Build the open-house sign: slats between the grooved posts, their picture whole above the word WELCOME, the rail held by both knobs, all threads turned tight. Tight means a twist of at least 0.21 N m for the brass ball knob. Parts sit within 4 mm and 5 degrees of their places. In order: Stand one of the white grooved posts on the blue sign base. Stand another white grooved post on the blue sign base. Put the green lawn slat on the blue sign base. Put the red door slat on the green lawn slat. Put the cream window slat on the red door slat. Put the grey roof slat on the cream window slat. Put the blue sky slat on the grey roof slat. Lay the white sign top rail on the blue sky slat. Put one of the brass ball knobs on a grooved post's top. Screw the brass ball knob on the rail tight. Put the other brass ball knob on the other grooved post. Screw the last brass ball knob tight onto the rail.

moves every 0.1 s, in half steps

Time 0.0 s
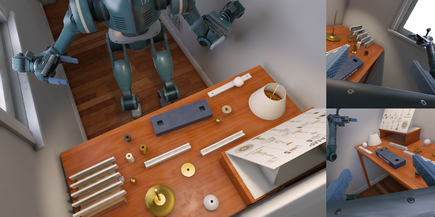C560 R391694410598512483484491402110e343736476 L524683437425507435435482574110e544746502

hold
L507506492502498497500
L517514482506492494500
L530526466510488490500
L540534453513484484500
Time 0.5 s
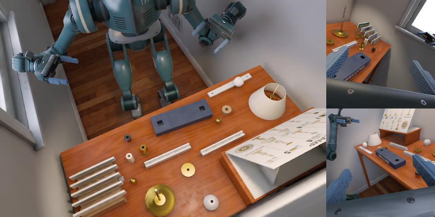C560 R391694410598512483484491402110e343736476 L529687432429514431429482569110e546745502

L548540447516480479500
L552544444517476478500
L553544442517476478500
L556544442516476479500
L557544440516476479500e526478490
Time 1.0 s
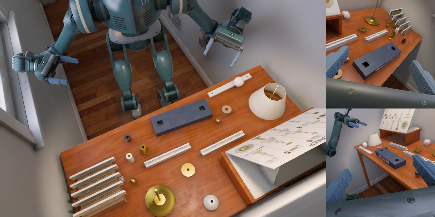C560 R391694410598512483484491402110e343736476 L543699417450538422414489550110e555739503

L556544442517478478500e527478485
L554542445517478478500e527476485
L551538450515478481500
L540532461513482484500
L530524471509488489500
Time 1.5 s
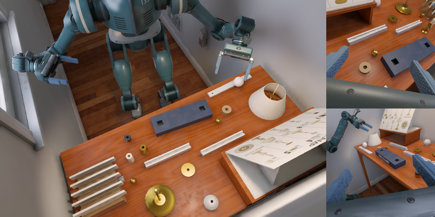C560 R391694410598512483484491402110e343736476 L555709404471556422406498533110e561733499

L518512480504492493500
L507504492502496497500
hold
hold
L500500500
R500496500 L500496500
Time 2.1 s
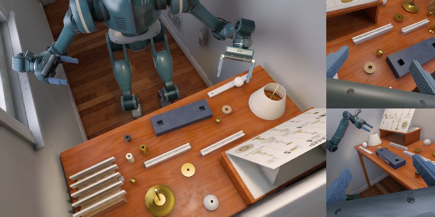C560 R391694410598512483484491402110e343736476 L557710402475557422405500531110e562732498

R500484500e500484500 L500484500e498484499
R500468500e502466501 L500468500e498468499
R500454500e500454500 L500454500e499456497
R500446500e496452495 L500446500e505452496
R500450500e497454496 L500450500e504454497
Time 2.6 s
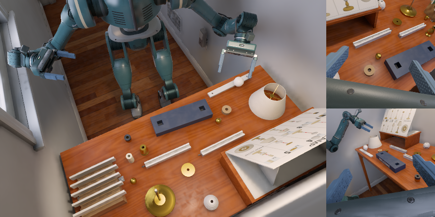C560 R391684410598512483484491402110e342728476 L557700402475557422405500531110e562723497

R500456500e500458500 L500456500e500456500
R500458500e502458501 L500458500e500458500
R500458500e500458500 L500458500e500458500
R500460500e502460501 L500460500e499460502
R500460500e502460501 L500460500e499460502
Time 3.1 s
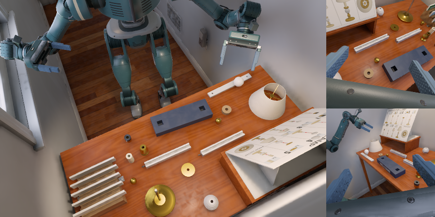C560 R391673410598512483484491402110e342716476 L557689402475557422405500531110e563711497

R500466500e503460504 L500466500e496462503
R500478500e505470507 L500478500e494472506
hold
L500500500
hold
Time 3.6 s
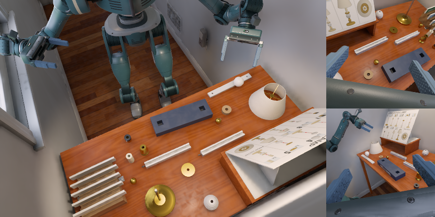C560 R391668410598512483484491402110e343710477 L557684402475557422405500531110e562706498

hold
hold
B502501500
B511504498
B524509497
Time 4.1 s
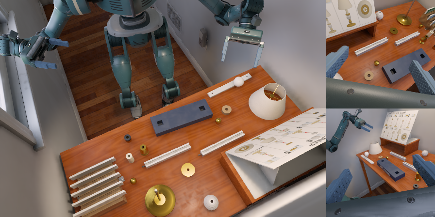C560 R392668408598512483484491402110e344710475 L558684400474557422405500531110e563706496

B537513495
B548517494
B555519492
B559521492
B559521492
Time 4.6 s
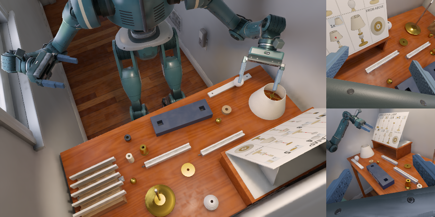C560 R405668385597512480481491402110e357710455 L570684372472557423406500534110e576706471

B555520492
B549517493
B539514495
B528510496
B514505498
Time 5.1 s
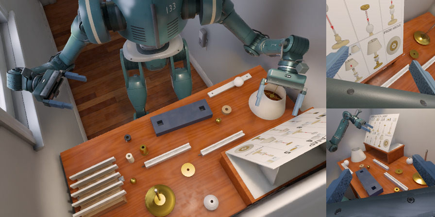C560 R414668366597512478479491403110e369710435 L579685350471557423407500536110e589706446

hold
hold
hold
hold
hold
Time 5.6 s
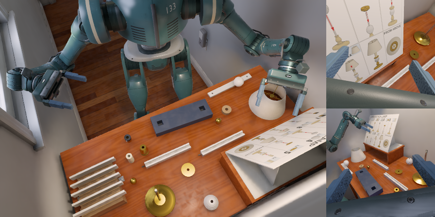C560 R414668366597512478479491403110e369710435 L579684350471557423407500536110e589706445

hold
R503502499502502501500
R512512495511506501500
R523524489521512502495
R538538483535520502500
R546548478544526502495
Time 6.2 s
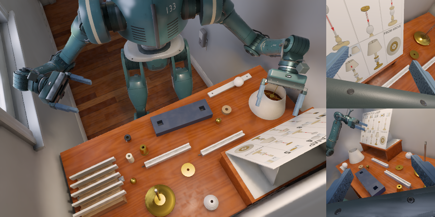C560 R419673364594517472471506405105e369710438 L579684350471557423407500536110e589706445

R552554477547530503500
R554558476551532505496
R554558476554532504500
R554560477555532503495
R554560477552532503500e478476473
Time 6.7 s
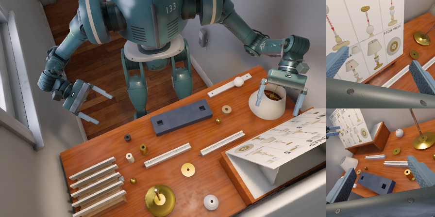C560 R432686357585534460448541425092e364705441 L579684350471557423407500536110e589706445

R555560478552532503494e482480455
R555560480554532504500e488484438
R552560481554532504493e503496426
R553560479554534504500e524512420
R553560479553534506494e545526419
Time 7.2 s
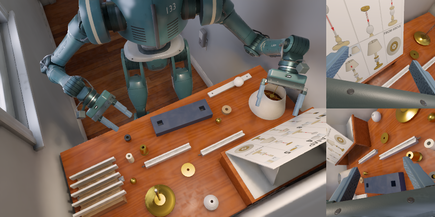C560 R446702352571557459430565470078e364704425 L579684350471557423407500536110e589706445

R555558480553532506500
R554558482554532504495
R555558483554532504500
R555558485552532503495
R555556485552532503500
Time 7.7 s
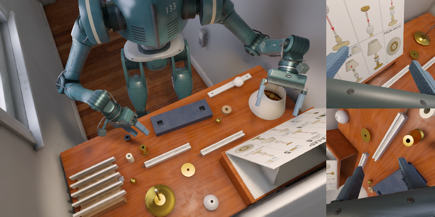C560 R461718347558577472427564525063e382712406 L579684350471557423407500536110e589706445

R555556485552532503495
R555556485552532503500
R555556485552532503496
R557554484554532504500
R557552484552530503497
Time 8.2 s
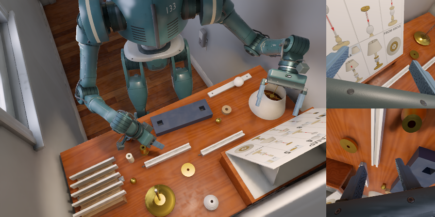C560 R476733343551586497441538571053e404715396 L579684350471557423407500536110e589706445

R554550486547530503500
R548544488543528503500
R538534490536522504500
R529524492525516504500
R515514496
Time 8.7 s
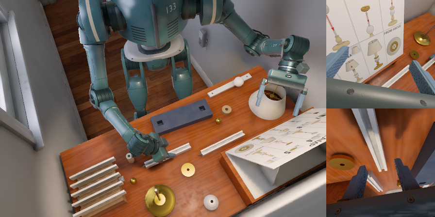C560 R489745339550584520461501592050e420713389 L579684350471557423407500536110e589706445

R505504498503502499497
R498500499501500498497
hold
hold
hold
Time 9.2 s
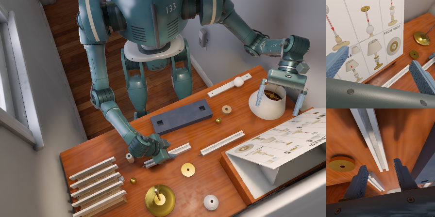C560 R490746339550584521462499592047e420713389 L579684350471557423407500536110e589706445

R501516498499500502500
R499532497498502504500
R500536500e509508509
R500536500
R500532500
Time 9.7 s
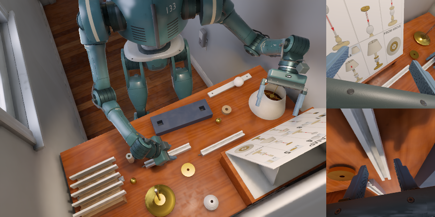C560 R490753339549585520463499593047e421714391 L579684350471557423407500536110e589706445

R500528500
R500516500
R500506500
hold
R500500500500500500460
R500500500500500500460
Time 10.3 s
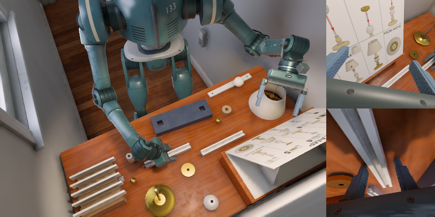C560 R490757339549585520462500593046e422715391 L579684350471557423407500536110e589706445

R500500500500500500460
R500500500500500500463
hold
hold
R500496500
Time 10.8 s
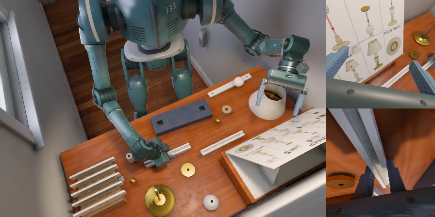C560 R490757339549585520462500593023e422715391 L579684350471557423407500536110e589706445

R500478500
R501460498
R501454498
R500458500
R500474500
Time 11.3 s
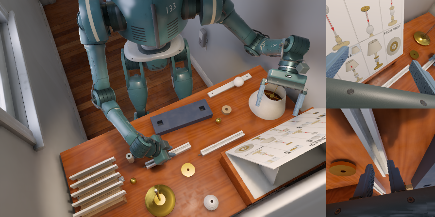C560 R490748339549585520463500593024e421714390 L579684350471557423407500536110e589706445

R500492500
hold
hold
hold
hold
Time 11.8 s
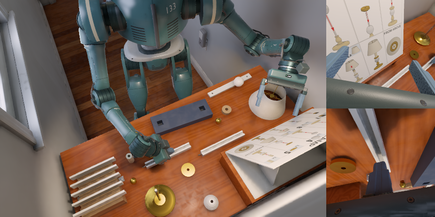C560 R490747339549585520463500593000e421713389 L579684350471557423407500536110e589706445

R502496501500496500540
R504490502502494501540
R502492501502496501540
R500498500500500500540
R500500500500500500500
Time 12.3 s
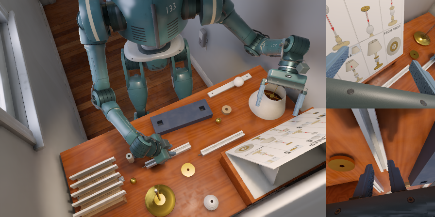C560 R490745339548585522460499592025e421712388 L579684350471557423407500536110e589706445

R500500500
hold
hold
hold
R500516500
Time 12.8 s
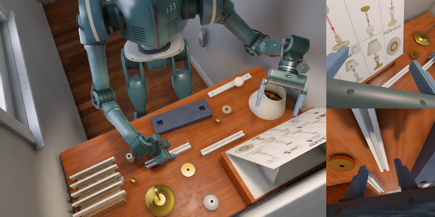C560 R490746339548585522460499592047e421712388 L579684350471557423407500536110e589706445

R500532500501500498500
R500540500
R500536500
R500532500
R499528502
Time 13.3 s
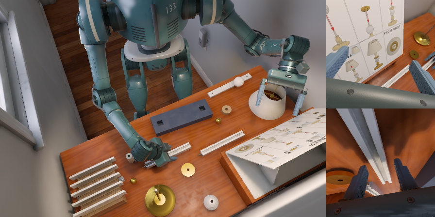C560 R490754339549584523460499592047e422714390 L579684350471557423407500536110e589706445

R499518502
R500508500
hold
R500498500500500500460
R500498500500500500460
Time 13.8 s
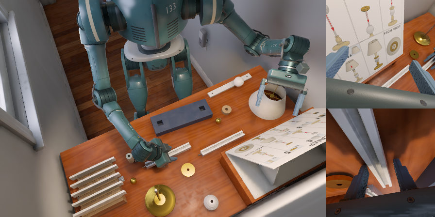C560 R490757339549584523460499592040e422714390 L579684350471557423407500536110e589706445

R500500500500500500460
R500500500500500500464
hold
R500500500
R500496500
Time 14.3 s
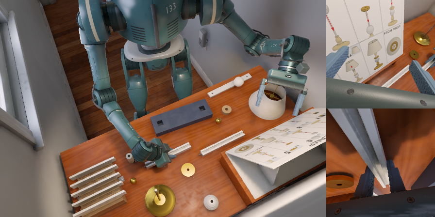C560 R490757339549584523460498592023e422714390 L579684350471557423407500536110e589706445

R500480500
R500460500
R500452500
R500458500
R500474500500500500500
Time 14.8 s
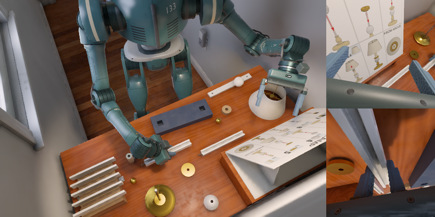C560 R490748339549584523460499592023e421713389 L579684350471557423407500536110e589706445

hold
hold
hold
R505492507490490497500
R514482516479478492500
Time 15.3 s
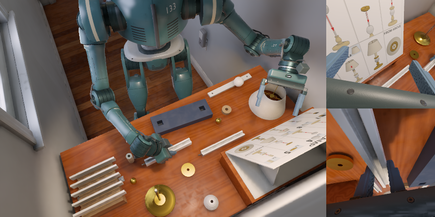C560 R491746340549584522458501591023e420713389 L579684350471557423407500536110e589706445

R521474526469466487500e491512518
R526468533461456483500
R530464539455450482500
R531464540453448481500
R531464540452448480500
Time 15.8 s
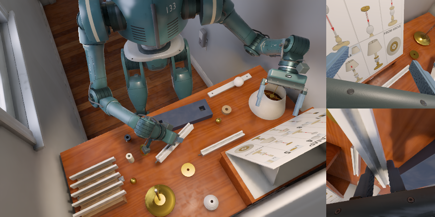C560 R499737349555583511427541555023e417715393 L579684350471557423407500536110e589706445

R531464540453448479500
R531464542453448479500
R532466543453448481500
R532468543452448480500
R532470543452448480500
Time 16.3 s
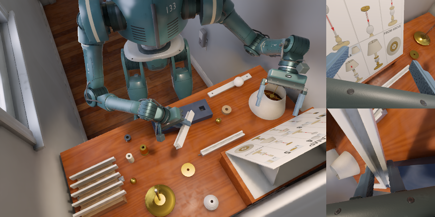C560 R507728360566575505425566492023e412716394 L579684350471557423407500536110e589706445

R531474545453448481500
R531476545452448480500
R530480544453448479500
R530484544453448479500e496502503
R531486545452448480500
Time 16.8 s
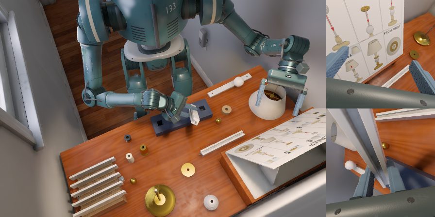C560 R516723372575565508456559433023e410716394 L579684350471557423407500536110e589706445

R531488545452448480500
R531490545452448480500
R529492546452448480500
R529492546452448480500
R529494546452448480500
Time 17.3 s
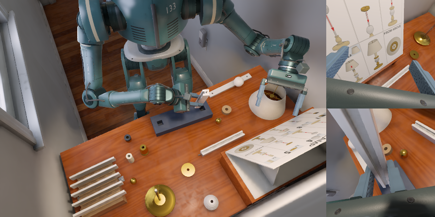C560 R523721383579559517500529404023e411714392 L579684350471557423407500536110e589706445

R525498544456452480500
R522502538461458483500
R513518522476474490500
R506530510490490497500
R501524503498498499500
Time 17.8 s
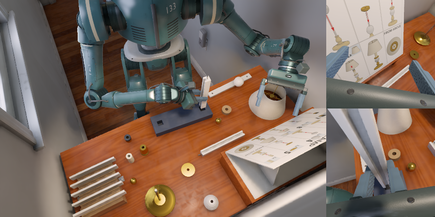C560 R528725390579556526531500405023e413713390 L579684350471557423407500536110e589706445

hold
hold
hold
R501508498
R499518497498500499500
R501520498
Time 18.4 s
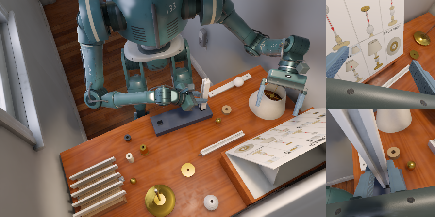C560 R528727390579556525531499405023e413714391 L579684350471557423407500536110e589706445

R500518500
R500516500
R498514499
hold
R500504500
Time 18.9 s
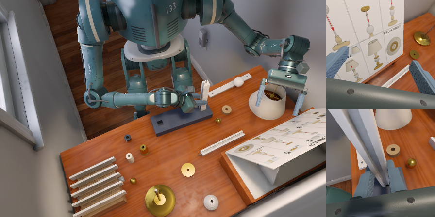C560 R528731390579556525531499405023e412715392 L579684350471557423407500536110e589706445

hold
R500500500499500502500
hold
hold
R498492499
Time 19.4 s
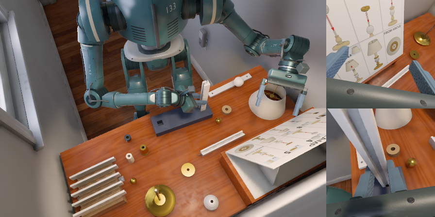C560 R528731390579556525531499405023e413715392 L579684350471557423407500536110e589706445

R498484499
R499480497
R501482498
R500488500
hold
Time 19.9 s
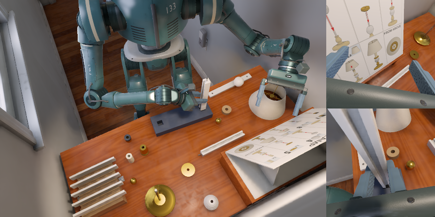C560 R528727390578557525531499405023e413714391 L579684350471557423407500536110e589706445

hold
hold
R501508503501498498500
R501518503
R499520502
R499516502
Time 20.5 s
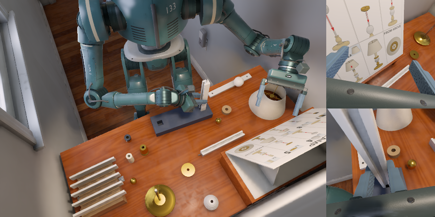C560 R528730390579556526532499405023e413714392 L579684350471557423407500536110e589706445

R500510500
hold
hold
hold
R500512500
R500524500
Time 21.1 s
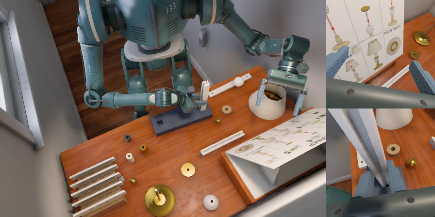C560 R528731390579556526532499405023e412715392 L579684350471557423407500536110e589706445

R500530500
R500526500
R499516502
R499506502
hold
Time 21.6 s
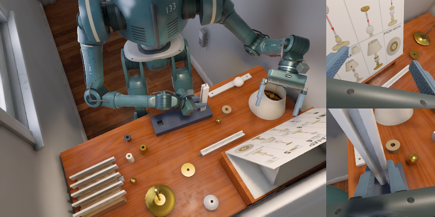C560 R528737390579556526532499405023e412716394 L579684350471557423407500536110e589706445

hold
R500506500499500502524
hold
hold
hold
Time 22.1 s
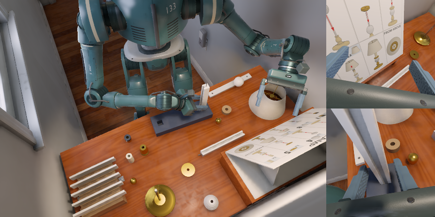C560 R528738390579556526532499405047e412716394 L579684350471557423407500536110e589706445

hold
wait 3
R482488496 L487494507505502494500
R464476487500502500500 L474488516512506488494
R443472472502508501500 L461484525520510483500
R431476459503516504500 L452484530524512478494
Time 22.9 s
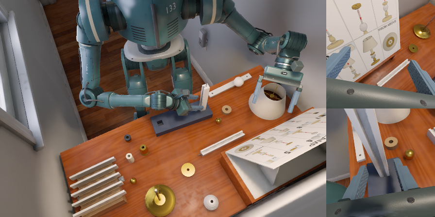C560 R523734388579556525531499405047e406714393 L576683352472563428408503538104e593701443

R421486443504526506500e428488515 L446486531526514475500
R416494431503536508500 L446490531529514474495e540426469
R414500426503542508500 L447498530529514474500e541416471
R412500425503542508500 L450506529529514474495e529424465
R412500425502542510500 L449518526530514475500e511440452
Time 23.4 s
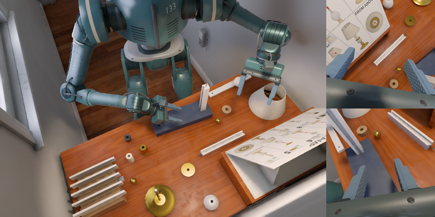C560 R499731370579561499497502400047e386710399 L561681361484586451416514553089e602683435

R410500424504542511500 L449530522530514475493e498454445
R409502426504542511500 L452546516529514474500e489468445
R409502426502542510500 L454560511529514474493e483476445
R409500426503540508500 L458578504529514474500e479482447
R409500426503540508500 L460594496529514474494e476484446
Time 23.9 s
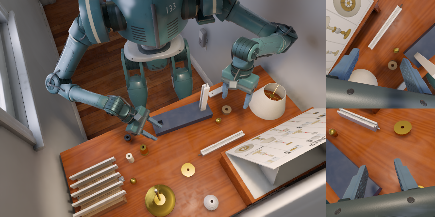C560 R474731350568568472459503409047e373703405 L548694365503597477428518567075e599674420

R408502425502542510500 L462598486528514476500e466482438
R409502428504542511500 L463596480528514476494e458482432
R411500431502540510500 L464592473529514474500e446478424
R418500437503536508500 L465588467529514474495e432474417
R436500453501528507500 L467580463529514474500e420474418
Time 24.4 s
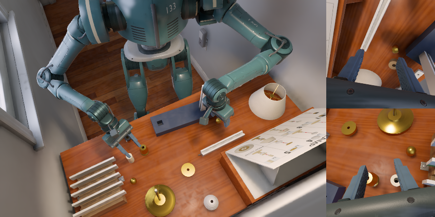C560 R452731333550573453431501428047e366698407 L540717360523597499440515578059e586669401

R454500466502520505500 L469576460529514474496e409480423
R478500482501512503500 L470572456529516474500e390486425
R492500494 L470570452529514474496e377502437
R500500500 L472564453526514475500
L475556456522512478500
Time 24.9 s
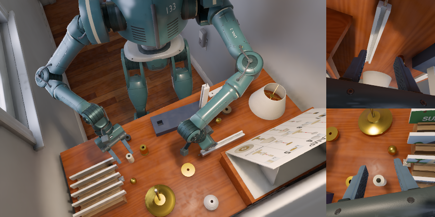C560 R443731327541575448422500437047e366697407 L532737348547586520453506588050e556668383

L479544465517510484500
L486530475512508488500
L493516487
hold
L502502501500500500500
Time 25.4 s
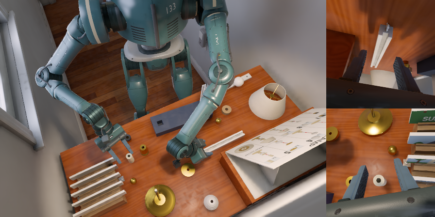C560 R443731327541575448422499437047e366698407 L528745341559577526459500591050e538674382

hold
hold
L504516502
L506532501
L504540502
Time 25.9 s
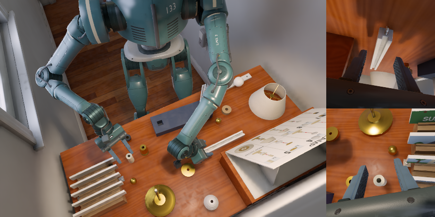C560 R444731327541575448422499437047e366698407 L529748341559577527459500591050e537676382

L502538501498500499500
L500534500
L500528500
L500518500500500500500
hold
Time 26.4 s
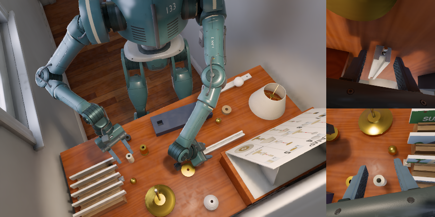C560 R444731327541575448422499437047e366698407 L529756341559576526459500591050e532681384

L500500500
L500500500500500500460
L500500500500500500460
L500500500500500500460
L500500500500500500464
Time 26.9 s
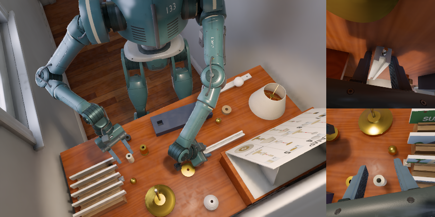C560 R444731327541575448422499437047e366698407 L529756341559576526459500591032e532681384

hold
hold
L499496502
L499478502
L500458500
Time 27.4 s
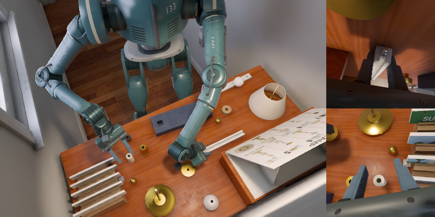C560 R444731327541575448422499437047e366698407 L529755341559577526459500591024e534680384

L501452498
L500458500
L500474500
hold
hold
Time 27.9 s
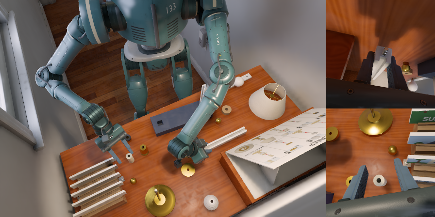C560 R444731327541575448422499437047e366698407 L529746341559577526459501591024e538675382

hold
L491486504497500505500
L481466511495502515500
L471446517491502522500
L466436523490500529500
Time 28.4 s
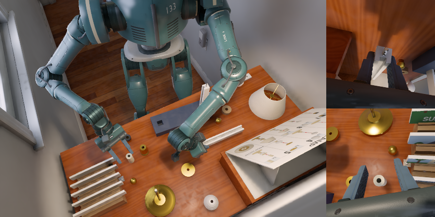C560 R444731327542575448422499437047e366698407 L525740343551583522460500592024e547670382

L461428525488500532500
L458424526488502534500
L455424527487502536500
L455428527488500537500
L455430527489500535500
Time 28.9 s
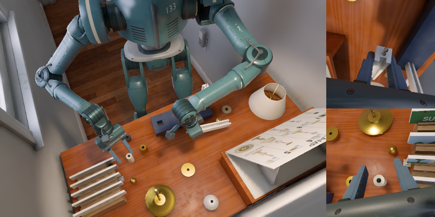C560 R444731327542575448422500437047e366698407 L513719351520598510461498592024e564661385

L455434527488502534500
L455438527487502536500
L457444528487502536500
L458452526488502534500
L456460525488502534500
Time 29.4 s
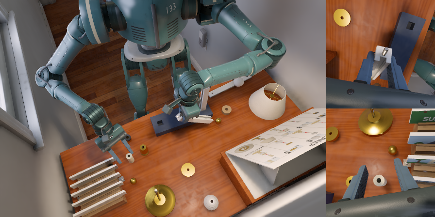C560 R444731327542575448422500437047e366698407 L502704358488599497464498593024e575658391

L455468527487502536500
L455474527487502536500
L457478528488502534500
L456480525488502534500
L458484526487502536500
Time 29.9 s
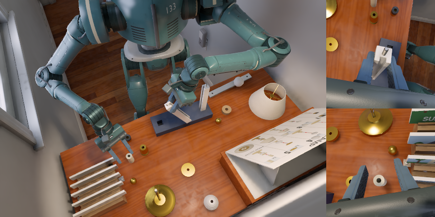C560 R444731327542575448422500437047e366698407 L490698366457589486466498594024e582664397

L457488528487502536500
L457488528487502536500
L457490528488502534500
L461494525488502534500
L466500523488502528500
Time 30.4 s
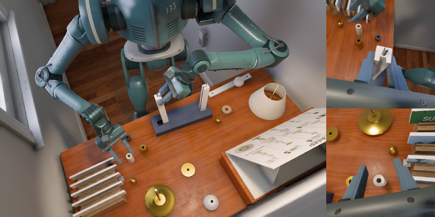C560 R444731327542575448422500437047e366698407 L480696372433571478468499595024e587674404

L479516516493502519500
L492530507
L500524500
hold
L500502500
hold
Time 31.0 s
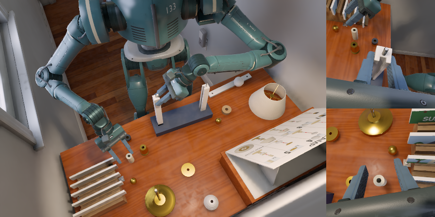C560 R444731327541575448422499437047e366698407 L477700374427565477469499595024e588679407

hold
L501508503
L500516504498498499500
L498518504
L499516502
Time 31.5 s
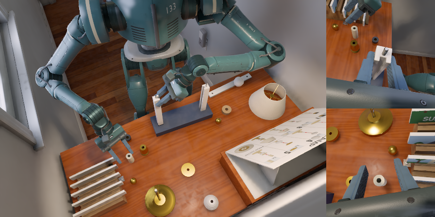C560 R444731327541575448422499437047e366698407 L477703375428565476468500595024e588681408

L500516500
L501514498
L500508500
hold
hold
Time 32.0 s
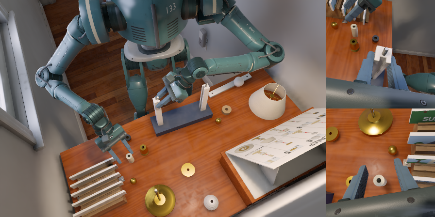C560 R444731327541575448422499437047e366698407 L477705375428565476468500595024e588682409

L500514500
L500526500
L502530501
L502526501
L500516500
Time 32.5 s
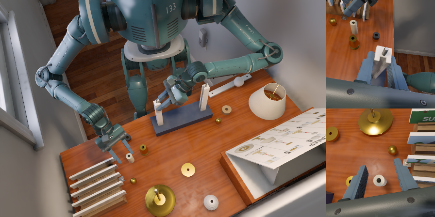C560 R444731327541575448422499437047e366698407 L477711375427564476468500595024e588685411

hold
hold
L500504500500500500524
hold
hold
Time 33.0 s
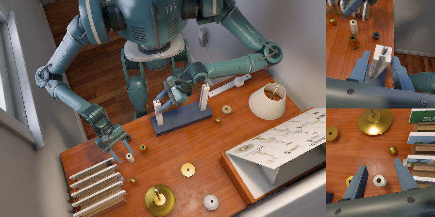C560 R444731327541575448422499437047e366698407 L477712375427564476468500595042e588686411

hold
hold
hold
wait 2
L517486506
L534468508500498500500e531468518
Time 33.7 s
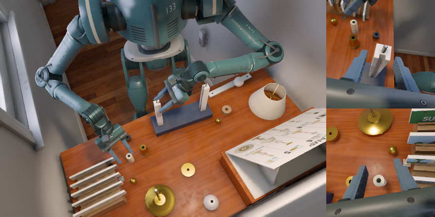C560 R444731327542575448422500437047e366698407 L479710376427564475468500595048e589685412

L550452503504492502500
L558442491509482504500
L566434470515468510500
L568428453520456514500
L571430446522452515500
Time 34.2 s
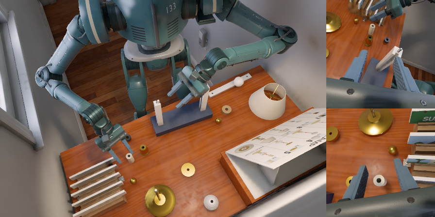C560 R444731327542575448422499437047e366697407 L496693369431562464445486582048e599674420

L573432443522450515500
L577436440522448515500
L579442439523444516500
L582454438525444517500e516466517
L585468437525442517500e512474512
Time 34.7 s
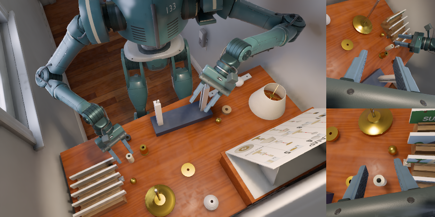C560 R444731327541575448422499437047e366697407 L514679354442563448419464546048e604665426

L587486438525442517500
L587502438523442516500
L588516439523442516500
L587524441523442516500
L581530444523444516500
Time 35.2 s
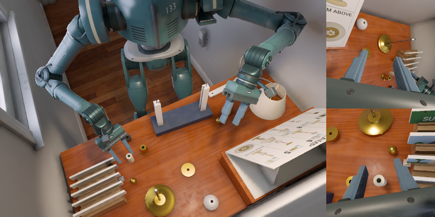C560 R444731327541575448422499437047e366697407 L540680336466569437418445484048e605664427

L574532450522450515500
L559528462516460512500
L542520474512472508500
L522510487505486503500
hold
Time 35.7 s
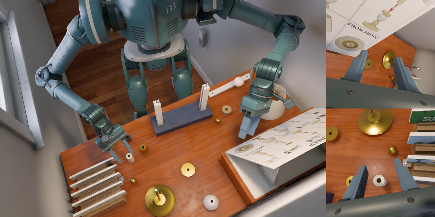C560 R444731327541575448422499437047e366697407 L551686329477574437430442457048e603665424

hold
L497500501500500500500
hold
L500500500
Le496514498
Le489538495
Le481552488
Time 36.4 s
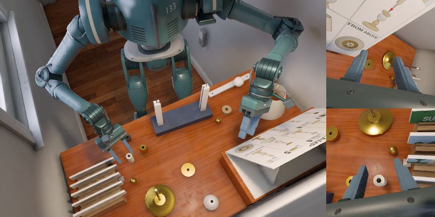C560 R444731327541575448422499437047e366698407 L551686329477574437430442457048e602669423

Le476556486
Le471558486
Le468558484
Le463560484
Le458558481
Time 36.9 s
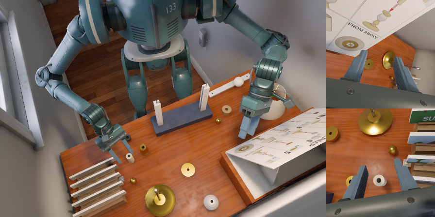C560 R444731327541575448422499437047e366698407 L551686329476574437430442458048e595684420

Le453556479
L500502500e446554478
Le440552477
Le442544478
L500500500500498500500
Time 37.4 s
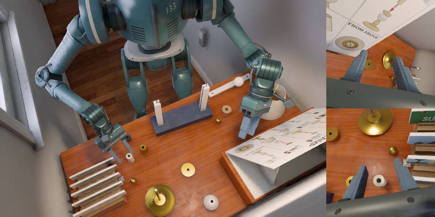C560 R444731327541575448422499437047e366697407 L551686329476574437430442458048e580698414

hold
hold
hold
hold
B499500508
B496499524
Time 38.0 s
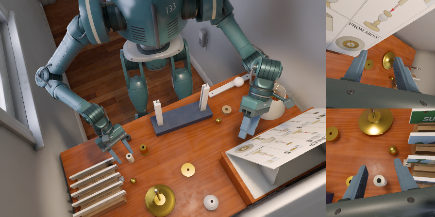C560 R444731327542575448422499437047e366697406 L551686329477574437431442457048e580699415

B492499542
B490498555
B489498561
B490498559
B491498550
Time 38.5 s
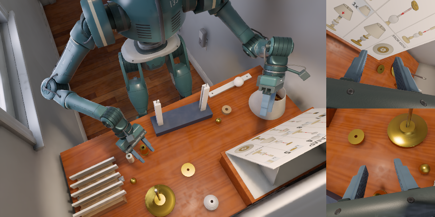C560 R468731328551575457436499423047e376698391 L573686351490574434440442444048e584699440

B494499534
B498499515
hold
L500502497
hold
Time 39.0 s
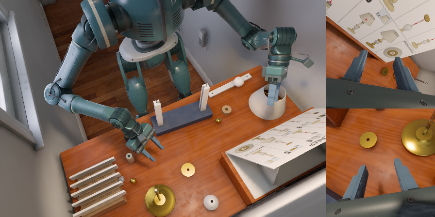C560 R476731329553575460441500419047e380698386 L579686358494574433444442441048e585699448

hold
hold
hold
E492503
E470510
E445518
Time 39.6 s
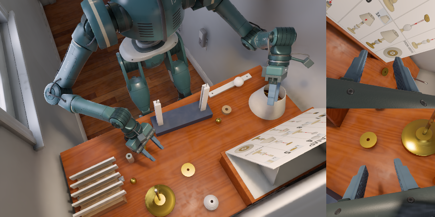C560 R476731329553575460441499419047e380697386 L579686358494574433444442441048e585699448

E433522
E444519
hold
hold
hold
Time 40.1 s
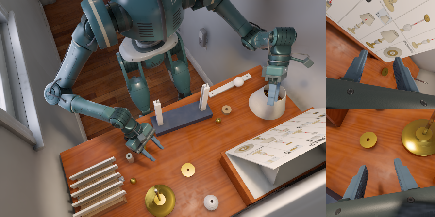C560 R476731329553575460441499419047e380697386 L579686358494574433444442441048e585699448

hold
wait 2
R498498499
R486494487499492506500
R468486474500484513497
R447478458502474521500
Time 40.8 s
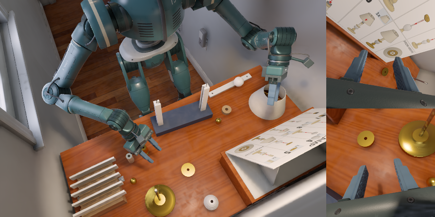C560 R473729327552577463446497416044e379694384 L579686358494574433444442441048e585699448

R434474448502468525497
R424470439503464528500
R421472437504462530495
R418476434503460532500
R418482434501458531496
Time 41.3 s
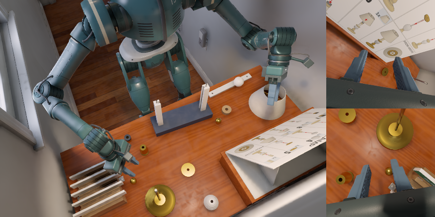C560 R453722312540590482478490403036e379683376 L579686358494574433444442441048e585699448

R414490432501458531500
R413500431503458532497
R413508431502460534500
R413512431500460533500
R416514433501460531500
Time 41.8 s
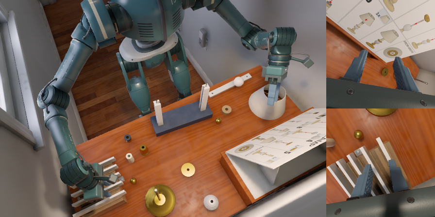C560 R430722294517598497518493402029e390676365 L579686358494574433444442441048e585699448

R424516439500464529496
R441514451500472524500
R457510465499480517500
R478506481498490510500
R493504492
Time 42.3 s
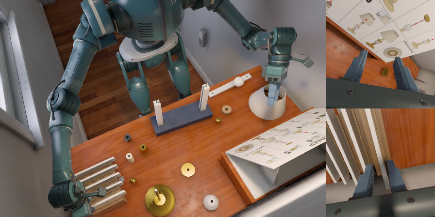C560 R416724284501600500540500408025e402670358 L579686358494574433444442441048e585699448

hold
R501500498499500502500
hold
R500504500
R502518501
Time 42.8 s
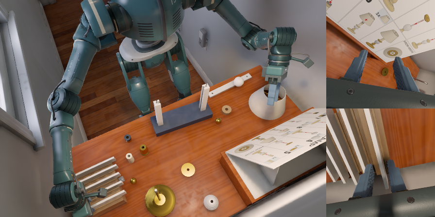C560 R416725284500600500540500408025e403670358 L579686358494574433444442441048e585699448

R505532502
R505538502
R502534501
R500520500
hold
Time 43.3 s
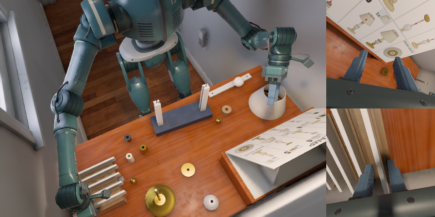C560 R417732284500600500540500408025e404673358 L579686358494574433444442441048e585699448

hold
R498500499500500500475
hold
hold
hold
hold
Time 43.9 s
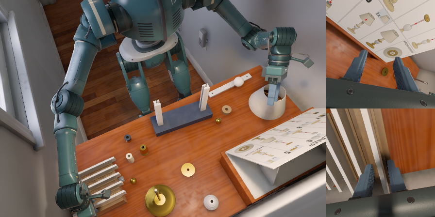C560 R416732284500600500540500408025e404673358 L579686358494574433444442441048e585699448

hold
hold
hold
R500496500
R500480500
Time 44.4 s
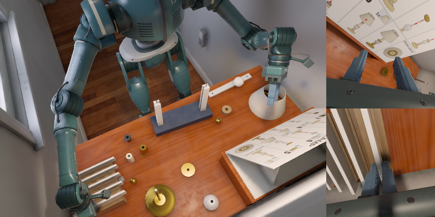C560 R417732284500600500540500408007e404673358 L579686358494574433444442441048e585699448

R500460500
R500452500
R500456500
R500476500
hold
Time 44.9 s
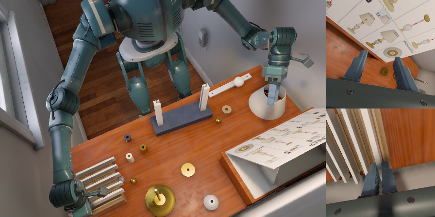C560 R416722284500600500540500408007e402670358 L579686358494574433444442441048e585699448

R500500500
hold
R503498503
R514494517
R526490534
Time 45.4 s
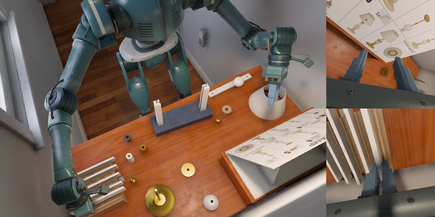C560 R418722286499600499540500408007e400670359 L579686358494574433444442441048e585699448

R542482552500502500500
R553478566e461520522
R560474576503502499500
R563474579503502499500
R566472581
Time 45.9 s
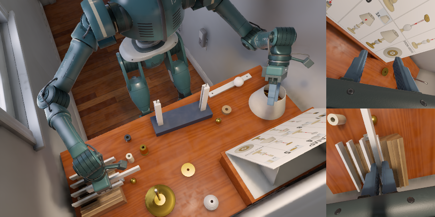C560 R433715304499600499538499408007e390674364 L579686358494574433444442441048e585699448

R568474582503504499500
R566472581e495498502
R565474580e497486497
R565472580500502500500e502478492
R566472581e510476487
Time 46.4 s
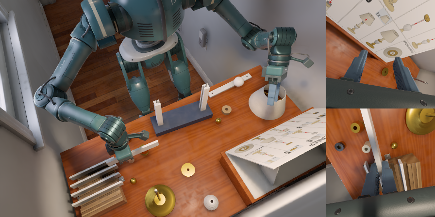C560 R449709323499600498536499407007e389672365 L579686358494574433444442441048e585699448

R566472581503502499500e518476484
R566472581503504499500e524468480
R566472581e530464478
R566472581e535462476
R567472579503502499500e547466475
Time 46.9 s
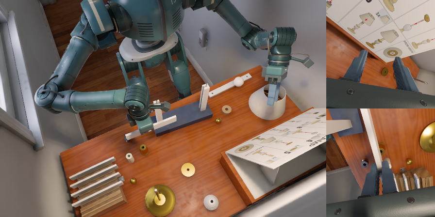C560 R468701346499600498534499406007e395664360 L579686358494574433444442441048e585699448

R567470579e556464475
R566470581500504500500e564466476
R566472581e569462479
R565472580e572458482
R564472577503502499500e581466486
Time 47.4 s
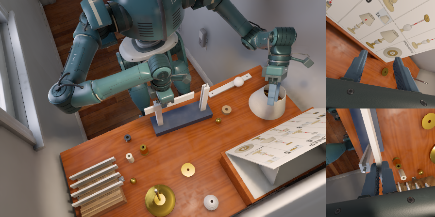C560 R486693367499600498532498405007e413654354 L579686358494574433444442441048e585698448

R561474574e580474493
R553480566e573464498
R536496545500502500500e550472501
R518514524e522490501
R507516508
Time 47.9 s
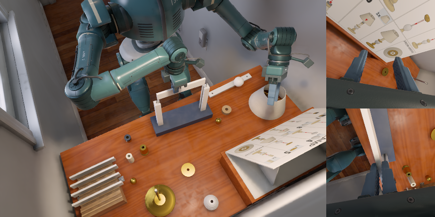C560 R497692380499600498531499405007e428648353 L579686358494574433444442441048e585699448

hold
R500500500
hold
hold
hold
R501512498501500498500
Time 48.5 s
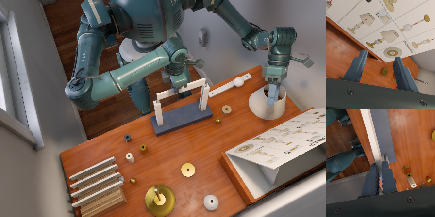C560 R497693380499600498531499405007e428648353 L579686358494574433444442441048e585699447

R501522498499500497500
R501524498
R503518499
R502518501
R500516500
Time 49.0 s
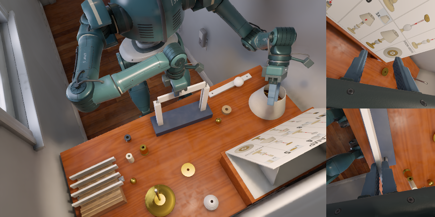C560 R497699379500600498531498405007e428651353 L579686358494574433444442441048e585699447

R500510500
hold
R500500500
hold
R500502500
R500522500
R500546500
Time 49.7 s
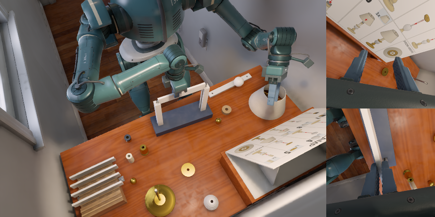C560 R497700379500600498531498405007e427653353 L579686358494574433444442441048e585699447

R500568500
R500582500
R500590500
R500590500
R499590502
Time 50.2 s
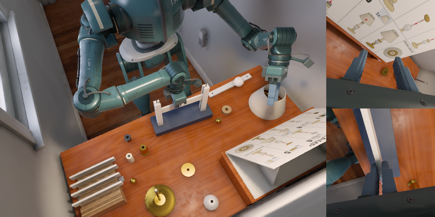C560 R497723379500600498531498405007e427664353 L579686358494574433444442441048e585699447

R499588502
R500576500
R500564500
R500546500
R499532502
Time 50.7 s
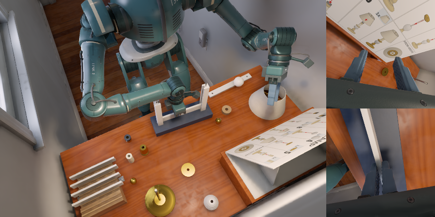C560 R497742379500600497531498405007e428674355 L579686358494574433444442441048e585699447

R498516499
hold
hold
hold
R500504500500500500519
hold
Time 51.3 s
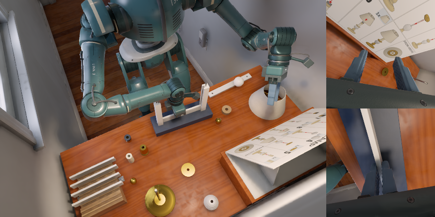C560 R497744379500600497531498405011e428675356 L579686358494574433444442441048e585699447

R500502500
hold
hold
hold
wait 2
R500478500
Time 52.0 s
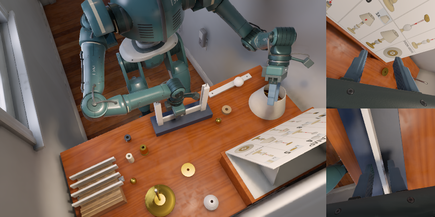C560 R497744379500600497531498405026e427675356 L579686358494574433444442441048e585699447

R500454500
R500430500e496460489
R500412500e501448489
R500400500
R500394500
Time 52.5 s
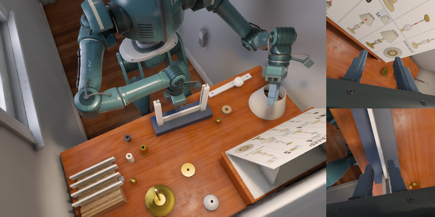C560 R497724379500600497531497405026e427664353 L579686358494574433444442441048e585699447

R500394500
R498396499
R492402494500498500500
R483412484501498498500
R459440459502498495500
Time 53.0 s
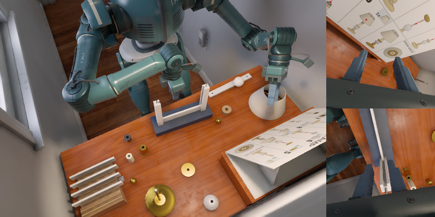C560 R494695377502600498532497405026e424651352 L579686358494574433444442441048e585699447

R438472439505498494500
R425490428506498492500
R423496427504498491500
R425498428502496492500
R425502428503496493500
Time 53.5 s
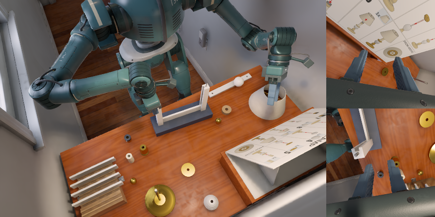C560 R474693359510600502534499406026e397653358 L579686358494574433444442441048e585699447

R426508427503498493500
R425514428504498491500e424502540
R427522429504498491500e435504541
R429530430502498492500
R431542433502498492500
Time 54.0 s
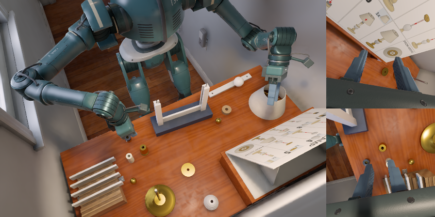C560 R454699340518598506536499407026e379655368 L579686358494574433444442441048e585699447

R432548436503498493500
R434554437503496493500
R436556438502496492500
R437560440501498494500
R439560441502498495500
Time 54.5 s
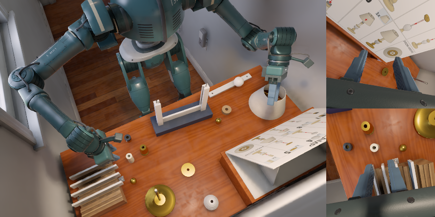C560 R438712325524597510539500408026e372659374 L579686358494574433444442441048e585699447

R439562441503498493500
R441564442502498492500
R445562446501498494500
R451554453502498496500
R464542464502500496500
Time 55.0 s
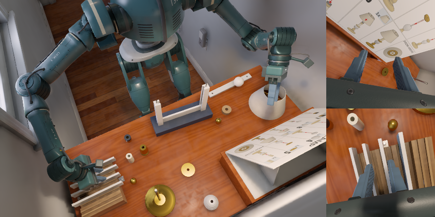C560 R422729310530594514541501409026e376664371 L579686358494574433444442441048e585699447

R474530475
R486516487498500499500
hold
hold
hold
R501518498
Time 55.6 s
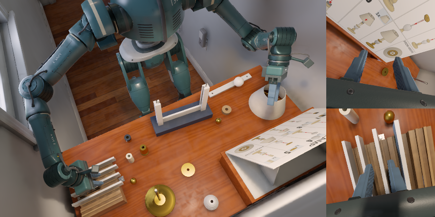C560 R419732308531594513541500409026e378666370 L579686358494574433444442441048e585699447

R501536498
R500542500
R498534499
R499520502
R500508500
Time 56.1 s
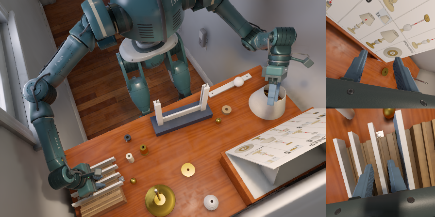C560 R419740308531594514541500409026e380669369 L579686358494574433444442441048e585699447

hold
R500500500500500500474
hold
hold
hold
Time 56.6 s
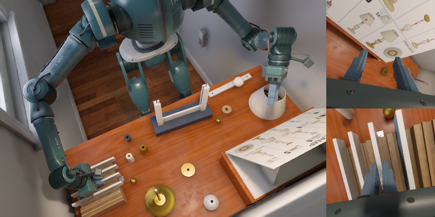C560 R419741308531594513541500409007e380670369 L579686358494574433444442441048e585699447

hold
hold
R500496500
R500478500
R500460500e490478502
R500452500
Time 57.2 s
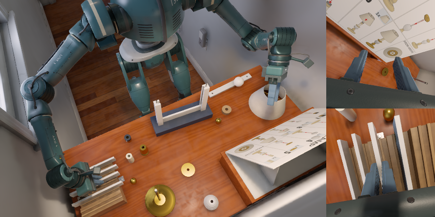C560 R419735308531594513540500409007e379667370 L579686358494574433444442441048e585699447

R500458500
R500474500
hold
hold
hold
R518492515
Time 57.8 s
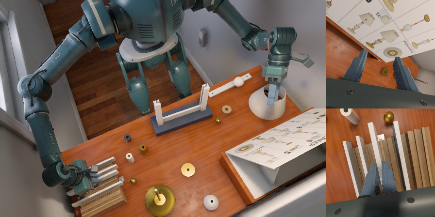C560 R419730308531594513541500409007e378665370 L579686358494574433444442441048e585699447

R535484529
R554474546500502500500
R566468559
R576462565501502498500
R579460567501502498500
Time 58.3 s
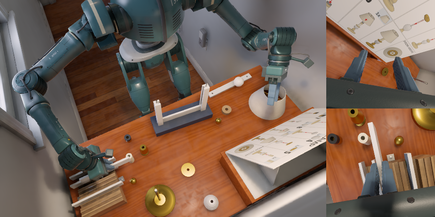C560 R434724320531594512539499408007e373663374 L579686358494574433444442441048e585699447

R578462569
R578462569502502501500
R580462570
R580462570501502498500e516490485
R578462569501504498500
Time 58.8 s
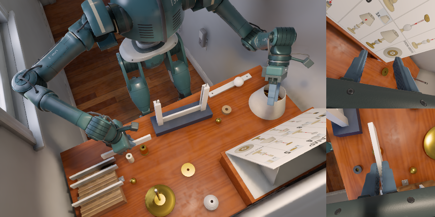C560 R455714338531594512537499407007e375661372 L579686358494574433444442441048e585699447

R578462569
R578462569
R580462570500502500500
R580462570500504500500
R578462569e566486462
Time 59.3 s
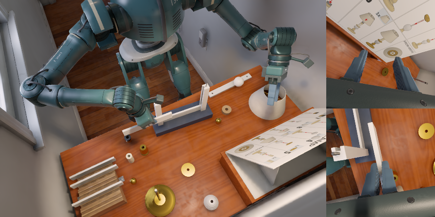C560 R475705354531594510535499406007e386660364 L579686358494574433444442441048e585699447

R578460569503502499500
R578460569503502499500
R578462569500502500500
R579462567500502500500
R576464565500504500500
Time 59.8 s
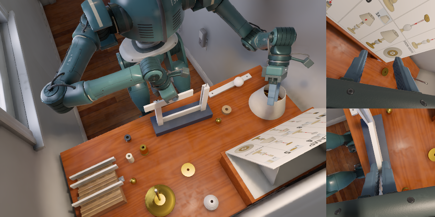C560 R496694373531594510533499406007e408655354 L579686358494574433444442441048e585699447

R567470559
R545492540
R524510520501500498500
R508514506
R501506503
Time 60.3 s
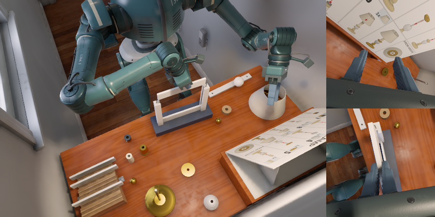C560 R509691383532594509531499405007e422654353 L579686358494574433444442441048e585699447

hold
hold
R501512498e500498500
R501524498499502502500
R501526498
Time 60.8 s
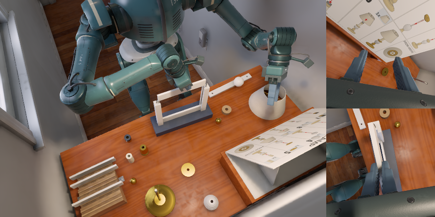C560 R509694383532594509530499405007e422654353 L579686358494574433444442441048e585699447

R500522500500500500500
R500520500
R500518500
hold
hold
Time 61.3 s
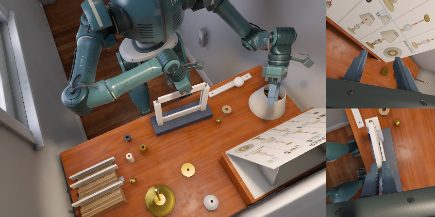C560 R509699383532594509530499405007e422656353 L579686358494574433444442441048e585699447

hold
R498524499
R498548499
R499572502
R500584500
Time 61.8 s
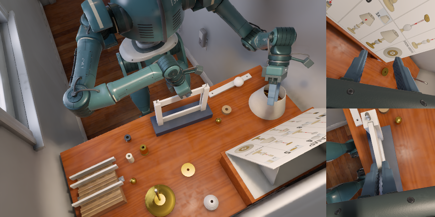C560 R509708383532594509531499405007e421661353 L579686358494574433444442441048e585699447

R500590500
R498590499
R498580499
R498566499
R499546502
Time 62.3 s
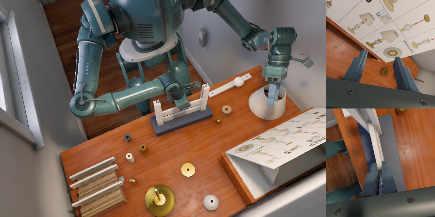C560 R509730383531595509531499405007e420673355 L579686358494574433444442441048e585699447

R499532502e501510503
R500516500
hold
hold
R500506500500500500519
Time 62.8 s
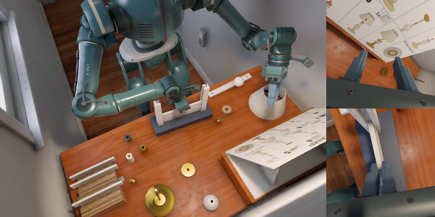C560 R509734383532594509531498405007e420674355 L579686358494574433444442441048e585699447

hold
hold
R500498500
hold
hold
hold
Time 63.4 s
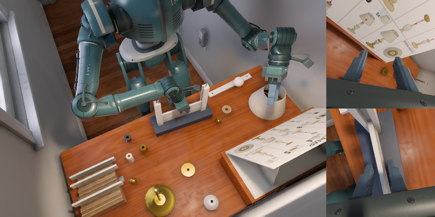C560 R509735383532594509531498405026e420675356 L579686358494574433444442441048e585699447

R500478500
R500452500
R500424500
R500408500
R500396500
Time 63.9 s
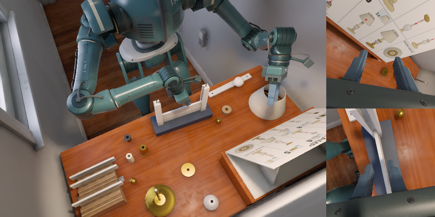C560 R509720383532594509531498405026e420668354 L579686358494574433444442441048e585699447

R498392499
R493394497
R484402491e488444497
R455424473501498498500e447458505
R428450456502498496500
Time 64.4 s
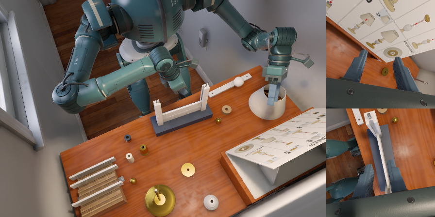C560 R502692379533594509531498405026e416654353 L579686358494574433444442441048e585700447

R412466447502498495500
R409474445504496495500
R409478445503496497500
R409484445502498496500
R407492444502498496500
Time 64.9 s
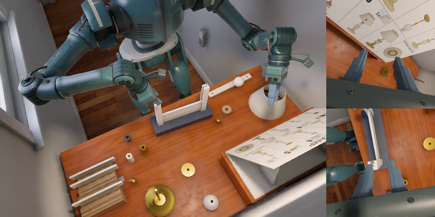C560 R477686365537592512533499406026e387654363 L579686358494574433444442441048e585699447

R407502444502496496500
R409516445502496496500
R410530446502498496500
R418544449502498496500
R421556451502498496500
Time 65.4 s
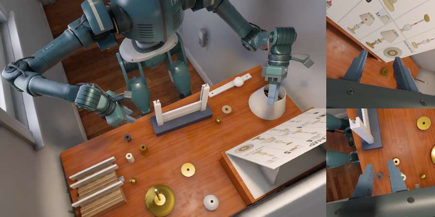C560 R453693351540590516536500407026e368656378 L579686358494574433444442441048e585699447

R425566453501498498500
R430570457501498498500
R432574460499498497500
R432576460499498497500
R434578461501498498500
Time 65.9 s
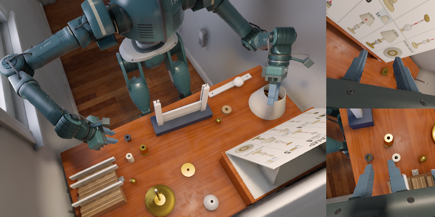C560 R435713340542589517538500408026e361657386 L579686358494574433444442441048e585699447

R437578460502498496500
R437580460
R438580463501498498500
R442578467501498498500e511510485
R450570470499498497500e515514482
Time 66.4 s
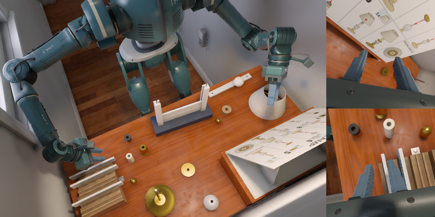C560 R420732332544587520540501408026e363661385 L579686358494574433444442441048e585699447

R461554474
R470542484500500500500
R484522491
R495508498500500500500
hold
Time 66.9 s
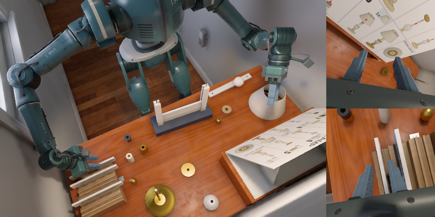C560 R413741328545587520541500409026e365664382 L579686358494574433444442441048e585699447

hold
R502518501
R504536502
R504542502
R500534500
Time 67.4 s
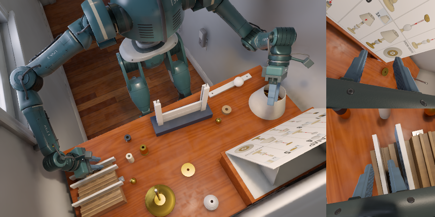C560 R414748328545587520541500409026e367666381 L579686358494574433444442441048e585699447

R500520500
hold
R500500500
R500500500500500500474
hold
hold
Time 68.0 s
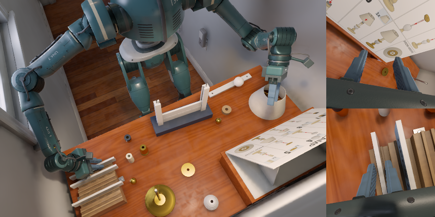C560 R414749328545587520541500409013e368667380 L579686358494574433444442441048e585699447

hold
hold
hold
R500496500
R500480500
R500460500
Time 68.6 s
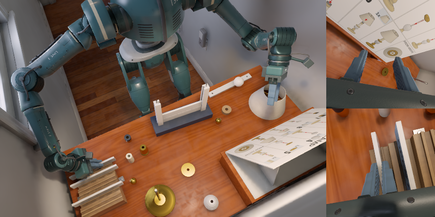C560 R414749328545587520541500409007e367667381 L579686358494574433444442441048e585699447

R500452500
R500458500
R500476500
R500490500
hold
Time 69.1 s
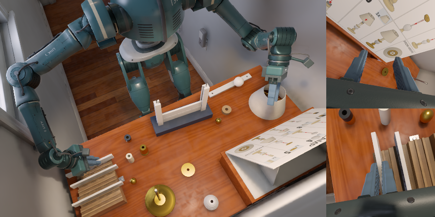C560 R414739328545587520541500409007e365663383 L579686358494574433444442441048e585699447

hold
R514486508
R529470518
R546452525
R556442532500502500500
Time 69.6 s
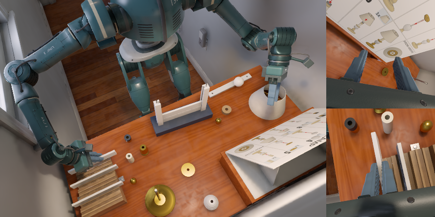C560 R419734331545587520540500409007e363661384 L579686358494574433444442441048e585699447

R564434538
R569432541
R570432543500502500500
R571432541
R570434543
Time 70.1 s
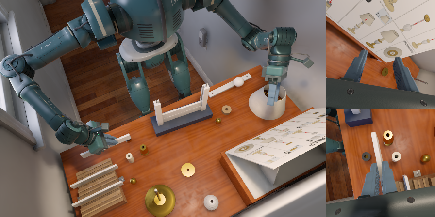C560 R437716342545588518538499408007e362658386 L579686358494574433444442441048e585699447

R573434542503502499500
R575438543
R576440546501502498500e522494471
R578444547
R580448547500502500500
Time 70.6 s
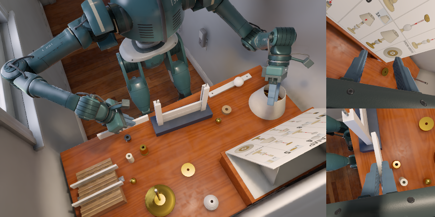C560 R457700353546587517537499407007e366657380 L579686358494574433444442441048e585699447

R583456549500504500500
R587464551
R589472551
R590476554501502498500e573494446
R590482554501504498500e576490449
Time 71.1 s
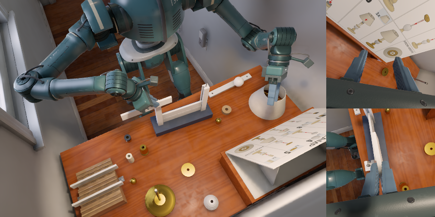C560 R481691367546587516534499406007e382657366 L579686358494574433444442441048e585699447

R590486552
R590490554500502500500
R590492552500504500500
R585496550
R574500545
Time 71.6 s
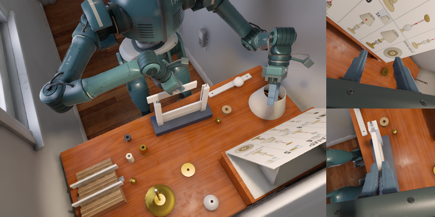C560 R505688380547587514531499405007e408655355 L579686358494574433444442441048e585699447

R550512530499502497500
R525522513
R506518505
hold
hold
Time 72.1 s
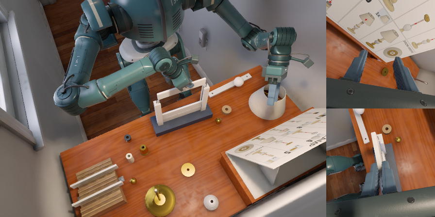C560 R512691385548587513531498405007e416657353 L579686358494574433444442441048e585699447

hold
R499514497e496498500
R502526496501500503500e498504499
R501526498
R500520500500500500500
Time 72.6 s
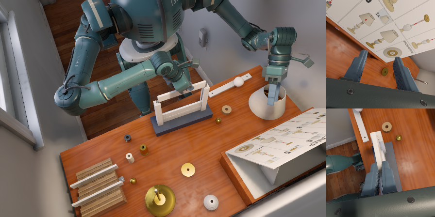C560 R512696384547587514531499405007e416657353 L579686358494574433444442441048e585699447

R500518500
R500516500
R500510500
R500504500
hold
hold
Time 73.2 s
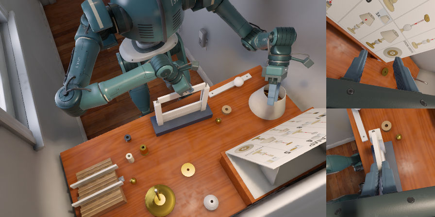C560 R512699384547587514531498405007e415659353 L579686358494574433444442441048e585699447

R500518500
R500536500
R498554499
R498564499
R500570500
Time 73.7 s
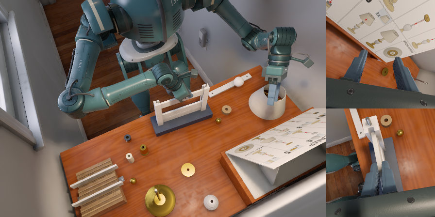C560 R512711384547587514531498405007e414665354 L579686358494574433444442441048e585699447

R500568500
R500556500
R498544499
R500532500
R500524500
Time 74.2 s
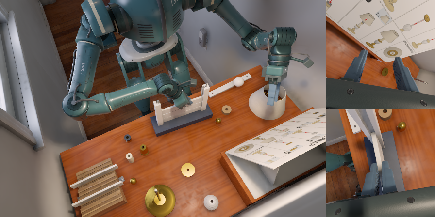C560 R512724384547587513531498405007e414673356 L579686358494574433444442441048e585699447

R499512502
hold
hold
hold
R498504499500500500519
hold
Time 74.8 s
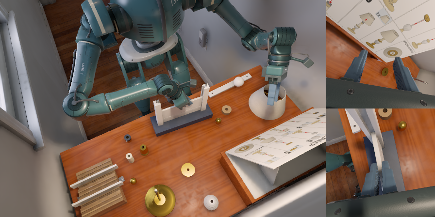C560 R512725384547587513531498405012e414673356 L579686358494574433444442441048e585699447

hold
hold
hold
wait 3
R502478501
R502452501e506466492
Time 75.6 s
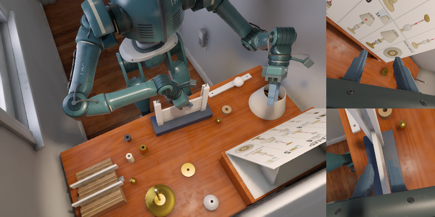C560 R512723384547587513531498405026e414673356 L579686358494574433444442441048e585699447

R500424500e504456491
R498408499e506450492
R498396499
R493400492
R469446466502498501500
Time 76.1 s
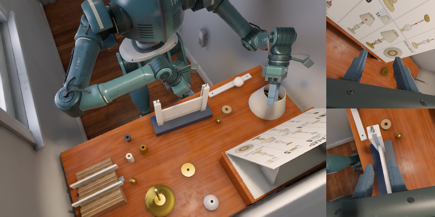C560 R511699383548587513530498405026e414660354 L579686358494574433444442441048e585699447

R442496438
R428524423502498501500
R426530422500496500500
R427530423
R425530424499498502500
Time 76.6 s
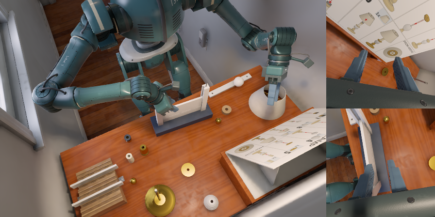C560 R493703365547587515533499406026e393662360 L579686358494574433444442441048e585699447

R426530422499498502500
R426532422e449496530
R427530423500498500500
R428528423500496500500
R426530422
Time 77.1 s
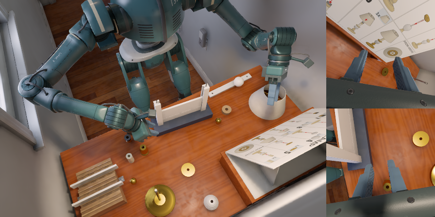C560 R473710345546587517535500406026e380662368 L579686358494574433444442441048e585699447

R426530422
R425530424499498502500
R427530425499496502500
R426530422
R426530422498498499500
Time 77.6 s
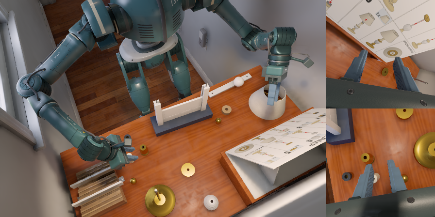C560 R453718324545587519538500407026e378664370 L579686358494574433444442441048e585699447

R428530423500496500500
R427528423
R432528427499498502500
R438526434497498501500
R452520447
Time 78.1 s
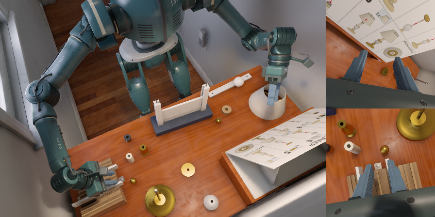C560 R434725306545587520540500408026e385668365 L579686358494574433444442441048e585699447

R465514460
R483508479
hold
hold
hold
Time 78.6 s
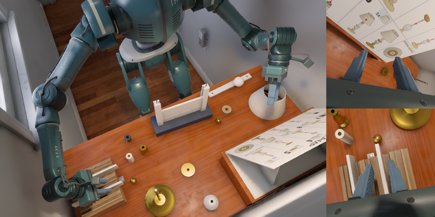C560 R429727301545587520540500409026e390669363 L579686358494574433444442441048e585699447

R500518500
R499534502502500501500
R499540502
R500534500
R500520500
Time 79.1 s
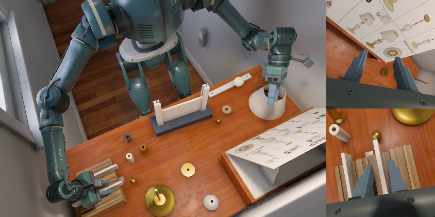C560 R429735301545587521541501409026e393672362 L579686358494574433444442441048e585699447

hold
hold
R500500500500500500474
hold
hold
hold
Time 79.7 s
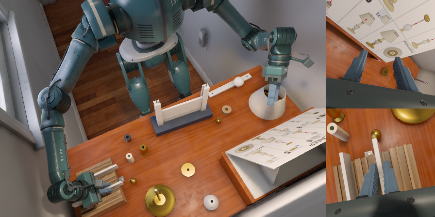C560 R429735301545587521540501409008e393672362 L579686358494574433444442441048e585699447

hold
hold
R500496500
R500478500e493486501
R500460500e487476500
R500454500
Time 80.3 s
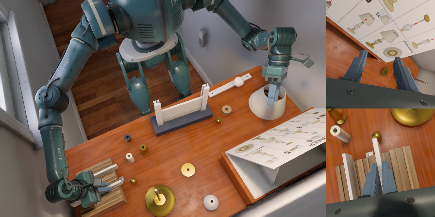C560 R429731301545587521540501409007e391669362 L579686358494574433444442441048e585699447

R500458500
R500474500
hold
R500500500
hold
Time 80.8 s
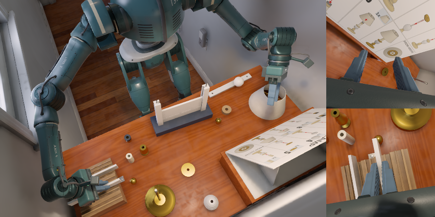C560 R429726301545587521540501409007e390667363 L579686358494574433444442441048e585699447

R504498502
R515492516
R532484532
R549476551
R562472566498502499500
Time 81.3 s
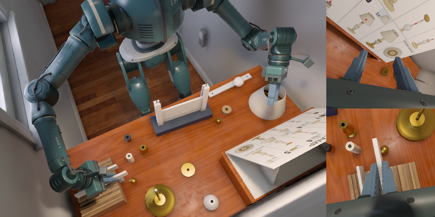C560 R436723307545587520540501409007e384666366 L579686358494574433444442441048e585699447

R572468574
R574466578501502498500
R577466577503502499500
R577466577503504499500
R577466577
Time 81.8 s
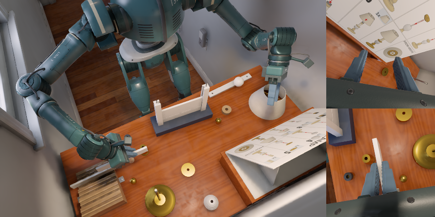C560 R457713329545587518537500407007e377663370 L579686358494574433444442441048e585699447

R574466578500502500500e502486496
R574464578500502500500
R575464576501502498500
R575466576501502498500
R577468577500502500500
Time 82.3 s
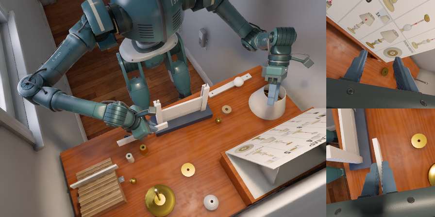C560 R478704349546587517535499406007e381661367 L579686358494574433444442441048e585699447

R577466577500502500500
R575464576
R574466578501504498500e561482468
R574466578e570478468
R575466576500502500500e579482468
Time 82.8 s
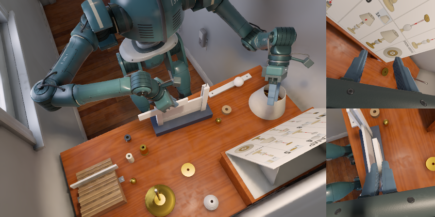C560 R496696367547587515533499406007e396658358 L579686358494574433444442441048e585699447

R575466576500502500500
R571468572
R563472564498502499500
R544492544
R524512524501502498500
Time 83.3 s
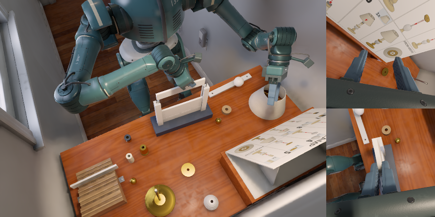C560 R514689384547587513531497405007e418653353 L579686358494574433444442441048e585700447

R507514508
R501506503
hold
hold
R498514499 Le498494505
R499526497
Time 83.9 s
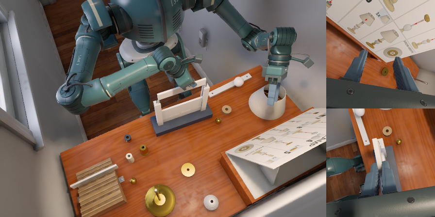C560 R515692385548587513531498405007e418654353 L579686358494574433444442441048e585699447

R500526500
R500522500501500503500
R500518500
R500516500500500500500
R500510500
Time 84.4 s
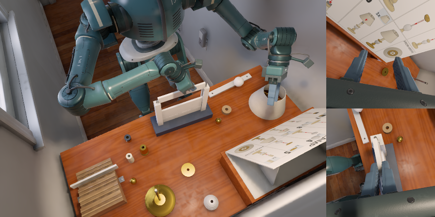C560 R515698385547587514531498405007e418657353 L579686358494574433444442441048e585699448

hold
hold
hold
R500514500
R500532500
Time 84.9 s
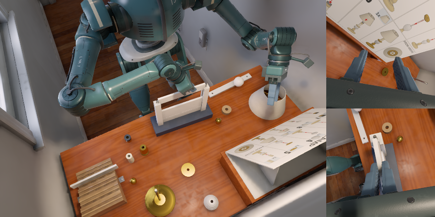C560 R515701385547587513531498405007e418658353 L579686358494574433444442441048e585699448

R500550500
R498556499
R498550499
R500540500
R500530500
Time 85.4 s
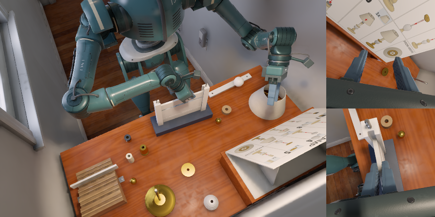C560 R515713385547587513531498405007e417665354 L579686358494574433444442441048e585699448

R499522502
R500512500
R500504500
hold
hold
R500504500500500500519
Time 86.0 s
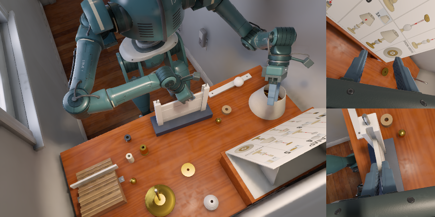C560 R515715385547587513531498405007e417667354 L579686358494574433444442441048e585699448

hold
hold
hold
hold
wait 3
R500478500
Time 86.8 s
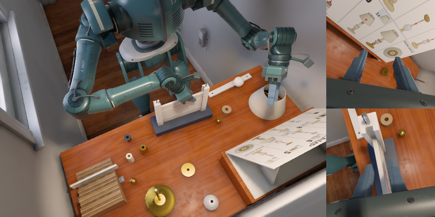C560 R515716385547587513531498405026e417667354 L579686358494574433444442441048e585699448

R500454500
R500426500e505452494
R495414498
R473424481
R449446463502498501500
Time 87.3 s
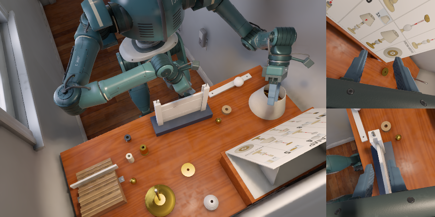C560 R511697383547587513531498405026e415657353 L579686358494574433444442441048e585699448

R429472448
R419488441500496500500
R414498439
R412502438
R412506438499498502500
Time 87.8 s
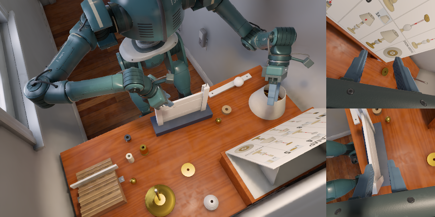C560 R491694369547587515533498406026e390657361 L579686358494574433444442441048e585699448

R413510436499496502500
R415514437500496500500
R414522439e442496544
R416530439500498500500e450498543
R419538441500496500500e462500535
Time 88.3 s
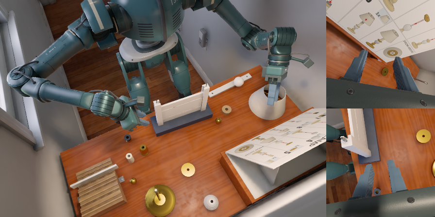C560 R467699352546587516536499407026e373657373 L579686358494574433444442441048e585699448

R421546442
R423552443499498502500
R426556446499498502500
R425560448
R427562449500498500500
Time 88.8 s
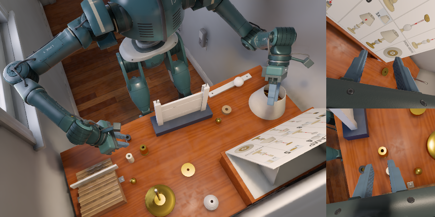C560 R444714337546587518538500408026e367658379 L579686358494574433444442441048e585699448

R427562447
R429564448499498502500
R431564449499496502500
R436562453
R444556459
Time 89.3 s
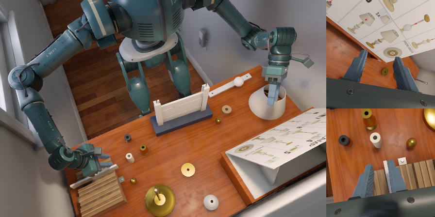C560 R428729325545587520540500409026e369662378 L579686358494574433444442441048e585699448

R455546468
R469532477
R483516488
hold
R498500499
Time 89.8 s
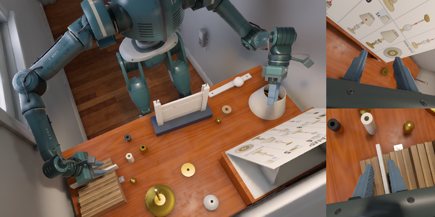C560 R421736320545587520541500409026e371665376 L579686358494574433444442441048e585699448

hold
R500504500500498500500
R500518500
R498534499
R498538499
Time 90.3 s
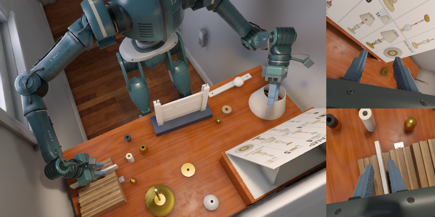C560 R420741320545587520541500409026e372667375 L579686358494574433444442441048e585699448

R501534498e510508492
R500520500e507504494
Re503502497
R500500500
R501500498500500500474
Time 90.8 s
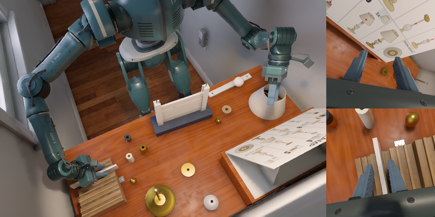C560 R420745319545587520541500409026e374668374 L579686358494574433444442441048e585699448

hold
hold
hold
hold
hold
R500496500
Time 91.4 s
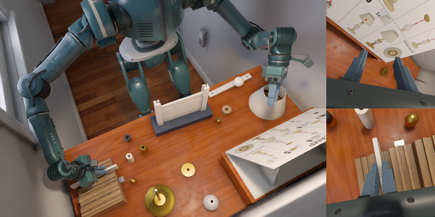C560 R420745319545587521541500409007e374668374 L579686358494574433444442441048e585699448

R500478500
R500460500
R500452500
R499458502
R500474500
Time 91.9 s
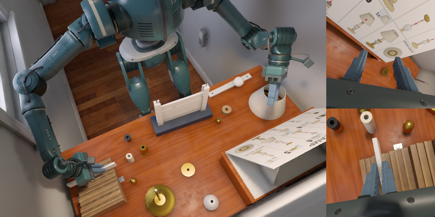C560 R420736319545587520541500409007e371665376 L579686358494574433444442441048e585699448

hold
hold
hold
R517488512
R535474525500502500500
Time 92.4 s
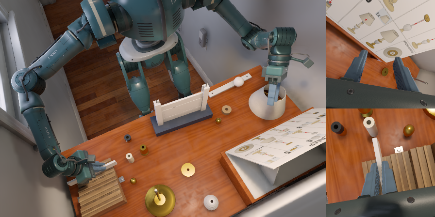C560 R423733321545587520541500409007e371664376 L579686358494574433444442441048e585699448

R553460538
R566452548500502500500
R574448554
R577444557501502498500
R579446558501502498500
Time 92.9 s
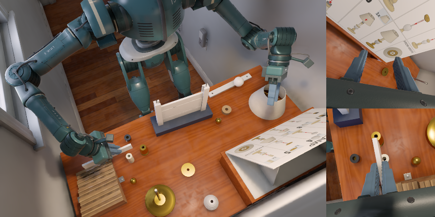C560 R441720334545587519539500408007e367660380 L579686358494574433444442441048e585699448

R581446559501504498500
R580448556e511486485
R580448556500502500500e518490480
R581450559500502500500e522498477
R582454562e529500471
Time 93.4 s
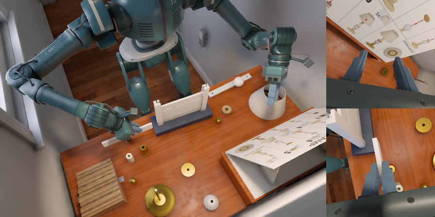C560 R463707349546587517537499407007e370658376 L579686358494574433444442441048e585699448

R584458561501502498500e538498465
R586460561503504499500e548494458
R586464561
R586466561500502500500
R586468561500502500500
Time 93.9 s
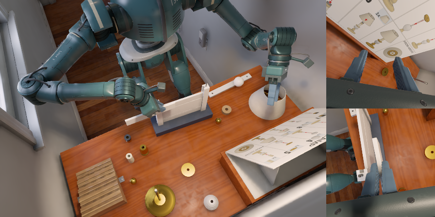C560 R484697363546587516534499406007e384657365 L579686358494574433444442441048e585699447

R587470564500504500500
R588472562
R588474562501504498500
R583476560
R574480554
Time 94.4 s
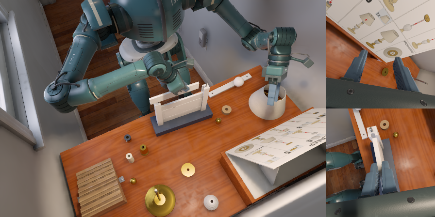C560 R507690380547587515531499405007e409654354 L579686358494574433444442441048e585699447

R551498537498502499500
R527516519
R508516506
hold
hold
hold
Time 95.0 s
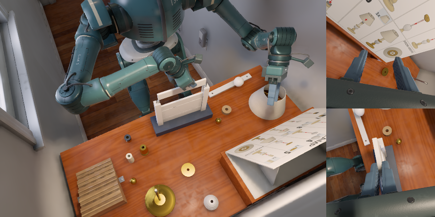C560 R515692385548587513530498405007e418654353 L579686358494574433444442441048e585699447

R500512500
R500524500502498501500e496506500
R500526500
R498520499
R500520500
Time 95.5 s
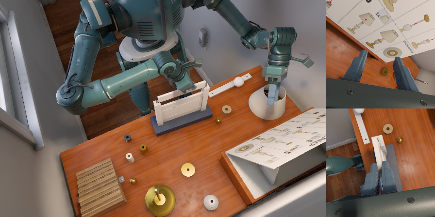C560 R515696385547587515531499405007e418656353 L579686358494574433444442441048e584698448

R501514498
R500510500
hold
hold
hold
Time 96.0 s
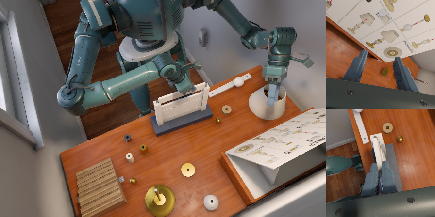C560 R515699385547587514531499405007e418657353 L579686358494574433444442441048e584698448

R500512500
R500524500
R499530502
R499526502
R497522501
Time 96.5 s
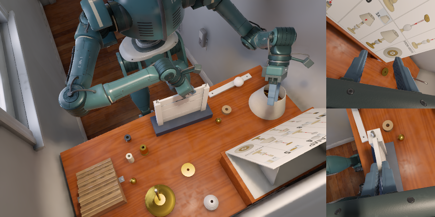C560 R515705385547587514531499405007e418660353 L579686358494574433444442441048e584698448

R498518499
R500510500
hold
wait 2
R500504500500500500519
hold
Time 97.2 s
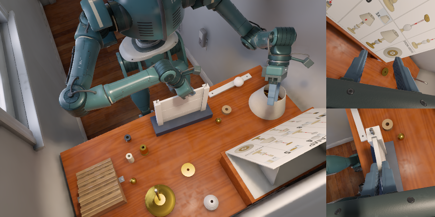C560 R515706385547587514531499405007e417661354 L579686358494574433444442441048e584698448

hold
hold
hold
hold
R500478500
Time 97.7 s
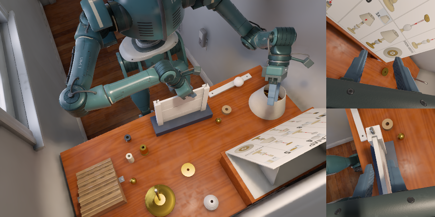C560 R515707385547587514531499405026e417661354 L579686358494574433444442441048e584698448

R499458497500502500500
R492448483501506498500
R482452463499512497500
R466470436500522496500
R455492416499530493500
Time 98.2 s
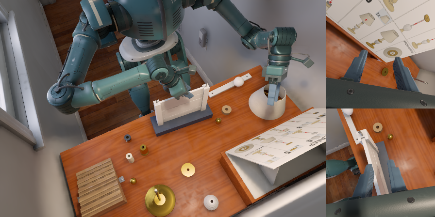C560 R509696375551586508519498402026e410656354 L579686358494574433444442441048e584698448

R449504404499534493500
R449506404499532493500e422500526
R449506404499532493500e430498527
R447506403499534493500e434498529
R447504403499534493500
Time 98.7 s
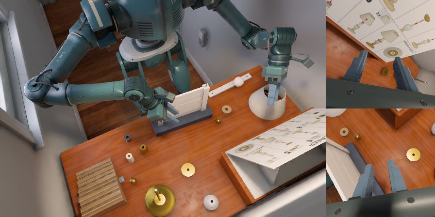C560 R495697350557582491488497401026e390657361 L579686358494574433444442441048e585698448

R447504403499534493500
R447506405499532493500
R447504403497532492500
R446504403497534492500
R447504405499534493500
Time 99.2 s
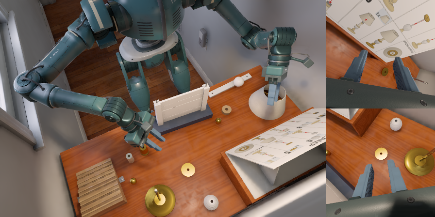C560 R480698324557577472459498409026e380658368 L579686358494574433444442441048e585698448

R449504411499532493500
R454504417498528495500
R464502435498522495500
R474502455499516497500
R486502478
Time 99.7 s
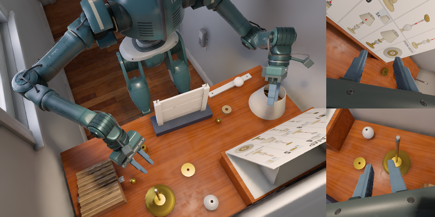C560 R470699307553575460441499419026e377658370 L579686358494574433444442441048e585698448

R496500494500502500500
hold
hold
hold
B493495500
B481487500
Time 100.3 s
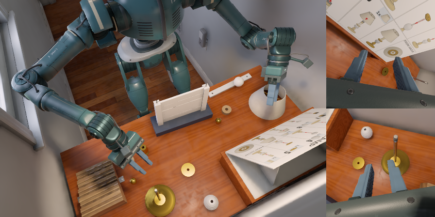C560 R468699308553575460441499419026e376658370 L578686359493574433444442441048e584698449

B470478501
B464473501
B464474501
B469478500
B481486500
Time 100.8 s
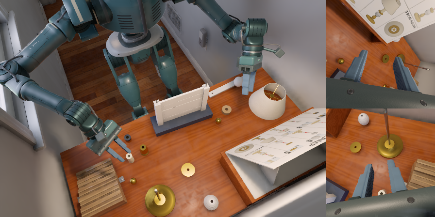C560 R449698319554574460441499419026e358658381 L559685371494574433444442441048e565698460

hold
hold
hold
hold
hold
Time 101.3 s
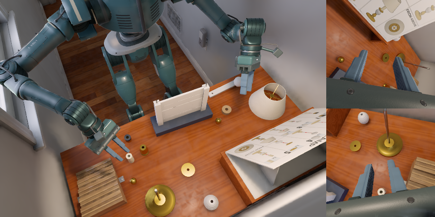C560 R449699319554575460441499419026e357658381 L559686370494574433444442441048e564698460

hold
hold
hold
L498508510500512496500
L496518522501526489500
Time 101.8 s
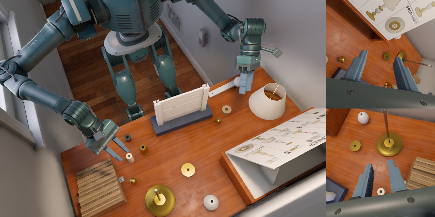C560 R449699319554575460441499419026e356658381 L558686371493574433442443443048e564698461

L495530535502538486500
L493536545502548481500
L490544550503556479500
L491548553504560478497
L493550554502560477500e509504553
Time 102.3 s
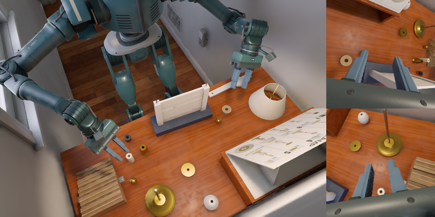C560 R449699319554574460441499419026e356658381 L556698384476579443411459479045e568699475

L492554556502560477500
L492558556504560478500
L494562557504560478500
L494568557504560478500
L494574557502560477497
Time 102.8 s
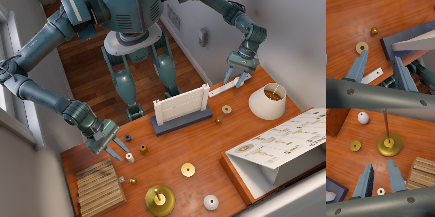C560 R449699319554575460441499419026e356658381 L554714399467586461407478530045e570699488

L496578557502560477500e499500541
L497582558503560475500
L498584556505560476500
L498584556504558478500
L498582552503554479500
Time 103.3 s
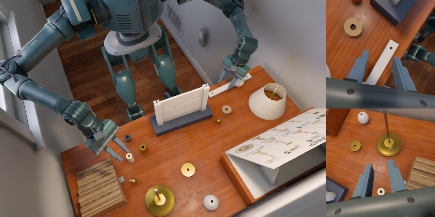C560 R449699319554575460441499419026e356658381 L554734413470593479430494571042e571697499

L498576547502550481500
L500560538501540483500
L502542525501528487500
L499522513501516494500
hold
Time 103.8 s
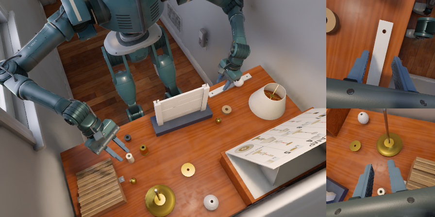C560 R449699319554575460441499419026e356658381 L554749422477597488456500590042e571696503

hold
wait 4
L501500498
hold
hold
hold
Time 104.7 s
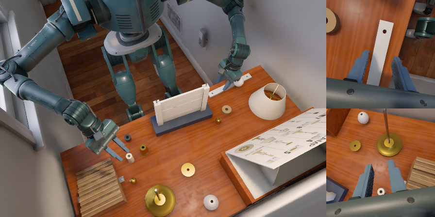C560 R449699319554575460441499419026e356658381 L554748421477597488456500590042e571696503

L500518500
L503536499e487518499
L503542499
L501536498
L500522500
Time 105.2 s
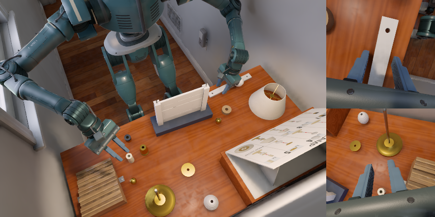C560 R449699319554575460441499419026e356658381 L554757421476596488456500590042e568700503

hold
hold
L500500500500498500460
L500500500500500500460
L500500500500500500460
hold
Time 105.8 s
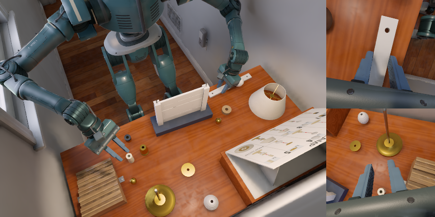C560 R449699319554575460441499419026e356658381 L554757421477596488456500590028e568700503

hold
hold
L499498502
L495494511
L490488522
L486474525
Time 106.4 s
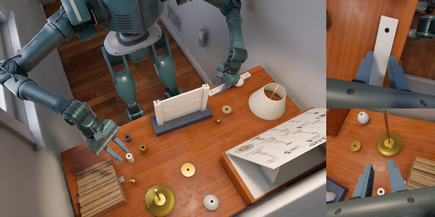C560 R449699319554575460441499419026e356658381 L553756423477597488455500590027e568699505

L488462521
L493458515
L497464507
L498480504
hold
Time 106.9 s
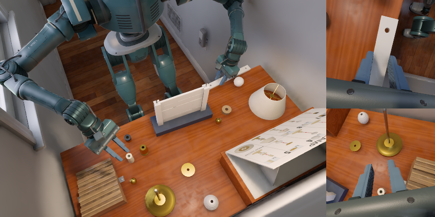C560 R449699319554575460441499419026e356658381 L551747427477597488455500589027e571694508

L500498500
hold
L499496497
L489482491
L477462483500502500500
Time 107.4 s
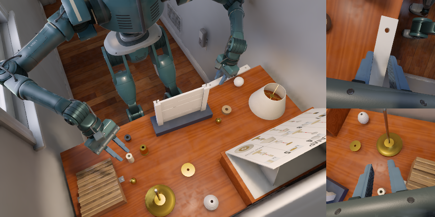C560 R449699319554575460441499419026e356658381 L550745426476596488455500589027e571694508

L464442473
L455426464500504500500
L449418459e496522428
L445414457502504501500e502508415
L443414456502504501500e516482408
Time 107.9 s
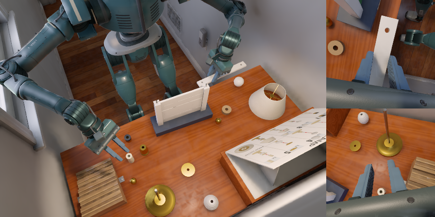C560 R449698319554575460441499419026e356658381 L537724416476597490458500591027e572697491

L444416454500504500500e523460407
L440420453499504502500e519450405
L437422451499504502500e512442402
L433428449499504502500e504438401
L428434445500506500500e494434398
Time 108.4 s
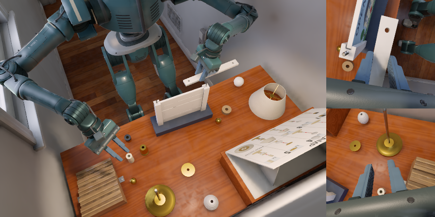C560 R449699319554575460441499419026e356658381 L520704403476597491462499592027e575684465

L424446441500506500500e479440398
L420456435497506501500e469442404
L416468433497506501500e453458406
L416478433e442474412
L417486436499504502500
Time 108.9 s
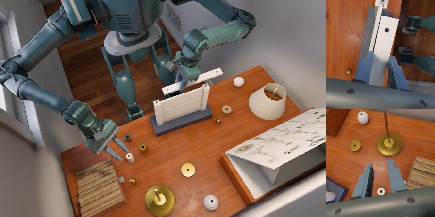C560 R449699319553575460441499419026e356658381 L498695386476597492466500594027e565671439

L426492442499506502500
L450508460
L474522479
L493520492
hold
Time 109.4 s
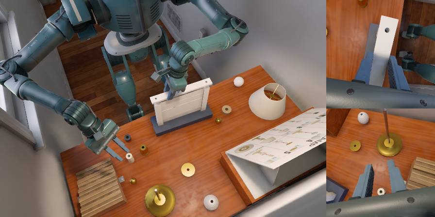C560 R449699319554575460441499419026e356658381 L489697379475597492469500595027e555670430

hold
hold
L502506501499500497500
L504512500497500497500
L503514499
L500512500
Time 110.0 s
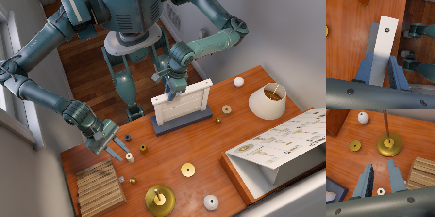C560 R449699319554575460441499419026e356659381 L489699379476597491469501595027e556671431

L500508500
hold
hold
hold
L500510500
L500518500
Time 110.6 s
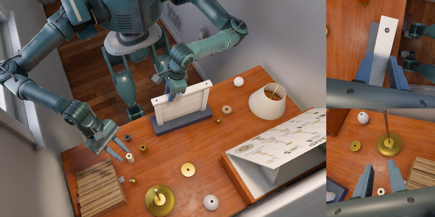C560 R449699319554575460441499419026e356659381 L489700379476597491469501595027e556672431

L500516500
hold
hold
L500504500500500500514
hold
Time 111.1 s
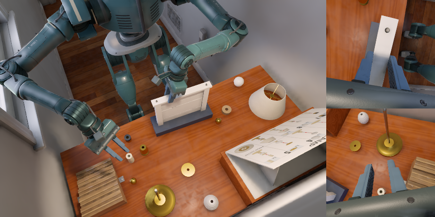C560 R449699319554574460441499419026e356659381 L489703379476597491469501595031e556673431

hold
hold
hold
hold
L504476500
L509456500500498500500
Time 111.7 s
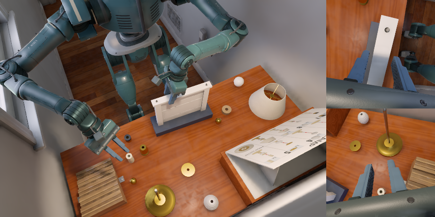C560 R449699319554575460441499419026e356659381 L490701379476597491469501595041e556672431

L521450488503486499500
L537462473504470500500
L557486453507448499500
L574510439510430498503
L581526438512422497500
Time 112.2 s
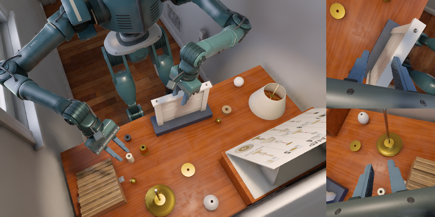C560 R449699319554575460441499419026e356659381 L501695370481597488437497578043e557667430

L581534445512420497500
L578546459511420496500
L578558474511422496500
L575574495510424498500
L568584514510426498503e516544532
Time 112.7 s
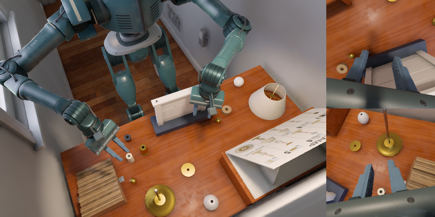C560 R449699319554575460441499419026e356658381 L522708360492599489401494516044e559670433

L563590527508432497500e518550537
L557592533508436497500
L555592538508440497500
L551590541508444497500
L547586541508448497500
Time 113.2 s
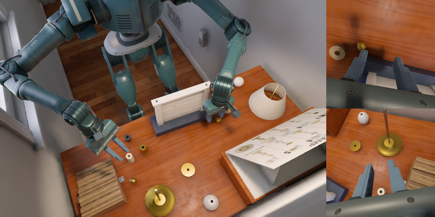C560 R449699319554575460441499419026e356658381 L538732369499600495409497458047e563682443

L542580539507452499500
L530562531504464500500
L522544523504474500500
L510520511503488499500
L505506504
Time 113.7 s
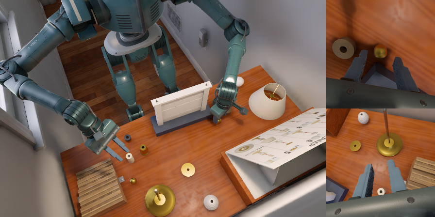C560 R449699319554575460441499419026e356658381 L545747376500600499426500433047e565688449

hold
L500500500500500500500
L500502500
L498516499
L498530499
L500534500502500501500
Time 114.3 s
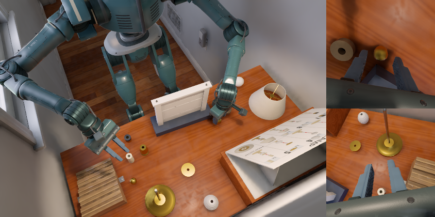C560 R449699319554575460441499419026e356658381 L545750376501600499426500433047e564689449

L500530500
L499528502
L500524500
L500514500
hold
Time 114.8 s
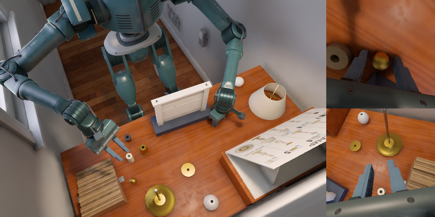C560 R449699319554575460441499419026e356658381 L545757376500600500426500433047e562691449

hold
L500500500
L500500500500500500460
L500500500500500500460
L500500500500500500460
L500500500500500500466
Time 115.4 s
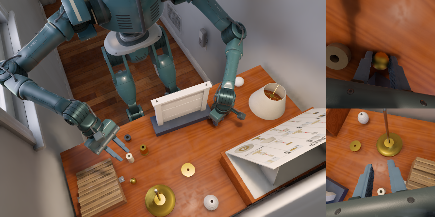C560 R449699319554575460441499419026e356658381 L545757376500600500426500433028e562691449

hold
hold
L500498500
L500480500
L500460500
L500452500
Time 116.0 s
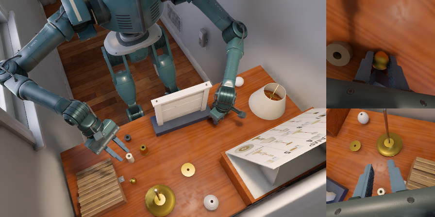C560 R449699319554575460441499419026e356658381 L545754376500600500426500433027e563690449

L500456500
L500474500
hold
hold
hold
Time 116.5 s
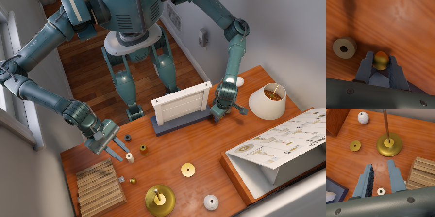C560 R449699319554575460441499419026e356658381 L545747377500600500426500433027e565688449

L497478501500496500500
L494456504500490500500
L493432506500486500500
L490418508500482500500
L487406509500480500500
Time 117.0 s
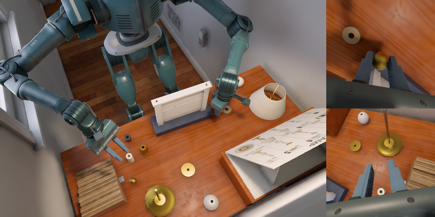C560 R449699319554575460441499419026e356658381 L543731378500600500434500425027e567684449

L486402511500478500500
L488398512500476500500e517450492
L486398511502476501500e522426490
L486398511502476501500e522414490
L485400513500474500500e521408497
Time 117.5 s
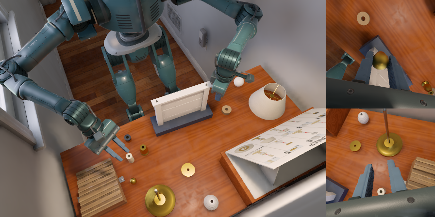C560 R449699319554575460441499419026e356658381 L540704381501600500452500412027e572668447

L482398516499470502500e516402499
L478402519501464503500e508406497
Re500496500 L469420523502450501500e503416503
L462448529500438500500e502444505
L461488533500434500500e502478505
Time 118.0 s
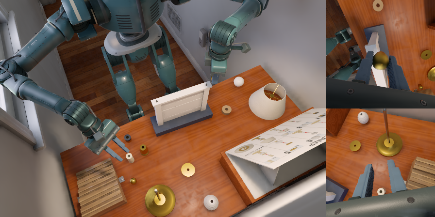C560 R449699319554575460441499419026e356658381 L533685387501600499488499401027e574646448

L463522532501438503500e504504506
L476540520501456503500e506518507
L489538510500478500500
L497522503
L500508500500498500500
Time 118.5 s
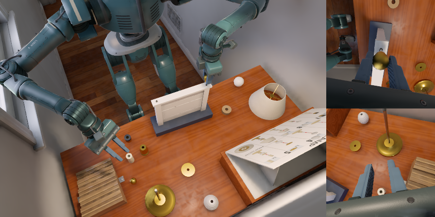C560 R449699319554575460441499419026e356658381 L527692392500600500521500402027e575649449

L500500500
hold
L500500500
L500512500
L500524500
L500526500
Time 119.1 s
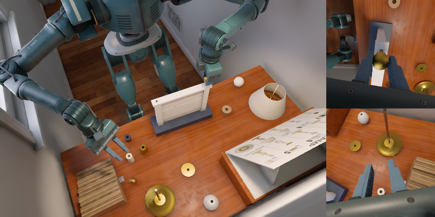C560 R449699319554575460441499419026e356658381 L527695392500600500522500402027e575650449

L500520500
L500516500
L500514500
L500508500
hold
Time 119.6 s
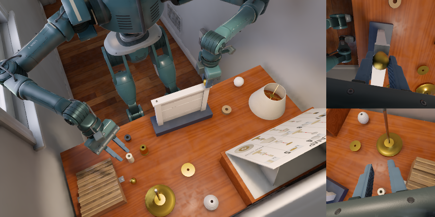C560 R449699319554575460441499419026e356658381 L527698392500600500522500402027e575652449

hold
L500502500500544500500
L500502500500586500500
L501504498500604500500
L500504500500606500500
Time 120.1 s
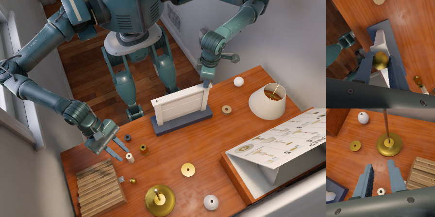C560 R449699319554574460441499419026e356658381 L528698392500600500464500407027e575652449

L500504500499606502500
L500504500499606502500
L500504500500608500500
L500504500500608500500
L500504500499606502500e501500503
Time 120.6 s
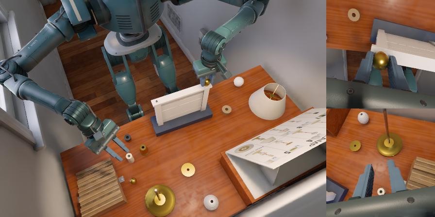C560 R449699319554574460441499419026e356658381 L528699392500600500403500478027e575653449

Re503502499 L500504500499606502500
L500504500497608501500
L498504499500606500500
L500504500500606500500
L500504500500606500500e503496503
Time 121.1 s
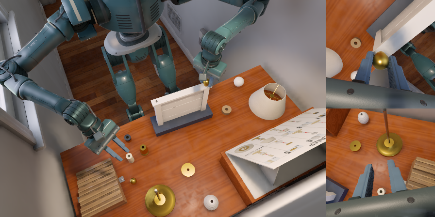C560 R449699319554575460441499419026e356658381 L527699392500600500421500561027e575654449

L500504500500606500500
L500504500500606500500
L500504500500606500500
L500504500500604500500
L500504500500604500500
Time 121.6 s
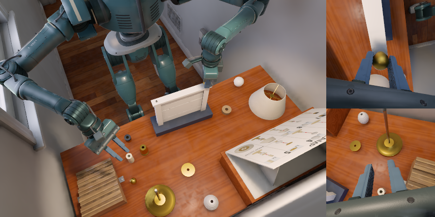C560 R449699319554574460441499419026e356658381 L528699392500600500514500599027e575653449

L500504500500606500500
L500504500500606500500
L500504500499606502500
L500504500499606502500
L500504500498606499500
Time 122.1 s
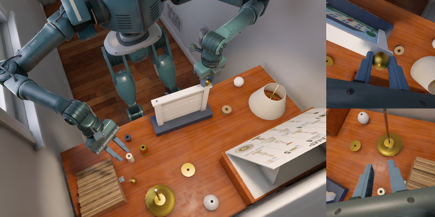C560 R449699319554575460441499419026e356658381 L528699392499600500585500553027e575654449

L500504500498606499500e500494500
L500504500500606500500
L500504500500606500500
L500504500500598500500
L500504500500562500500
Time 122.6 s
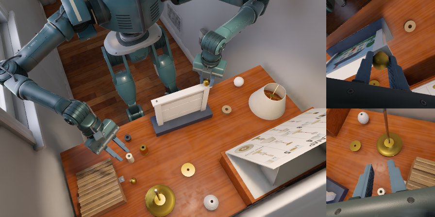C560 R449699319554575460441499419026e356658381 L528699392500600500592500461027e575653449

L500504500500524500500
hold
hold
L500504500500498500510
L500504500500498500509
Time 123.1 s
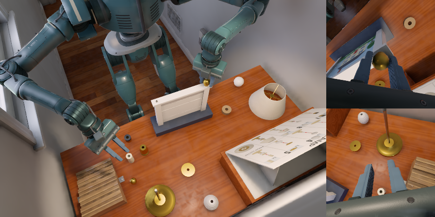C560 R449699319554575460441499419026e356658381 L528699392500600500588500452034e575653449

hold
hold
L500498500500492500500
L500500500500456500500
L500500500500414500500
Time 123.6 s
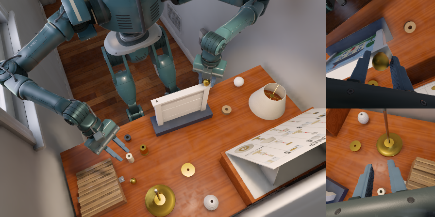C560 R449699319554575460441499419026e356658381 L528699392500600500596500472036e575654449

L500500500500394500500
L500500500500390500500
L500500500502390501500
L500500500502390501500e503494503
L500500500500390500500
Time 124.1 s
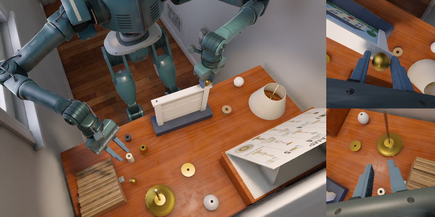C560 R449698319554575460441499419026e356658381 L528699392500600501575500566036e575653449

L500500500500390500500
L500500500500390500500
L500500500500390500500
L500500500500390500500
L500500500500390500500
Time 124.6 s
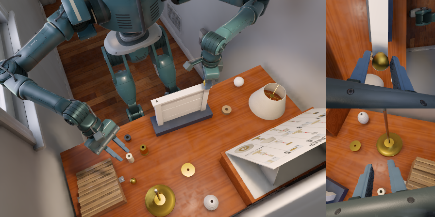C560 R449699319554575460441499419026e356658381 L528699392500600500484500599036e575654449

L500500500500390500500
L500502500500390500500e503494503
L500500500500390500500
L500500500500388500500
L500500500500388500500
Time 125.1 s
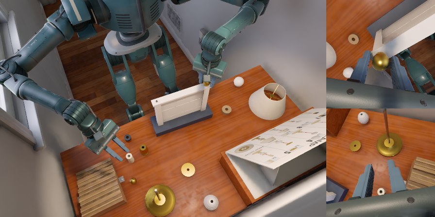C560 R449699319554575460441499419026e356658381 L528699392500600500407500538036e575653449

L500500500500390500500
L500500500500390500500
L500500500502390501500
Re500502500 L500500500502390501500e500494500
L500500500500390500500
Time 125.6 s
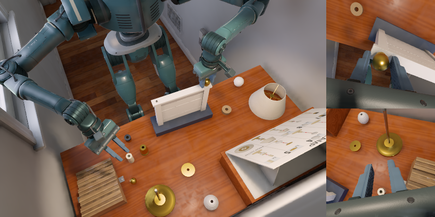C560 R449699319554575460441499419026e356658381 L528699392500600500419500442036e575653449

L500500500500390500500
L500500500500390500500
L500500500500388500500
L500500500500396500500
L500500500500434500500
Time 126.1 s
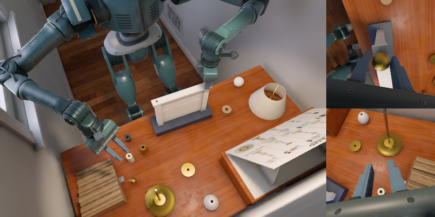C560 R449699319554575460441499419026e356658381 L528699392500600500501500400036e575653449

hold
hold
L500500500500500500464
hold
hold
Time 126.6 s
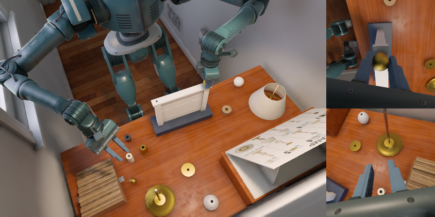C560 R449699319554575460441499419026e356658382 L528699392500600500505500400027e575653449

hold
hold
hold
L500500500500546500500
L500500500500590500500
L500500500500608500500
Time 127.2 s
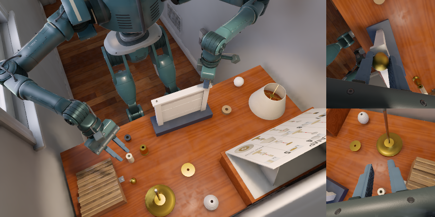C560 R449699319554575460441499419026e356658382 L528699392500600500465500406027e575653449

L500500500500610500500e500496500
L500500500500612500500
L500500500500612500500
L500500500500610500500
L500500500498610499500
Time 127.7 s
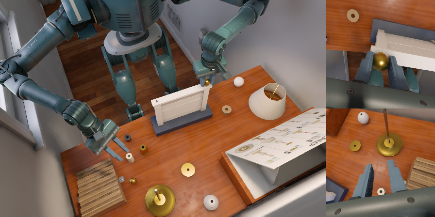C560 R449699319554575460441499419026e356658382 L528699392499600500404499471027e575653449

L500500500498610499500
L500500500500610500500
L500500500500610500500
L500500500500610500500
L500500500500610500500
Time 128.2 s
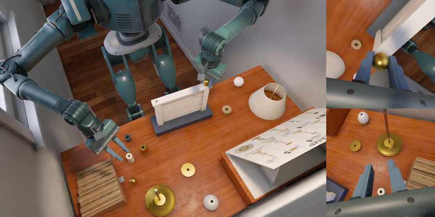C560 R449699319554575460441499419026e356658382 L528699392500600500432499573027e575654449

L500500500499612502500
L500500500499610502500
L500500500498610499500e503494503
L500500500498610499500
L500500500500610500500
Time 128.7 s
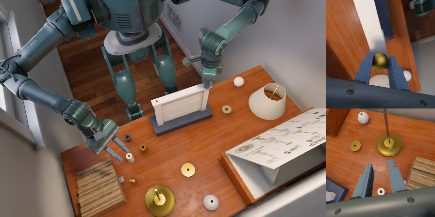C560 R449699319554575460441499419026e356658382 L528699392500600500516500599027e575653449

L500500500500610500500
L500500500499612502500
L500500500499612502500
L500500500500610500500
L498500499498610499500
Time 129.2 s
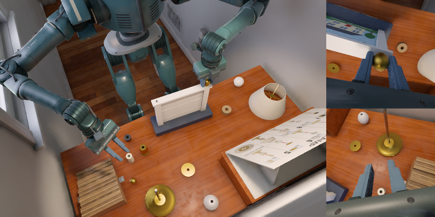C560 R449699319554575460441499419026e356658382 L528699392500600501596500529027e575654449

L498500499497610501500
L500500500499610502500
L500500500500604500500
L500500500500566500500
hold
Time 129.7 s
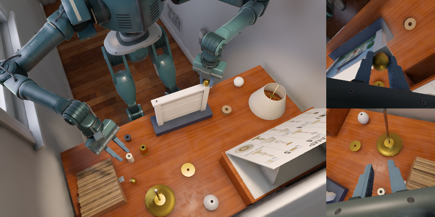C560 R449699319554575460441499419026e356658382 L528699392500600500588500452027e575654449

hold
hold
L500500500500500500510
L500500500500500500509
hold
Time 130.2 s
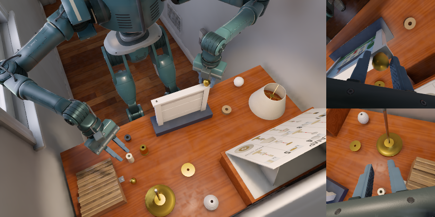C560 R449699319554575460441499419026e356658382 L528699392500600500588500452036e575654449

hold
L500500500500476500500
L500500500500434500500e503494503
L500500500500402500500
L500500500500390500500
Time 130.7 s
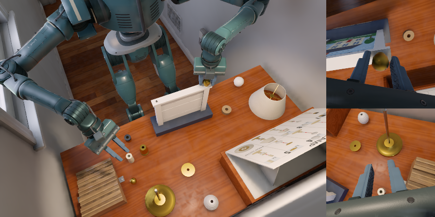C560 R449698319554574460441499419026e356658382 L528699392500600500600500492036e575653449

L498502499502390501500
L500500500502390501500
L500500500500390500500
L500500500500390500500
L500500500500390500500e503496503
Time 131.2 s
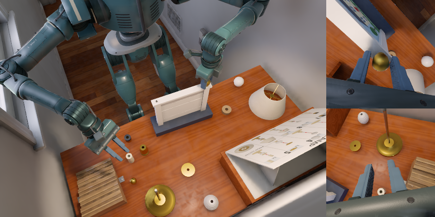C560 R449699319554575460441499419026e356658382 L527700392499600500552500586036e575654449

L500500500500390500500
L500500500500390500500
L500500500500390500500
L500500500500390500500
L500500500500390500500e503494503
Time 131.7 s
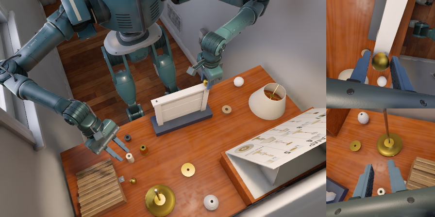C560 R449699319554575460441499419026e356658382 L528700392500600500465500594036e575654449

L500500500500388500500
L500500500500390500500
L500500500502390501500
L500500500502390501500
L500500500500390500500
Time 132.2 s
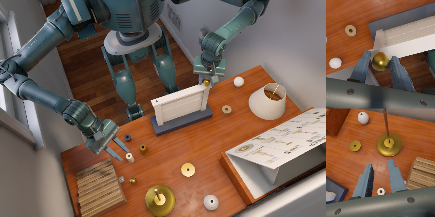C560 R449699319554575460441499419026e356658382 L528700392499600500400499509036e575654449

L500500500500390500500
L500500500500390500500e502492501
L500500500500390500500
L500498500500390500500
L500498500502390501500
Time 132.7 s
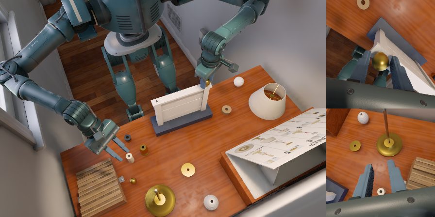C560 R449698319554575460441499419026e356659381 L528699392500600500439499421036e576653449

L500502500502390501500
L500502500500390500500
L500500500500414500500
L500500500500458500500
L500500500
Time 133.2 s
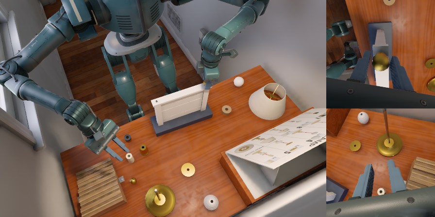C560 R449699319554575460441499419026e356659381 L528700392500600500504500400036e576653449

hold
L500500500500500500464
hold
hold
hold
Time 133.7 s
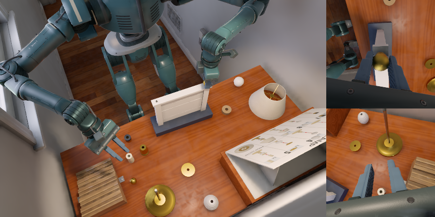C560 R449699319554575460441499419026e356659381 L528700392500600500504500400027e575653449

hold
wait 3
L500500500500546500500
L500500500500590500500
L500500500500608500500
L500500500500610500500
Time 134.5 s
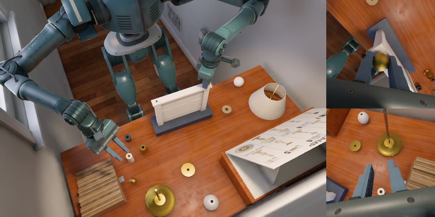C560 R449699319554575460441499419026e356659381 L528700392499600500446500416027e575654449

L500500500500610500500
L500500500498610499500e500492500
L500500500498610499500
L500500500498610499500
L500500500500610500500
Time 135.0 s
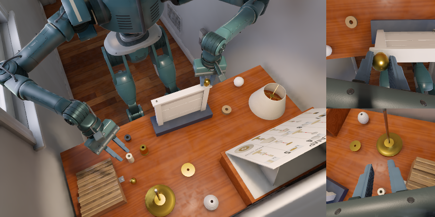C560 R449699319554575460441499419026e356659381 L528700392499600500400499501027e575653449

L500500500500610500500
L500500500500610500500
L500500500498612499500
L500500500497610501500
L500500500499610502500
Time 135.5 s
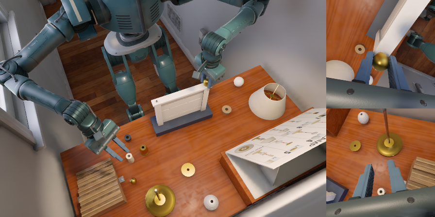C560 R449699319554575460441499419026e356659381 L528700392499600500448500585027e575654449

L500500500500610500500
L500500500500610500500e500496500
L500500500498610499500
L500500500498610499500
L500500500500610500500
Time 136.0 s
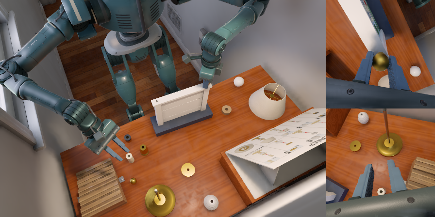C560 R449699319554574460441499419026e356658382 L528700392500600500545500589027e575654449

L501500498500612500500
L500500500499610502500
L500500500497610501500
L498500499497610501500
L498500499500610500500
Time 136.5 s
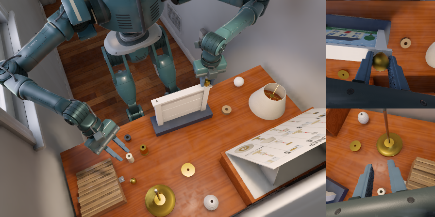C560 R449699319554575460441499419026e356658381 L528700392500600500598500520027e575654449

L498500499500610500500
L500500500499602502500e500494500
L500500500499566502500
hold
L500500500500504500500
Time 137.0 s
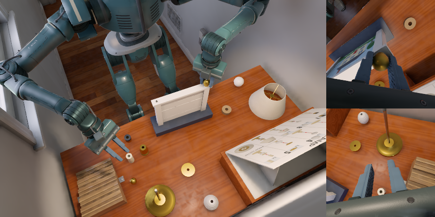C560 R449699319554575460441499419026e356659381 L528700392500600500588500452027e575653449

hold
L500500500500500500510
L500500500500500500509
hold
hold
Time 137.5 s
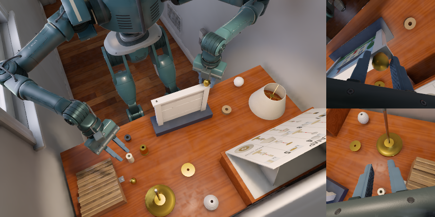C560 R449699319554575460441499419026e356659381 L528700392500600500588500452036e575653449

L500500500500492500500
L500500500500456500500
L500500500500414500500
L500500500500394500500
L500500500500390500500
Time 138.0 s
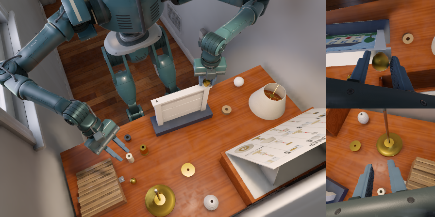C560 R449699319554575460441499419026e356659381 L528700392500600500599500512036e575654449

L500500500500390500500
L500500500502390501500
L500500500502392501500
L500502500500390500500e500494500
L500502500500390500500
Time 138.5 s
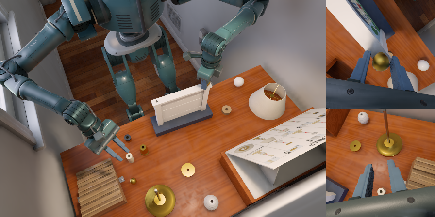C560 R449699319554575460441499419026e356659381 L528700392500600500543500590036e575654449

L500500500500392500500
L500500500500390500500
L500500500500390500500
L500500500500390500500
L500500500500390500500
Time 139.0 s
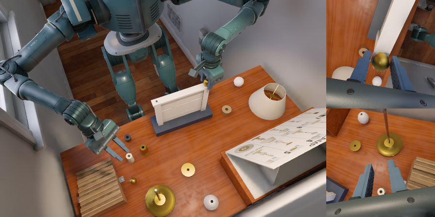C560 R449699319554575460441499419026e356659381 L528700392499600500447500585036e575654449

L500500500500390500500
L500500500500390500500e503494503
L500500500500390500500
L500500500500390500500
L500500500502390501500
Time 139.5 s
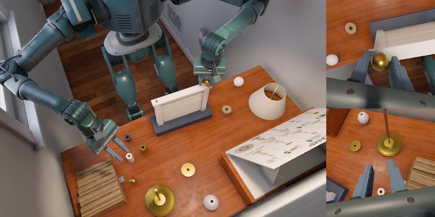C560 R449699319554575460441499419026e356658381 L528700392500600500400500500036e575653449

L500500500502390501500
L500500500500390500500
L500500500500392500500
L500500500500390500500e500496500
L500500500500390500500
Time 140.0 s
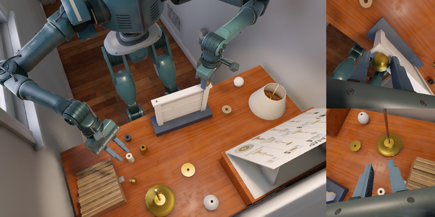C560 R449699319554575460441499419026e356658381 L528700392499600500438499421036e575654449

L500500500500390500500
L500500500502398501500
L500500500502434501500
hold
hold
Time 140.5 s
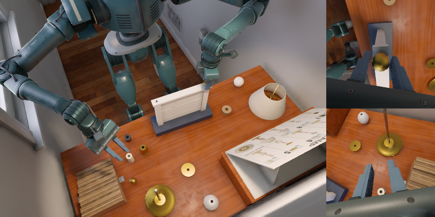C560 R449699319554575460441499419026e356658381 L528700392499600500503500400036e575654449

L500500500500500500464
hold
hold
hold
hold
hold
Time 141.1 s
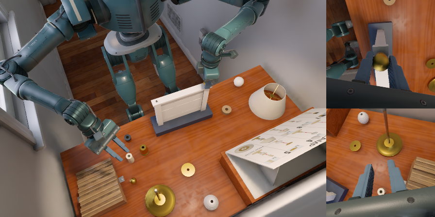C560 R449699319554575460441499419026e356658382 L528700392499600500503500400027e575654449

L500500500500546500500
L500500500498590499500
L500500500498608499500
L500500500498610499500e500496500
L500500500498610499500
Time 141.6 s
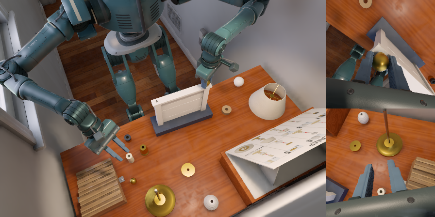C560 R449699319554575460441499419026e356658382 L528700392500600500436500423027e575654449

L500500500498610499500
L500500500500610500500
L498500499499610502500
L498500499499610502500
L500500500499610502500
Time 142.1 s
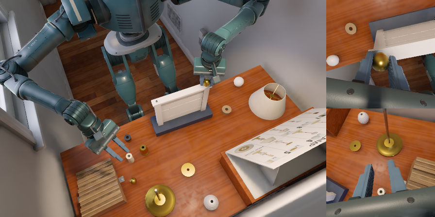C560 R449699319554575460441499419026e356658381 L528700392500600500403500523027e575654449

L500500500499610502500
L500500500499610502500e500494500
L500500500500610500500
L500500500500608500500
L500500500499610502500
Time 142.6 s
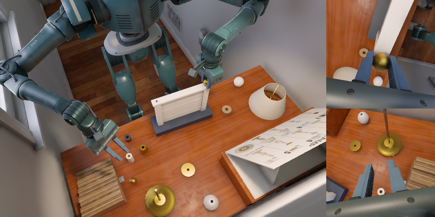C560 R449699319554575460441499419026e356659381 L528700392500600500466500594027e575653449

L500500500499610502500
L500500500500610500500
L498500499498610499500
L500500500498610499500
L500500500499610502500
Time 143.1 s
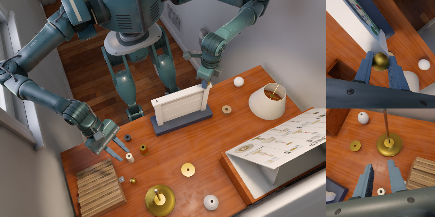C560 R449699319554575460441499419026e356659381 L528700392500600500562500579027e575654449

L500500500499610502500
L500500500498610499500e500494500
L498500499498610499500
L500500500499610502500
L500500500499610502500
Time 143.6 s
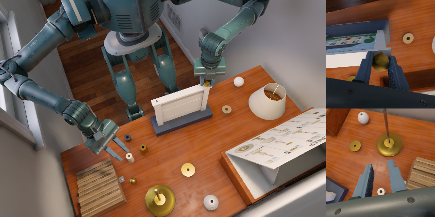C560 R449699319554575460441499419026e356659381 L528700392500600500599500490027e575654449

L500500500499602502500
L498500499500566500500
hold
L500500500500504500500
hold
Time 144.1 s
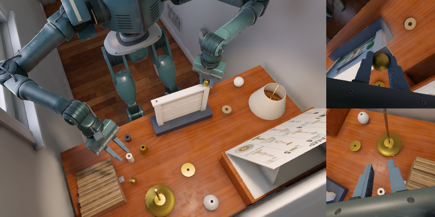C560 R449699319554575460441499419026e356659381 L528700392500600500588500452027e575654449

L500500500499500502510
L500500500500500500509
L500500500500500500500
hold
L500500500500492500500
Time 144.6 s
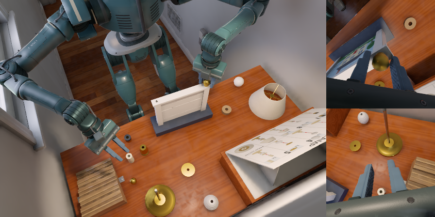C560 R449699319554575460441499419026e356659381 L528700392500600500588500453036e575654449

L500500500500454500500
L500500500500414500500
L500500500500394500500
L500500500502388501500e500496500
L500500500502388501500
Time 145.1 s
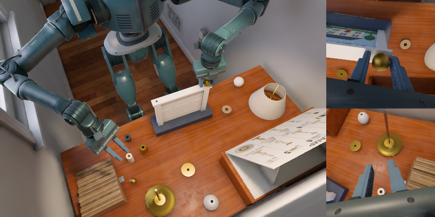C560 R449698319554574460441499419026e356658381 L528700392499600501594500533036e575654449

L500500500500388500500
L500502500500388500500
L500500500500388500500
L500500500500388500500
L500500500500388500500e503494503
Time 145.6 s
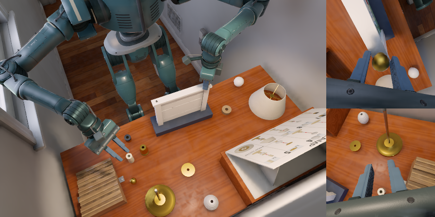C560 R449699319554575460441499419026e356658382 L528700392499600500531500595036e575654449

L500500500500388500500
L500500500500386500500
L500500500502388501500
L500500500502388501500
L500500500500388500500
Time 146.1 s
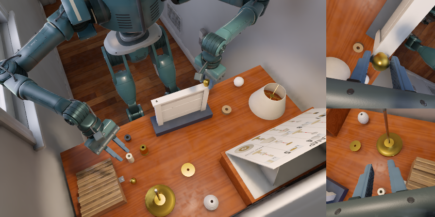C560 R449699319554575460441499419026e356658382 L528700392499600500427499568036e575654449

L500500500500390500500
L500500500500388500500e503494503
L500500500500388500500
L500500500500388500500
L500500500502388501500
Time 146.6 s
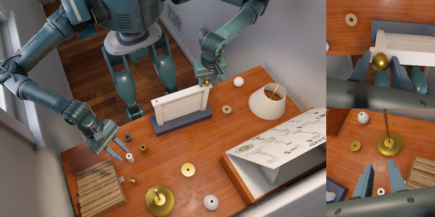C560 R449699319554575460441499419026e356658382 L528700392499600500404499473036e576654450

L500500500502388501500
L500500500500388500500
L500500500501388498500
L500500500500388500500e500496500
L498500499500388500500
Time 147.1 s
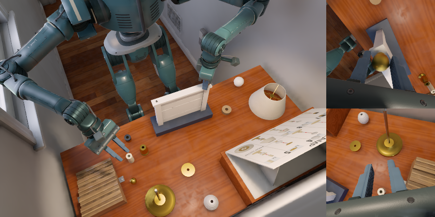C560 R449698319554575460441499419026e356658382 L528700392500600499474499404036e575654449

L500500500502388501500
L500500500502388501500
L500500500500396500500
L500500500500434500500
L500500500500474500500
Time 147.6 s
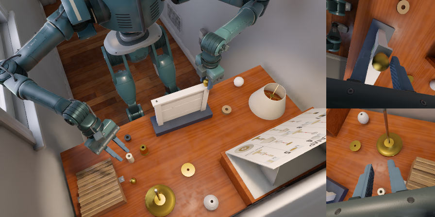C560 R449699319554575460441499419026e356658382 L528700392500600500552500414036e575654449

hold
L500500500500500500464
hold
hold
hold
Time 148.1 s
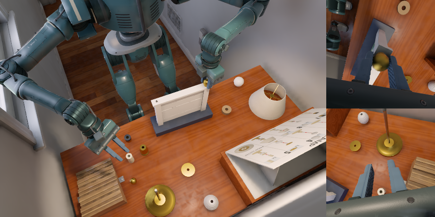C560 R449699319554575460441499419026e356658382 L528700392500600500552500415027e575654449

hold
hold
L500500500500546500500e499492497
L500500500500590500500
L500500500500608500500
L500500500500606500500
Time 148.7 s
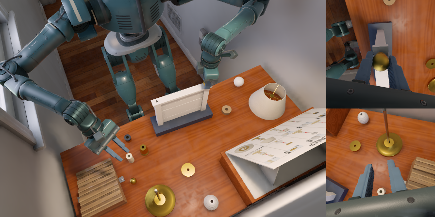C560 R449699319554575460441499419026e356659381 L528700392500600500494500400027e575654449

L500500500500608500500
L500500500500608500500
L500500500498608499500
L500500500498608499500
L500500500498608499500
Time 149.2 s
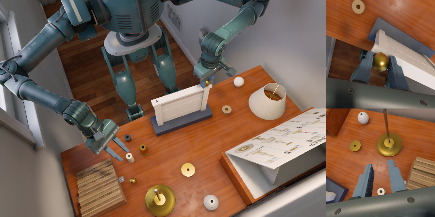C560 R449699319554575460441499419026e356659381 L528700392500600500413500451027e575654449

L500500500500608500500e500494500
L500500500500608500500
L500500500499608502500
L500500500499610502500
L500500500499608502500
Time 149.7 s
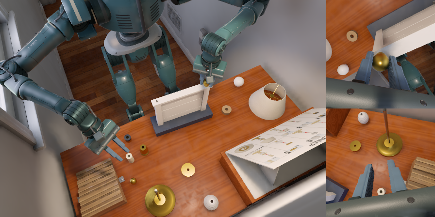C560 R449699319554575460441499419026e356658382 L528700392500600500407499537027e575654449

L498500499499608502500
L498500499499610502500
L500500500500610500500
L500500500498608499500
L500500500498608499500
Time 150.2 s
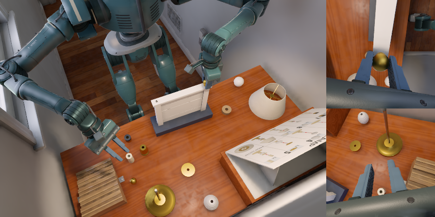C560 R449699319554575460441499419026e356658381 L528700392500600500490500599027e575654449

L500500500500608500500
L500500500500608500500e503494503
L500500500499610502500
L500500500499610502500
L500500500498608499500
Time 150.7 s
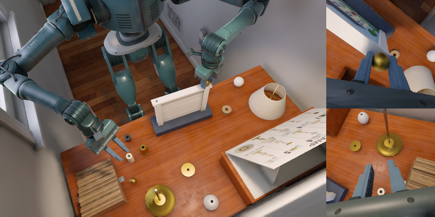C560 R449699319554575460441499419026e356658382 L528700392499600500578500563028e575654449

L500500500498610499500
L500500500500602500500
L500500500500566500500
L500500500500528500500
hold
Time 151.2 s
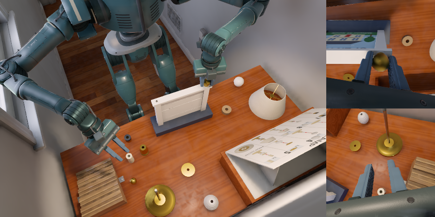C560 R449699319554575460441499419026e356658382 L528700392500600500600500509027e575654449

hold
L500502500500532500500
L500502500500566500500
L500502500500580500500
L500502500500576500500
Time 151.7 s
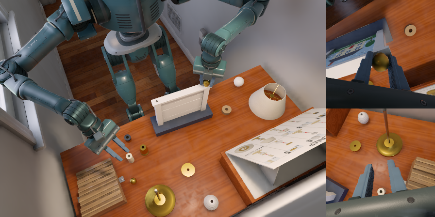C560 R449699319554575460441499419026e356658382 L528700392500600500596501472028e575654449

L500500500500548500500
hold
hold
hold
L500500500500502500510
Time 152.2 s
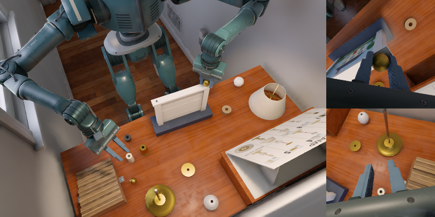C560 R449699319554575460441499419026e356658382 L528701392500600501588501453028e575654449

L500500500500502500509
hold
hold
L500500500500482500500
L500500500500450500500
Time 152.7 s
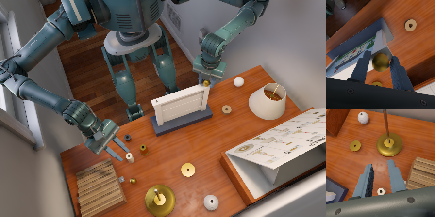C560 R449699319554575460441499419026e356658382 L528701392500600501590501457036e575654449

L500500500500428500500
L500500500500420500500e503494503
L500500500500418500500
L500500500500418500500
L500500500500436500500
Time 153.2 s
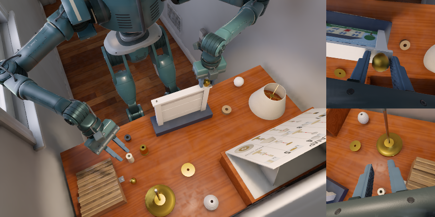C560 R449699319554575460441499419026e356658382 L528701392500600500595500532036e575654449

L500500500500468500500
hold
hold
L500500500500500500464
hold
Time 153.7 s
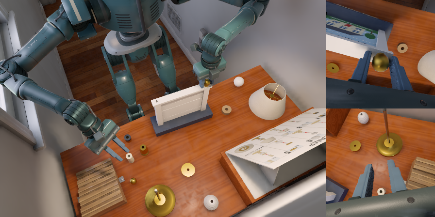C560 R449699319554575460441499419026e356658382 L528701392500600500592500540029e575654449

hold
hold
hold
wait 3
L500500500500514500500
L500502500500524500500
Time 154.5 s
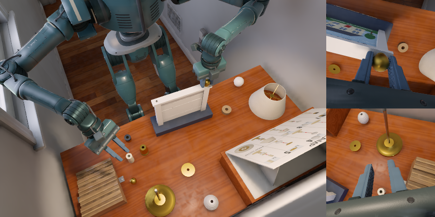C560 R449699319554575460441499419026e356658382 L528701392500600500593500537027e575654449

L500502500500520500500
hold
hold
L500502500500502500517
hold
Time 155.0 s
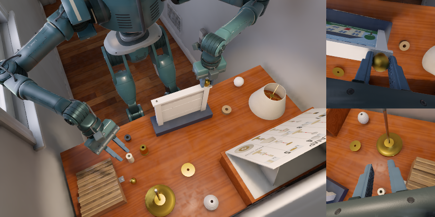C560 R449699319554575460441499419026e356658382 L528701392500600500596500529032e575654449

hold
hold
hold
hold
R501514498502494505500 L500478500
R500528496503486512504 L503456499
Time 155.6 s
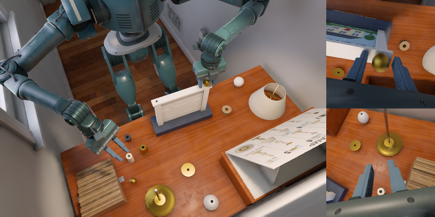C560 R449699319553575461441499419026e357658381 L528701392500600500596500529044e575653449

R502544492504478520500 L521442498496504494500
R502556490504474524503 L546442497495508487500
R502564490505470528500 L575450495490510478500
R499566488504468530505 L598462492487514472500
R499568488505468531500 L607478492486518469500
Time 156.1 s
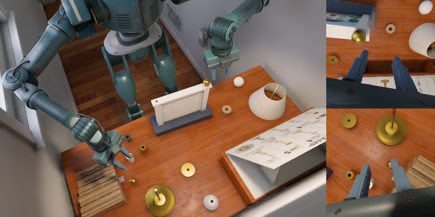C560 R449714316542588477465492407038e367661375 L542686390514599492597488521044e578646454

R499568488505468531504 L609490493486518467500
R500566487506468529500 L604512493486516467500
R498566486506468529503 L601532491486516469500
R498566486505468531500 L594552492488514473500
R498566486504468530500 L585562493490512473500
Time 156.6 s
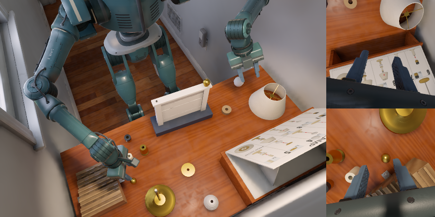C560 R449732313520598493497494400045e385666368 L569691388538590477593464510044e583648467

R498560486505470528500 L578570492489512475500
R497554488504474526503 L574572492489512477500
R498542490502480521500 L568570496489512480500
R499528493502486514500 L559564496490510482500
R499514497501492507500 L544552496493508486500
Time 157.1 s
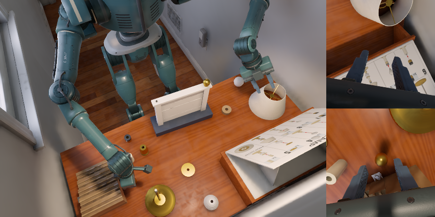C560 R449745310500600500519500402048e403670367 L589709386551578465584446504044e585656476

L530538496493506490500
L516520499
L504506500499500497500
hold
hold
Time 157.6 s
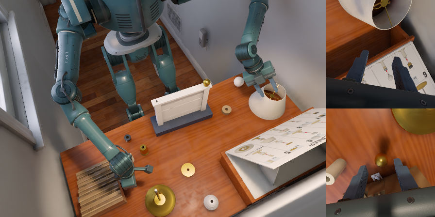C560 R448745310499600500520500402048e403671367 L593714386554574461582442504044e585658477

R499514497e502514501 Le504510502
R500528496
R501534498
R501530498
R500532500
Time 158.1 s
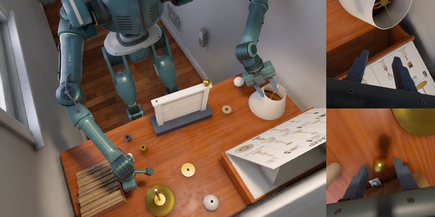C560 R448751309499600500520500402048e406675367 L593713386554574461582442504044e585659477

R500528500
R500516500
hold
hold
R500500500500500500460
R500500500500500500460
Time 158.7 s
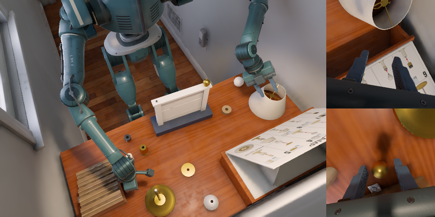C560 R448755310499600500520500402048e408677368 L593714386554574461582442504044e585659477

R500500500500500500460
R500500500500500500463
hold
hold
R500496500
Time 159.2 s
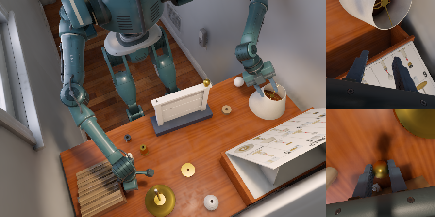C560 R448755310499600500520500402027e408677368 L593714386554574461582442504044e585659477

R500478500
R500460500
R500452500
R500458500
R500474500
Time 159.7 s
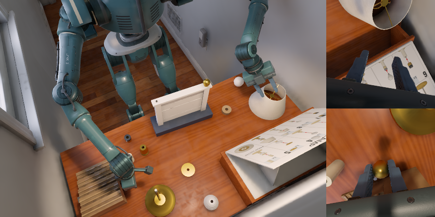C560 R448746309499600499520499402027e404672367 L593714386554574461582442504044e585659477

hold
hold
hold
hold
R507486514500482500500
R514470531500464500500
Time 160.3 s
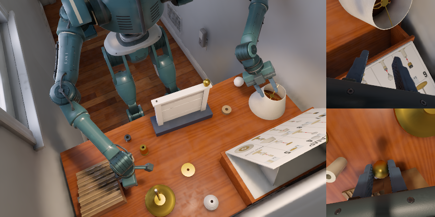C560 R449743311499600499529500404027e402671367 L593714386554575461582442504044e585659477

R522454548500446500500
R525446560500432500500
R531440567500422500500
R532436570502418501500
R531436571502416501500
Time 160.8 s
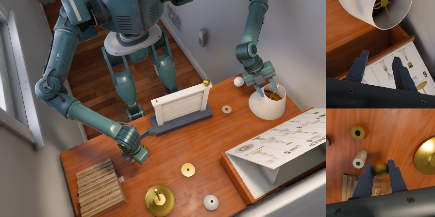C560 R457728328499600498581500442027e393664366 L593714386554574461582442504044e585659477

R531436571502416501500
R533436572502416501500
R533434572500416500500
R533436572500416500500
R531436571502416501500
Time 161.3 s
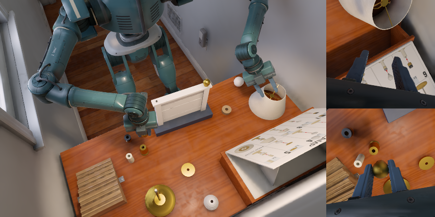C560 R466711347500600498599501516027e392656365 L593714386554574461582442504044e585659477

R532436570501416503500
R532436570500416500500
R533436572502416501500e528466497
R532436570502420501500e534466498
R531440567500422500500e538468500
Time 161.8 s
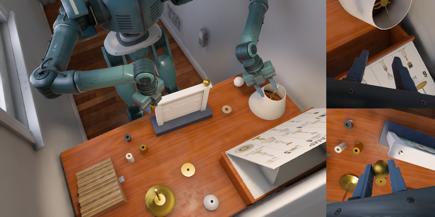C560 R474694365500600498560502580027e399648365 L593714386554574461582442504044e585659477

R527450561500430500500e530474501
R518474541500450500500
R510498522502472501500
R505508509
R501504503500498500500
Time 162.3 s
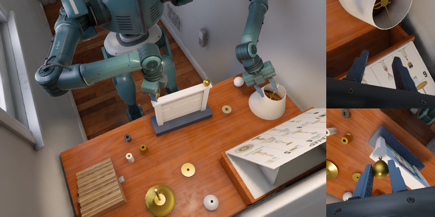C560 R478690373499600498532502595027e404645365 L593714386554574461582442504044e585659477

hold
R500500500
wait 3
R501500498
hold
hold
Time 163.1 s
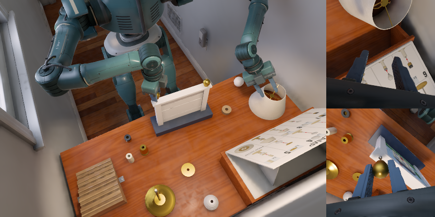C560 R478691373500600498532502595027e404645365 L593714386554574461582442504044e585659477

hold
R500514500
R500526500
R498528499
R498522499
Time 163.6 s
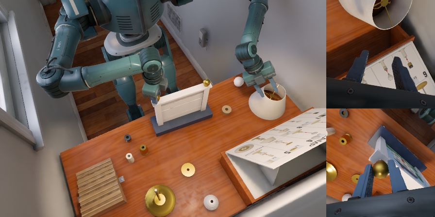C560 R478695373500600498532502595027e404647364 L593714386554575461582442504044e585659477

R499518502
R500514500
R500508500
hold
hold
R500506500500542500500
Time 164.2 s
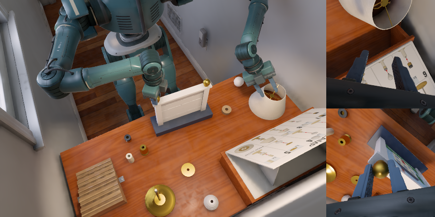C560 R478697373500600498532502595027e404649364 L593714386554574461582442504044e585659477

R500506500500586500500
R500506500500606500500
R500506500500608500500
R500506500501610498500
R500506500501610498500
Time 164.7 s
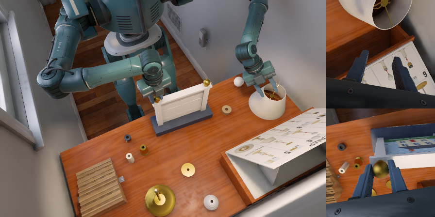C560 R478697373500600498594501535027e404649364 L593714386554574461582442504044e585659477

R500506500500608500500e500496500
R500506500500608500500
R500506500500608500500
R500506500501608498500
R500506500501610498500e497492501
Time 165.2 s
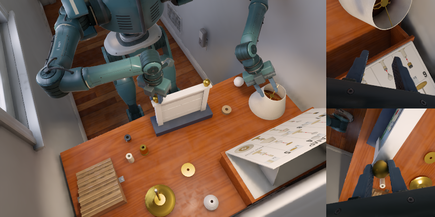C560 R478697373500600498581499442027e404648364 L593714386554574461582442504044e585659477

R500506500501608498500
R500506500500610500500
R500506500500610500500
R500506500500608500500
R500506500501608498500
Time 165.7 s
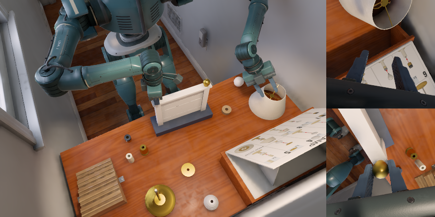C560 R478697373500600498506498400027e404646365 L593714386554574461582442504044e585659477

R500506500501608498500
R500506500502608501500
R500506500502610501500
R499506502500608500500
R499506502501608498500e497490501
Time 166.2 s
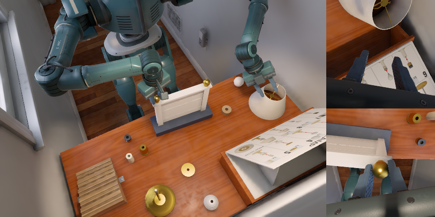C560 R478697373500600498420498440027e404645365 L593714386554574461582442504044e585659477

R500506500503608499500
R500506500503610499500
R500506500500610500500
R500506500500608500500
R500506500500608500500
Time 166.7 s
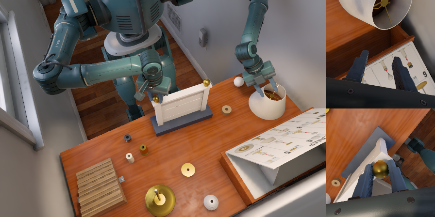C560 R478697373500600498405501533027e404643365 L593714386554574461582442504044e585659477

R500506500501608498500
R500506500501600498500
R500506500500566500500
hold
hold
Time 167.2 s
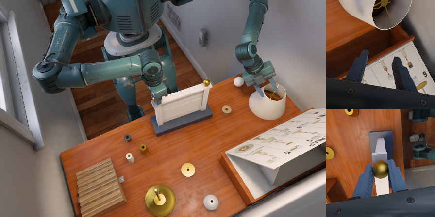C560 R478697373500600498455502589027e404642365 L593714386554574461582442504044e585659477

hold
R500508500500502500510
R500508500500502500509
R500506500
hold
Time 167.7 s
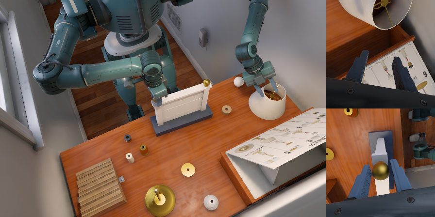C560 R478698373500600498456502590036e404643365 L593714386554575461582442504044e585659477

R500498500500476500500
R500500500500432500500
R500500500500400500500
R500500500500392500500e500502500
R500500500500390500500
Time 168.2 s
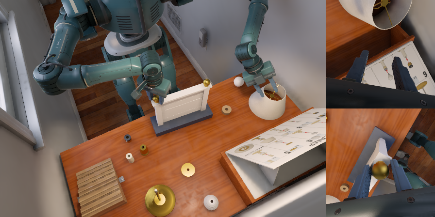C560 R478698373500600498412501548036e403644365 L593714386554574461582442504044e585659477

R500500500500390500500
R500500500500390500500
R500500500500390500500
R500500500500390500500
R500500500500390500500e500500500
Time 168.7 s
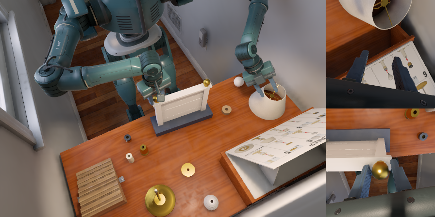C560 R478698373500600498418499442036e403646365 L593714386554574461582442504044e585659477

R500500500500392500500
R500500500500390500500
R500502500500390500500
R500500500500390500500
R500500500498390499500
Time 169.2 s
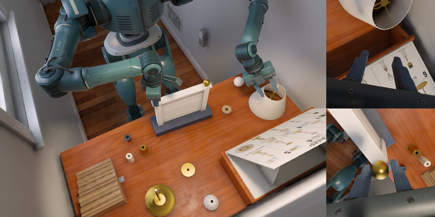C560 R478698373500600498505498400036e404647364 L593714386554574461582442504044e585659477

R500500500498390499500
R500500500500390500500e500500500
R500500500500390500500
R500500500500390500500
R500502500499390502500
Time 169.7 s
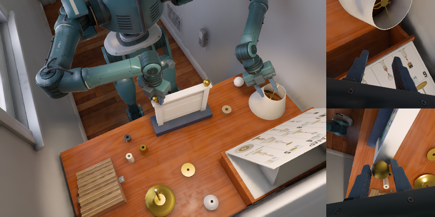C560 R478698373500600498587499451036e403648364 L593714386554574461582442504044e585659477

R500500500499390502500
R500500500500390500500
R500500500500390500500
R500500500500392500500e502496501
R500500500500390500500
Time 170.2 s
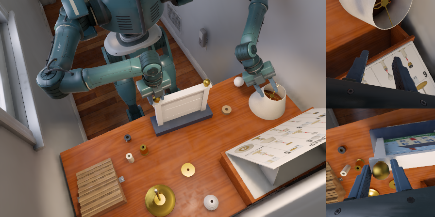C560 R478698373500600498592501539036e404649364 L593714386554574461582442504044e585659477

R500498500500390500500
R500498500500414500500
R500500500500456500500
hold
hold
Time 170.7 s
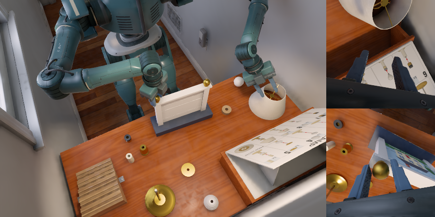C560 R478698373500600498554501584036e404649364 L593714386554574461582442504044e585660478

R500500500499500502464
hold
hold
hold
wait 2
R500500500500546500500
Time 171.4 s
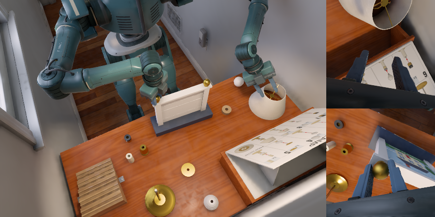C560 R478698373499600498554502584027e404649364 L593714386554574461582442504044e585660478

R500500500500590500500
R500502500500610500500
R500502500500610500500
R500502500500610500500
R500502500501610498500e496492500
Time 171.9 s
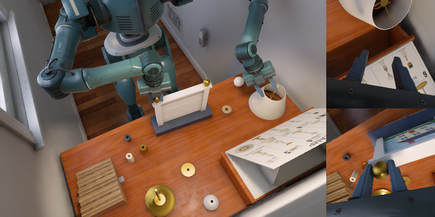C560 R478698373499600498600501507027e404649364 L593714386554574461582442504044e585660478

R500502500501610498500
R500502500500610500500
R500502500500610500500
R500502500500610500500
R500502500500610500500
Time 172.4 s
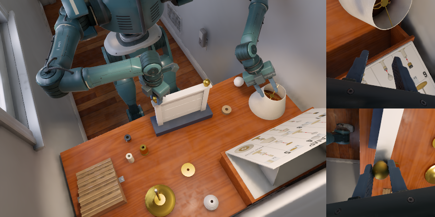C560 R478698373499600498567499426027e404648364 L593714386554574461582442504044e585659477

R500502500500610500500
R500502500500612500500
R500502500500610500500e496492500
R500502500500610500500
R500502500500610500500
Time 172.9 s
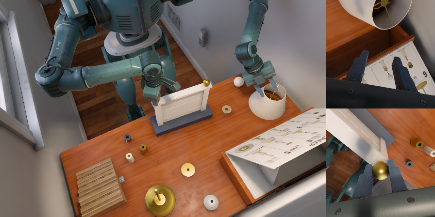C560 R478698373500600498464498407027e404646364 L593714386554574461582442504044e585659477

R500502500500610500500
R500502500500610500500
R500502500500610500500
R500502500500610500500
R500502500500610500500e497488501
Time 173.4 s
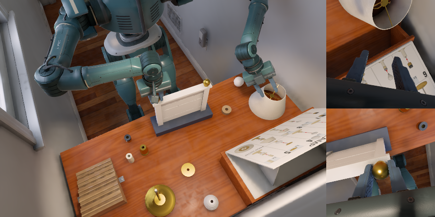C560 R478698373500600498402499482027e404646365 L593714386554574461582442504044e585659477

R500502500500610500500
R500502500500610500500
R500502500500610500500
R500502500500610500500
R500502500500604500500
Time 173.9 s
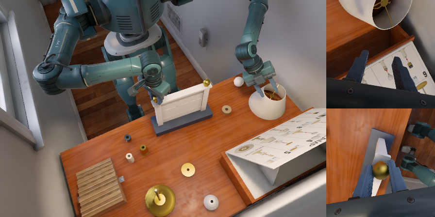C560 R478698373500600498432501573027e403643365 L593714386554574461582442504044e585659477

R500502500500566500500
R500502500500524500500
hold
hold
R500502500500500500510
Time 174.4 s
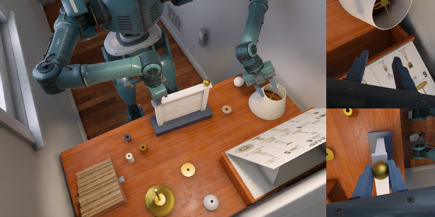C560 R478698373500600498456502590027e403643365 L593714386554574461582442504044e585659477

R500502500500500500509
hold
hold
R500500500500492500500
R500500500500454500500
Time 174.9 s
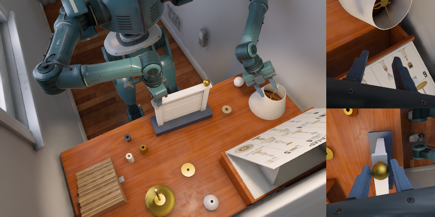C560 R478699373500600498455502589036e403643365 L593714386554574461582442504044e585659477

R500500500500414500500
R500500500500394500500
R500500500500390500500
R501500498500390500500e500500500
R500500500500392500500
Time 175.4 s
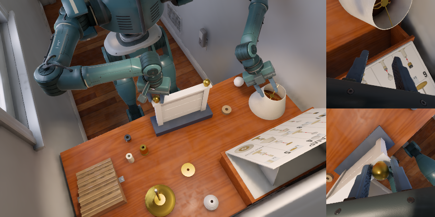C560 R478699373500600498400500510036e403645365 L593714386554574461582442504044e585659477

R502498501498390499500
R500500500498390499500
R500500500500390500500
R500500500500390500500
R500500500500390500500
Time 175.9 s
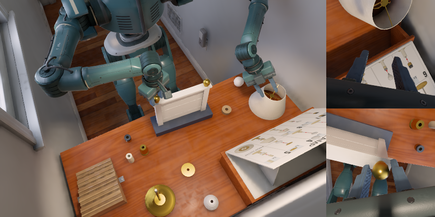C560 R478698373500600498431499428036e403646364 L593714386554574461582442504044e585659477

R500500500500390500500e500500500
R500500500500392500500
R500500500500390500500
R500500500500390500500
R500500500500390500500
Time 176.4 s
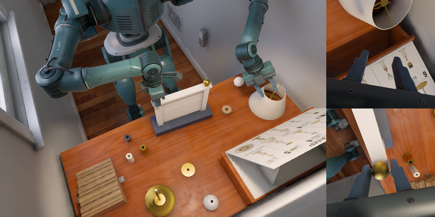C560 R478698373500600498534498406036e403647364 L593714386554574461582442504044e585659477

R500500500500390500500
R500500500500392500500e500500500
R500500500500392500500
R500500500500390500500
R500502500500390500500
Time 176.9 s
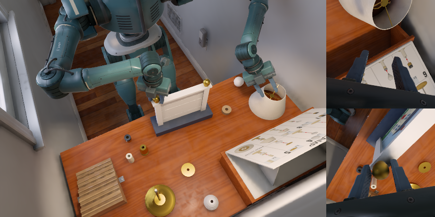C560 R478699373500600498595500469036e404648364 L593714386554574461582442504044e585659477

R500500500500390500500
R500500500500390500500
R500500500500392500500e502494501
R500500500498390499500
R500498500498398499500
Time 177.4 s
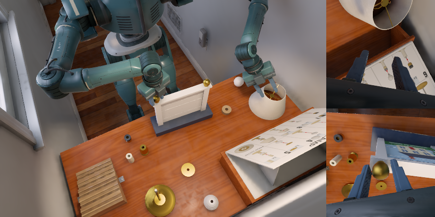C560 R478698373500600498571501571036e403649364 L593714386554575461582442504044e585660477

R500500500500436500500
R500500500499476502500
hold
R500500500500500500464
hold
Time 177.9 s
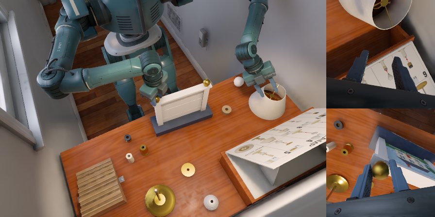C560 R478699373500600498556502583027e404649364 L593714386554574461582442504044e585660478

hold
hold
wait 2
R500500500500544500500
R500500500500590500500
R500500500500608500500
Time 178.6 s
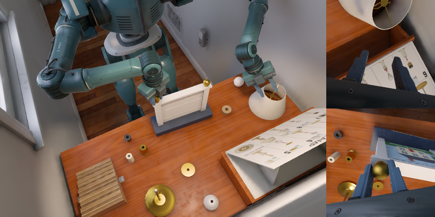C560 R478699373500600498579502561027e404649364 L593714386554574461582442504044e585660478

R500500500500608500500
R500500500500610500500
R500500500501612498500
R500500500501610498500
R500500500500610500500
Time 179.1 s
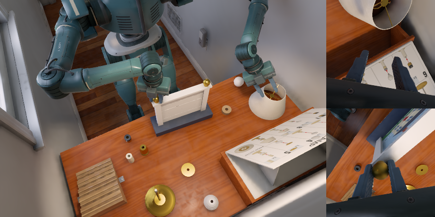C560 R478699373500600498594500466027e404649364 L593714386554574461582442504044e585660478

R502500501500610500500e500492500
R500500500501610498500
R500500500501610498500
R500500500500610500500
R500500500500608500500
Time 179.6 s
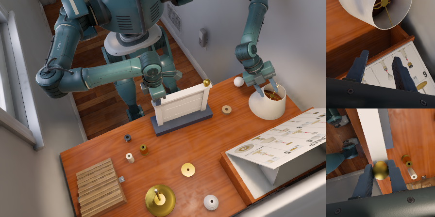C560 R478699373500600499531499405027e404648364 L593714386554574461582442504044e585659477

R500500500500610500500
R500500500500610500500e502492501
R500500500500610500500
R500500500500610500500
R500500500500610500500
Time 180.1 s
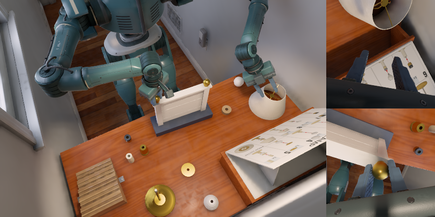C560 R478699373500600498429499429027e403646364 L593714386554575461582442504044e585659477

R500500500500610500500
R500500500500608500500e502492501
R500500500500610500500
R500502500500610500500
R500502500500610500500
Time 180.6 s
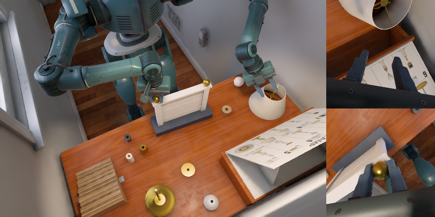C560 R478699373500600498402500522027e404645365 L593714386554574461582442504044e585659477

R500502500500610500500
R500502500500610500500e497488501
R500502500500602500500
R500502500500564500500
R500502500500524500500
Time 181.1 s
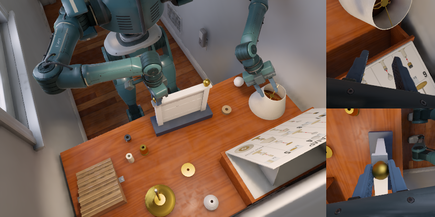C560 R478699373499600498454502589027e404643365 L593714386554574461582442504044e585659477

hold
hold
R500502500500500500510
R500502500500500500509
hold
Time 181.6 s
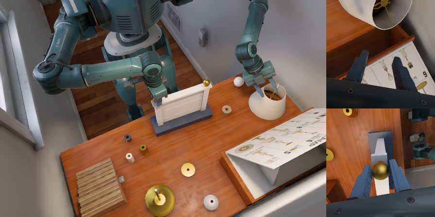C560 R478699373499600498457502590036e404643365 L593714386554574461582442504044e585659477

hold
R500498500501492498500
R500498500500454500500
R500500500500414500500
R500500500500394500500
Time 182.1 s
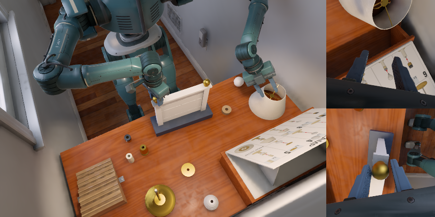C560 R478699373500600498430501572036e404644365 L593714386554574461582442504044e585659477

R500500500500392500500
R500500500500390500500
R500500500500390500500
R500500500500390500500e500500500
R500500500500392500500
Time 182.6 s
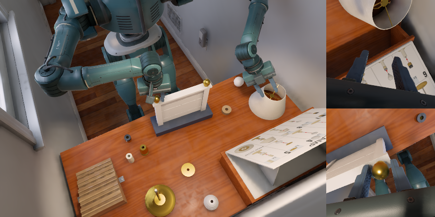C560 R478699373500600498402499480036e404646365 L593714386554574461582442504044e585659477

R500500500500392500500
R500500500500390500500
R500500500500390500500
R500500500500392500500
R500500500500392500500
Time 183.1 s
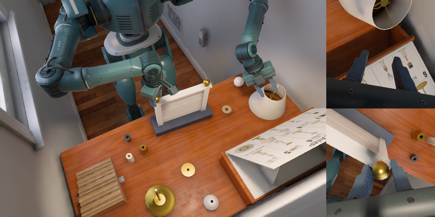C560 R478699373499600498464498407036e404647364 L593714386554574461582442504044e585659477

R500500500500390500500e500502500
R500500500500390500500
R500500500500390500500
R500500500500390500500
R500500500500390500500
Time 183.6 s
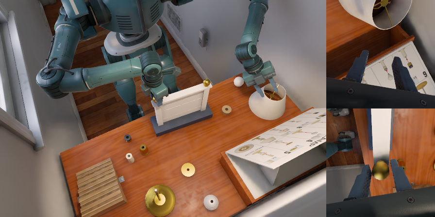C560 R478699373500600498551499414036e404648364 L593714386554574461582442504044e585659477

R500500500500390500500e502496501
R500500500500390500500
R500500500500392500500
R500500500500390500500
R500500500500390500500
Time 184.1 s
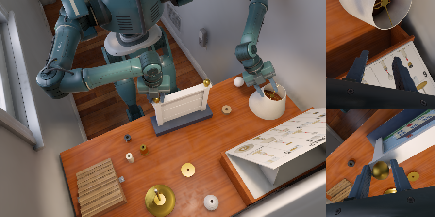C560 R478699373500600498600500507036e404649364 L593714386554574461582442504044e585659477

R500500500500390500500
R500500500500392500500
R500500500499400502500e504498500
R501500498499436502500
R500502500500474500500
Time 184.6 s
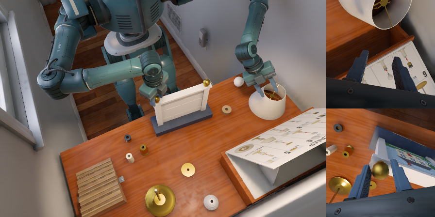C560 R478699373500600498561502579036e404649364 L593713386554574461582442504044e585659477

R500502500
R500500500500500500464
hold
hold
hold
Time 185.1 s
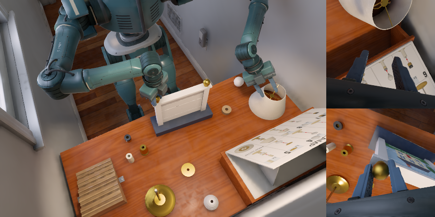C560 R478699373500600498557502582027e404650364 L593714386554574461582442504044e585659477

hold
hold
R500500500500546500500
R500500500500590500500
R500500500500608500500
R500500500500608500500
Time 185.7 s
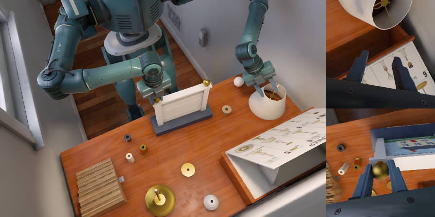C560 R478699373500600498590501544027e404649364 L593714386554574461582442504044e585659477

R500500500500610500500e502492501
R500500500500610500500
R500500500500610500500
R500500500500610500500
R500500500501608498500
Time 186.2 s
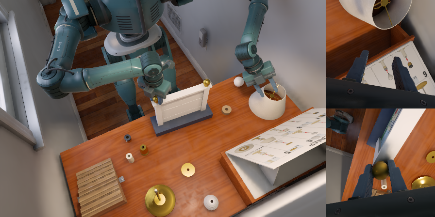C560 R478699373499600498579499439027e404648364 L593714386554574461582442504044e585659477

R500500500501608498500
R500500500500610500500
R500500500500610500500e502490501
R500500500500610500500
R500500500500610500500
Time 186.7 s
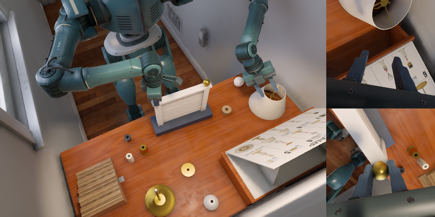C560 R478699373500600498491498400027e404647364 L593714386554574461582442504044e585659477

R500500500500608500500
R500500500500610500500
R500500500500610500500
R500500500500610500500
R500500500500610500500
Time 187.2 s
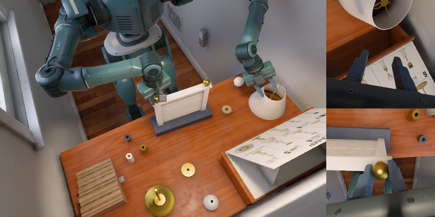C560 R478699373500600498411499454027e404646364 L593714386554574461582442504044e585659477

R500500500500608500500e496492500
R500500500500610500500
R500500500500610500500
R500500500500608500500
R500500500500608500500
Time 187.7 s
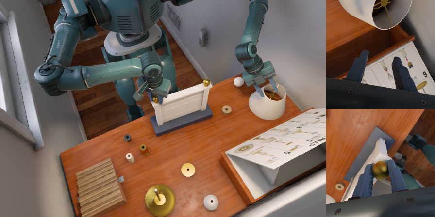C560 R478699373499600498409500541027e404645365 L593714386554574461582442504044e585659477

R500500500500610500500
R500500500500604500500
R500500500500566500500e497490501
hold
hold
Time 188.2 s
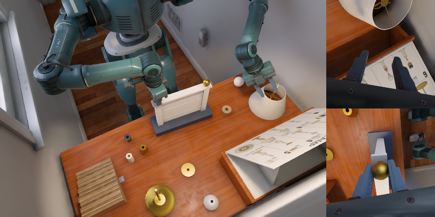C560 R478699373500600498456501590027e404643365 L593714386554575461582442504044e585659477

hold
R500500500500500500510
R500500500500500500509
hold
hold
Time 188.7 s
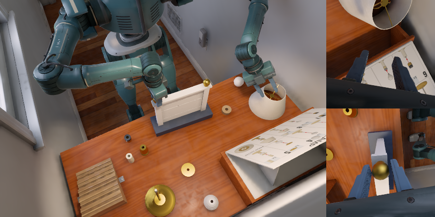C560 R478699373500600498456501590036e404643365 L593714386554574461582442504044e585659477

R500500500500476500500
R500500500500432500500
R500500500500400500500
R500500500500390500500
R500500500500388500500
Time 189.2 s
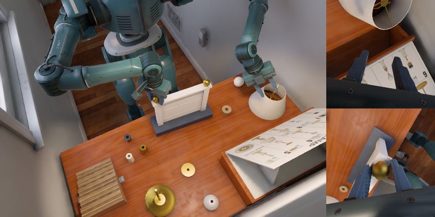C560 R478699373499600498407500538036e404645365 L593714386554574461582442504044e585659477

R500500500500388500500
R500500500500388500500e500500500
R500500500500388500500
R500500500500388500500
R500500500500388500500
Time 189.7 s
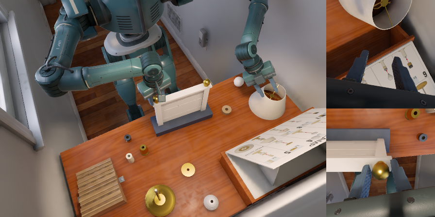C560 R478699373499600498414498449036e404646364 L593714386554574461582442504044e585659477

R500500500501388498500
R500500500500388500500
R500500500500388500500
R500500500500388500500e500500500
R500500500500388500500
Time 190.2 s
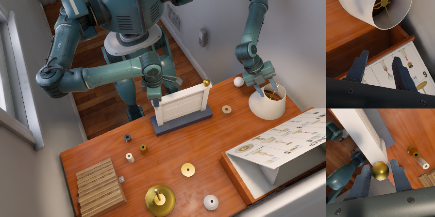C560 R478699373500600498510498401036e404648364 L593714386554574461582442504044e585659477

R500500500500388500500
R500500500500388500500
R500500500500388500500
R500500500500388500500e500500500
R500500500500388500500
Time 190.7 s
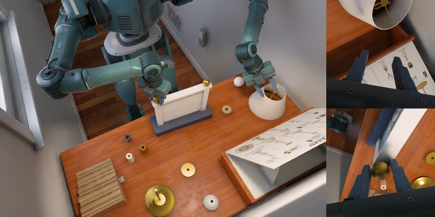C560 R478699373500600498590499457036e404649364 L593714386554574461582442504044e585659477

R500500500500390500500
R500502500500388500500
R500500500500388500500
R500500500500388500500
R500500500500388500500e502494501
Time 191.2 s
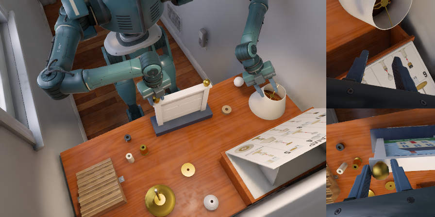C560 R478699373500600498589501546036e404650364 L593714386554575461582442504044e585659477

R500500500500388500500
R500498500498388499500
R500500500498388499500
R500500500499412502500
R500500500499456502500
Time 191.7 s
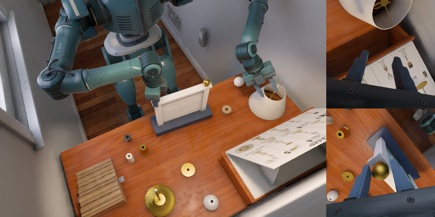C560 R478699373500600498509502600036e404650364 L593714386554574461582442504044e585660478

R500500500500488500500
hold
R500500500500502500464
hold
R500500500500500500500
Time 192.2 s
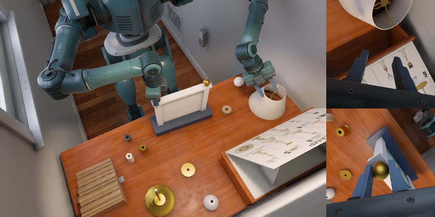C560 R478699373500600498508502600027e404650364 L593714386554574461582442504044e585660478

hold
hold
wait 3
R500500500500544500500
R500500500500588500500
R500500500500606500500
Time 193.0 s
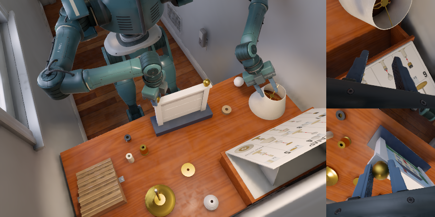C560 R478699373500600498546502589027e404650364 L593714386554574461582442504044e585660478

R500500500500608500500
R500500500500608500500
R500500500500608500500e500492500
R500500500501608498500
R500502500501608498500
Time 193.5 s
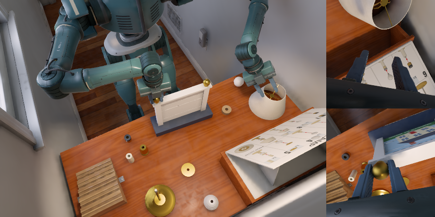C560 R478699373500600498600501510027e404649364 L593714386554574461582442504044e585659477

R500502500500608500500
R500502500500608500500
R500502500501608498500
R500502500501608498500e497490501
R500502500500608500500
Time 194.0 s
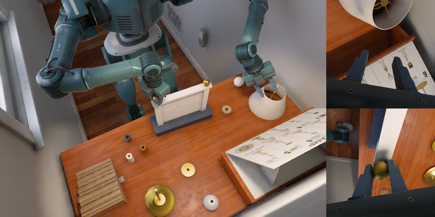C560 R478699373500600498570499429027e404648364 L593714386554574461582442504044e585659477

R500502500500608500500
R500502500500608500500
R500502500500608500500
R500502500500606500500
R500502500500608500500
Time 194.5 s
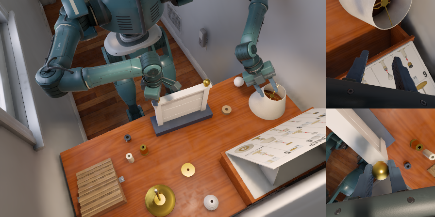C560 R478699373500600498470498405027e404647364 L593714386554574461582442504044e585659477

R500502500500608500500
R500502500500608500500
R500502500500608500500
R500502500500608500500
R500502500500610500500
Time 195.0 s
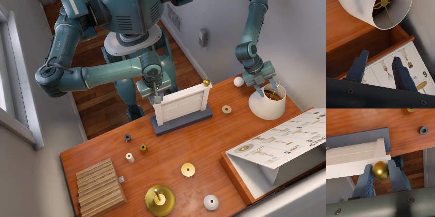C560 R478699373500600498404499472027e403647364 L593714386554574461582442504044e585659478

R500502500500610500500
R500502500500610500500e502490501
R500500500500602500500
R500500500500566500500
hold
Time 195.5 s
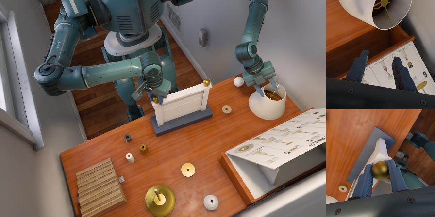C560 R478699373500600498411501546027e404645365 L593714386554574461582442504044e585659477

R500500500500506500500
hold
hold
R500500500500500500517
hold
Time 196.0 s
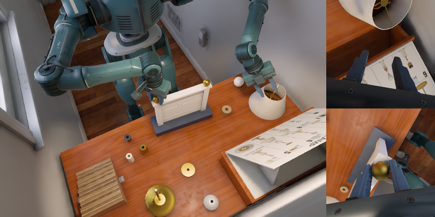C560 R478699373500600498412501548036e404645365 L593714386554574461582442504044e585659477

hold
hold
hold
hold
R500500500500456500500
R500500500500418500460
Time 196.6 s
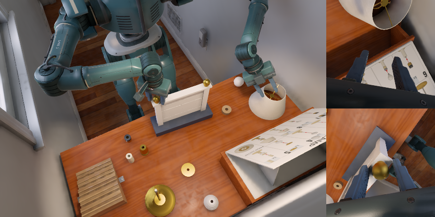C560 R478699373500600498404500529043e404645365 L593714386554574461582442504044e585659477

R500500500500438500460
R500500500500476500460
hold
hold
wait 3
R500500500500514500500
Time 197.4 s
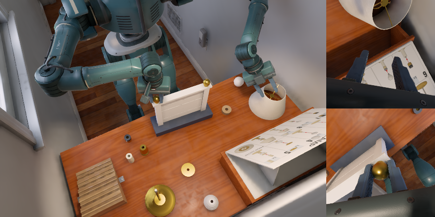C560 R478699373500600498401500510027e404646365 L593714386554574461582442504044e585659477

R500500500500526500500
R500500500500522500500
hold
hold
R501500498500514500500
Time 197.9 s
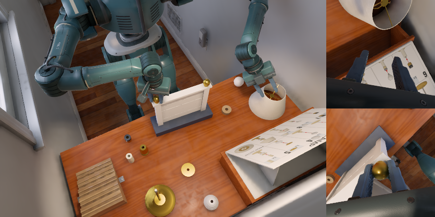C560 R478699373500600498402500522027e404646365 L593714386554574461582442504044e585659477

R501500498500526500500
R500500500500520500500
hold
R500500500500504500500
hold
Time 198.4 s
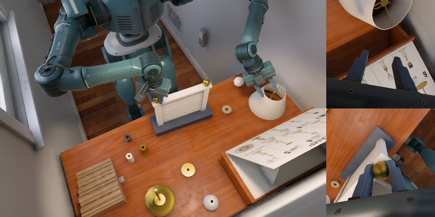C560 R478699373500600498406500533027e404646365 L593714386554574461582442504044e585659477

hold
R500500500500514500500
R500500500500526500500
R500500500500522500500
hold
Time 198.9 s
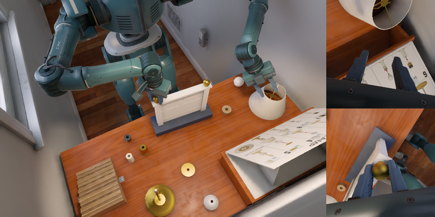C560 R478699373500600498410501544027e404646365 L593714386554574461582442504044e585659477

hold
hold
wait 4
R500500500500500500517
hold
hold
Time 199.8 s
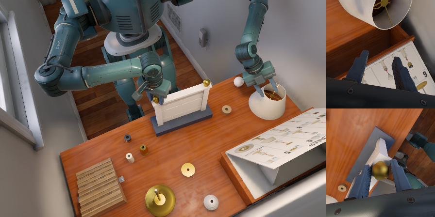C560 R478699373500600498411501545035e404646365 L593714386554574461582442504044e585659477

hold
hold
hold
R500482500
R498464499
R488460488494502495500
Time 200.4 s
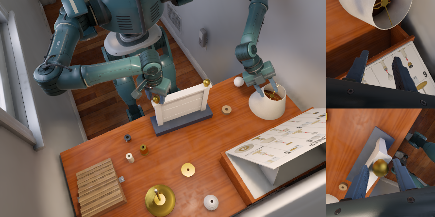C560 R478696373500600498411501545044e403644365 L593714386554574461582442504044e585659477

R476474471486504491500
R457504454479506488500
R446530440474506486500e416508510
R438542434470506484500
R439542432470506484500
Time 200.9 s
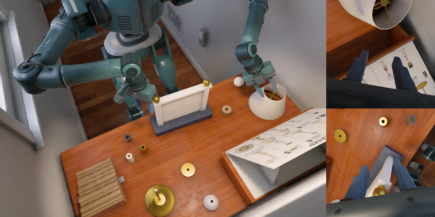C560 R466698360510597478414520547044e386644367 L593714386554574461582442504044e585659477

R438542434471506482500
R438542434471508482500
R437542436470508484500
R440540435470506484500
R443536438472506485500
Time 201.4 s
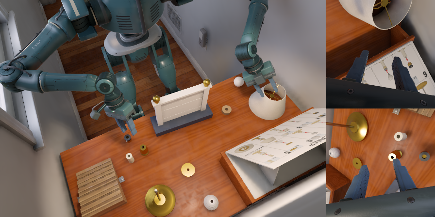C560 R449709342522585452422545543044e363653376 L593714386554575461582442504044e585659477

R448532445474506486500e445516538
R459524459479506488500
R471516471486504491500
R485508484493502497500
hold
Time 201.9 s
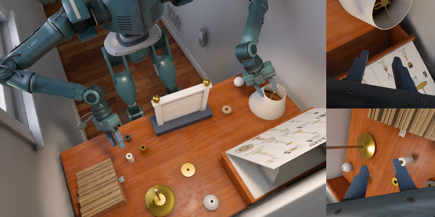C560 R440715333527574438428558538044e354657383 L593714386554574461582442504044e585660478

R500500500
R500500500
hold
hold
hold
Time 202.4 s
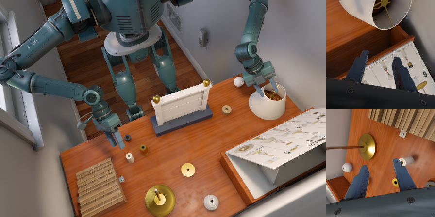C560 R440715333527573437428558538044e354657383 L593714386554574461582442504044e585660478

hold
hold
hold
hold
hold
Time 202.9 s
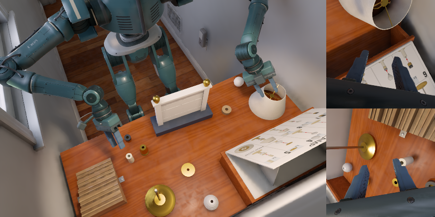C560 R440715333527573437428558538044e354657383 L593714386554574461582442504044e585660478

done
